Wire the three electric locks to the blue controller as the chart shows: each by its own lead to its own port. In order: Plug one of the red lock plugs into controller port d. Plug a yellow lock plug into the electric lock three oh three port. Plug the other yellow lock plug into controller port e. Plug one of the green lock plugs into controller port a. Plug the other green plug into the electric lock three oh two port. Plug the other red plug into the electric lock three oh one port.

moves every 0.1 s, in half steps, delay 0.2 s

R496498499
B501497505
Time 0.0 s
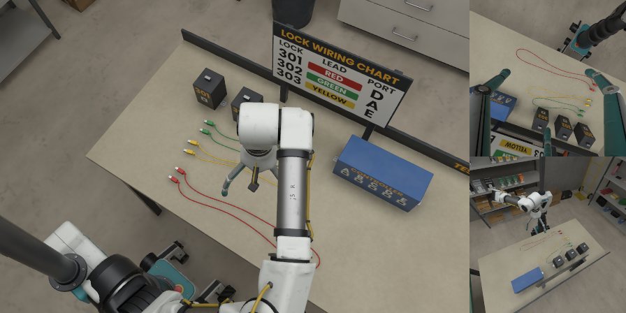C565 R494728336500600500423500563175t500404700i583548700m417548700e497679250

B504489517
B509477533
B514466549
B517457561
B519453569
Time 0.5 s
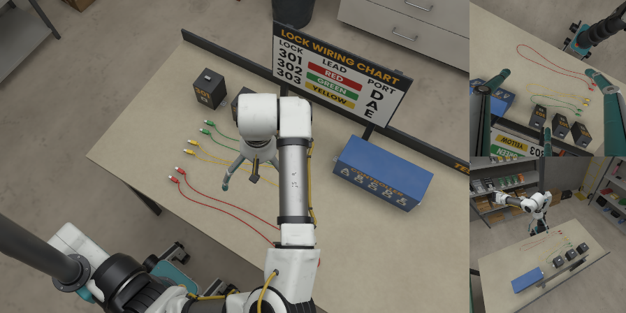C565 R496728344500600500417500556175t500404700i583548700m417548700e507680257

R504498495 B521452573
B521454571
B518458564
B515466553
B511475539
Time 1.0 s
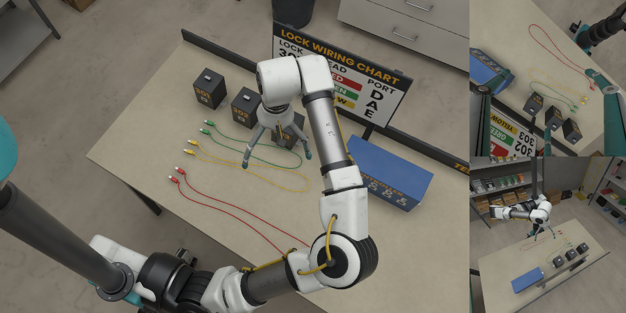C565 R505729365499600500406499535175t500404700i583548700m417548700e534680285

B506486522
hold
hold
hold
hold
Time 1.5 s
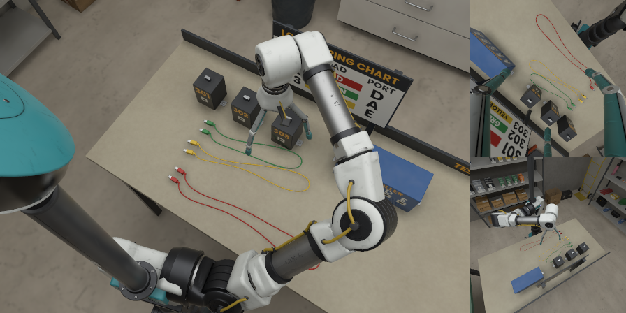C565 R503728372500600500404500527175t500404700i583548700m417548700e539679295

hold
hold
hold
hold
hold
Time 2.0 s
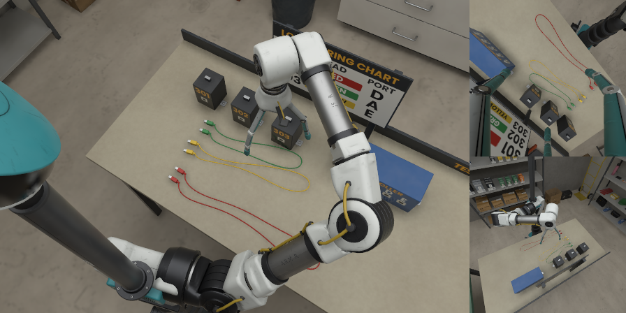C565 R504728372500600500404500527175t500404700i583548700m417548700e540679294

hold
R497494498
R497486498e510506503
R495476496e512502507
R495462496e514492508
R497450495e512480507
R495440496e509470507
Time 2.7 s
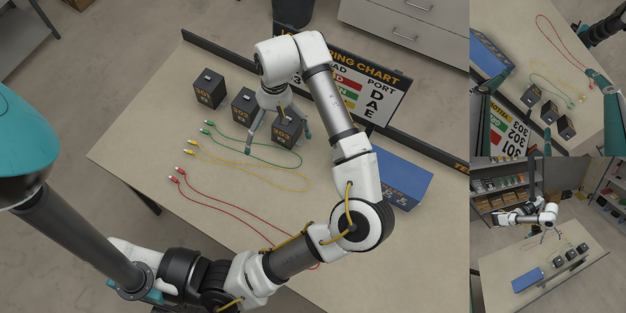C565 R504726372500600500404500527175t500404700i583548700m417548700e541679295

R497430498e507464508
R496428499e504460508
R497432500e503458505
R496436499e503458505
R498438499e503458502
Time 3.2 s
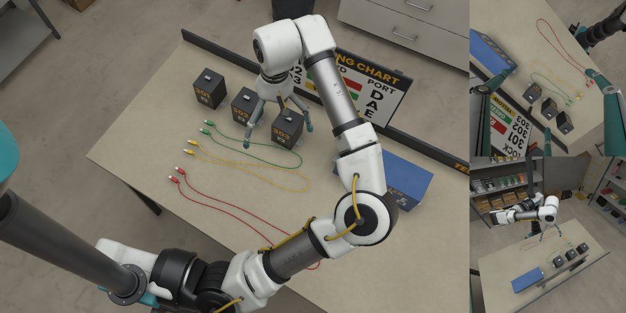C565 R504713372500600500404500527175t500404700i583548700m417548700e541671297

R498442499e503460502
R497446500e504460501
R496446499e505460504
R496444499e506458502
R496444499e506458502
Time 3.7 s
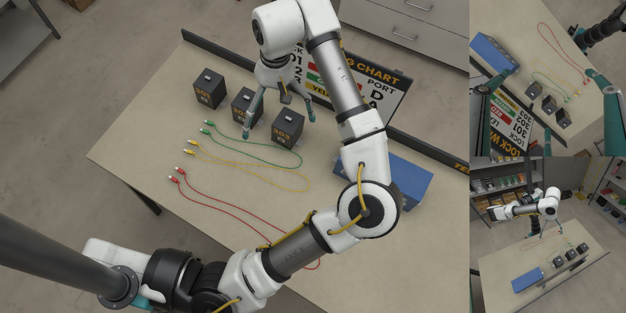C565 R504702372500600500404500527175t500404700i583548700m417548700e541661299

R497442500e506458502
R497444500e508460503
R497440500e506458505
R497442498e506458505
R497444498e508458503
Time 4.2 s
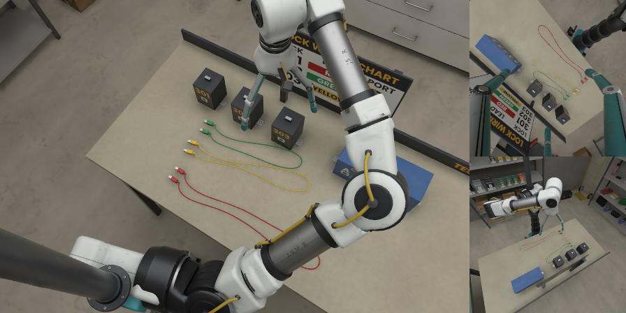C565 R504691372500600500404500527175t500404700i583548700m417548700e541652300

R497442498e506458505
R496442499e508460506
R496440499e507460508
R496442499e508462509
R497446498e509464507
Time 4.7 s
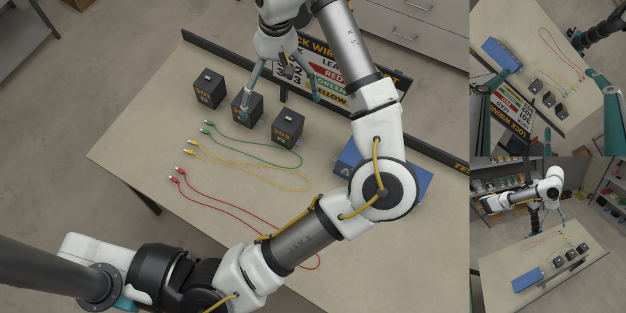C565 R504679372500600500404500527175t500404700i583548700m417548700e542643301

R497454498e512470507
R497466498e511482509
Re508494506
R496490499
hold
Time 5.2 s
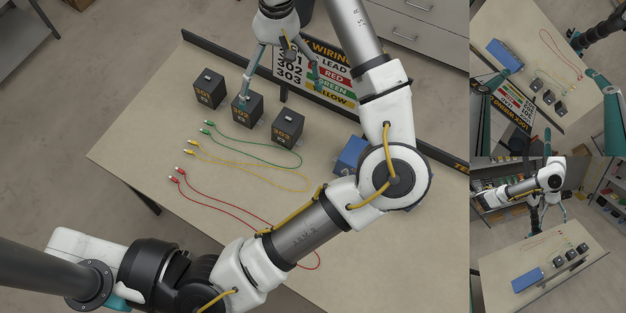C565 R504670372500600500404500527175t500404700i583548700m417548700e543637303

hold
hold
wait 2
R492502497499496502500
R484508495496490505500
R476514491495482509500
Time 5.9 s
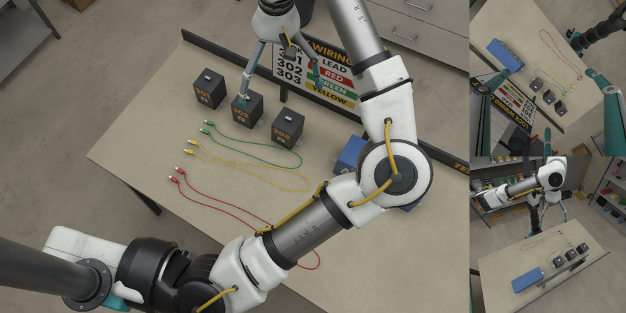C565 R504670372500600500404500527175t500404700i583548700m417548700e543637304

R466520488492474514500e509516502
R458526485489468520500e510516500
R449532480489460524500e510518500
R440538476488454531500e512524501
R431540471487448536500e513530503
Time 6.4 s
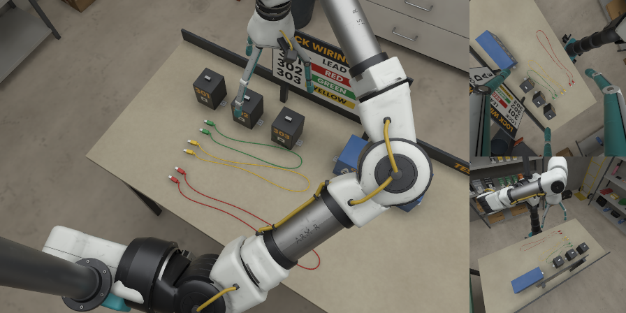C565 R497674370490599493401491510175t500404700i583548700m417548700e544639305

R423538465486444543500e515534504
R417534460487442551500e516536505
R411532455487440558500e518540504
R408526452489440568500e518544504
R406518451490442577500e518546504
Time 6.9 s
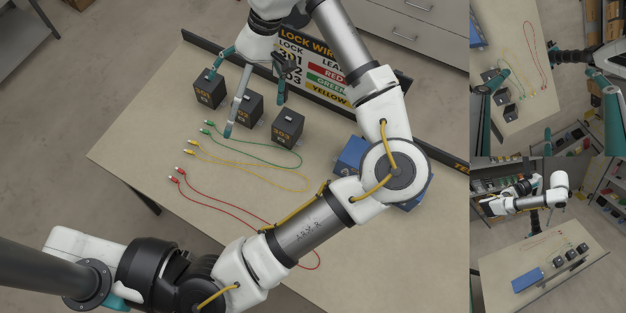C565 R481682362467591476411462474175t500404700i583548700m417548700e546645306

R406506451493444583500e519550502
R409494454494450592500e519552502
R411482461497460600500e518552499
R418470471498470606500e520558498
R428462484502482611500e521566496
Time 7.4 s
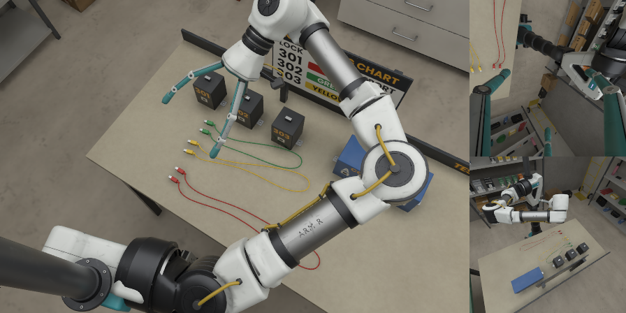C565 R460681351436560452462421451175t500404700i583548700m417548700e549654308

R444458494503492612500e523578493
R464460500507502607500e527594485
R486460502507510600500e529604477
R503462502508518593500e529612467
R513460516502526591500e521608463
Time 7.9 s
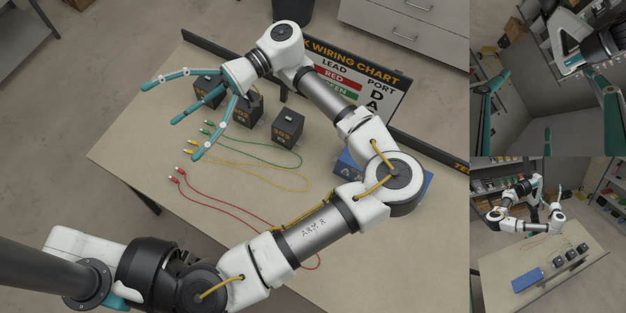C565 R449670349415503447529419448175t500404700i583548700m417548700e553669307

R510454546486534586500e513588480
R501456585465538577500e501562498
R493470619446538565500e492542517
R488498641435538553500e489534520
R488532651427538544500e486528527
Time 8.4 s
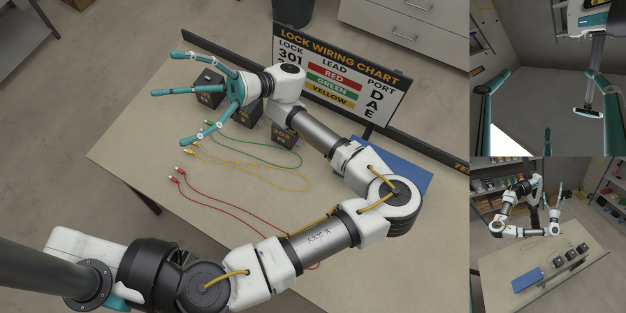C565 R451658361419449470558438447175t500404700i583548700m417548700e555685305

R486566653423538536500e487528523
R484602646418538527500e486522524
R480634635415536517500e487524520
R474664617413530510500e487522520
R467686594413526503500e486526517
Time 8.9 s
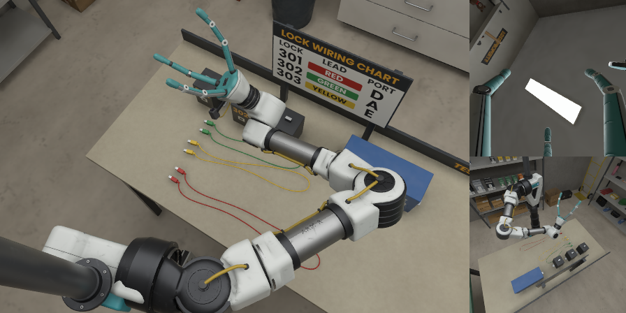C565 R450670395434429523563430466175t500404700i583548700m417548700e552690311

R458702569414520499500e487520520
R451708543415516494500e484522520
R446708516417510493500e484518520
R442702493419506492500e484516520
R440694470423500490500e484512520
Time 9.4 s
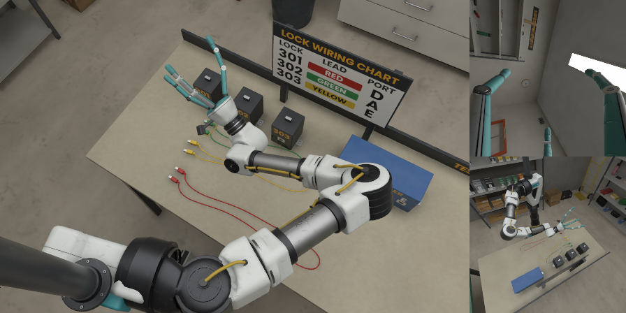C565 R442712413440456567560420502175t500404700i583548700m417548700e548696316

R438686449426496490500e484510520
R439674432432494489500
R441660417435492489500
R445644408439490490500
R449628403443488491500
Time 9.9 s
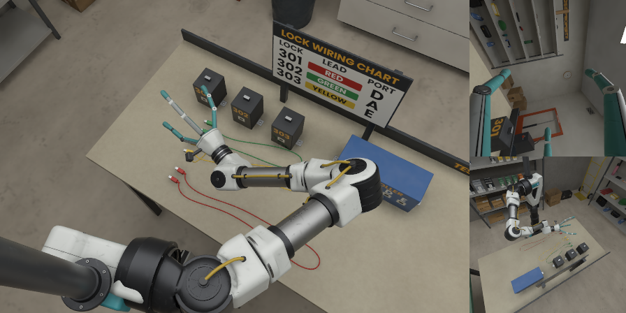C565 R431752404438497578555427541175t500404700i583548700m417548700e544699321

R453610402448488492500e491504511
R457596402454488494500e490508510
R462578406459490493500e492508507
R467566416464490494500e496504505
R473552425470492496500e496502505
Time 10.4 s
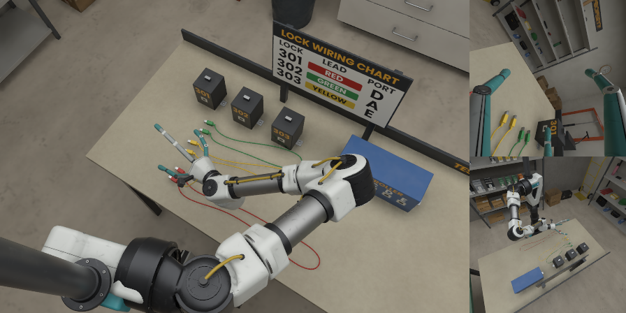C565 R422777384433527569547444568175t500404700i583548700m417548700e541701324

R477540436475492496500e496500505
R483530448481494498500
R487520464487496497500
R492512478491498498500
R494504488496498499500
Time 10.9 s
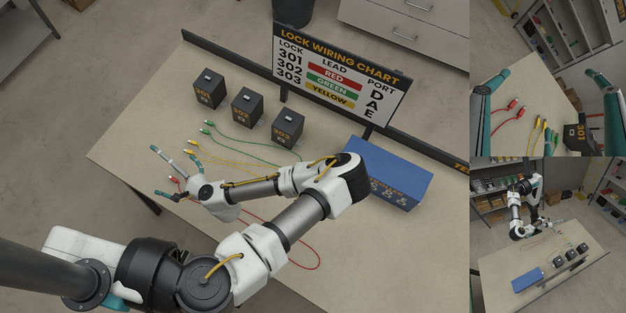C565 R418787371430540560543456579175t500404700i583548700m417548700e540702325

R497500495
hold
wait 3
R496498499
hold
hold
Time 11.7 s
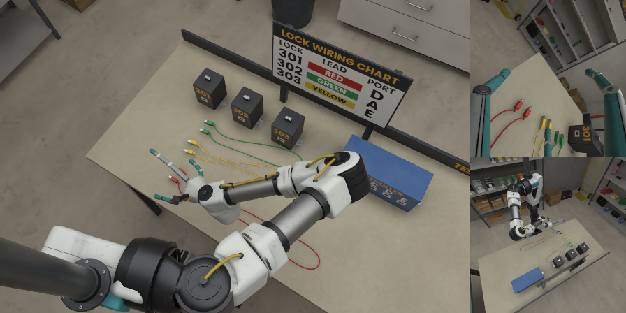C565 R417787369430541559542457580175t500404700i583548700m417548700e539701326

R496500499t500504500i496498500m504498500
R496504499t500510500i491495500m509495500
R496510499500502497500t500512500i490494500m510494500
R494518501498502496500t500511500i490494500m510494500
R493526502497504495500t500511500i490494500m510494500
R492532504497504495500t500511500i490495500m510495500
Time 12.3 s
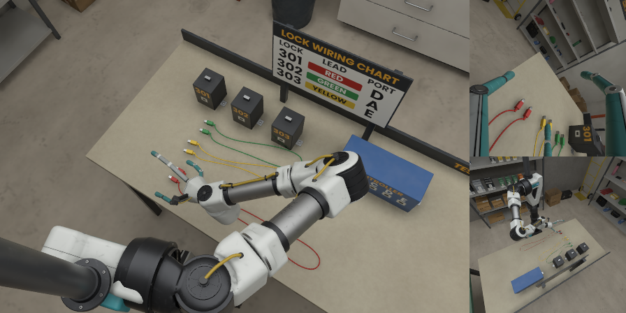C565 R417789369431542559542457580153t500417700i572541700m428541700e538702327

R489536504497506495500t500511500i490495500m510495500
R489540504497506495500t500511500i490494500m510494500
R488544506496506492500t500511500i491494500m509494500
R489546507496508492500t500511500i490494500m510494500
R488548506496508492500t500511500i490494500m510494500
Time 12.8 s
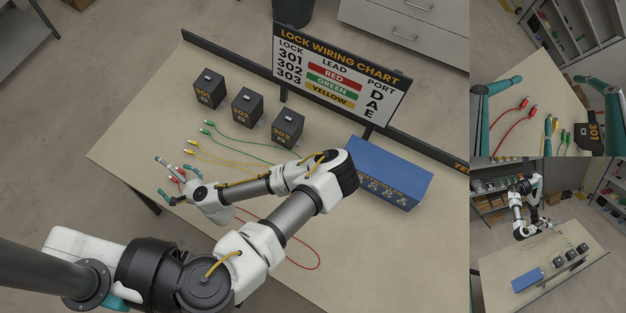C565 R416797371434546560543458579117t500435700i556532700m444532700e534707330

R489546504496508492500t500511500i490494500m510494500
R489542504496506492500t500512500i490494500m510494500
R492538504495506493500t500512500i490494500m510494500
R492534504497504495500t500512500i490494500m510494500
R493528502497504495500t500512500i490494500m510494500
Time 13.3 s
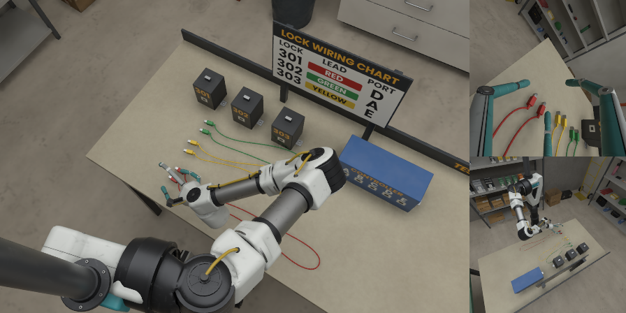C565 R414807372440550562545457578080t500454700i541523700m459523700e528712334

R495520503t500512500i489494500m511494500
R494514501t500513500i489494500m511494500
Rt500513500i489494500m511494500
Rt500511500i489494500m511494500
Rt500510497i488493496m512493496
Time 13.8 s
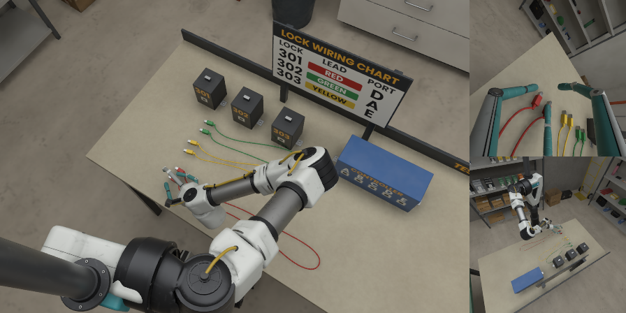C565 R414811373442553562545458578042t500474700i524514700m476514700e525714335

Rt500502500i498499500m502499500
Rt500504499i495497499m505497499
Rt500513496i484491495m516491495
R502504497t500504499i495497499m505497499
R510512497t500494502i506503502m494503502
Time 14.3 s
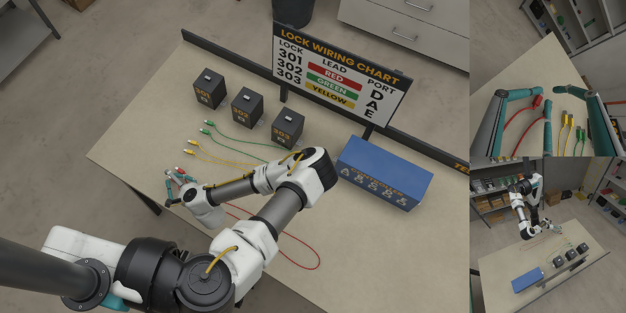C565 R414811373442553562545458578014t500486698i511506697m489506697e525714335

R517522495
R517526495
R511528496498502499500t500499500
R502526497
R498520499t500501500i499500500m501500500
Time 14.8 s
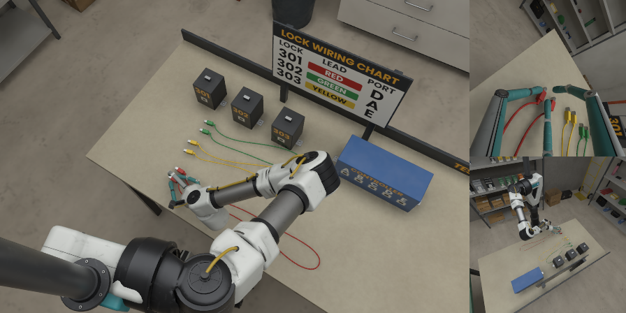C565 R417815372442553562546458578026t500480700i517509699m483509699e526717333

R498514499t500506499i493496498m507496498
R498508499t500502500i498499500m502499500
R498506499t500503499i496498499m503497499
R498504499t500508497i490494496m510493496
Rt500515495i481489492m519488492
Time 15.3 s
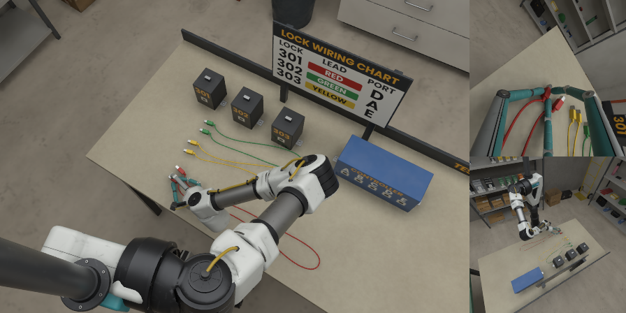C565 R417818372443553562546458578017t500485699i513507699m487508699e526719332

Rt500517494i480488491m521486491
Rt500515495i483490493
Ri482490492
Rt500516495m520486491
R498500499
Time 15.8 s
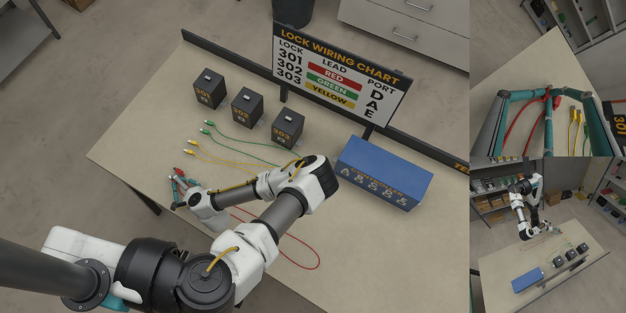C565 R417819372443553562546458578009t500488697i507505697m491508698e526719332

R498496499
R498488499
R497480500
R497470500t500513495i486491494m517487492
R496464499t500510497i490493496m513489494
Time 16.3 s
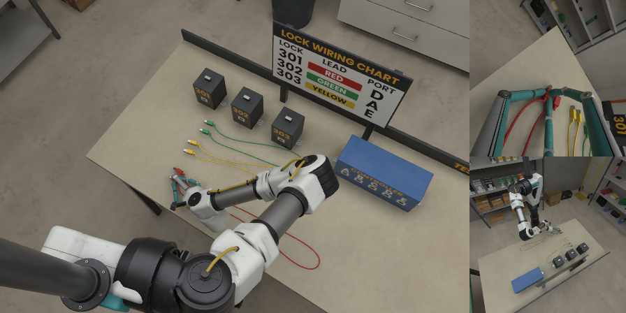C565 R417818372443553562546458578008t500489698i506504696m491508698e526718332

R498460499
R498462499
R498468499
hold
hold
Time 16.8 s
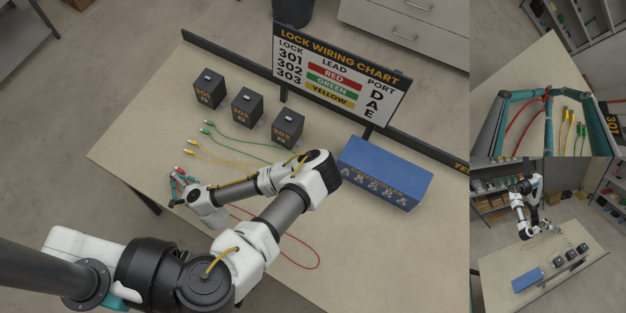C565 R417811372443553562546458578008t500488698i506504697m491508698e527713333

hold
hold
R508490496500506503500
R521484493501514506500
R540474488501524508500e540512455
R556468483502532514500e550516440
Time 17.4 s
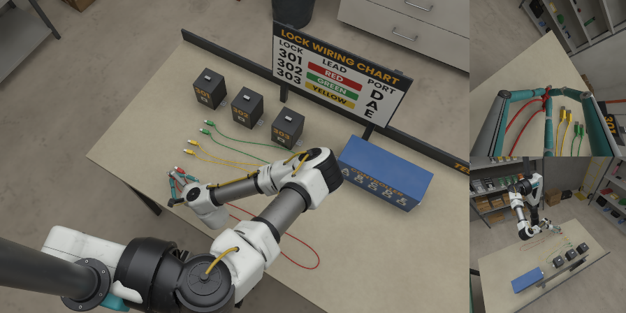C565 R418809372443553563547458578008t500488698i506504697m491508698e529713332

R576466481502540517500e563518420
R593468476501542521500
R609474474501542524500
R622480472503540525500
R629486472503540525500e575496366
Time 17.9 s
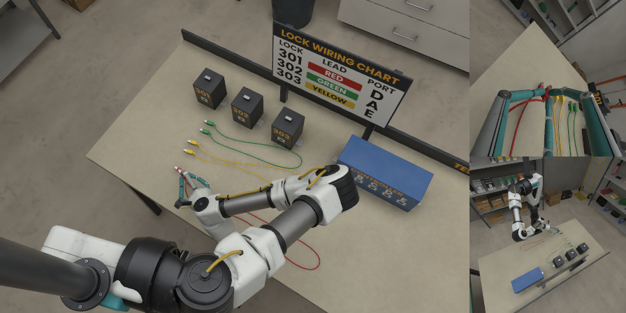C565 R432803370455548575568464564008t500488698i506504697m491508698e541716317

R630488471502538527500e567486367
R630488471502538527500e556480374
R630490471502536527500e552480357
R630492471503536528500e543480355
R632492469503534528500
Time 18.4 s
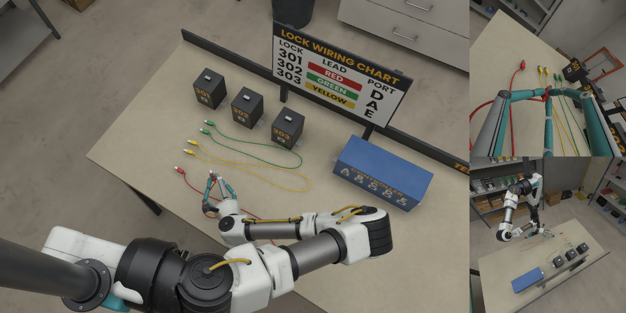C565 R460800365469540586588479542008t500488698i506504697m491508698e555714291

R631494466505532529500
R633496465504532531500
R631498463505530532500
R631500461507528533500
R631500461507528533500
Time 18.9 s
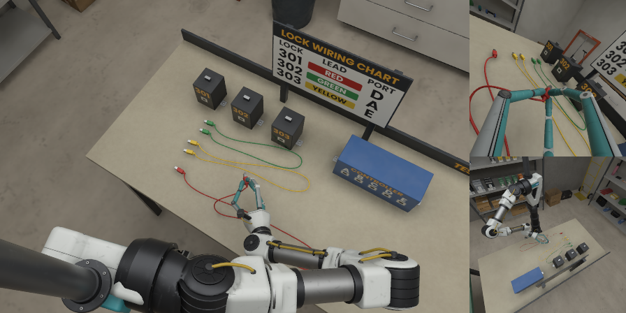C565 R488799360482534592598498520008t500488698i506504697m491508698e560708266

R631500461507528533500e505464443
R631500461508528535500
R629500462507528536500
R631500461507526536500
R629502459507526536500
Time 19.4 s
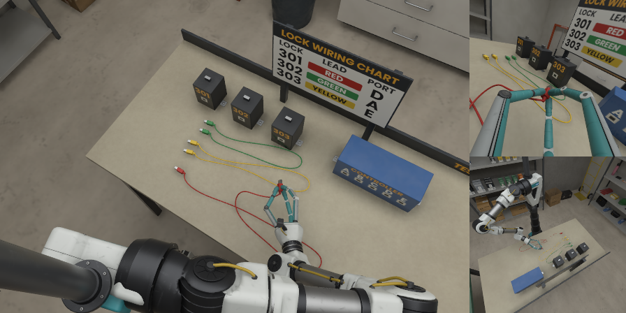C565 R516799353493527596598521502008t500488698i506504697m491508698e561701254

R629504456509526537500
R629506456509524537500
R628508454509522540500t500512496i490494496m513490495
R628508454511520541500
R628510451511520541500t500514495i487493495m516489493
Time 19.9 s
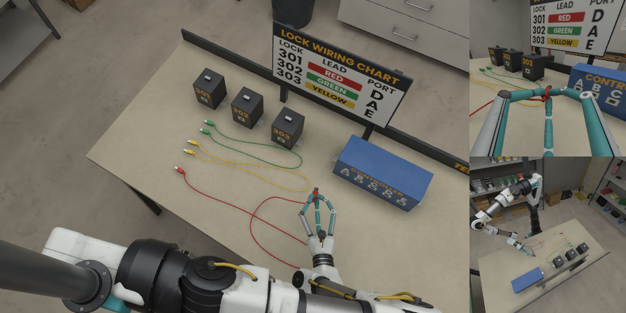C565 R544800345503521598588546487008t500488698i506504697m491508698e561697248

R628510451511520541500t500512496i488493496m515489494
R627512452509520543500t500514495i486492494m517488492
R623514457511518544500t500516494i484490492m519486491
R610516470511518541500t500517493i482490491m520486490
R595520483510516539500
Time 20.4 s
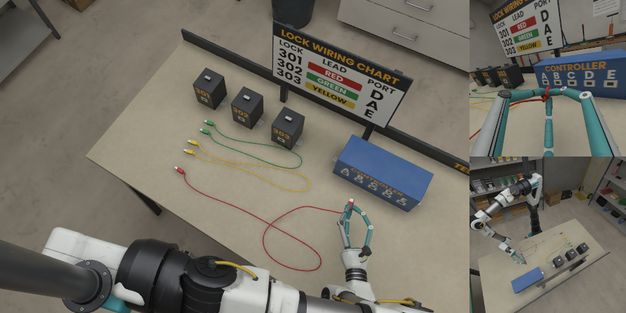C565 R571802336510517598568571481008t500488698i506504697m492508698e561699247

R570522505508514535500i483490492
R551524520506510531500t500510497i490494496m512489495
R532520528504508524500
R520516526504506518500
R510510516m512488494
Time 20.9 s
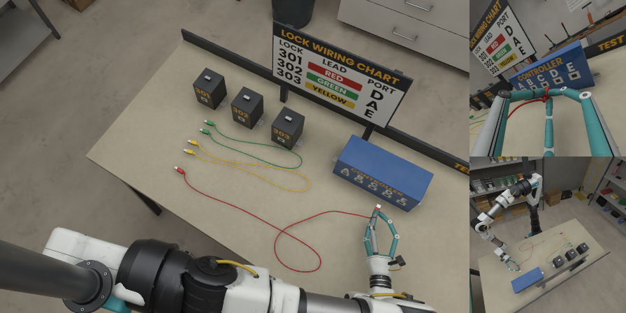C565 R588807335514514598546587481008t500488698i506504697m492509698e560706252

hold
hold
hold
R497496500
hold
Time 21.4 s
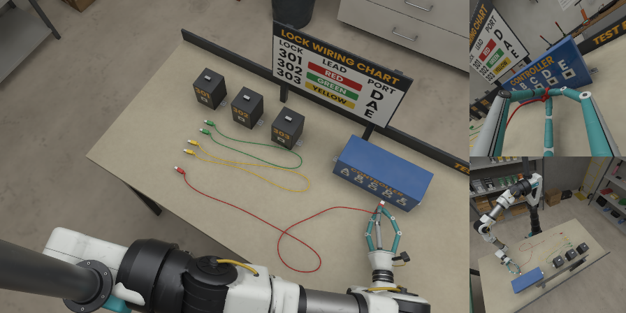C565 R590809338516514598540590481008t500488698i506503697m492508698e560708254

hold
hold
hold
R497494498
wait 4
R502500504
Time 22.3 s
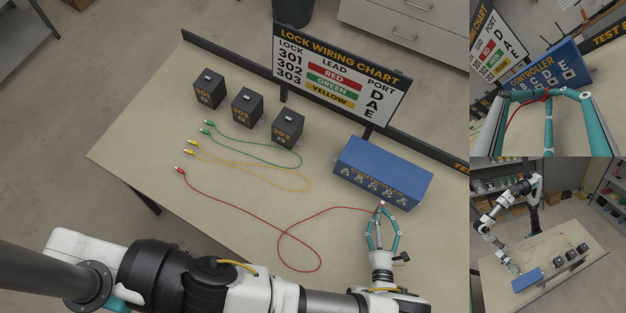C565 R590809338516514598540590481008t500488698i506503697m492508698e560708254

R507502508497500500500
R510502513
R512498517497498500500
R512496517
R509496517498498499500e499506517
R506496515498500499500
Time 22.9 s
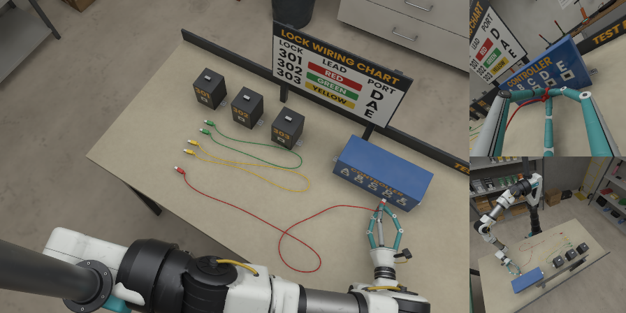C565 R593809340515515598540590480008t500488698i506503697m492508698e560708255

R506496512
R505496509
R505496507
hold
R500496503
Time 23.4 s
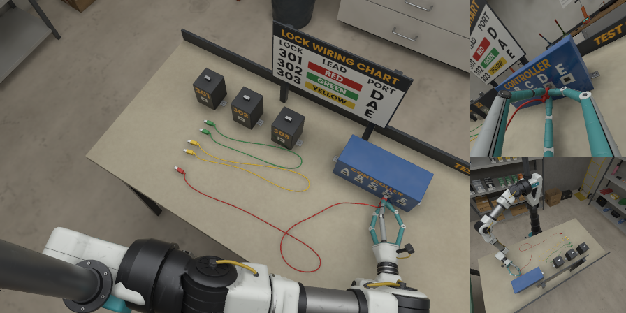C565 R594810343515516598540589479008t500488698i506503697m492508698e560709257

hold
hold
R498496503502504504500t500514495i487492493m515486492
R498498506505506509500t500522491i477487488m525480486
R499498507508508512500t500526489i472484485m530477483
R501498508508508512500t500529487i469482482m534475480
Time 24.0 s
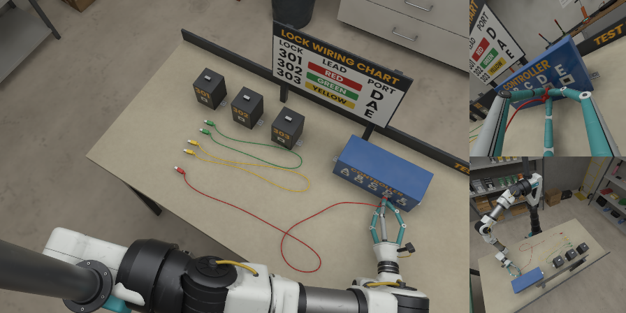C565 R595809344516516597539590479007t500488698i506503697m492508698e560709257

R501496511505508507500t500530486i468481480m535474477
R502494514500508500500
R501494518497508495500t500529487
R501494518495508493500
R502494520497508495500
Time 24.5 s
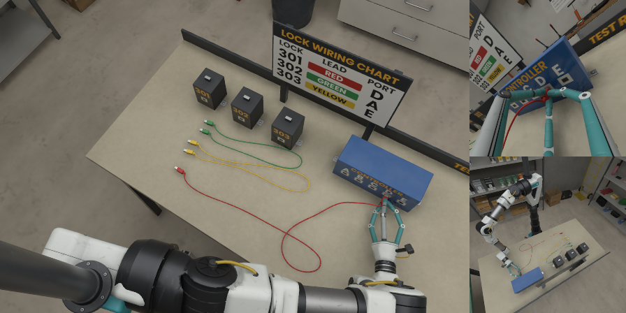C565 R595809345520514597533592480005t500489697i504503696m492508698e560710258

R504494521498508496500
R504494524
R506494525i470481482m535472478
hold
hold
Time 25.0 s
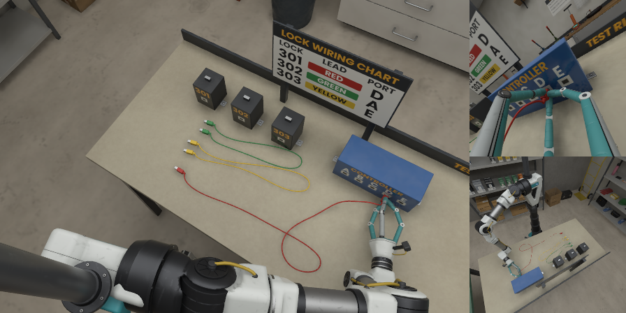C565 R596809346525516595535591476004t500490697i503503695m493509698e560709257

hold
hold
R500494510i472481483m534471477
R498496503
R496496499
R495496496
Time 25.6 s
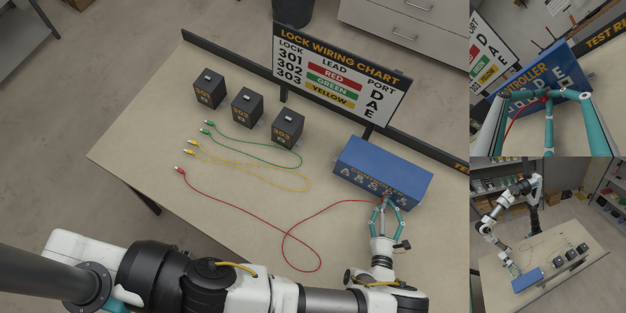C565 R596809346525515595535591476004t500490697i503503695m493509698e560709258

R497496495
R497496495m534470477
Rt500522492i479486489m525474484
Rt500519493i483488491m522475486
hold
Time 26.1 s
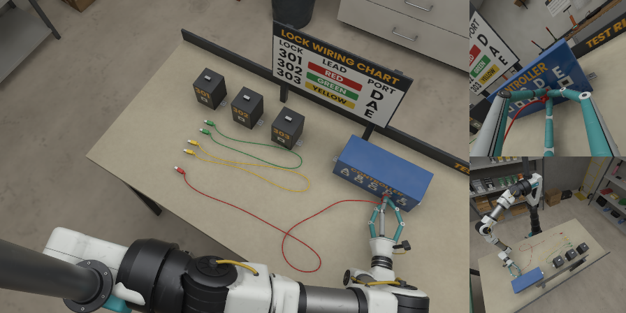C565 R596809346525515596535591477004t500490697i503503695m493508698e560709257

Rt500522492i480487490m524475485
Rt500525489i477485487m528473481
Rt500528487i473483484m532470478
Rt500515495i486491493m517485491
Rt500500501i501500500m500500501
Rt500499500i501501500m499500500
Rt500498500i501501500m499501500
Rt500498499i502501500m499500499
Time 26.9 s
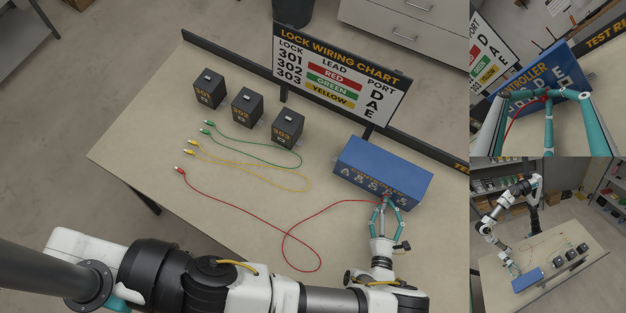C565 R596809346525515596535591476007t500487698i504503696m491509699e560709257

Rt500498500m498500499
Rt500498500i502501500m498500499
Rt500499500
Rt500501500
Rt500501500i503502500m499500500
R495496491t500498501i507504502m497500501
R491492480t500497501i508504502m496500501
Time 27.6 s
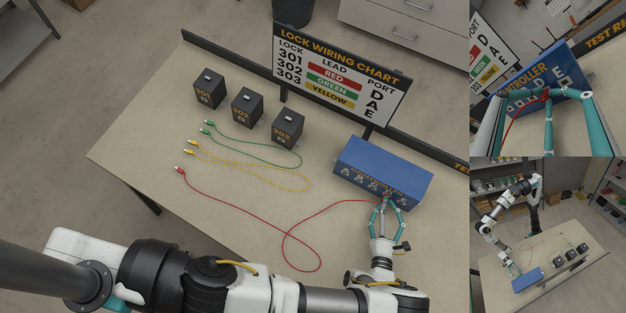C565 R596809346525515596535591476013t500485698i507504696m488510698e560709257

R485486458t500497501i506503502
R478480434t500498501m498500501
R473466418499498492500i502501501
R471448411495494481500m499500501
R463438430491490470500i501501501
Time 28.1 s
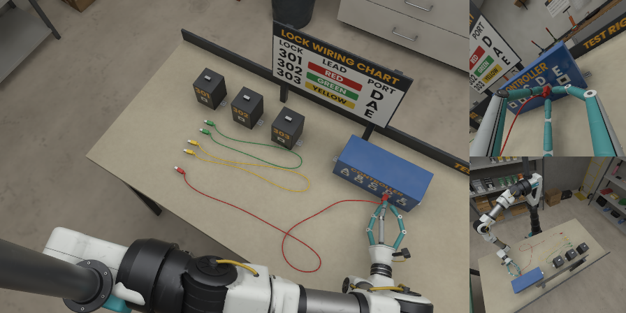C565 R594807337526515595536590476024t500481700i516509699m484510699e560705252

R449442465489486463500
R429456503487482459500
R413472533488480457500
R402482550486480456500
R393490561486480456500
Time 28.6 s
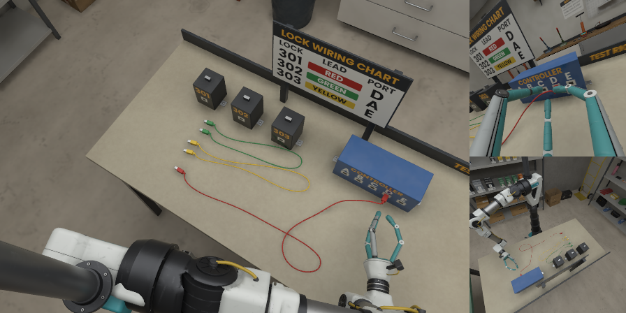C565 R583798330521517596559577474026t500481700i517510700m483510700e561694243

R391492564485478458500
R387494566485478458500
R384494566487476459500
R381494567488474460500
R378494567488472460500
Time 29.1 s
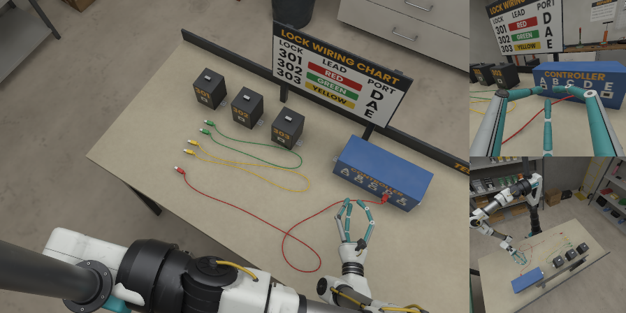C565 R561797343513521597582553477026t500481700i517510700m483510700e561694244

R377494566490470461500e504516531
R375496564491470463500
R376496563493468464500
R375498562492468465500
R375498562492468465500
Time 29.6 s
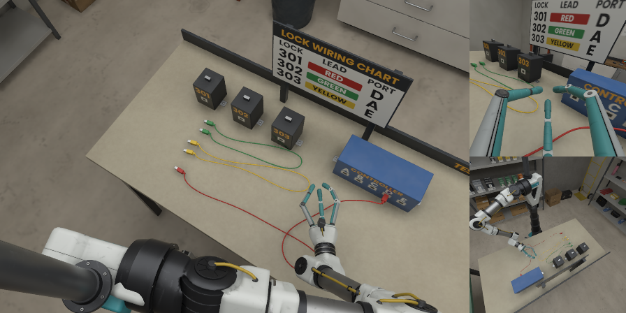C565 R535797356500526597596528492026t500481700i517510700m483510700e562697250

R375496562492468465500
R374496563492466465500e501522557
R375496562492466465500
R374498563493466467500
R373500560493466467500
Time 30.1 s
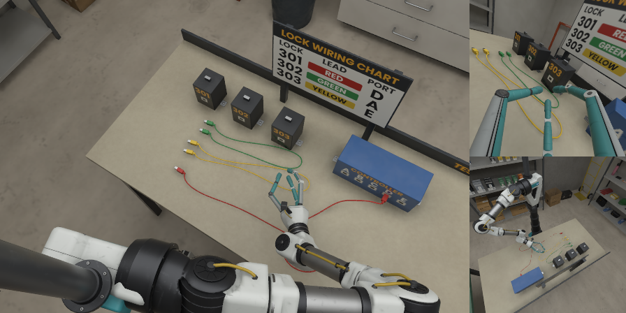C565 R510797368486533594599504513026t500481700i517510700m483510700e562703260

R372500559496464469500
R371502556498460470500e487516600
R374506553498458473500
R374508553500456474500
R375510552500458474500
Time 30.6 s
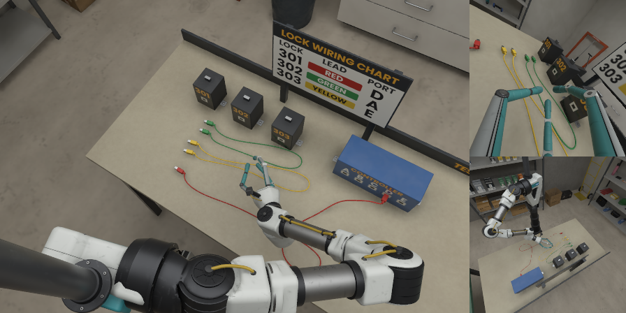C565 R483799380471539587591483538026t500481700i517510700m483510700e559708280

R373510550500456474500
R373508550501456476500
R376508550500456477500
R379512550500456477500
R386514547502456478500
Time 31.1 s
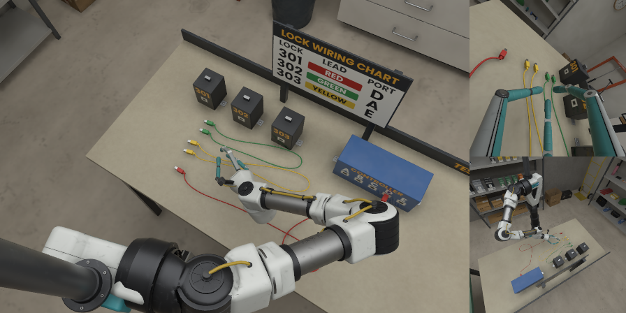C565 R457802389453545576572469562026t500481700i517510700m483510700e551708305

R394518544502454481500
R409522538502456484500
R425526530501458486500
R440528524501460488500
R451524520502466491500
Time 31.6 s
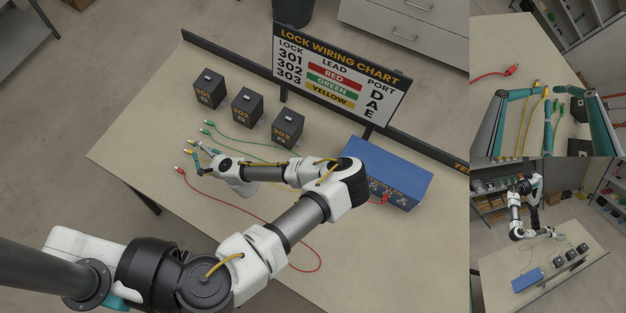C565 R435806397438551560545460580026t500481700i517510700m483510700e538704327

R462522516502472494500
R471516510501478496500
R479510507500484497500
R488504503
hold
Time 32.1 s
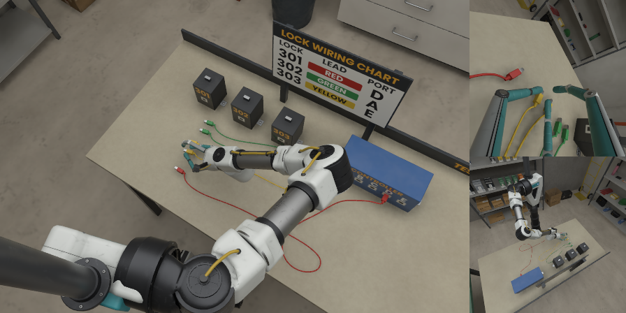C565 R427811399430553548527457586026t500481700i517510700m483510700e532706332

hold
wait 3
R504506501
R512516501
R516524502
R513528500
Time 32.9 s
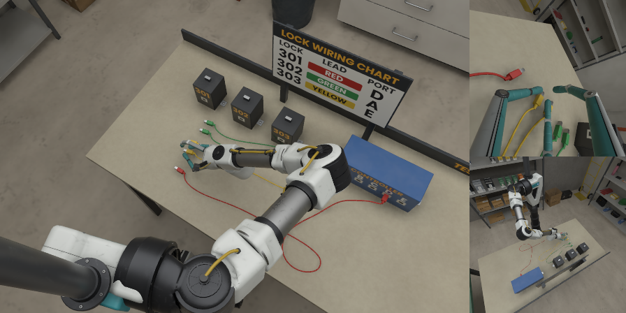C565 R428813400429553546525458587026t500481700i517510700m483510700e532707332

R507526501
R502524497t500503500i497498500m503498500
R500514500t500504499i495497499m505497499
R498510499t500510497i488493496m512493496
R498506499t500502499i498499499m503498499
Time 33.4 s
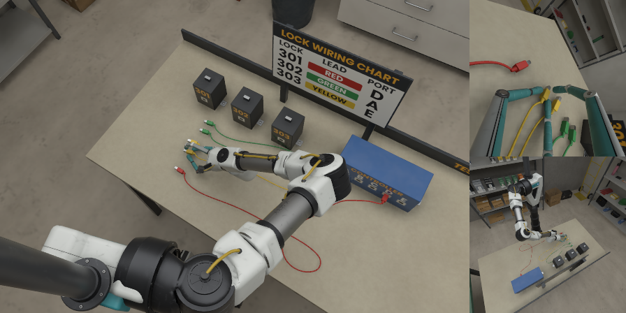C565 R430818400429553546525458587020t500484699i514508699m486509700e532713329

Rt500499501i502501501m498500501
R497502498i506503502
Rt500498502i503502502m497499501
Rt500497501i497498500m498499500
Rm499499500
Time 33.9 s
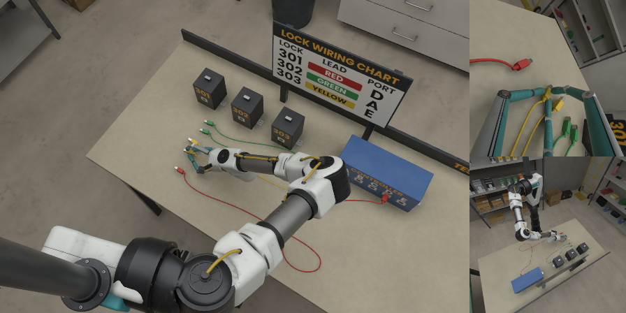C565 R430819400429553546525457587017t500486699i514508699m488509699e532714329

Ri495497500
Ri496498500
Ri496498500
Rt500502499i495497498m504496498
Rt500510497i487492494m513491495
Rt500517494i478487489m522486490
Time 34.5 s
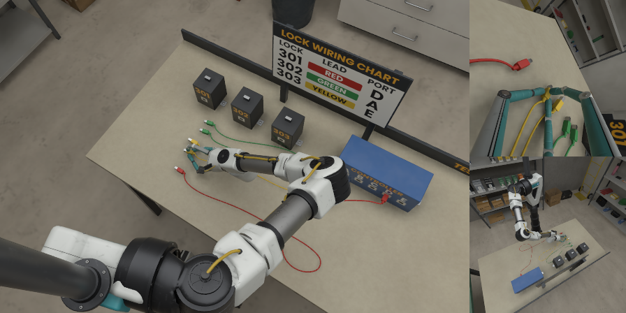C565 R430818400429553547525457587013t500486699i509505700m488509699e532714329

R497500498t500518493i476486488m523485489
R498496499m522485490
R498490499
R500482497t500516494
R500472497t500513495i481489491m518487492
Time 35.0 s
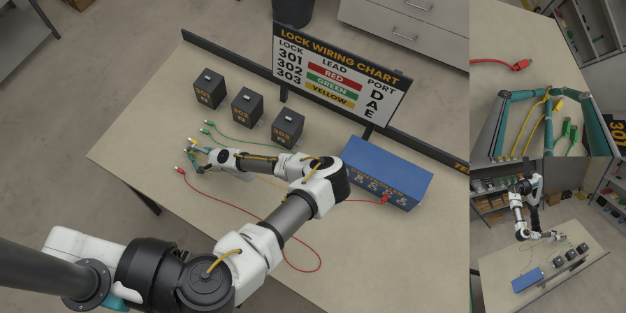C565 R430818400429553546525458587008t500489698i507504699m491508698e532714329

R497462498t500511497i486492493m514489494
R496460499
R496460499
R497468498
hold
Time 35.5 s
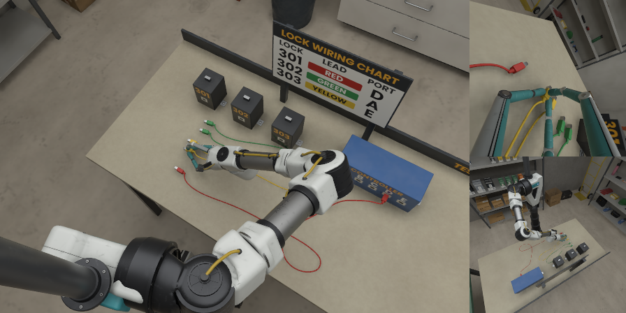C565 R430813400429553546525458587008t500488698i506503698m491508699e533707331

hold
hold
hold
R501490498500508503500
R505484497499516504500
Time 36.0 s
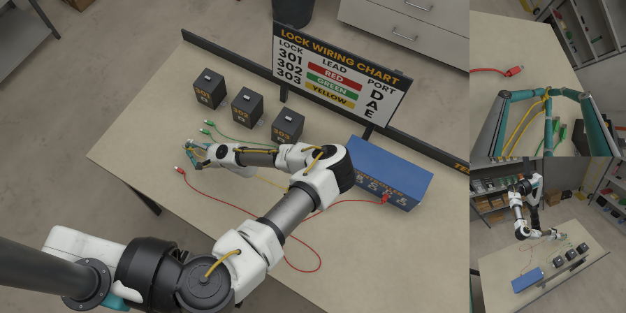C565 R430810400429553546525458587008t500488698i506503698m490508699e533704331

R512476492499526507500
R516470487498534509500
R524468486497540513500
R532470485498544516500
R539474483497546520500
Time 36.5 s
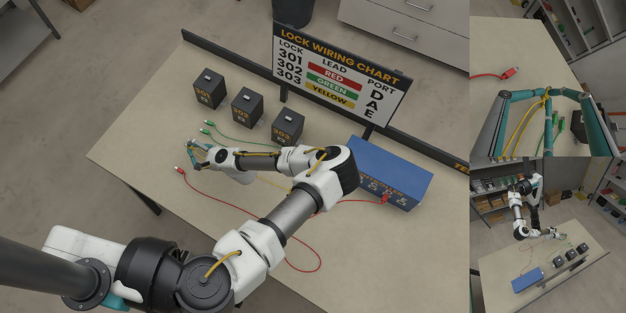C565 R433805399436550558542460582008t500488698i506503698m490508699e536703329

R542478482497546520500
R545482482497544523500
R546486483497542523500
R548488482497542526500
R550490481498542529500
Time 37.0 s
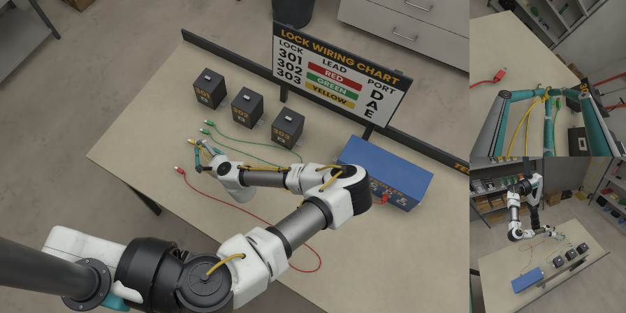C565 R443801397450544574570471565008t500488698i506503698m490507699e543710317

R553492481498542529500
R553494481499540530500
R552494483499538530500
R552496483500538533500
R554496484501536534500
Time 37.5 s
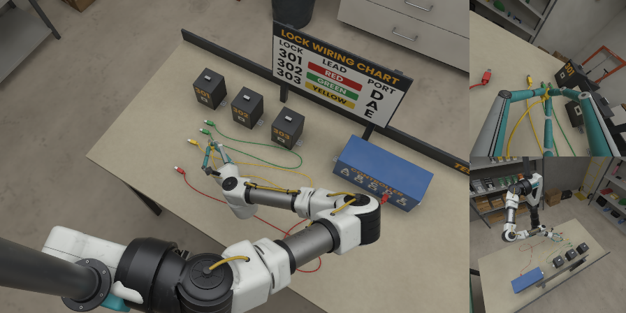C565 R455799395464537586590489542008t500488698i506503698m490507699e548718303

R555496482503536535500
R555498482503534535500
R555500482504534537500
R554502484504532537500
R554502484505532539500e502518456
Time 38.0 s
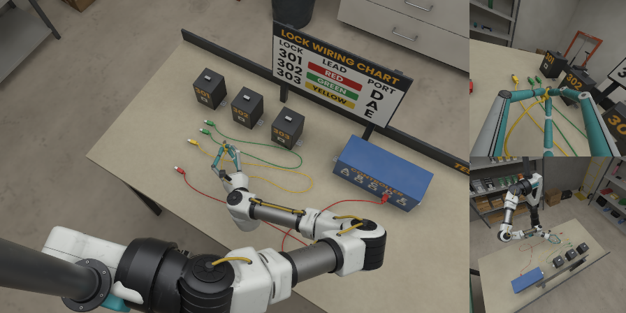C565 R467799392478530593597512519008t500488698i506503698m490507699e550724291

R554502484505530539500
R554504484505530539500
R555504485505528539500
R556506483505528542500
R556508483505526542500
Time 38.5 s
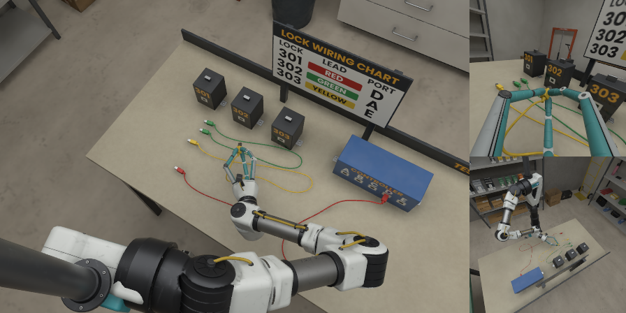C565 R480799390491523597592538499008t500488699i506503698m490507699e550728283

R554510484506524543500
R554510487508522542500
R554512487509522543500
R554514489508522545500t500512496i487492495m515490494e502504478
R553516491508520545500
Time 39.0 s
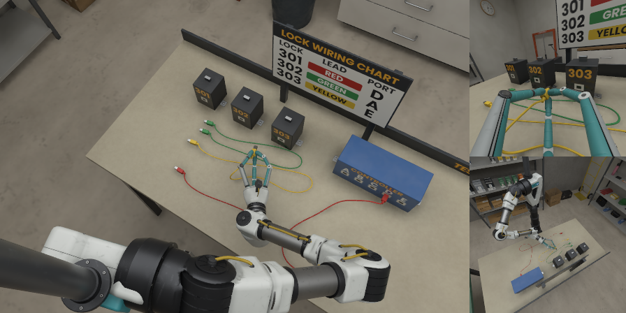C565 R492801387501518598575564487008t500488699i506503698m490507699e550730276

R548518500508518542500
R546520506507516539500
R538522517506514535500
R531524525504510531500
R522522527503508525500
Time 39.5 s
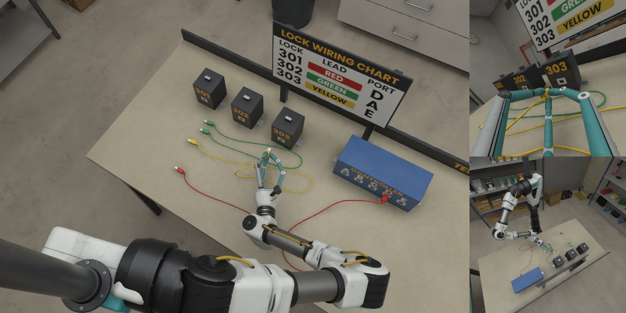C565 R503805387508515599551584483008t500488698i506503699m491508699e549732274

R519516525504506518500
R510510516501504511500
hold
R499500502
hold
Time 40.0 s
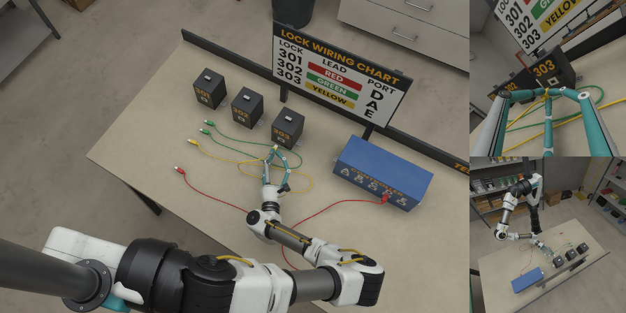C565 R507809392510515598539590483008t500488698i506503699m491508699e548734275

hold
R501498506500500497500
R504500511
R509500515498500496500
R511498519
R512498517495500496500
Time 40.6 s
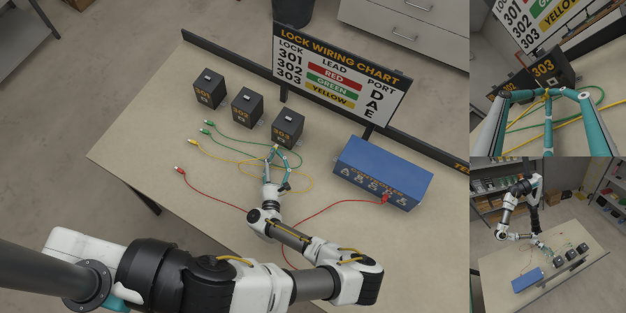C565 R508809393510515598540590482008t500488698i506503699m491508699e547735276

R509498517e504490511
R507498513e504490511
R506496512
R505496509
R504498508
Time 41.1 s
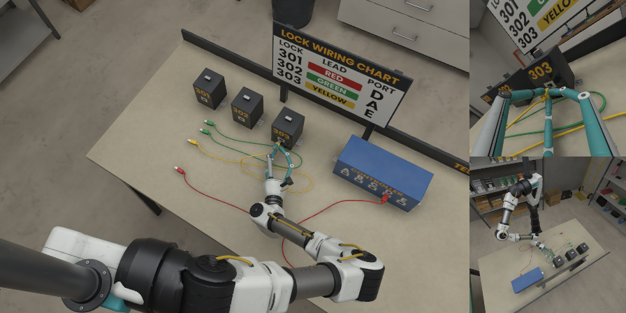C565 R510809397511517598542589480008t500488698i506503699m491508699e548733278

hold
Ri486492494m514490494
hold
hold
R500498503503502502500t500518493i478488489m522485490
R499498504507506508500t500522491i474485486m526483487
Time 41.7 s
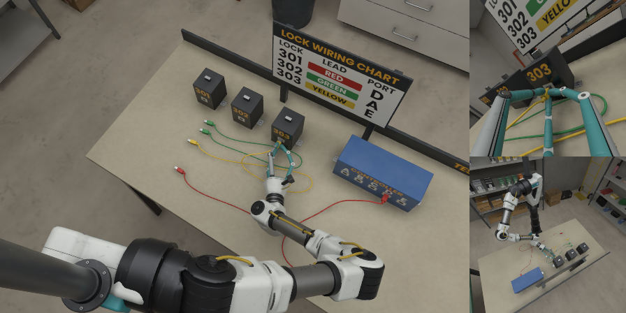C565 R511809398511517598542589480008t500488698i506503699m491508699e548733279

R499498507508508512500t500524490i472484484m528481485
R500498510508508512500t500526489i469482482m532479482
R501496511505508507500t500529487i465480479m536476479
R502496514500510500500t500530486i464478477m538475477
R504494518497510495500
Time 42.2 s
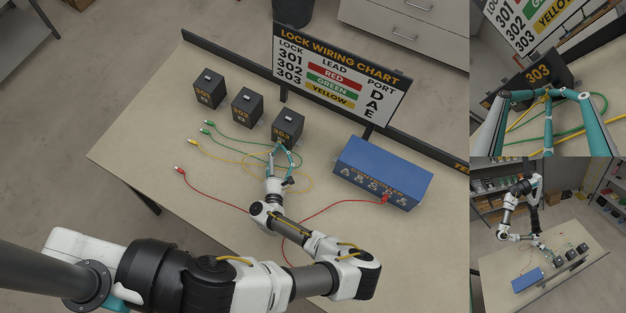C565 R511809398514514598535592482006t500489698i505503698m491508698e546736279

R502494520496510492500
R502494520497510495500t500529487m536473477
R505492519498508496500
R508492522
R509492525501504498500i466479479m536472477
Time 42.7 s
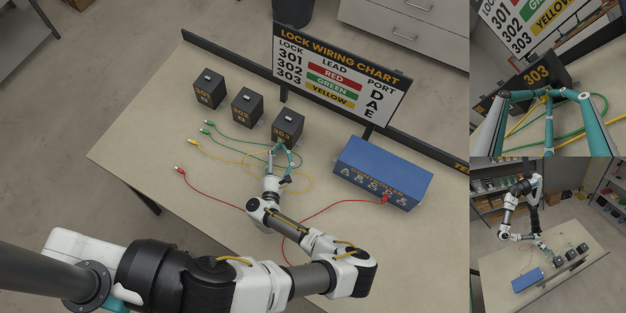C565 R512809400520515597537590478005t500490697i504503697m492509698e545737281

hold
Ri467479479m536474477
hold
R502494514
hold
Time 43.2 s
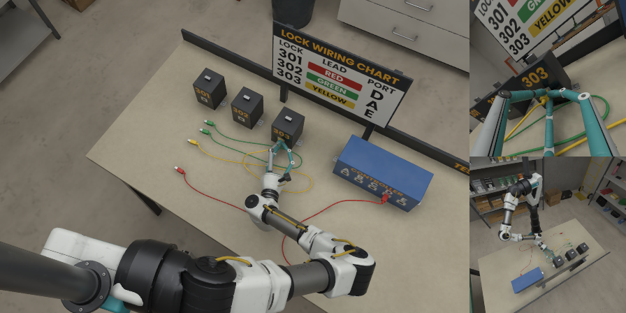C565 R513809401523515596537590477004t500491696i502503696m492510698e544738282

hold
R499494507
R498494503
R496496499
R495496496
R494496495
hold
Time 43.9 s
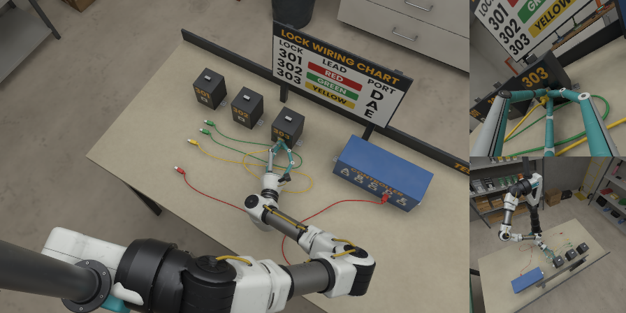C565 R513809401523515596537590477004t500491696i502503696m493510698e544738281

Rt500521491i474483485m527478484
Ri473483485m528477484
Rt500525490i470481482m532475481
R495496496t500528488i466479479m535473478
Ri466479478
hold
Rt500515495i482489491m519485491
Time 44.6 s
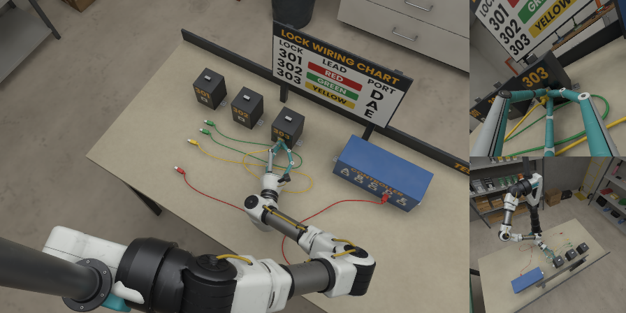C565 R513809401523515596537590477004t500491697i502503696m493510698e544738281

Rt500499500i500500501m500500501
Ri501500500m499500500
Rt500499500i501500500m499500500
Rt500499500i501500499m499500499
Rt500498500i501501499m498500499
Rt500496500i502501499m497501499
Rt500498500
Rt500501500
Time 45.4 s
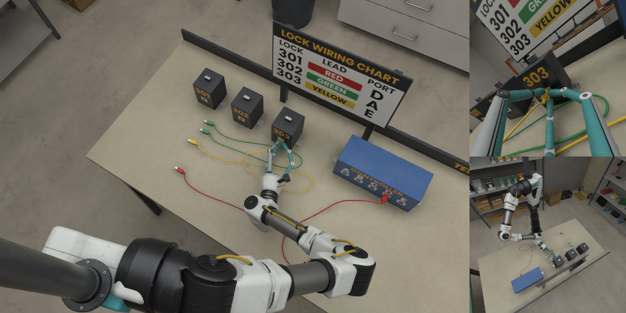C565 R512809400523515596537590477012t500486697i506505697m489512698e544738281

Rt500499501i507503502m498499501
Rt500497501i508503502m497498501
Rt500496502i508503502m497498501
R497496490t500497501
R493492477t500498501i503501501m498499500
R488486454e515486478
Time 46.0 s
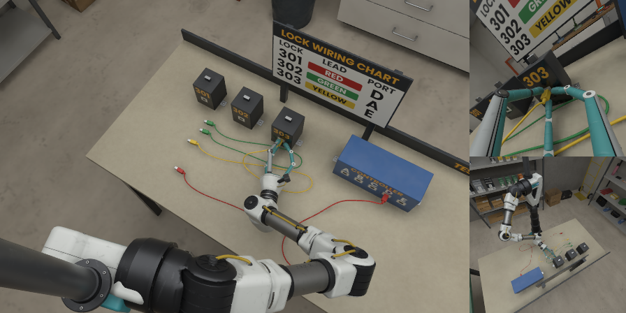C565 R512809400523515596537590477022t500483699i515509699m485511699e544738281

R481480431e519480466
R476466415497498490500t500499500m500499500
R474448410493494479500
R470440428490490467500
R465446454490486461500
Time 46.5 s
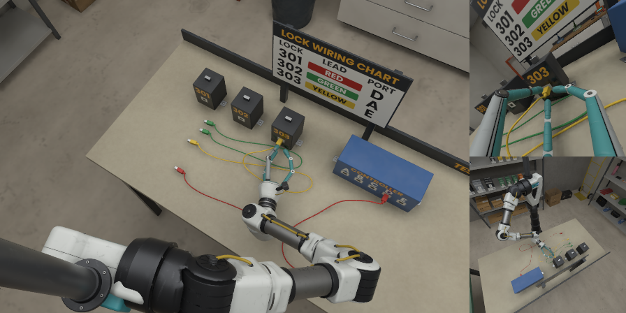C565 R510806389522515596539589477026t500481699i517509699m483510699e548734274

R457460484489484456500
R452474503489480456500
R447484512488480454500
R444490517486478456500e500494528
R441494520488478457500e500496533
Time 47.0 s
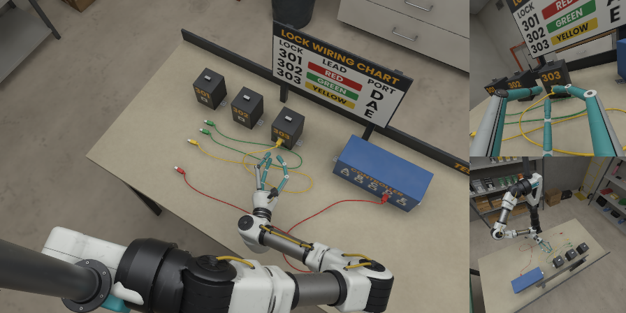C565 R502797382517517597564573476026t500481699i517509699m483510699e551729273

R441494523488476457500e500494536
R440496524489474459500e500494533
R439496523489472459500e500490533
R439496523489472459500
R437496524491470460500
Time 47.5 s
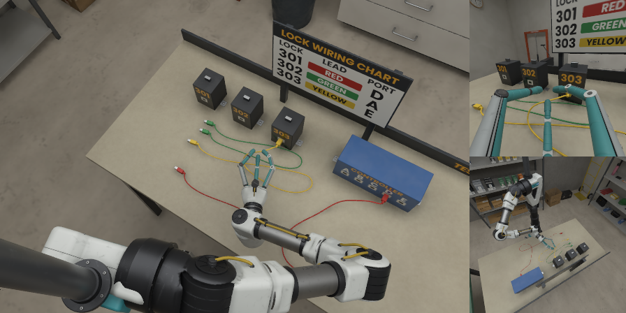C565 R490797387507522597586548483026t500481699i517509699m483510699e550729280

R437498524491470460500
R437498524493468461500
R437498524491468463500
R436498526493466464500
R437498524493466464500e497474552
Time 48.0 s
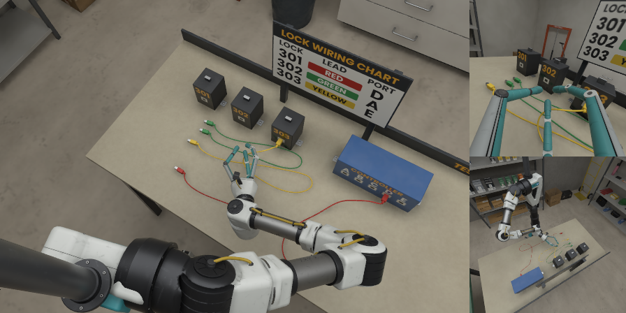C565 R477797391494527596598521500026t500481699i517509699m483510699e549727288

R437500524494464465500e497470556
R438500527494464465500
R438502527496462466500
R438502527496460466500
R439504526498460468500
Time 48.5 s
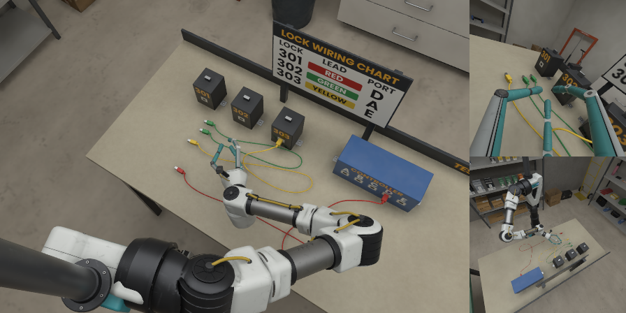C565 R464798397479534592597497523026t500481699i517509699m483510699e548723300

R440506527498458470500
R442508525498458473500
R443510527500456474500
R442510525500456474500
R445510525501456476500
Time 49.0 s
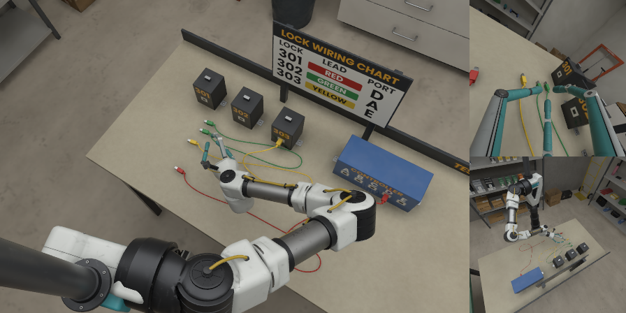C565 R451800402462541583584478549026t500481699i517509699m483510699e544715313

R446512526501456476500
R449516526502454478500
R450518524502454478500e457452571
R455522521502454481500e458458563
R462524519502456484500
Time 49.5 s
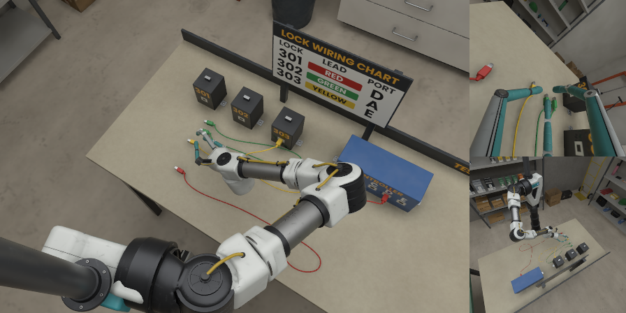C565 R439803406445547569560464572026t500481699i517509699m483509699e537707326

R470528515501460488500
R477526513502464491500
R483522509501470493500
R487516507502476494500
R491512505501484496500
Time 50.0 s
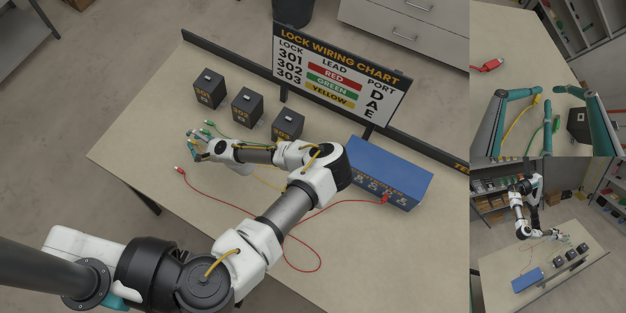C565 R431809409432552552534458584026t500481699i517509699m483509699e531706333

hold
hold
hold
hold
R506506499500506500500
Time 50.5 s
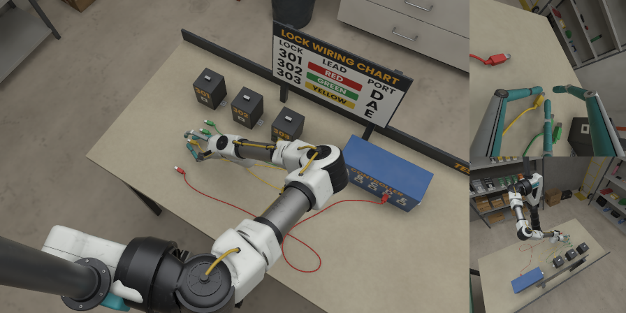C565 R430812409429553546525458587026t500481699i517509699m483509699e530708333

R512514501500510500500
R514524501500512500500
R513528500
R506526499500506500500
R501522498t500502500i498499500m502499500
R497514498i497498499m503499499
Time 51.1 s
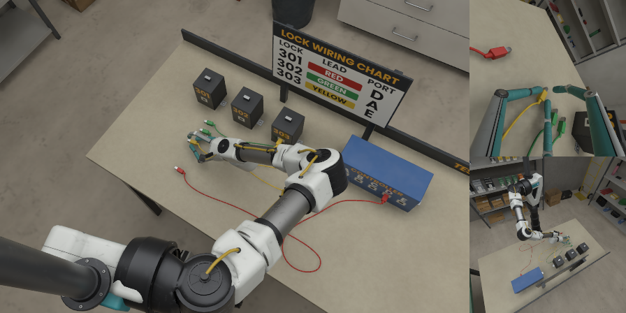C565 R433816410432553550530458586026t500481699i517509699m483509699e530712331

R497510498t500508498i489494497m510494497
R498506499t500501500i499500500m500500501
R498504499t500506498i493496498m507496498
Rt500512496i487493495m515491494
Rt500515494i481489491m520488491
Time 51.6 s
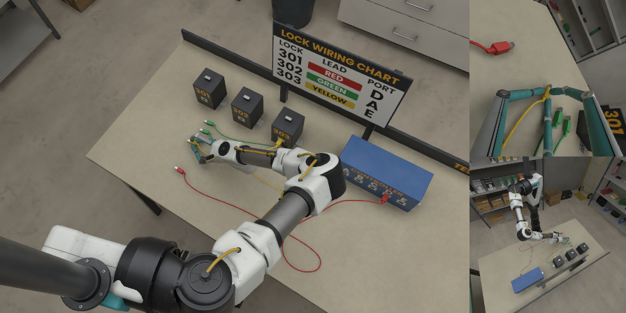C565 R433818410432553551531458585015t500485698i511506698m488508699e530714331

R496500499t500507498i493496497m509492496
Rt500508497i491495496m511491495
Rt500512496i487492494m515488493
Rt500514495i484491493m518486491
R497496498
R498492499
R498484499
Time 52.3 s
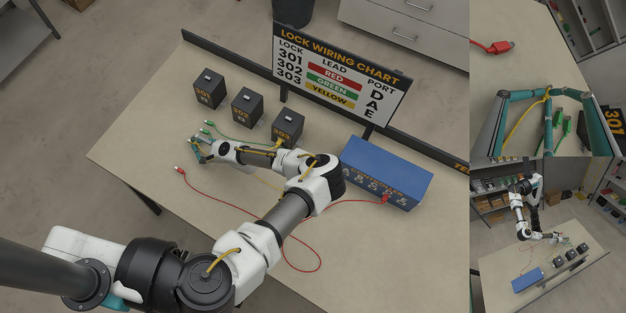C565 R433819410432553551531458585009t500488697i507504697m491507698e530715331

R498476499t500508498i492495497m510489495
R497466498i493495497
R496460499t500509497
R496460499i494496497
R497462500
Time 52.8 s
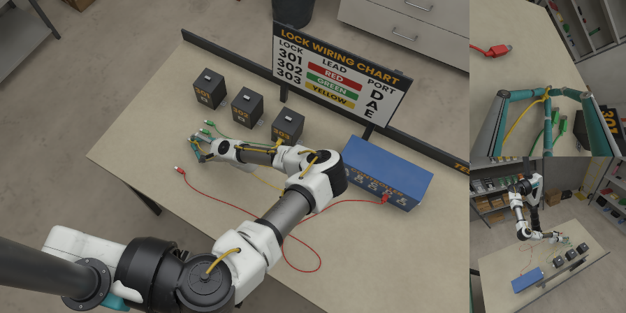C565 R433814410432553551531458585009t500487698i506503696m490506698e530710332

R497472498
hold
hold
hold
hold
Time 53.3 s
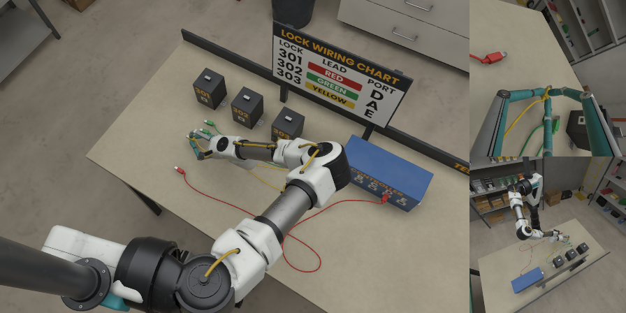C565 R433810410432553551531458585009t500487698i506503696m490506698e531705333

hold
hold
R496498499
Ri494496498m510489495
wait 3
R508492493499506502500
R520484488499514504500
R537476479499526507500e534480473
R549468470500534510500e545482459
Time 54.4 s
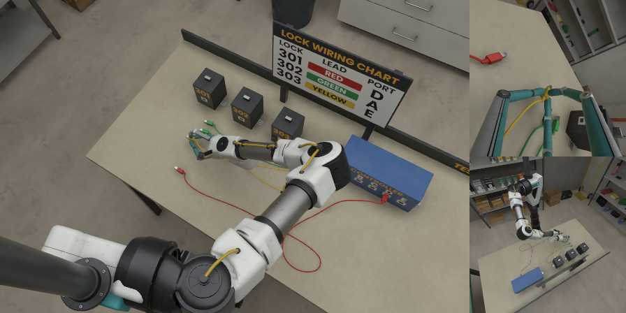C565 R433809409432553551532458585009t500487698i506503697m489506698e532704333

R567466461500540513500
R582468455498544516500
R598474447497544520500
R610480444498544522500
R618484441499540524500
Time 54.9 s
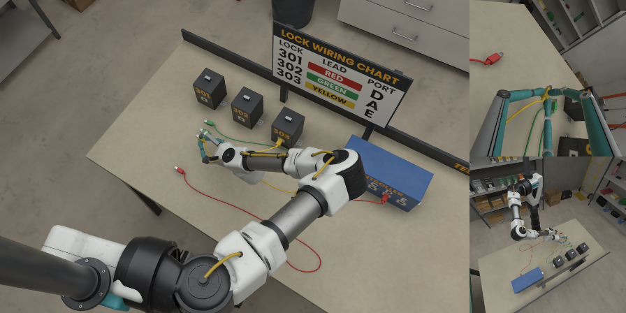C565 R447803404443548567555463574009t500487698i506503697m489506698e543702321

R621488437499540524500t499511496i495496498m510488495
R622488439499538524500
R621488437500538523500
R621488437501538524500
R621490437500538526500
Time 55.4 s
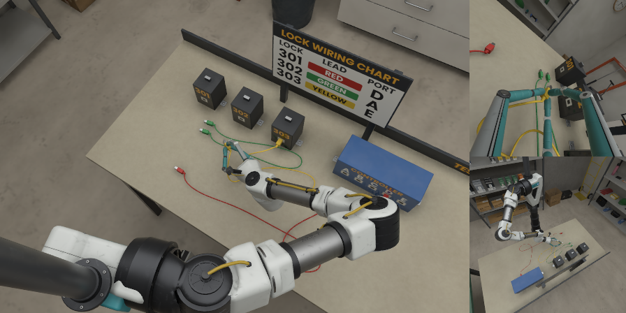C565 R472800393457542580579476556009t500487698i506503697m489506698e556707292

R621492435502536527500e520492378
R621494435502534530500e515484394
R619496433504532531500e511480399
R616496431504530531500t499511496i496496498e506480408
R617498429504528531500e503478418
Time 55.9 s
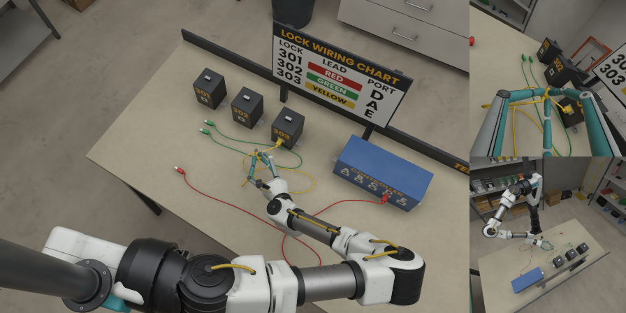C565 R498799382471535589594492534009t500487698i506503697m489506698e561705269

R617498429505528532500
R617498429504528534500
R617498429504528534500
R617498429504528534500
R615500428505528532500t499512496i497496498m511488494
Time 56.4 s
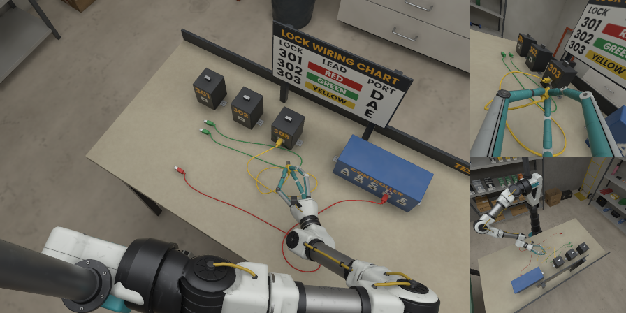C565 R524798368482528594598514515009t500487698i506503697m489506698e562700254

R615500428506528535500
R617502427506526535500
R615504425507524536500
R616506424507522536500
R615508423507520539500
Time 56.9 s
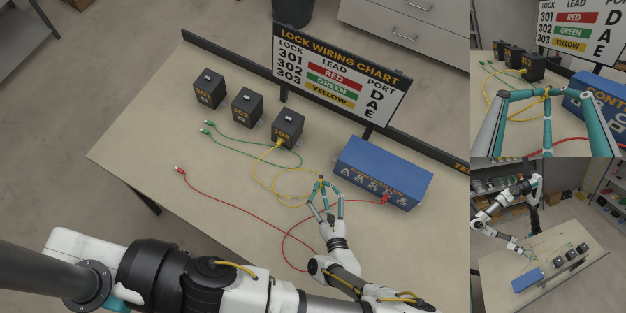C565 R549799354494523597593537497009t500487698i506503696m489506698e561697247

R613510421507520539500t499512496i497497499m512488494
R612510420507520539500
R610510422509520540500e499524514
R612512423509518540500
R611512430508518542500t499512496i497497499
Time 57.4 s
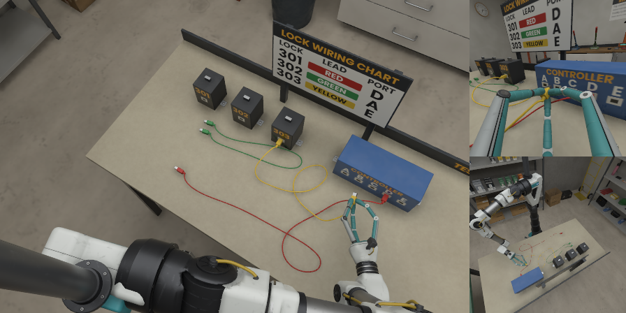C565 R573801339502518598579561488009t500487698i507503697m489506698e561698246

R603516444507518539500t499513495i496496498m513487493
R588518463507516539500t499513495
R567522489506514535500t499515494i493494497m515486492
R547522512505510529500t499516494i491493496m517484491
R530520524504508524500t499511496i498497499m511487494
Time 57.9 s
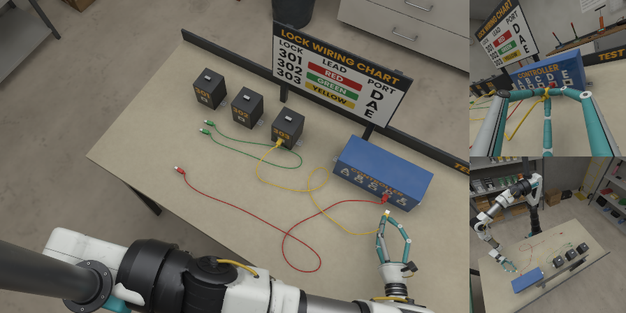C565 R595804327508514599557581484009t500487697i507503697m490506698e560706250

R519518525504506518500t499511496
R510510516t499511496
R504504508501504506500t499512496
R499498502
hold
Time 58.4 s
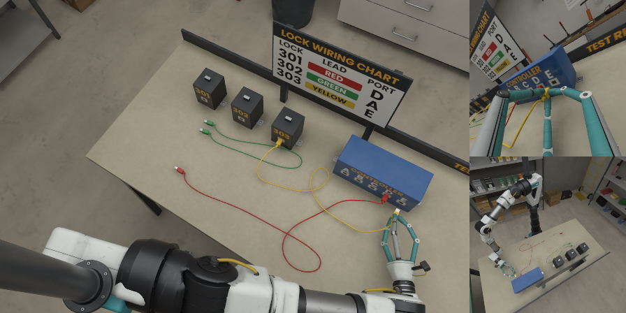C565 R601809331510513599543589484009t500487697i507503697m489506698e558712254

hold
hold
R500500503498500499500
R504504508497500498500
R507504513494500498500
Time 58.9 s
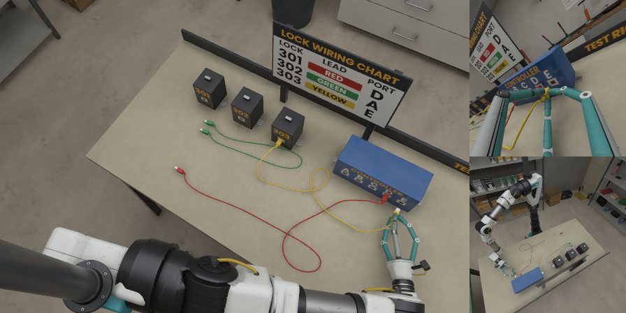C565 R602809331511514598543589483009t500487697i507503697m489506698e559712254

R509500517
R509496517496502499500
R508494516497502498500
R506496515
R504496514
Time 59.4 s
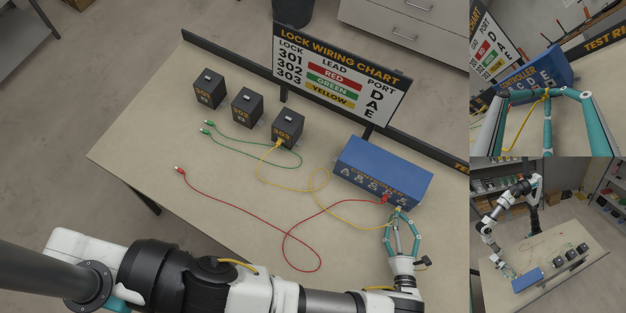C565 R604810335512516598544588480009t500487697i507503697m489506698e559712255

R504496511
R504496508
hold
hold
hold
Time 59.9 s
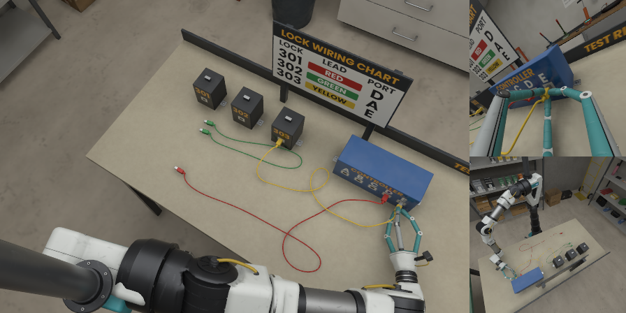C565 R605810337512517598544587480009t500487697i507503697m489506698e559712256

R499498504502504504500t499516494i491494496m517482491
R498498506505506509500t499525489i478487489m528476483
R498498509508508512500t499530486i473484485m534473478
R500498510510508513500t499530486
R500496513505510507500t499530487m535472478
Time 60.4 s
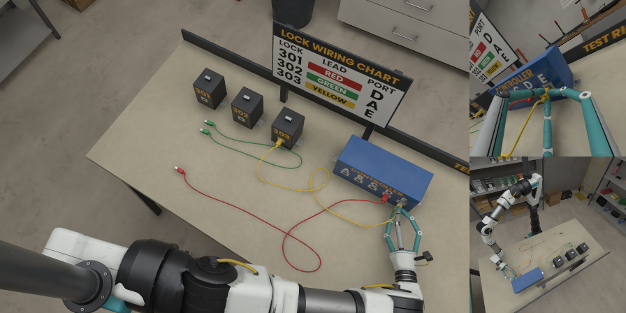C565 R605810337514515598540589480007t500488697i505503696m490506698e558713256

R500494516500510500500t499529487m534472477
R502492520497510495500
R504492524495510493500t499528488i476485487
R504494521497510495500t499529487m534471477
R503494522t499528488
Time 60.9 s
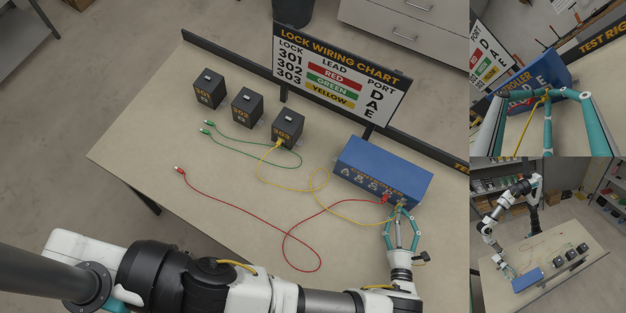C565 R606810339520515597539590478006t500489696i504503696m490506697e559712256

R506494525501506498500
R507494526t499527488m535471477
R507494523t499529487
Rt499528488i477486488
Rt499527489
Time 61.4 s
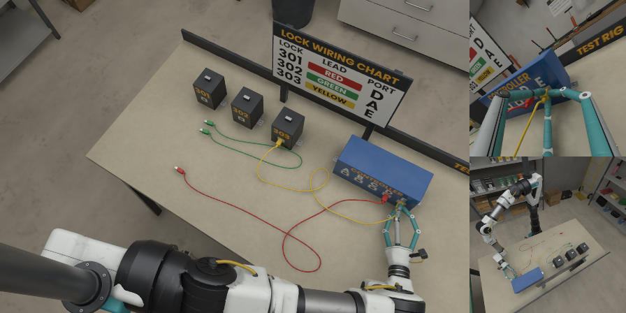C565 R607810340524515596539589476006t500489696i504503695m490506697e559711256

Rt499527489m534471478
Rt499528488i478486488
hold
R500494516t499528488m534470477
R499494507t499527489
R498496503t499527489i479486489
R497496498t499528488
R495496496t499528488e498506509
R495496493t499528488m534470476
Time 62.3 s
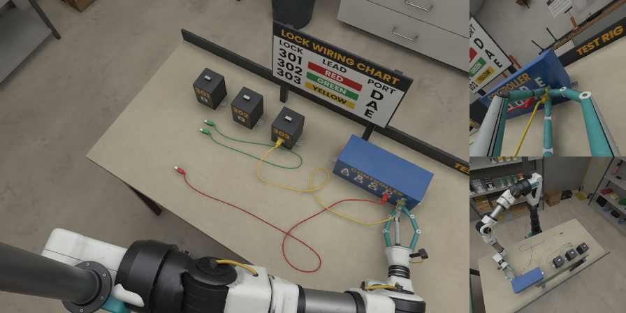C565 R607810340524515596539589476006t500489696i504502696m490506697e559711256

Rt499525490i483489491m531471479
Rt499519493i491494496m523475485
Rt499522492i489493495m526474483
Rt499526489i485490493m530472480
Rt499529487i480488490m533470477
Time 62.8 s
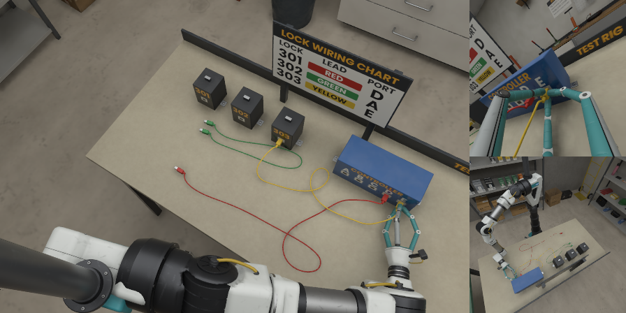C565 R607810339524515596539589477006t500488697i505502696m490506697e559711257

Rt499531486i478487489m535469475
Rt499523490i484490492m529478483
Rt500508498i495497498m510491496
Rt500499500i501500500m499500500
Rt500498500i501501500m499500500
R497496498t500498500i502501500m499500500
hold
Rm500500499
hold
R495496496m500499499
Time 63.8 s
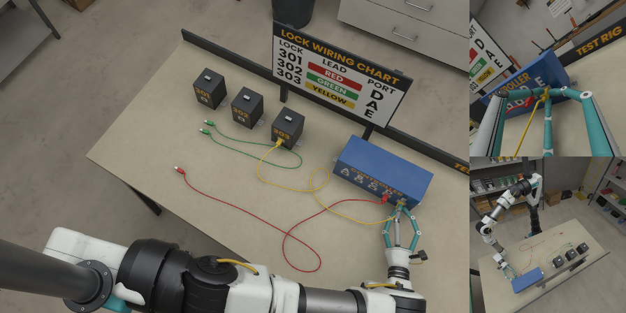C565 R607810339524515596539589477012t500485697i507504697m488508698e559711256

R492494484
R489490469
R483482444
R478472424498498496500t500501500
R473454412496496486500t500499501i506504501m498501501
R468440418491492475500t500497502i508505502m497502502
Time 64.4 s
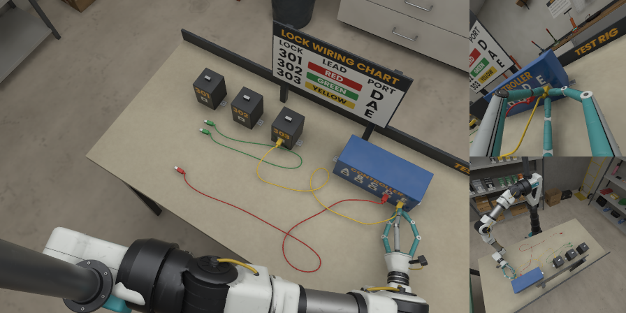C565 R605808332524515596539589476012t500485697i507504697m488507697e560708252

R455436454490488464500t500496502m496502502
R437448496488484460500i504502502
R416464538488482457500i502501501
R402478566488480457500t500499500
R394486579488480457500
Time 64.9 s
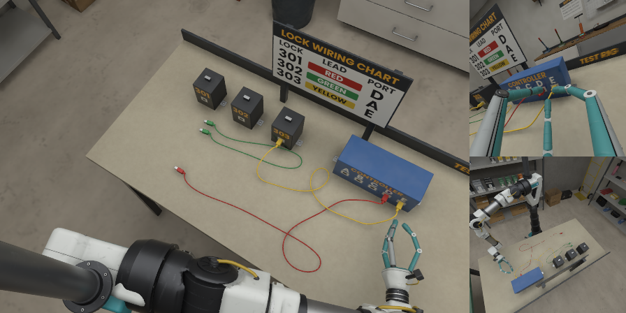C565 R595798324520517596559576474024t500482699i516509699m484509699e561695243

R389490586487480459500
R389492586487480459500
R388492587487478459500
R386494586488476460500
R385494585489474463500
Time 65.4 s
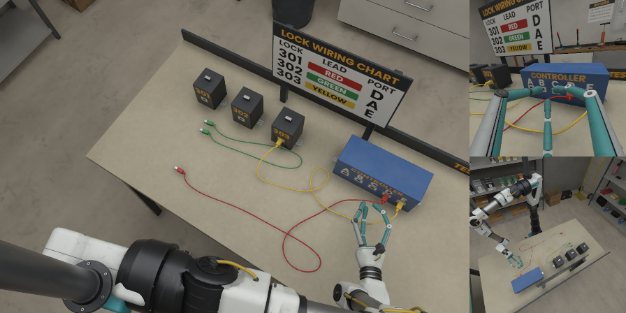C565 R573797341513521597582553478025t500481699i516509699m484509699e561693243

R383496583490474464500
R384496582492474465500
R384496582492472465500e504520537
R384498579492472468500
R383496581492470468500
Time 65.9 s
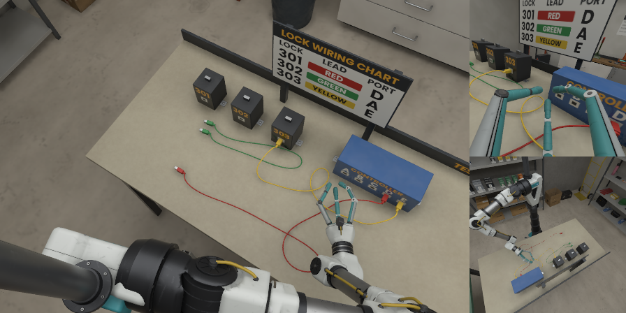C565 R549797357502525597595529490025t500481699i516509699m484509699e561696247

R383498581492470468500
R383496581492470468500
R383496581492472468500
R382496578492472468500
R381496579494470469500e498522577
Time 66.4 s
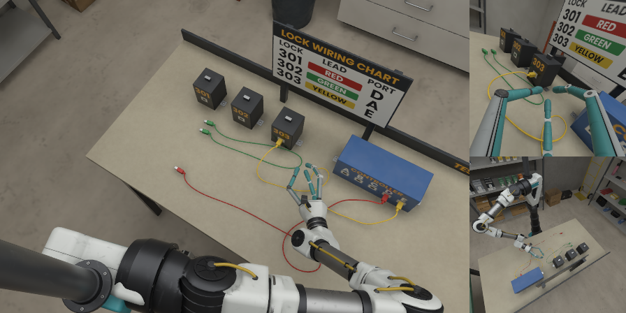C565 R525798373489531594599507509025t500481699i516509699m484509699e562702258

R380498578494468469500e496518589
R381502577495466471500e493516596
R380504574497464472500e487514600
R380506571498462473500
R379506570499462476500
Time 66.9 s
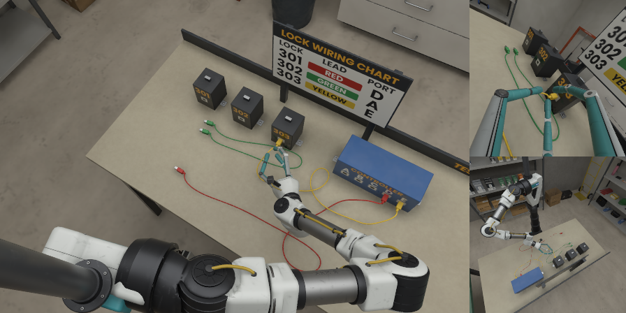C565 R501799389477538590594487530025t500481699i516509699m484509699e560706276

R379508570499462476500
R379508570499460476500
R377508571499460476500
R379510570499460476500
R379512570500460477500
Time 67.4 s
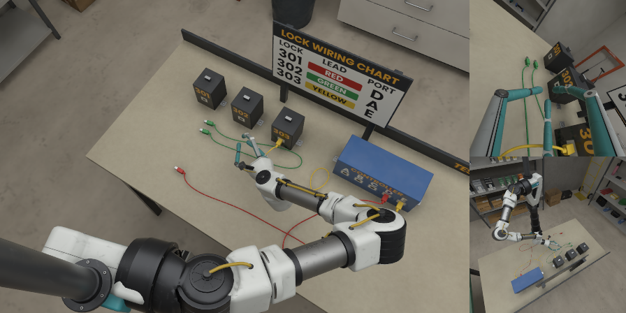C565 R475801403460543581579472554025t500481699i516509699m484509699e553707300

R385516565500458477500
R395520562501456480500
R409524553501456483500
R425528543501458486500
R443526534501464488500
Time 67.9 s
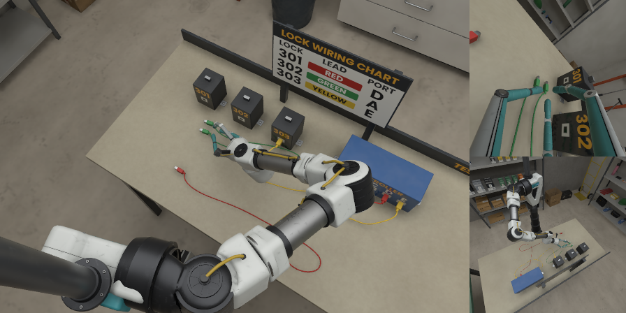C565 R452806415445550567555461574025t500481699i516509699m484509699e540704325

R455524525500468490500
R465518518499476494500
R473514515501482496500
R483508509500488497500
hold
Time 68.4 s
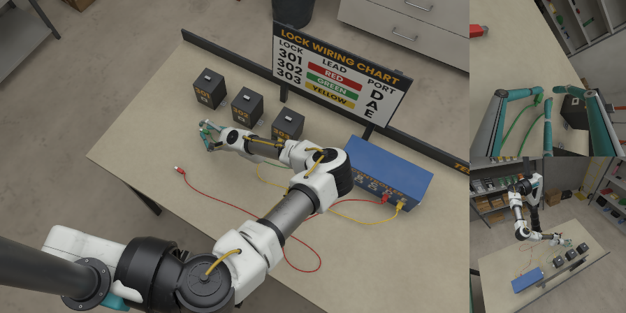C565 R442811420435553554536458584025t500481699i516509699m484509699e532708331

hold
R497498498
hold
hold
R504504501502496501500
R512514501502494501500
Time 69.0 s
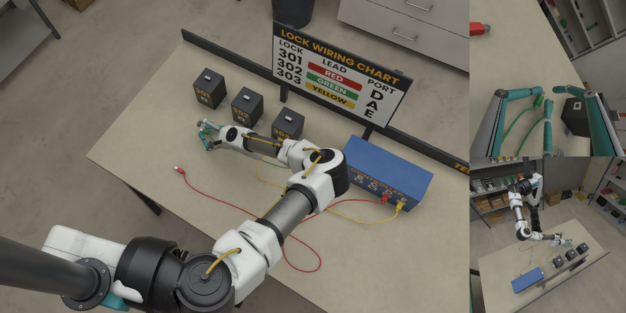C565 R441812420434553552533458585025t500481699i516509699m484509699e531709331

R517524501500492500500
R516528500
R508526499501496498500
R503522500t500502500i498499500m502499500
R498514499i497498499m503498499
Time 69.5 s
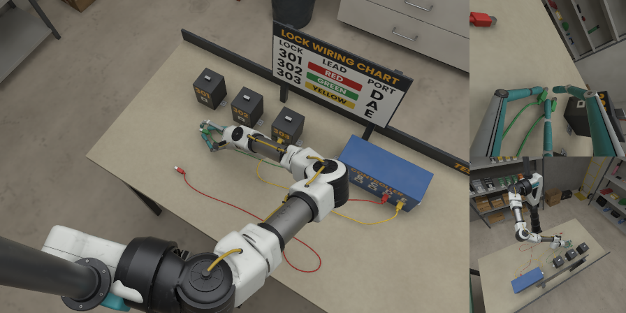C565 R444816421431553550530458586025t500481699i516509699m484509699e532717327

R498508499t500508497i489494496m511494496
R496506499t500500501i499500500m500499500
Rt500506498i493496498m507496498
R496502499t500512496i488493495m514490494
Rt500517494i480488492m521486491
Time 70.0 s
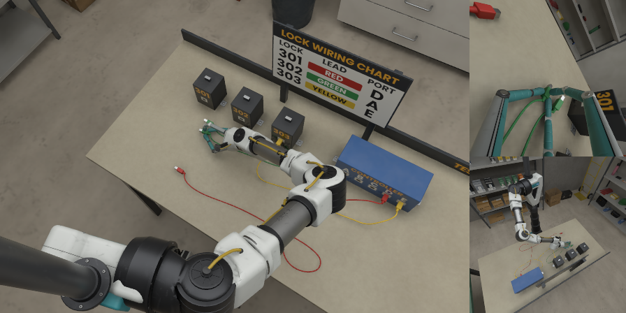C565 R444818421431553550529457586014t500486699i510506698m489508698e531720325

Rt500513496i485491494m517488493
Rt500514495i485491493m518487492
Rt500515495i483490492m519486491
Rt500516495i482489492m520486491
R497496498
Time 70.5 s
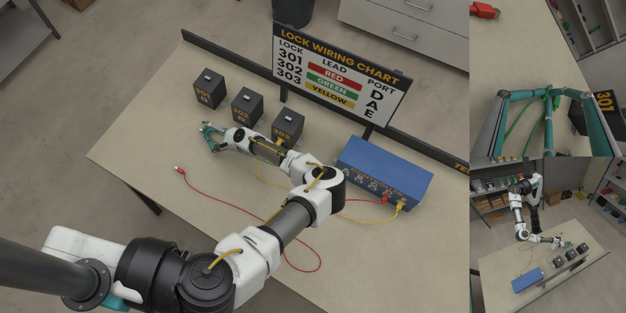C565 R444819421431553550529457585009t500488697i507504697m491508698e531721325

R497492498
R498484499
R498476499t500513495i486491494m517487492
R498466499500500500500t500511497i490494496m514489494
R497460498
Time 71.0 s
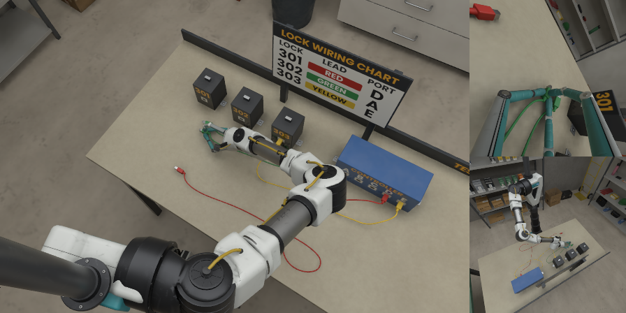C565 R444817421431553550529457586008t500488698i506504697m492508698e532719326

R497460498
R497462498
R498474499
R498484499
hold
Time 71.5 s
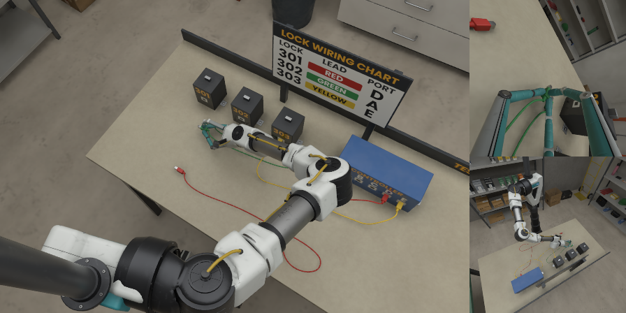C565 R444810421431553550530457586008t500488698i506504697m491508698e534712328

hold
hold
R502488494500506503500
R510482490499514504500
R522472482498526509500
R531468476497536510500
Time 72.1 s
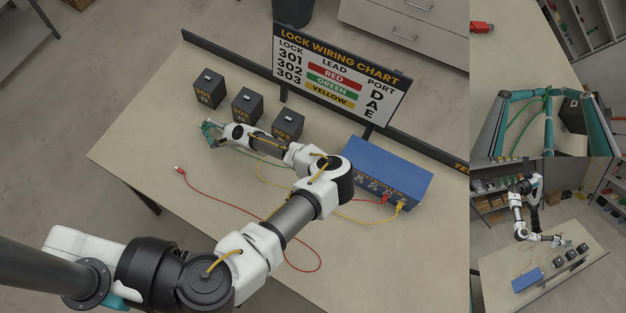C565 R445809420432552552532458585008t500488698i506504697m491508698e535710327

R545466469497542513500
R557468463496544518500
R568474457497544520500
R574478454497544523500
R580482451499544524500
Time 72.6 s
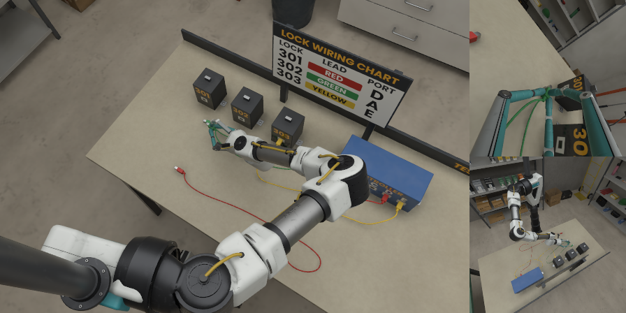C565 R455803416444547568558465573008t500488698i506504697m491508698e542704321

R581486449497544526500
R585488447497542526500
R585490447498542529500
R586490446499540530500
R586492446499540530500
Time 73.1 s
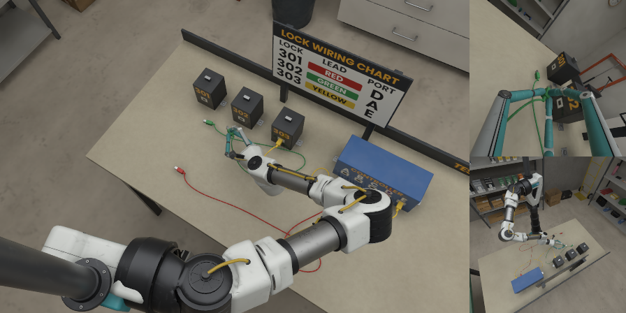C565 R473800407459541581582479553008t500488698i506504697m492508698e553709301

R587492444501538531500
R587494441501538534500
R587496439503536535500
R586498436504534537500
R584498436504532537500
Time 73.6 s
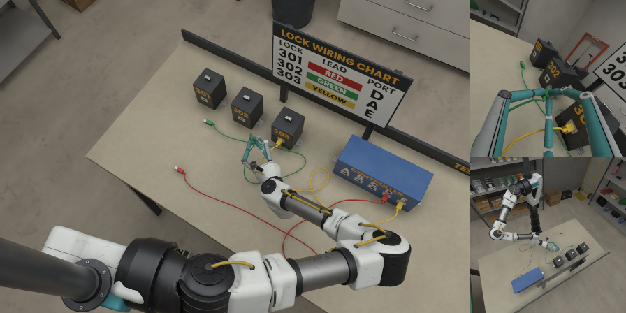C565 R493799396473534590596500528008t500488698i506504697m492508698e557713280

R584500436505532539500
R585498437505532539500
R586500436505532539500
R585500435505532539500
R583502433506530541500
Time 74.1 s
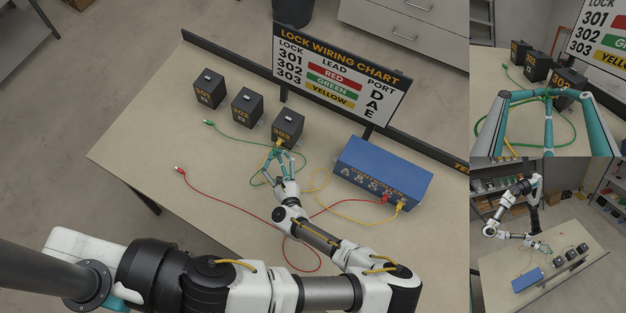C565 R512798384486526595596526507008t500488698i506504697m492508698e559712264

R582504432508528542500
R582506432508526542500e503482467
R580508431506524543500
R579510430508524545500
R576512430508522545500
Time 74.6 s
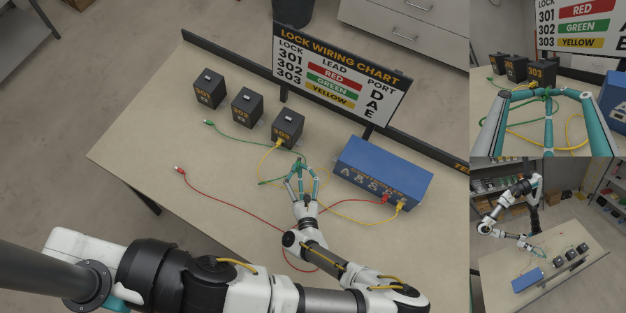C565 R530799371498521598584553491008t500488698i506504697m492508698e560708256

R576512430510522546500
R576512433510520546500
R574514439510520546500
R569518455509518543500
R559520470509516540500
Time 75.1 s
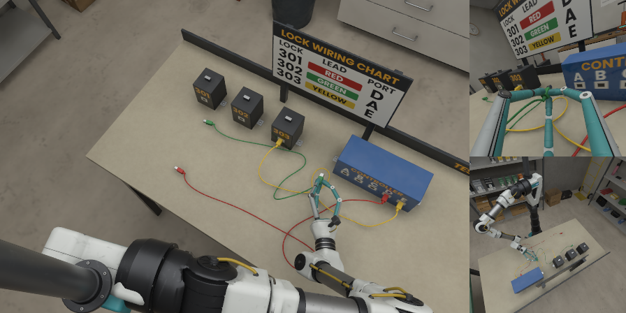C565 R547802358506516599561577484008t500488698i506504697m492508698e560707251

R548524494507514536500
R537524511506512531500
R525522523504508524500
R519516525504506518500
R509510517501504511500
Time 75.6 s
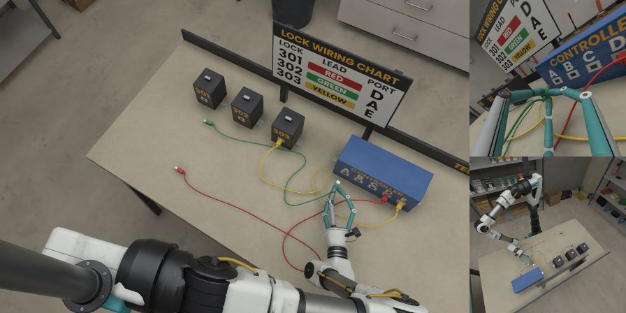C565 R557807356512513598538591483008t500488698i506504697m492508698e559711252

hold
hold
hold
hold
hold
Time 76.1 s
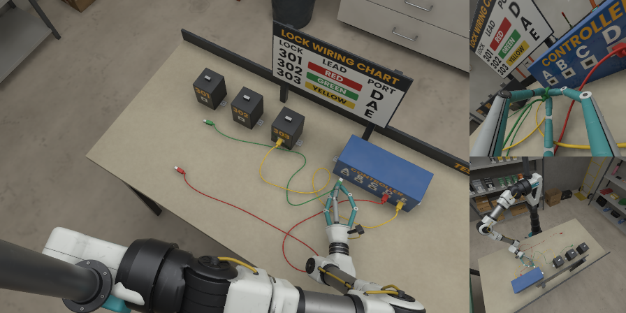C565 R559809358513514598534593483008t500488698i506504697m492508698e558713254

R502498501498498499500
R506500505497498498500
R511500511498496496500
R510500516498498496500
R509498517498498496500
R509498517498498496500
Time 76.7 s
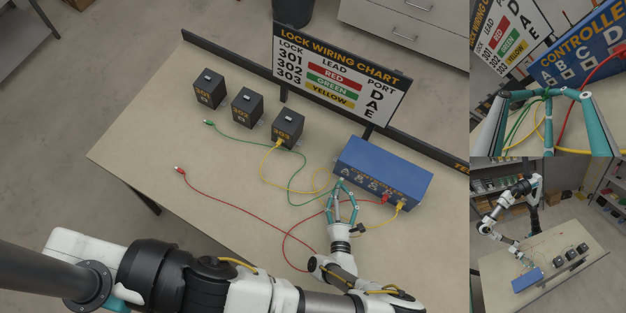C565 R561809360511514598535592482008t500488698i506504697m492508698e558713254

R509496515
R507496513
R504496511
R504496508
hold
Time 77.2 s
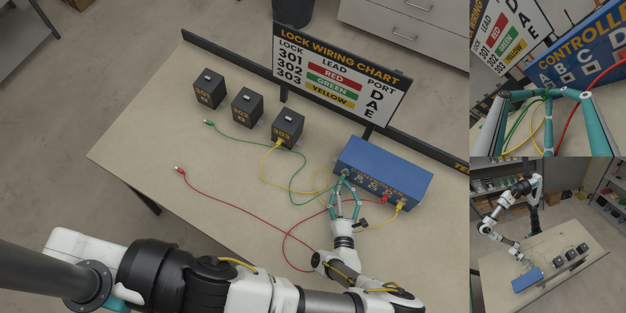C565 R562809363511515598537591482008t500488698i506504697m492508698e558713255

hold
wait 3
R499496502
hold
hold
R499496504502504504500t500518493i481489491m522484489
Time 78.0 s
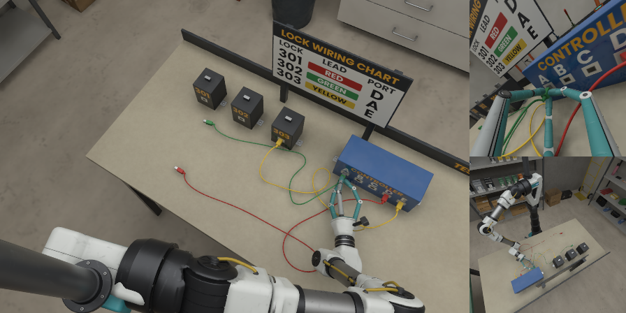C565 R563809364511515598537591482008t500488698i506504697m492508698e558713255

R501496506504506508500t500526489i471483485m532479483
R501498508508508512500t500530486i467481481m536476479
R501498508508508512500t500531486i466480480m538475478e496518518
R500496513505508507500
R500494516500510500500m536474478
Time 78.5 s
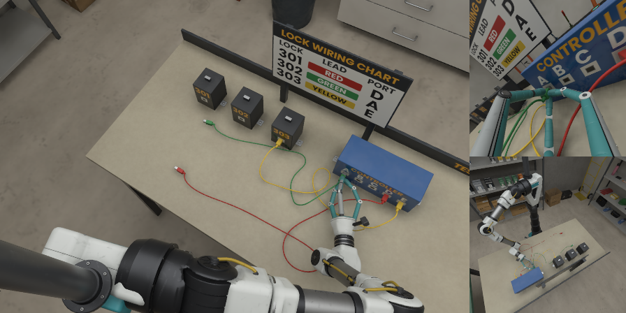C565 R564809364513513598532593483006t500489697i505504696m493509698e558715256

R501494518497510495500
R499494520496510492500
R501492521497510495500
R503494522500508497500
R504494524
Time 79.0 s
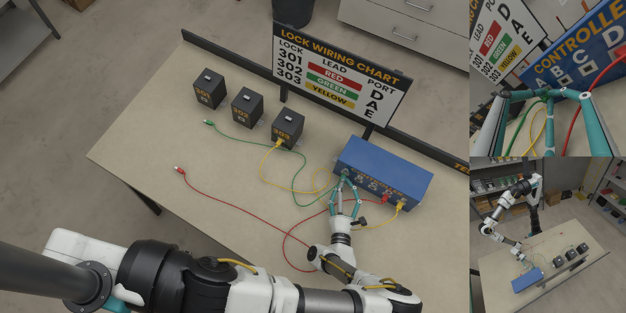C565 R565809365520514597532593480005t500490697i504504696m495510698e558715258

R503494525
R504494524
hold
hold
hold
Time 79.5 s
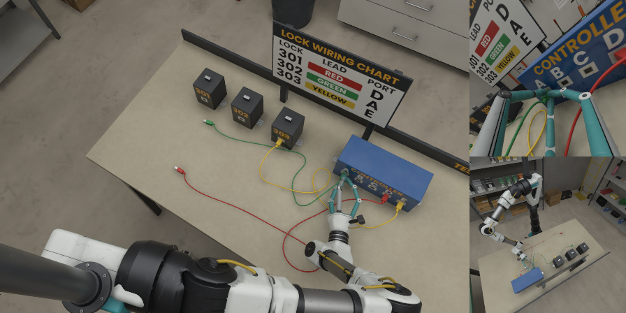C565 R565809367522514596532593479004t500491697i503504695m495511698e558715258

R500494510
R499494504
R497494500
R497494498
R495496496
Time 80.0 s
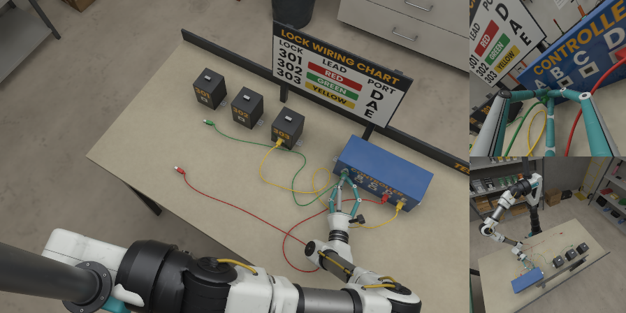C565 R565809367522514596532593479004t500491697i503504696m495511698e558715258

R497496495
hold
hold
Rt500528488i469481481m534474478
Rt500520492i479486488m525480485
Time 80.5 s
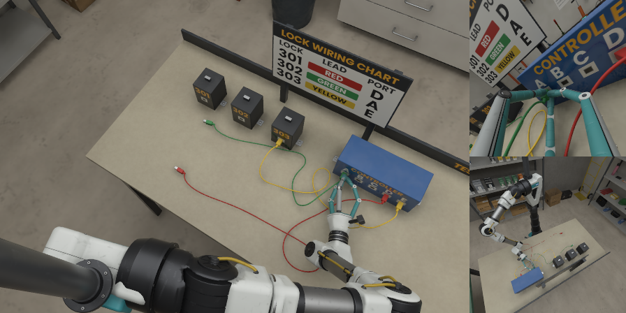C565 R565809366522514596532593480004t500490697i503503696m495511698e558715258

R497496498t500503499i498497498m505491496
Rt500492502i512505503m491500501
Rt500490503i514507504m488500502
Rt500490503i515508504m487500502
Rt500496501i506503501m490499501
Ri501500500m498499500
Rt500501500m502499500
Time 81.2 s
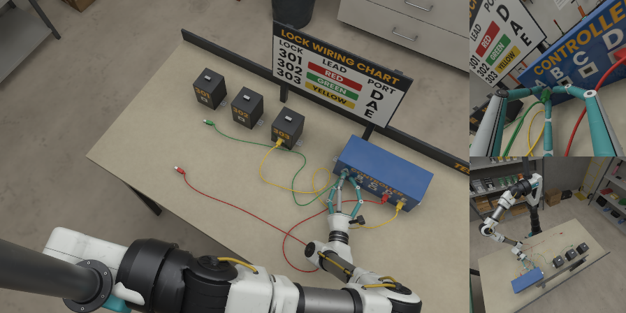C565 R565809366522514597532593480030t500479700i518511700m481510700e558715258

Rt500501500
R497496495i499500500m502500500
R494494485
R489490469
R483484444
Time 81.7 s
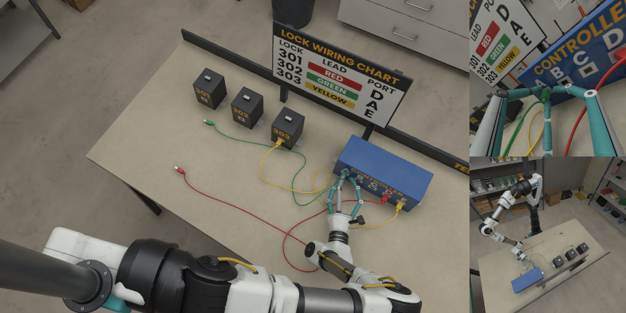C565 R565809365522514597532593480026t500480700i517510699m483510700e558715257

R478474421498500496500
R475456412496496486500
R470440418493494474500
R463442450490488464500
R452452490489486459500
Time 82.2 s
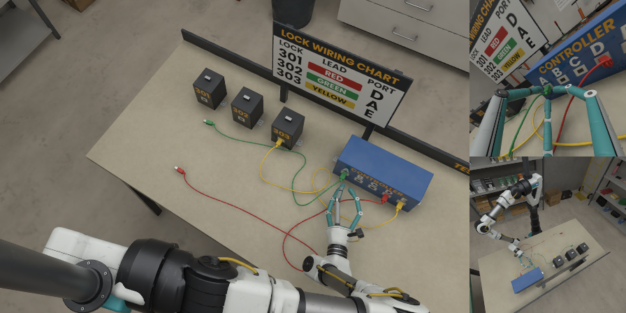C565 R561803352522515596537590478026t500480700i517510699m483510700e560707250

R440468527489482456500
R432478551488482454500
R425486563488480454500
R421490570486480456500
R417492572488478457500
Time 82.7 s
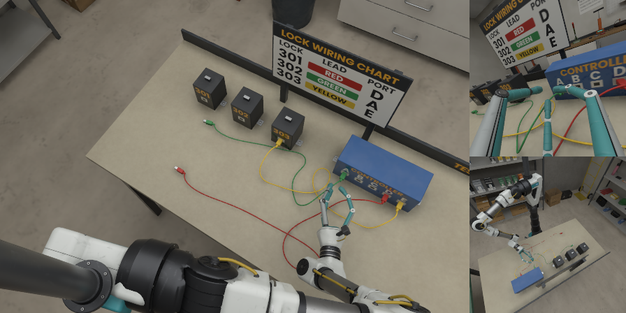C565 R550797355516517597565572477026t500480700i517510699m483510700e560703248

R417494572488478457500e500520536
R414494570488476457500
R411496570488474457500
R408498568489472459500
R405496568491472460500
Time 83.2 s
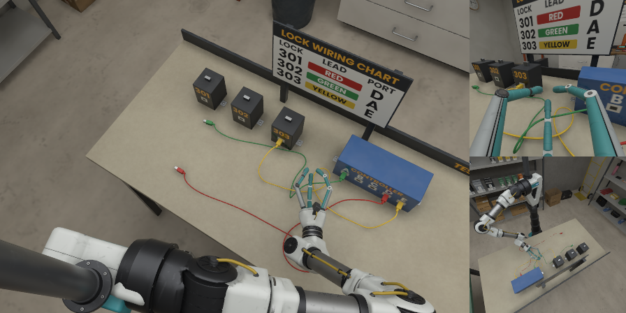C565 R533797370507522597586548483026t500480700i517510699m483510700e560707255

R403496568493470461500
R401496567491470463500
R401496567491468463500
R401496567491468463500e495512565
R401498567493468461500e494510572
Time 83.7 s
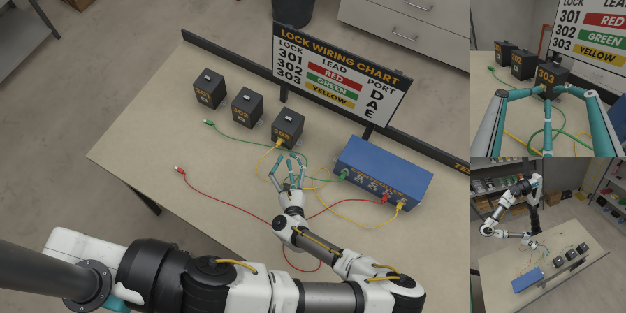C565 R513797383494527596598522500026t500480700i517510699m483510700e559713265

R401498567493466461500e492506581
R401500567493466464500e490504584
R402500566494464465500e488496590
R402502566496462466500e484494592
R405504565498460468500e480490596
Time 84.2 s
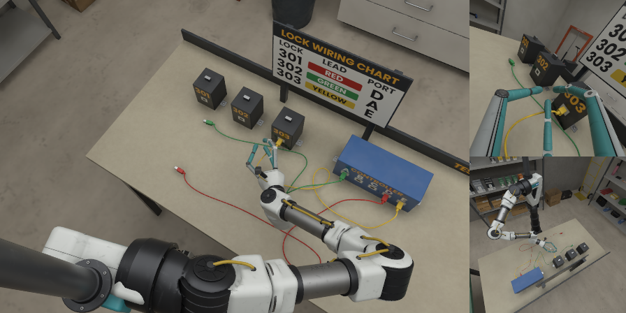C565 R492798397480534592597496522026t500480700i517510699m483510700e557715281

R406508564498460470500
R408508565500458472500
R408510565498458473500
R409510563498458473500
R411510565498458473500e449456620
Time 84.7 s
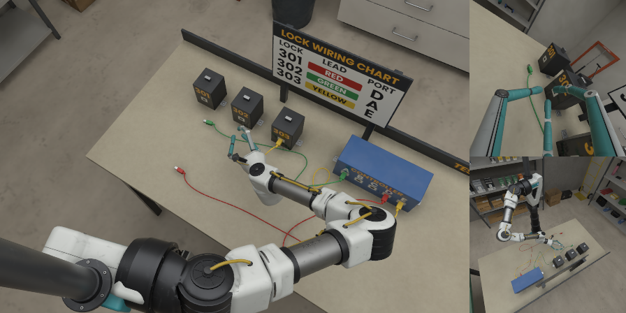C565 R472801409463541584584477548026t500480700i517510699m483510700e551713302

R415512563500456474500e441452619
R420516562501456476500e436458610
R428520558500456477500e434470596
R441524552501458480500e444496568
R453526547501460483500e454522542
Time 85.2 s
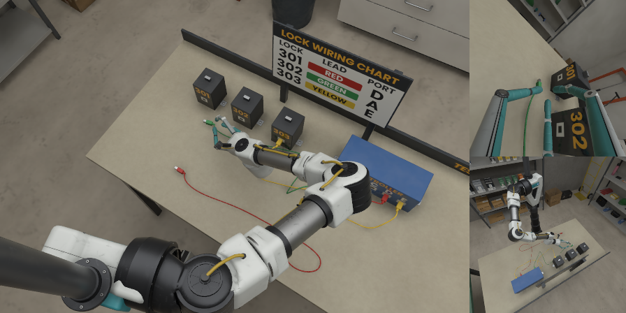C565 R454804421447548570561464570026t500480700i517510699m483510700e539705325

R465526538501464488500e468542518
R474524533502468491500
R480520522501474493500
R486514517501482493500
R491508511501490496500
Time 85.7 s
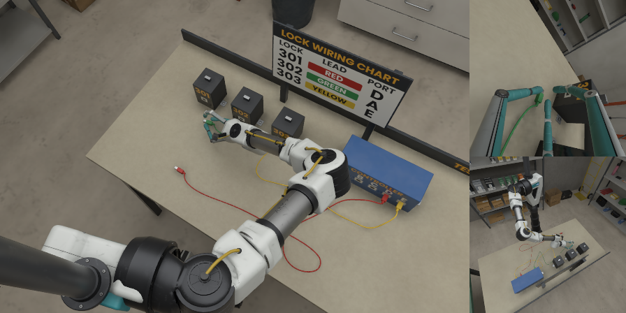C565 R446810429436552556538459583026t500480700i517510699m483510700e531711331

hold
R496500499500498500500
hold
hold
hold
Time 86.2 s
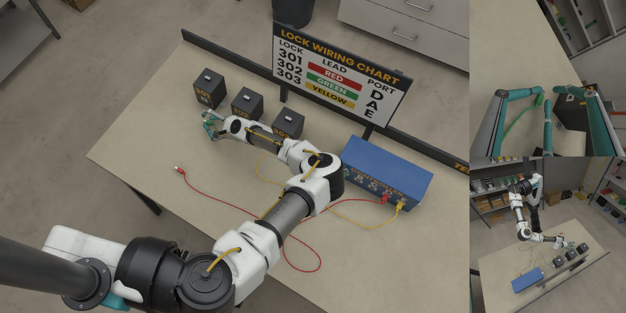C565 R445812430434553553533458584026t500480700i517510699m483510700e530715331

R503506500
R509516502501502498500
R512524501
R507526501
R503524500
R500520500t500503500i498499500m503498500
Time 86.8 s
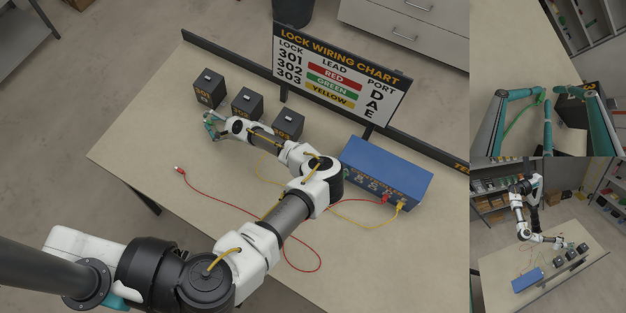C565 R447814430434553553534457584026t500481700i517510699m483510700e529718329

R498514499t500504499i496498499m504497499
R497510498t500510497i489493496m512493496
R497506498t500502500i499499500m502499500
Rt500506498i493496498m508495497
Rt500510497i490495497m512490495
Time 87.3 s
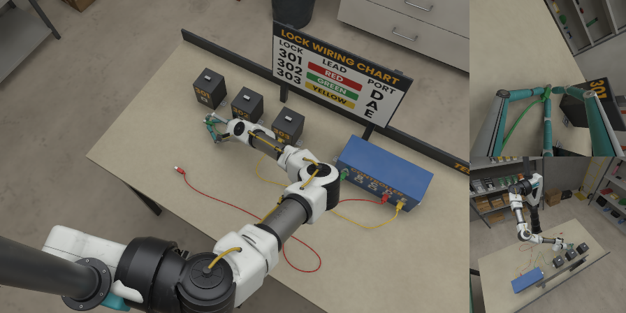C565 R447818430434553554534457584013t500486698i510505697m489507698e528723328

Rt500508497i490494496
R498500499t500505499i496498499m507492497
Rt500506498i495497498m509491496
Rt500512496i489494495m515487493
Rt500517494i483490492m521484490
R497496498
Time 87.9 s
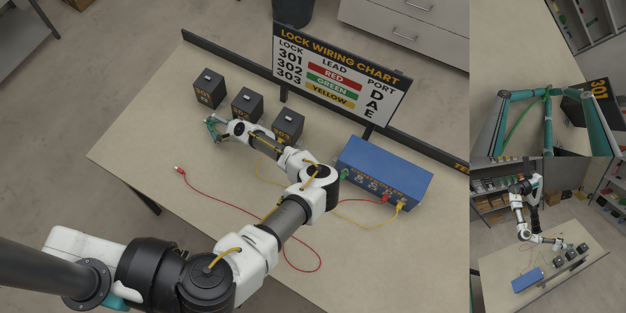C565 R447819430434553554534457584010t500488698i508504697m490507698e528723327

R497492498m520483490
R497484498
R498474499t500513496i488493495m516485492
R498464499t500511497i492496497m513487494
R498460499m513486494
R496460499
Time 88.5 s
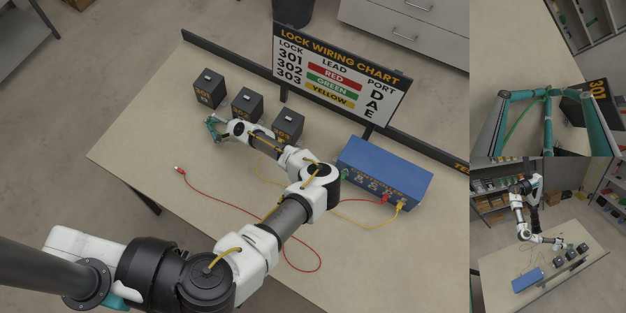C565 R447817430435553554534457584008t500488698i506503697m490507698e529719328

R496462499
R496472499
hold
hold
R497496498
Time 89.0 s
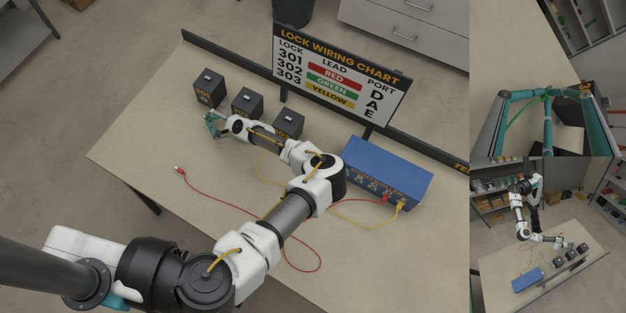C565 R447810431435553554534457584009t500487699i506504697m489506699e531713330

hold
Rt500512496i493497498m513486493
hold
hold
hold
R495498496
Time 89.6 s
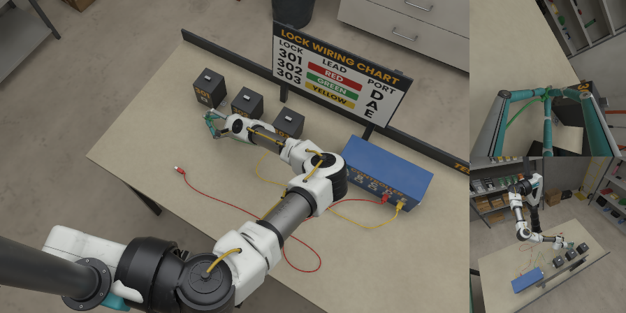C565 R447810430434553554534457584009t500487699i506504697m489506699e531713330

Ri495496498m514486493
hold
hold
R495490493500508503500
R494482488501514506500
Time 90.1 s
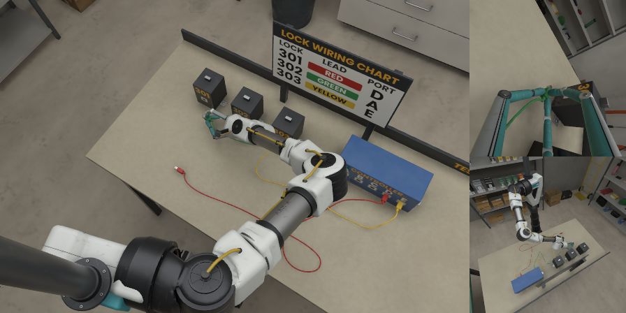C565 R447810430434553554534457584009t500487699i506503697m489506699e531713330

R492472481500526510500
R493466474499534514500t499513495i495497498e510448510
R495464471498540516500e512462501
R501470470497542520500e517484488
R505476474495542522500e520506478
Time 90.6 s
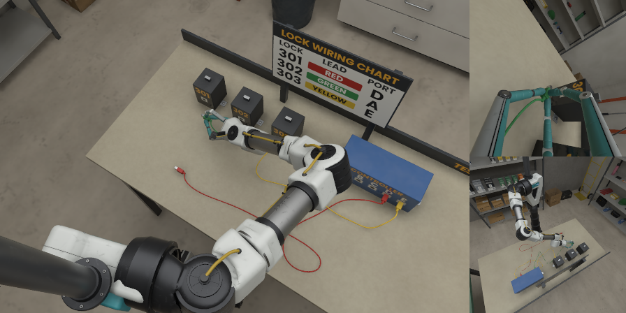C565 R447805428441549564551461577009t500487698i506504697m489506699e532704332

R507480475497542526500e521524471
R509482479497540526500t499513495i496497498m514485492e521536463
R512486479499540527500e519546459
R513488480498540529500
R513492480498540532500
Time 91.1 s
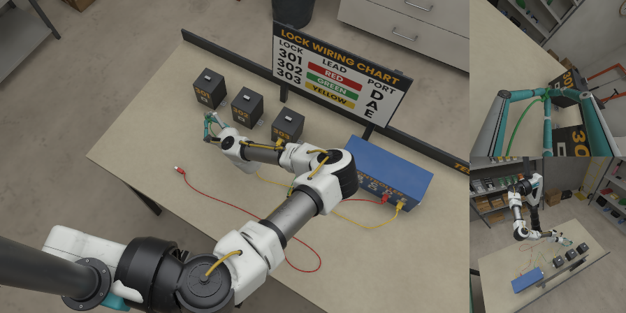C565 R450800424454542578576474559009t500487698i506504697m489506699e536707327

R513492480500538533500
R512494479500536533500t499513496i497498499m515485492
R513494480501536534500
R513494480503534535500
R513496480501534537500
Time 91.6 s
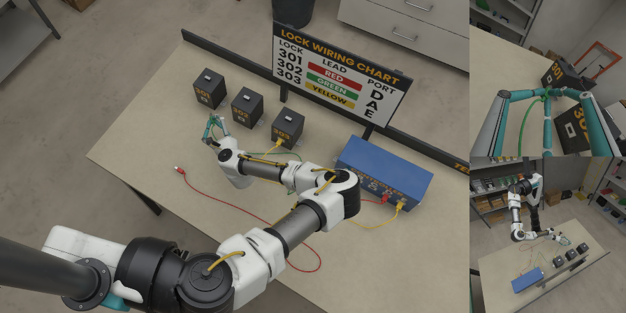C565 R454799421468534588593494536009t500487698i506504697m489506699e538718319

R513498480503532538500
R512500479503532538500
R512502479505530539500t499514495i497498499e493550461
R510502477503528541500
R510502477503528541500
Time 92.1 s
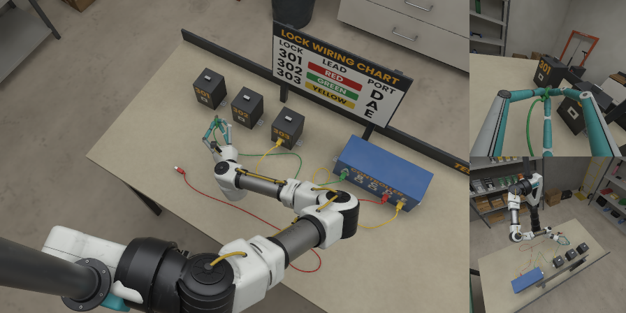C565 R458798417480527594597519515009t500487698i506504697m489506699e538729310

R510504477503526541500
R512506479505526542500
R512508479505524542500
R512510479506524543500t500512496i490494495m516491493
R512510479505522545500e488536467
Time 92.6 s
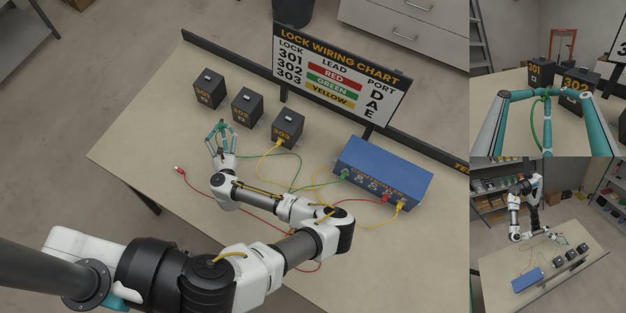C565 R461799413491521597588547498009t500487698i506504697m489506699e536738303

R512514479505520545500e486534469
R514514483505520545500e488530470
R514518486506518543500e485530470
R515518494506518543500
R517520501506516541500
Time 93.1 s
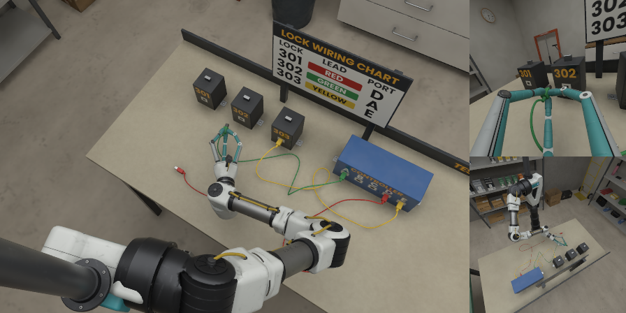C565 R465802410500516599568572488008t500487698i506503697m490507698e533745297

R520522513506514535500
R521526522504510531500
R519522528503506522500
R516520525501504518500
hold
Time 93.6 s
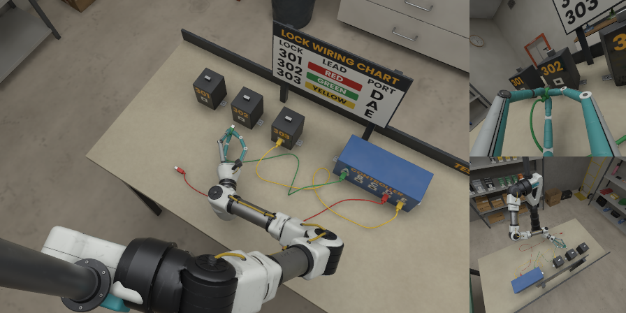C565 R469807413504514599548587486008t500487698i506503697m490507698e529750294

R504504508
R499500502
hold
hold
hold
R501500506500504500500
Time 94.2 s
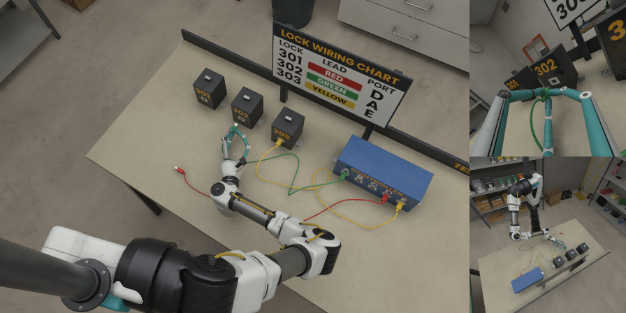C565 R471809415505514599543589485008t500487698i506503697m490507698e528750295

R503504510497506500500
R505504517497508500500
R506500518496510499500
R508498519e494498518
R509496517498508499500e496496518
R509498515
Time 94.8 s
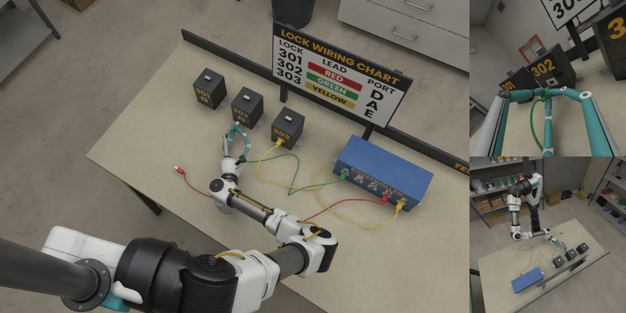C565 R473810418510516598542589482008t500487698i506503697m490507698e526751297

R507498513
R504498511
R504496508
hold
hold
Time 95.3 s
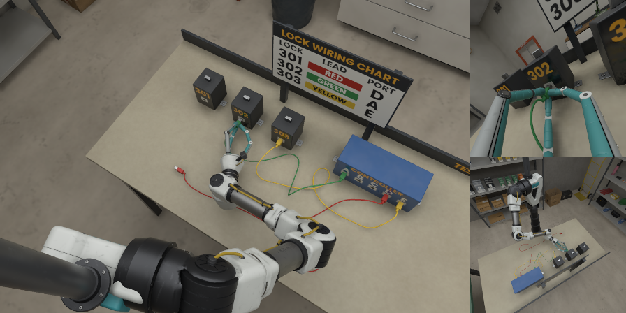C565 R475810421512516598542589480008t500487698i506503697m490507698e526751299

R500498500
hold
hold
hold
R500498503502504504500t500515495i487493495m517488493
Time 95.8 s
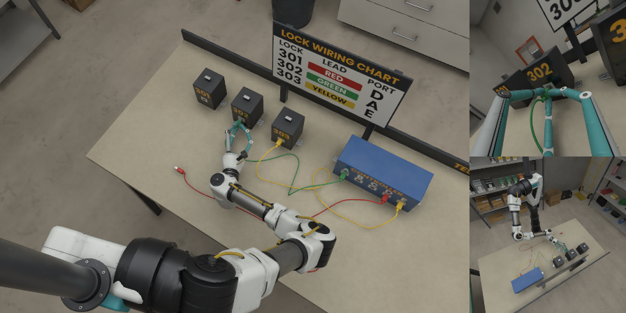C565 R475810421512516598542589480008t500487698i506503696m491508698e526751299

R501498506504506508500t500521492i480488490m525483488
R499498507508508512500t500522491i479488489m526482487
R501500508508508512500t500525490i475485487m530480484
R503498510505508507500t500528488i471483484m534478481
R504496514500510500500t500531486i468481481m537475478
R505494517497510495500
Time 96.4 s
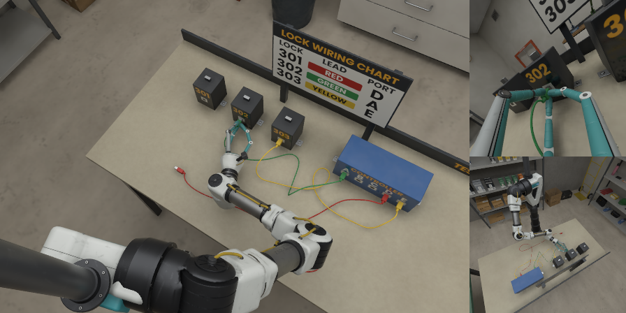C565 R475810422515513598535592482006t500489698i505503696m492508698e523753299

R504494518495510493500
R505494519497510495500
R507494521498508496500
R508494522
R511494521
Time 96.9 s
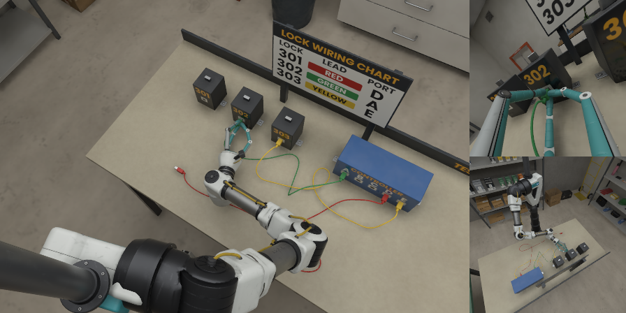C565 R476810423522515596537590477005t500490697i504504695m493509698e520754301

R511494521
hold
hold
R501496508
R500496503
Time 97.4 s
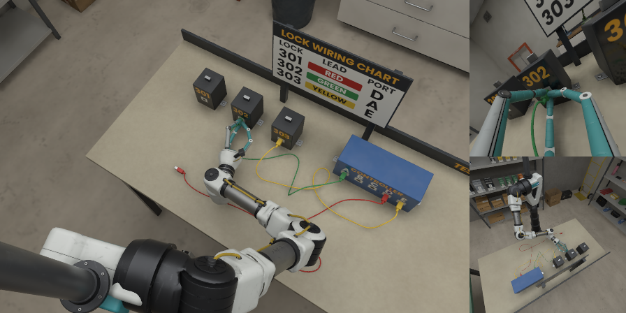C565 R477809424523515596537590477005t500491696i503504695m494510698e520754301

R498496499
R497496495
R495498493
hold
Rt500522491i478485488m527478484
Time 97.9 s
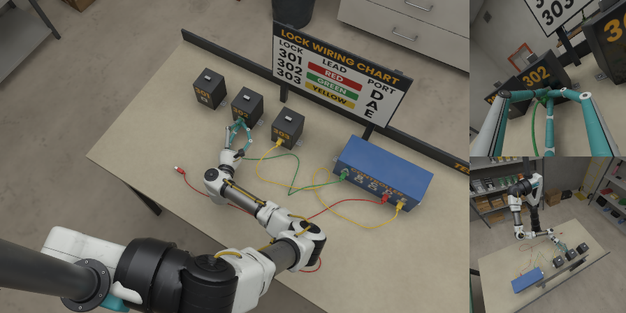C565 R477809424523515596537590477005t500490697i503504695m494510698e520754301

Rt500519493i481487490m524480487
Rt500523491i477485488m528478484
Rt500526489i473483485m532476481
Rt500530487i469481482m535474478
hold
Rt500526489i473483484m532476481
Rt500512495i488492494m516485491
Rt500497501i507503502m497496500
Rt500491503i513507504m490500502
Rt500491503i515508504m488500502
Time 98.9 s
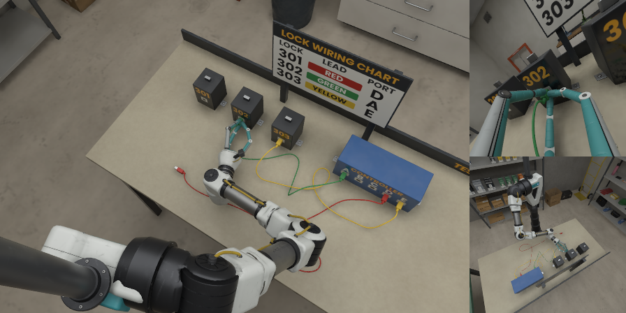C565 R477809423523515596537590477005t500489697i504503696m493510698e520754300

Rt500492502i510505503m489500501
Rt500498500i503501500
Ri499499500m498501500
Rt500502500
Rt500501500m501501500
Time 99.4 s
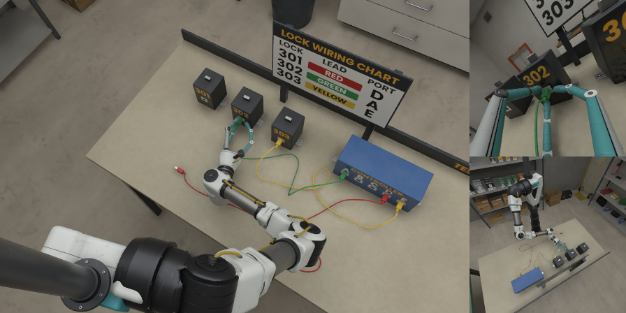C565 R476809423523515596537590477028t500480700i517510700m480510700e520754300

R495496491e504496501
R492492478m502500500e508496493
R486486456e515498481
R481480431e522500466
R474466413499498492500m501500500e531496458
R472448406495496481500e538486459
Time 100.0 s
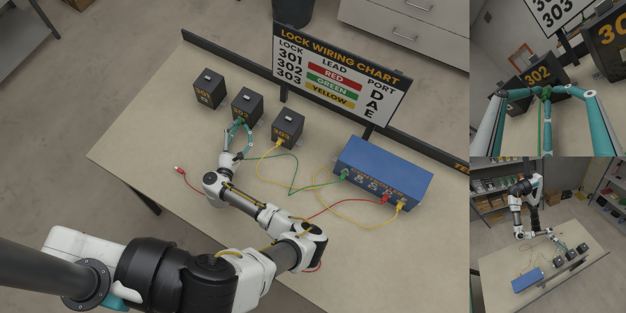C565 R475808418523515596537590477026t500481700i517510700m483510700e522754298

R472440419492492468500e539478470
R472446439488488460500e534476486
R468462460486484456500e526478500
R465474473486482456500e518480509
R462484477486482456500e513482513
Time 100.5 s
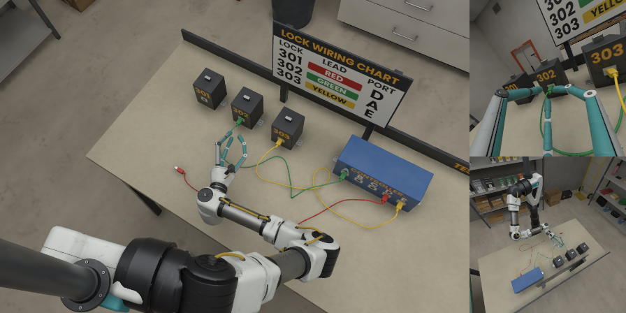C565 R470799403520517596556579475026t500481700i517510700m484510700e529751293

R459490481486480456500e510484516
R458492482488480457500e508484519
R458496482488478457500
R458494482488476457500
R456498481488474457500
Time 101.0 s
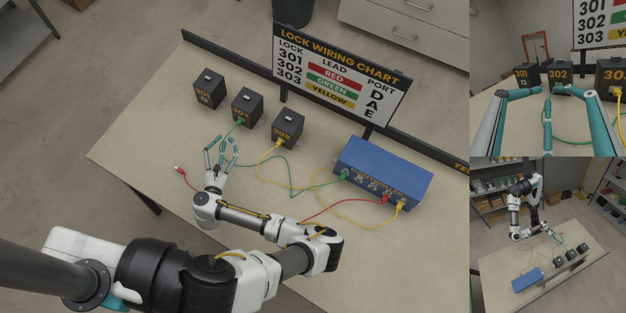C565 R462797399513520597580556478026t500481700i517510700m484510700e530748297

R455496482489474459500
R455498482491472460500
R455498482491472460500e511474524
R455498482490470461500e513470528
R455498480490470461500e513468528
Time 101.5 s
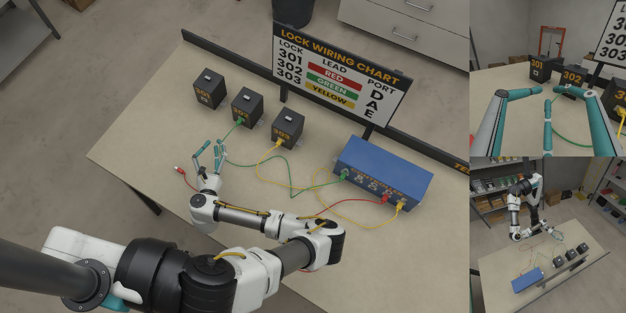C565 R453797395502525597595529491026t500481700i517510700m484510700e532744301

R456498481491468463500e513468528
R455500480491466463500
R455502482493466464500
R457504484494464465500
R457504484494464465500
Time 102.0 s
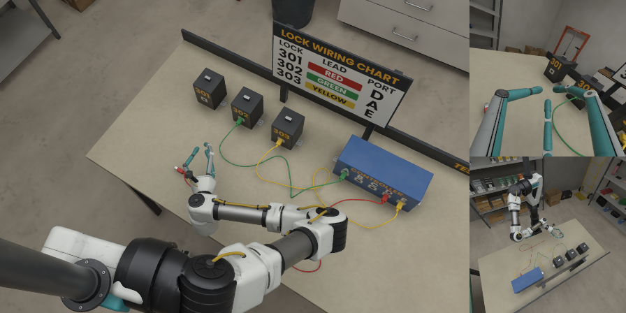C565 R443798391488532594599503512026t500481700i517510700m484510700e533738307

R458506482496462466500
R457506484495462468500
R457508484496460469500
R457510484498460470500e503452541
R458512485498458473500
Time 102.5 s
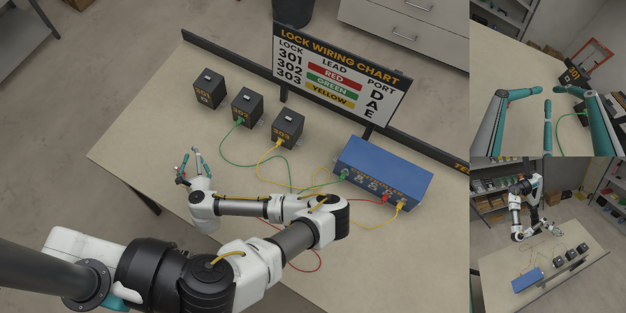C565 R434800388473539588591481537026t500481700i517510700m484510700e534731313

R460514486498458473500
R463516486498458473500
R464518487498456473500
R469522488499456476500
R472526490499458482500
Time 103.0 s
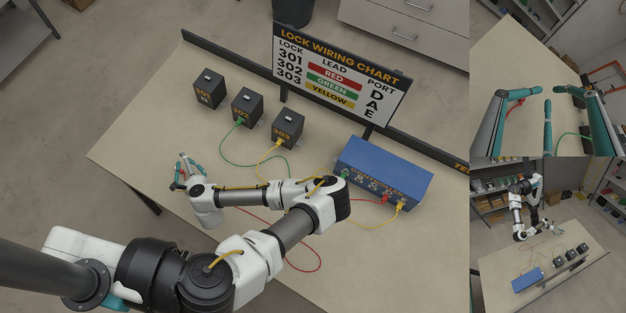C565 R425803384457546577571465561026t500481700i517510700m484510700e533722322

R479528494500462484500
R484528495499466489500
R487524497500472490500
R490520497499478492500
R491512498499484494500
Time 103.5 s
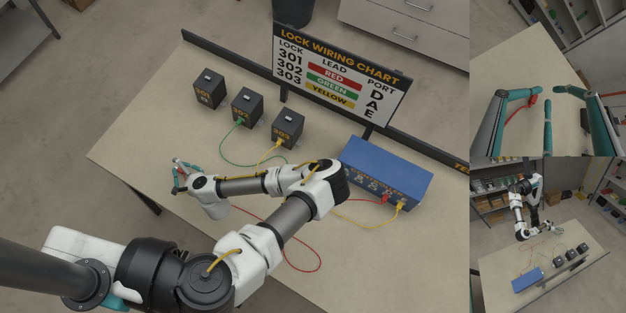C565 R420810382443552564549458577026t500481700i517510700m484510700e531715329

R494506498
hold
hold
R498498499
hold
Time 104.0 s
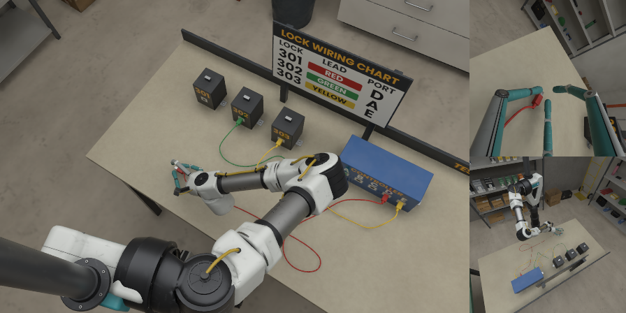C565 R419811382440553560542458580026t500481700i517510700m484510700e530713331

R498500499
R504506495501506498500
R509514492502512497500
R511522489502514497500
R509524489501512498500
R505524494
R501522498t500503500i497498500m502498500
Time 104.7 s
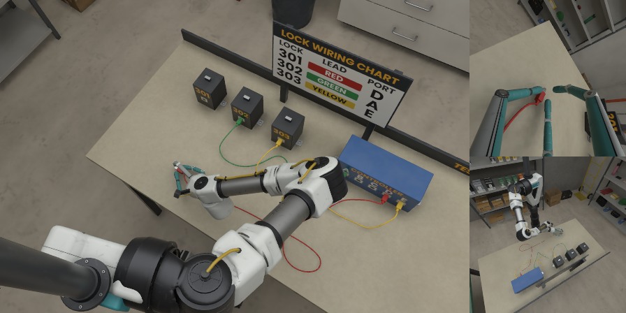C565 R421815381445553564547456577026t500481700i517510700m484510700e530717328

R498516499t500504499i495497499m504497499
R497512498t500510497i488493496m512493496
R497508498t500502499i497499499m503499499
Rt500507498i493496497m508495497
Rt500510497i491495496m511491495
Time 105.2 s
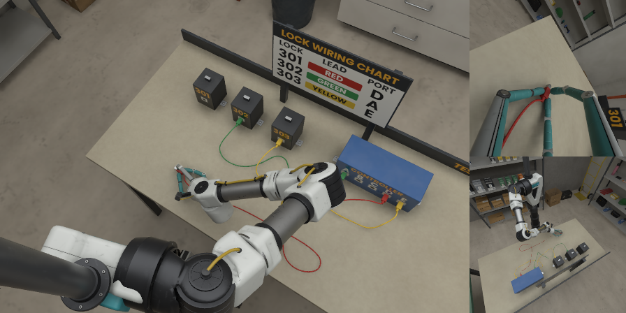C565 R422818381445553565548456576011t500486698i508504697m490508698e530720327

R497502500t500509498i491495497m510491496
Rt500510497i491495497m512489495
Rt500513496i487492495m516486493
R498500499t500516494i484490493m519483491
R498496499
R498492499i483491492
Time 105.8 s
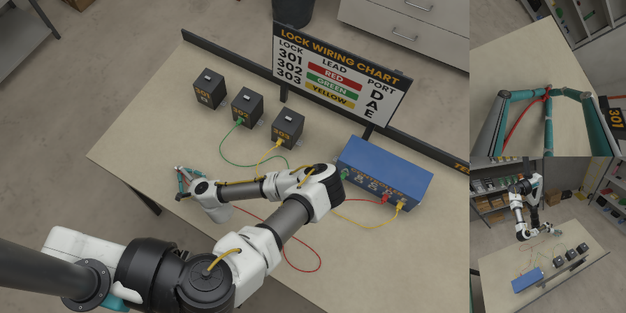C565 R422818381445553565548456576008t500488698i506504697m491508698e530721327

R498484499m518483490
R498476499t500513495i488494495m514484492
R497466500t500510496i493496497m511486494
R497462500
R497460500
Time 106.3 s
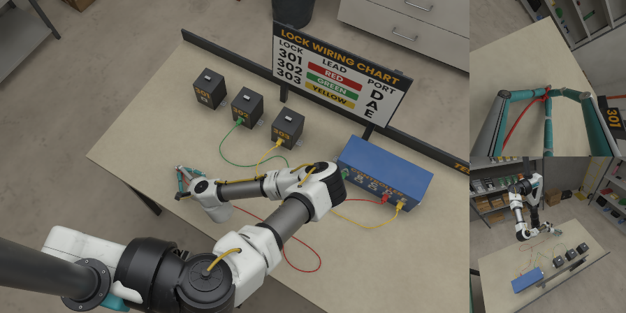C565 R422815381445553565548456576007t500487698i504503696m490507698e530718328

R497464498t500512496i493497497m511487494
R497474498
hold
R498494499
hold
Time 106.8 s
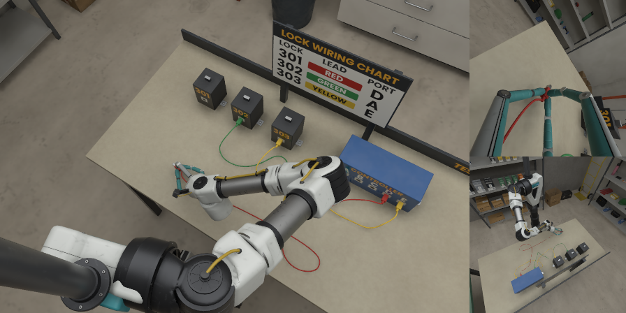C565 R422809381445553565548456576008t500487698i504503696m490506698e532714329

Ri494497498m511486494
hold
hold
hold
R497500500
hold
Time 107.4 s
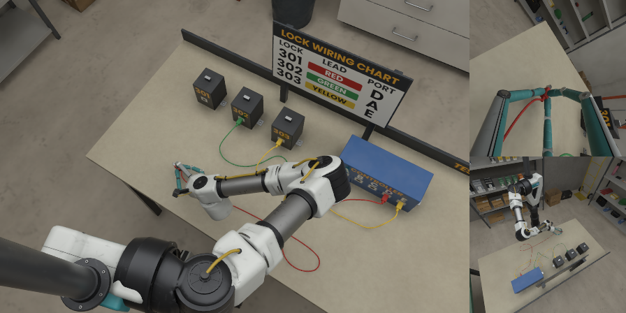C565 R422809381445553565548456576008t500487698i504503696m489506698e532714329

hold
R498498499
R498498499i495498498m512485493
hold
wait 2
R499492502502508501500
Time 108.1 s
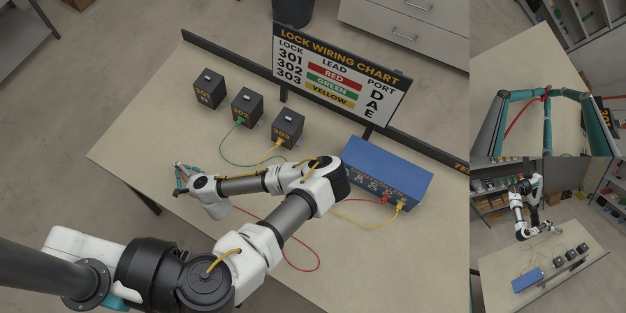C565 R422809381445553565548456576008t500487698i504503696m489505698e532714329

R498484506501516506500
R495474509501526511500t500513496i496498499
R497468513502534517500
R498466519502538520500
R500470526503542522500
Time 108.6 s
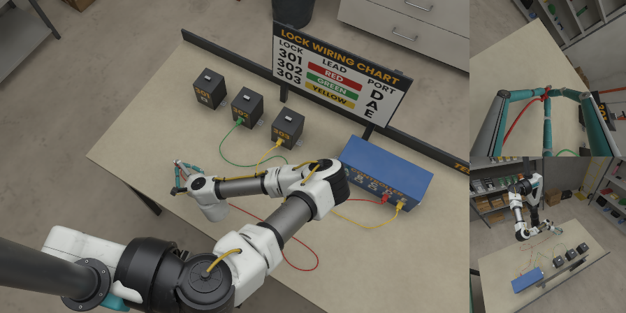C565 R422806383451550571558459570008t500487698i504503697m489505698e532718327

R500474533503542525500
R500480536503542528500e483556476
R500484538504540531500e482554478
R502486540504540531500
R503490541504538534500t499513496i497497499
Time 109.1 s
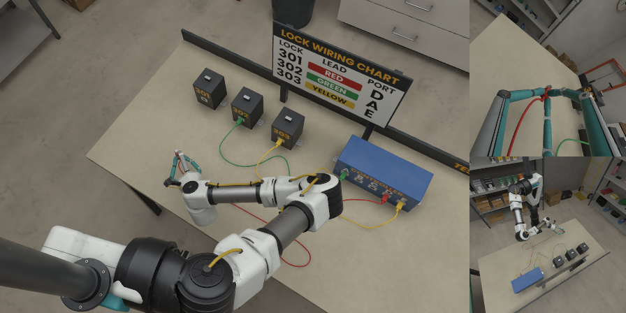C565 R423801390465542584582471549008t500487698i504503697m489505698e529728322

R502490542504538534500
R502494542506536535500
R502494542506536535500
R502496542506534538500
R502496542506532538500e466542486
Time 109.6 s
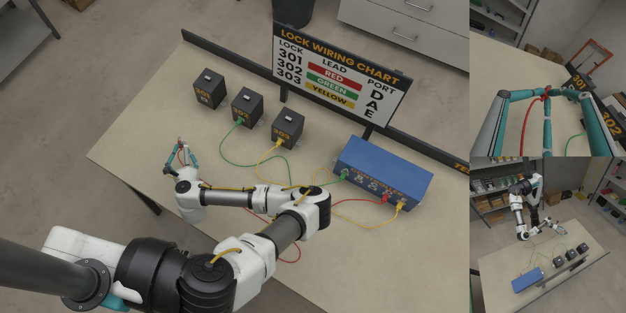C565 R425799400479534592596492525008t500487698i505503697m489505698e523740318

R504500544507530539500e466540488
R502500545507530539500
R502502545506530541500
R504502544508528542500
R504504544508526542500
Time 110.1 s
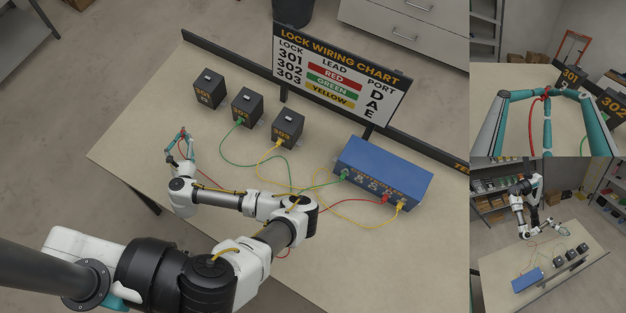C565 R427798409491526596598519504008t500487698i505503697m489505698e515748316

R504506544509524543500
R504508544509524543500i490495496m515492494e458528492
R504508544509522543500
R504510544509522543500
R504512544508520545500
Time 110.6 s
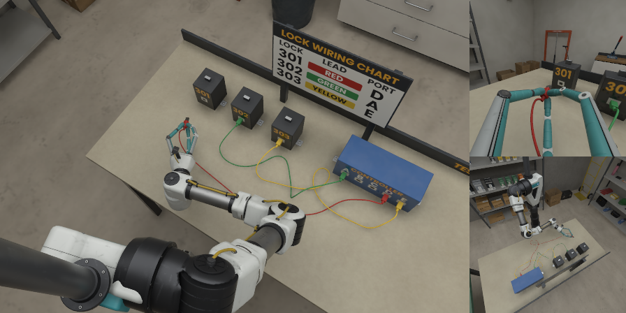C565 R429799419501519598587547489007t500488698i504503697m490507698e507755313

R505514545510518546500
R505516545510518546500
R508520545509516543500e460518502
R511522544509514540500e463512504
R516524544507512536500
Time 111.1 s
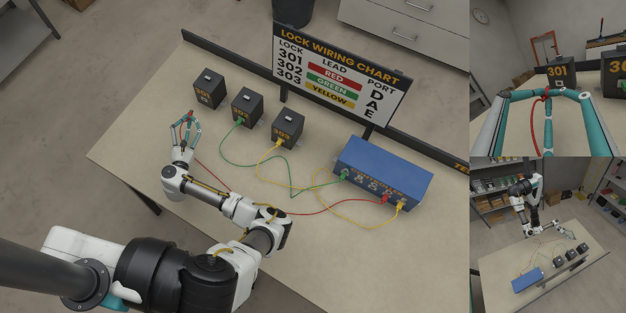C565 R431803428509515598566573483007t500488698i504503697m491508698e498760312

R521526542506508531500
R520522536504506524500
R516520528504504518500
R509512517
R504506508501502506500
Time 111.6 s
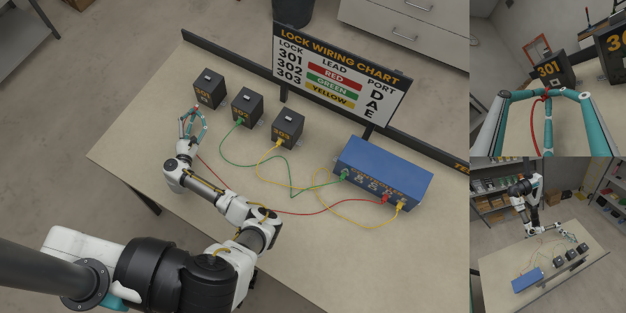C565 R435808436512513598548586483007t500488698i504503697m491508698e492762313

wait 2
R498498499
hold
R499498502499500502500
R501502506498500503500
R504502511495500503500
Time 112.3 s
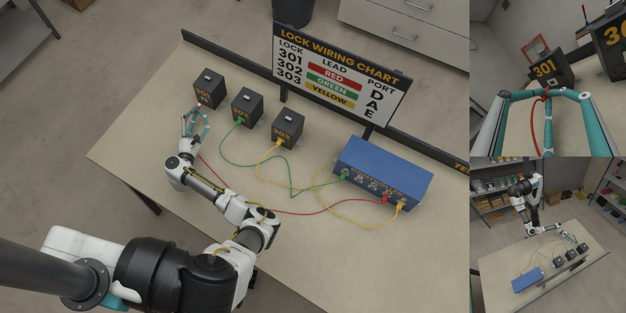C565 R436809438513513598546587482007t500488698i504503697m491508698e491762313

R508502516495500503500
R511498519495500503500
R511498519495500503500
R509496517e509488515
R509498515497500500500
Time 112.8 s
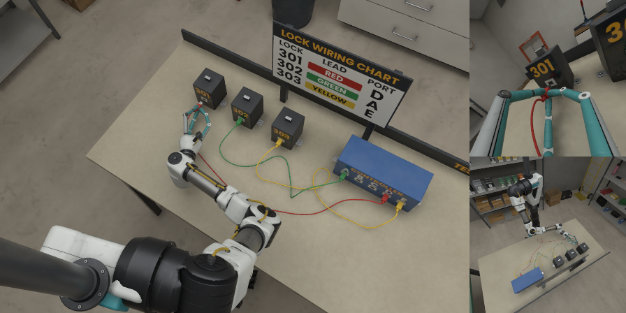C565 R437809441512517598543588479007t500488698i504503697m491508698e492761314

R506498512
R505498509
hold
R500496503
hold
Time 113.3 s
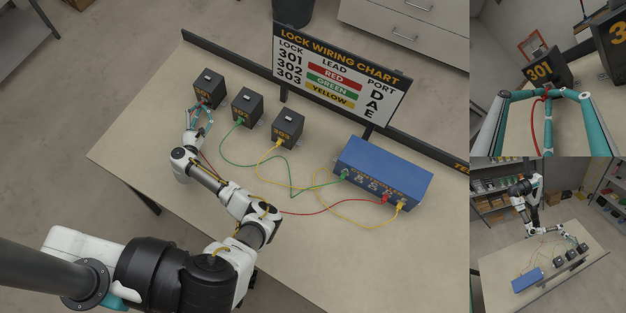C565 R439809443512518598543587478007t500488698i504503697m491508698e493759316

hold
R500498503502504504500t500518493i483490491m522485489
R501498506507506508500t500522492i479487489m526483487
R501500506508508512500t500522491i478487488m527482486
R502500507508508512500t500523490i477486487m528481485
R504498508505508507500t500526489i473483485m532478483
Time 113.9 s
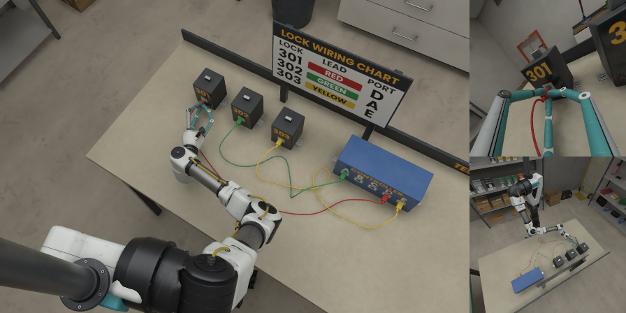C565 R439809444513517598540589479006t500489698i504503696m491508698e491760316

R506496512500510500500t500529487i470481482m536476479
R506496515497510495500t500530486i468480480m537475477
R506494518495512493500m537475478
R508494516497510495500
R508494519498510496500
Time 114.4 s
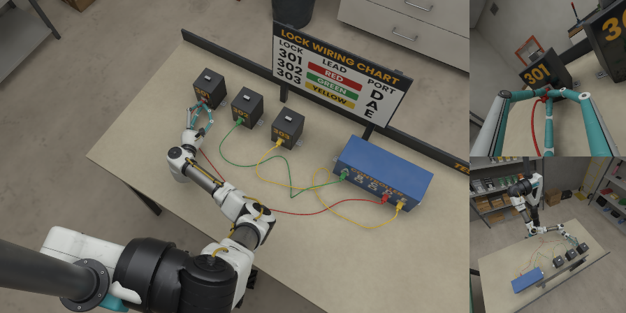C565 R440809445519516597537590478005t500490697i503503696m492509698e487761317

R512496520
R512496520
R512496520
Rt500528488i472480483
hold
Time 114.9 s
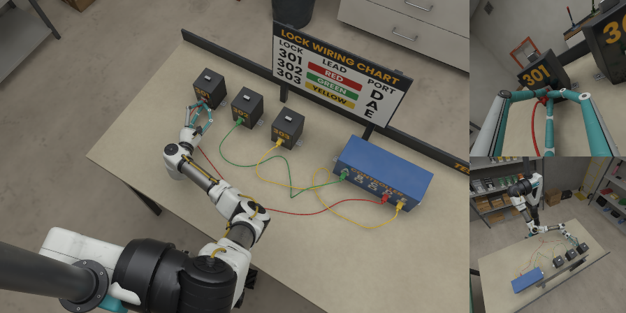C565 R441809446523517596538589475004t500491696i500503694m493510698e485760318

hold
R502496507
R500496500
R498496499e503496502
R497498495
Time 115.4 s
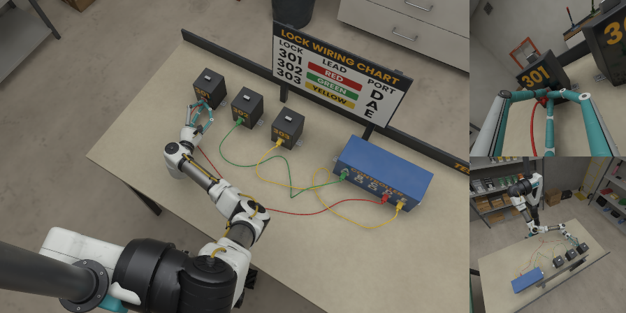C565 R441809446523517596538589475004t500491696i501504694m493510698e484761318

R497498495
R497498495
Rt500521492i479485489m528478485
R497496495t500519494i482487491m525480487
Rt500519493
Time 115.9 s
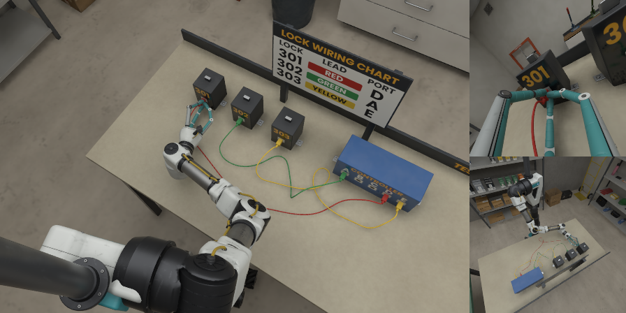C565 R441809446524517596538589475004t500491696i501503695m493510698e485760318

hold
Rt500524490i477485487m529477483
Rt500527488i473482484m533475480
Rt500524490i477485486m530477482
R497498498t500511496i492493495m515486492
Rt500496501i509503502m497496499
Rt500490502i516507504m490500501
Rt500490502i517508504m489499501
Rt500492502i510505503m490500501
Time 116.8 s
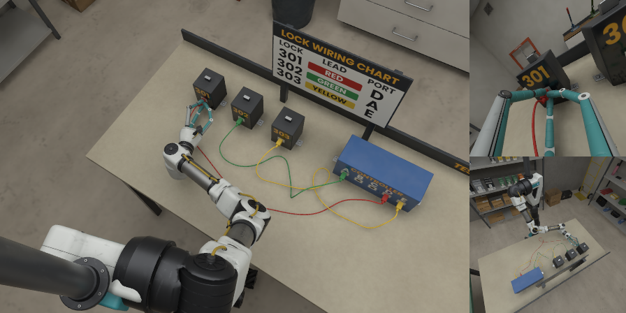C565 R441809446524517596538589475008t500488698i504503696m491510699e485760318

Rt500498501i503501501m494500501
Rt500501500i499500500m499500500
Rm501500500
R497498498m503500500
R495496491
R493494479
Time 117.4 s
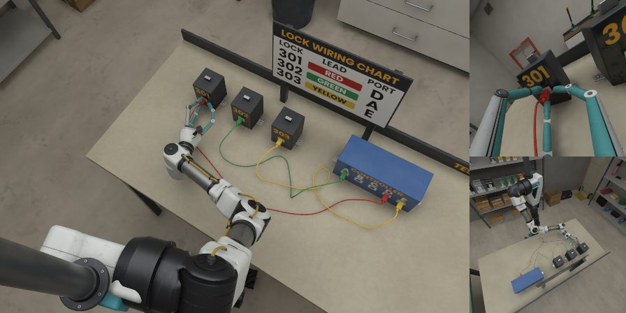C565 R441809446524517596538589475027t500480700i517510700m482509700e485760318

R488488460
R483482438e526514470
R478466419e535514462
R475446409e542514459
R476426415t500495500i505502500m495503500e543508462
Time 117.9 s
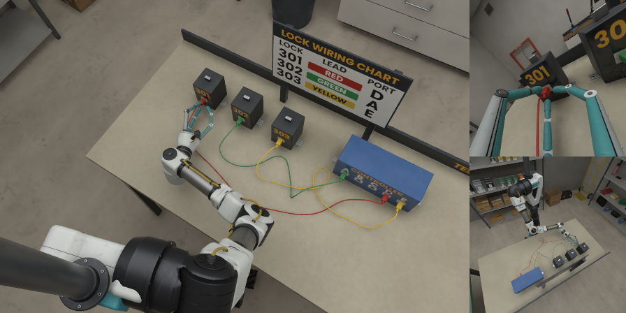C565 R439807437524517596538589475026t500480700i517510700m483509700e488762313

R481410434t500489500i509505500m489507499e540502475
R486406453t500485500i514507500m483511499e533496488
R491412470t500488500i510506500m483510499e525492497
R493424479t500494500m493504500e519492502
R494440485m501499501
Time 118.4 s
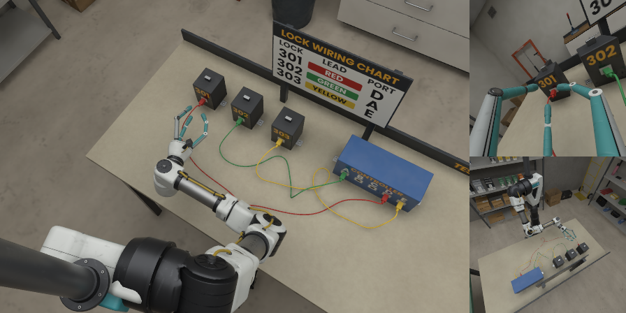C565 R436790424523517596538589475058t500465700i530517700m467519699e496763308

R495458491
R497474495
R497488498
hold
hold
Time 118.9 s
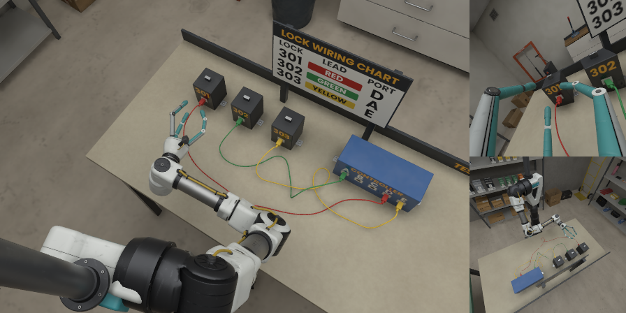C565 R436782423524517596538589475060t500464700i531518700m468519700e498762309

hold
hold
hold
hold
hold
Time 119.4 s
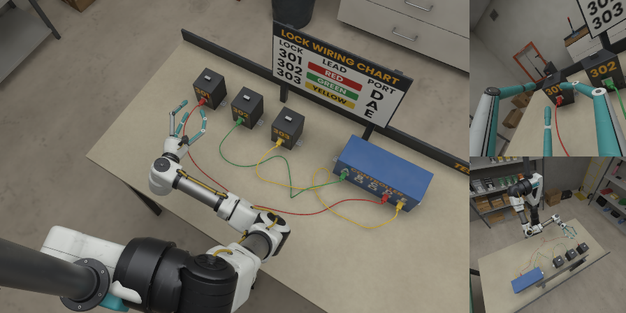C565 R436782423524517596538589475060t500464700i531518700m468519700e498762309

hold
hold
hold
hold
hold
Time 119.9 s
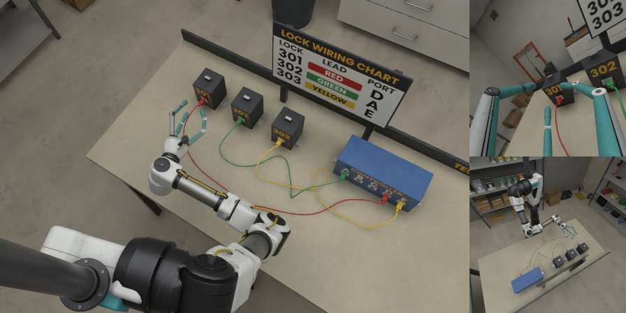C565 R436782423524517596538589475060t500464700i531518700m468519700e498762309

done
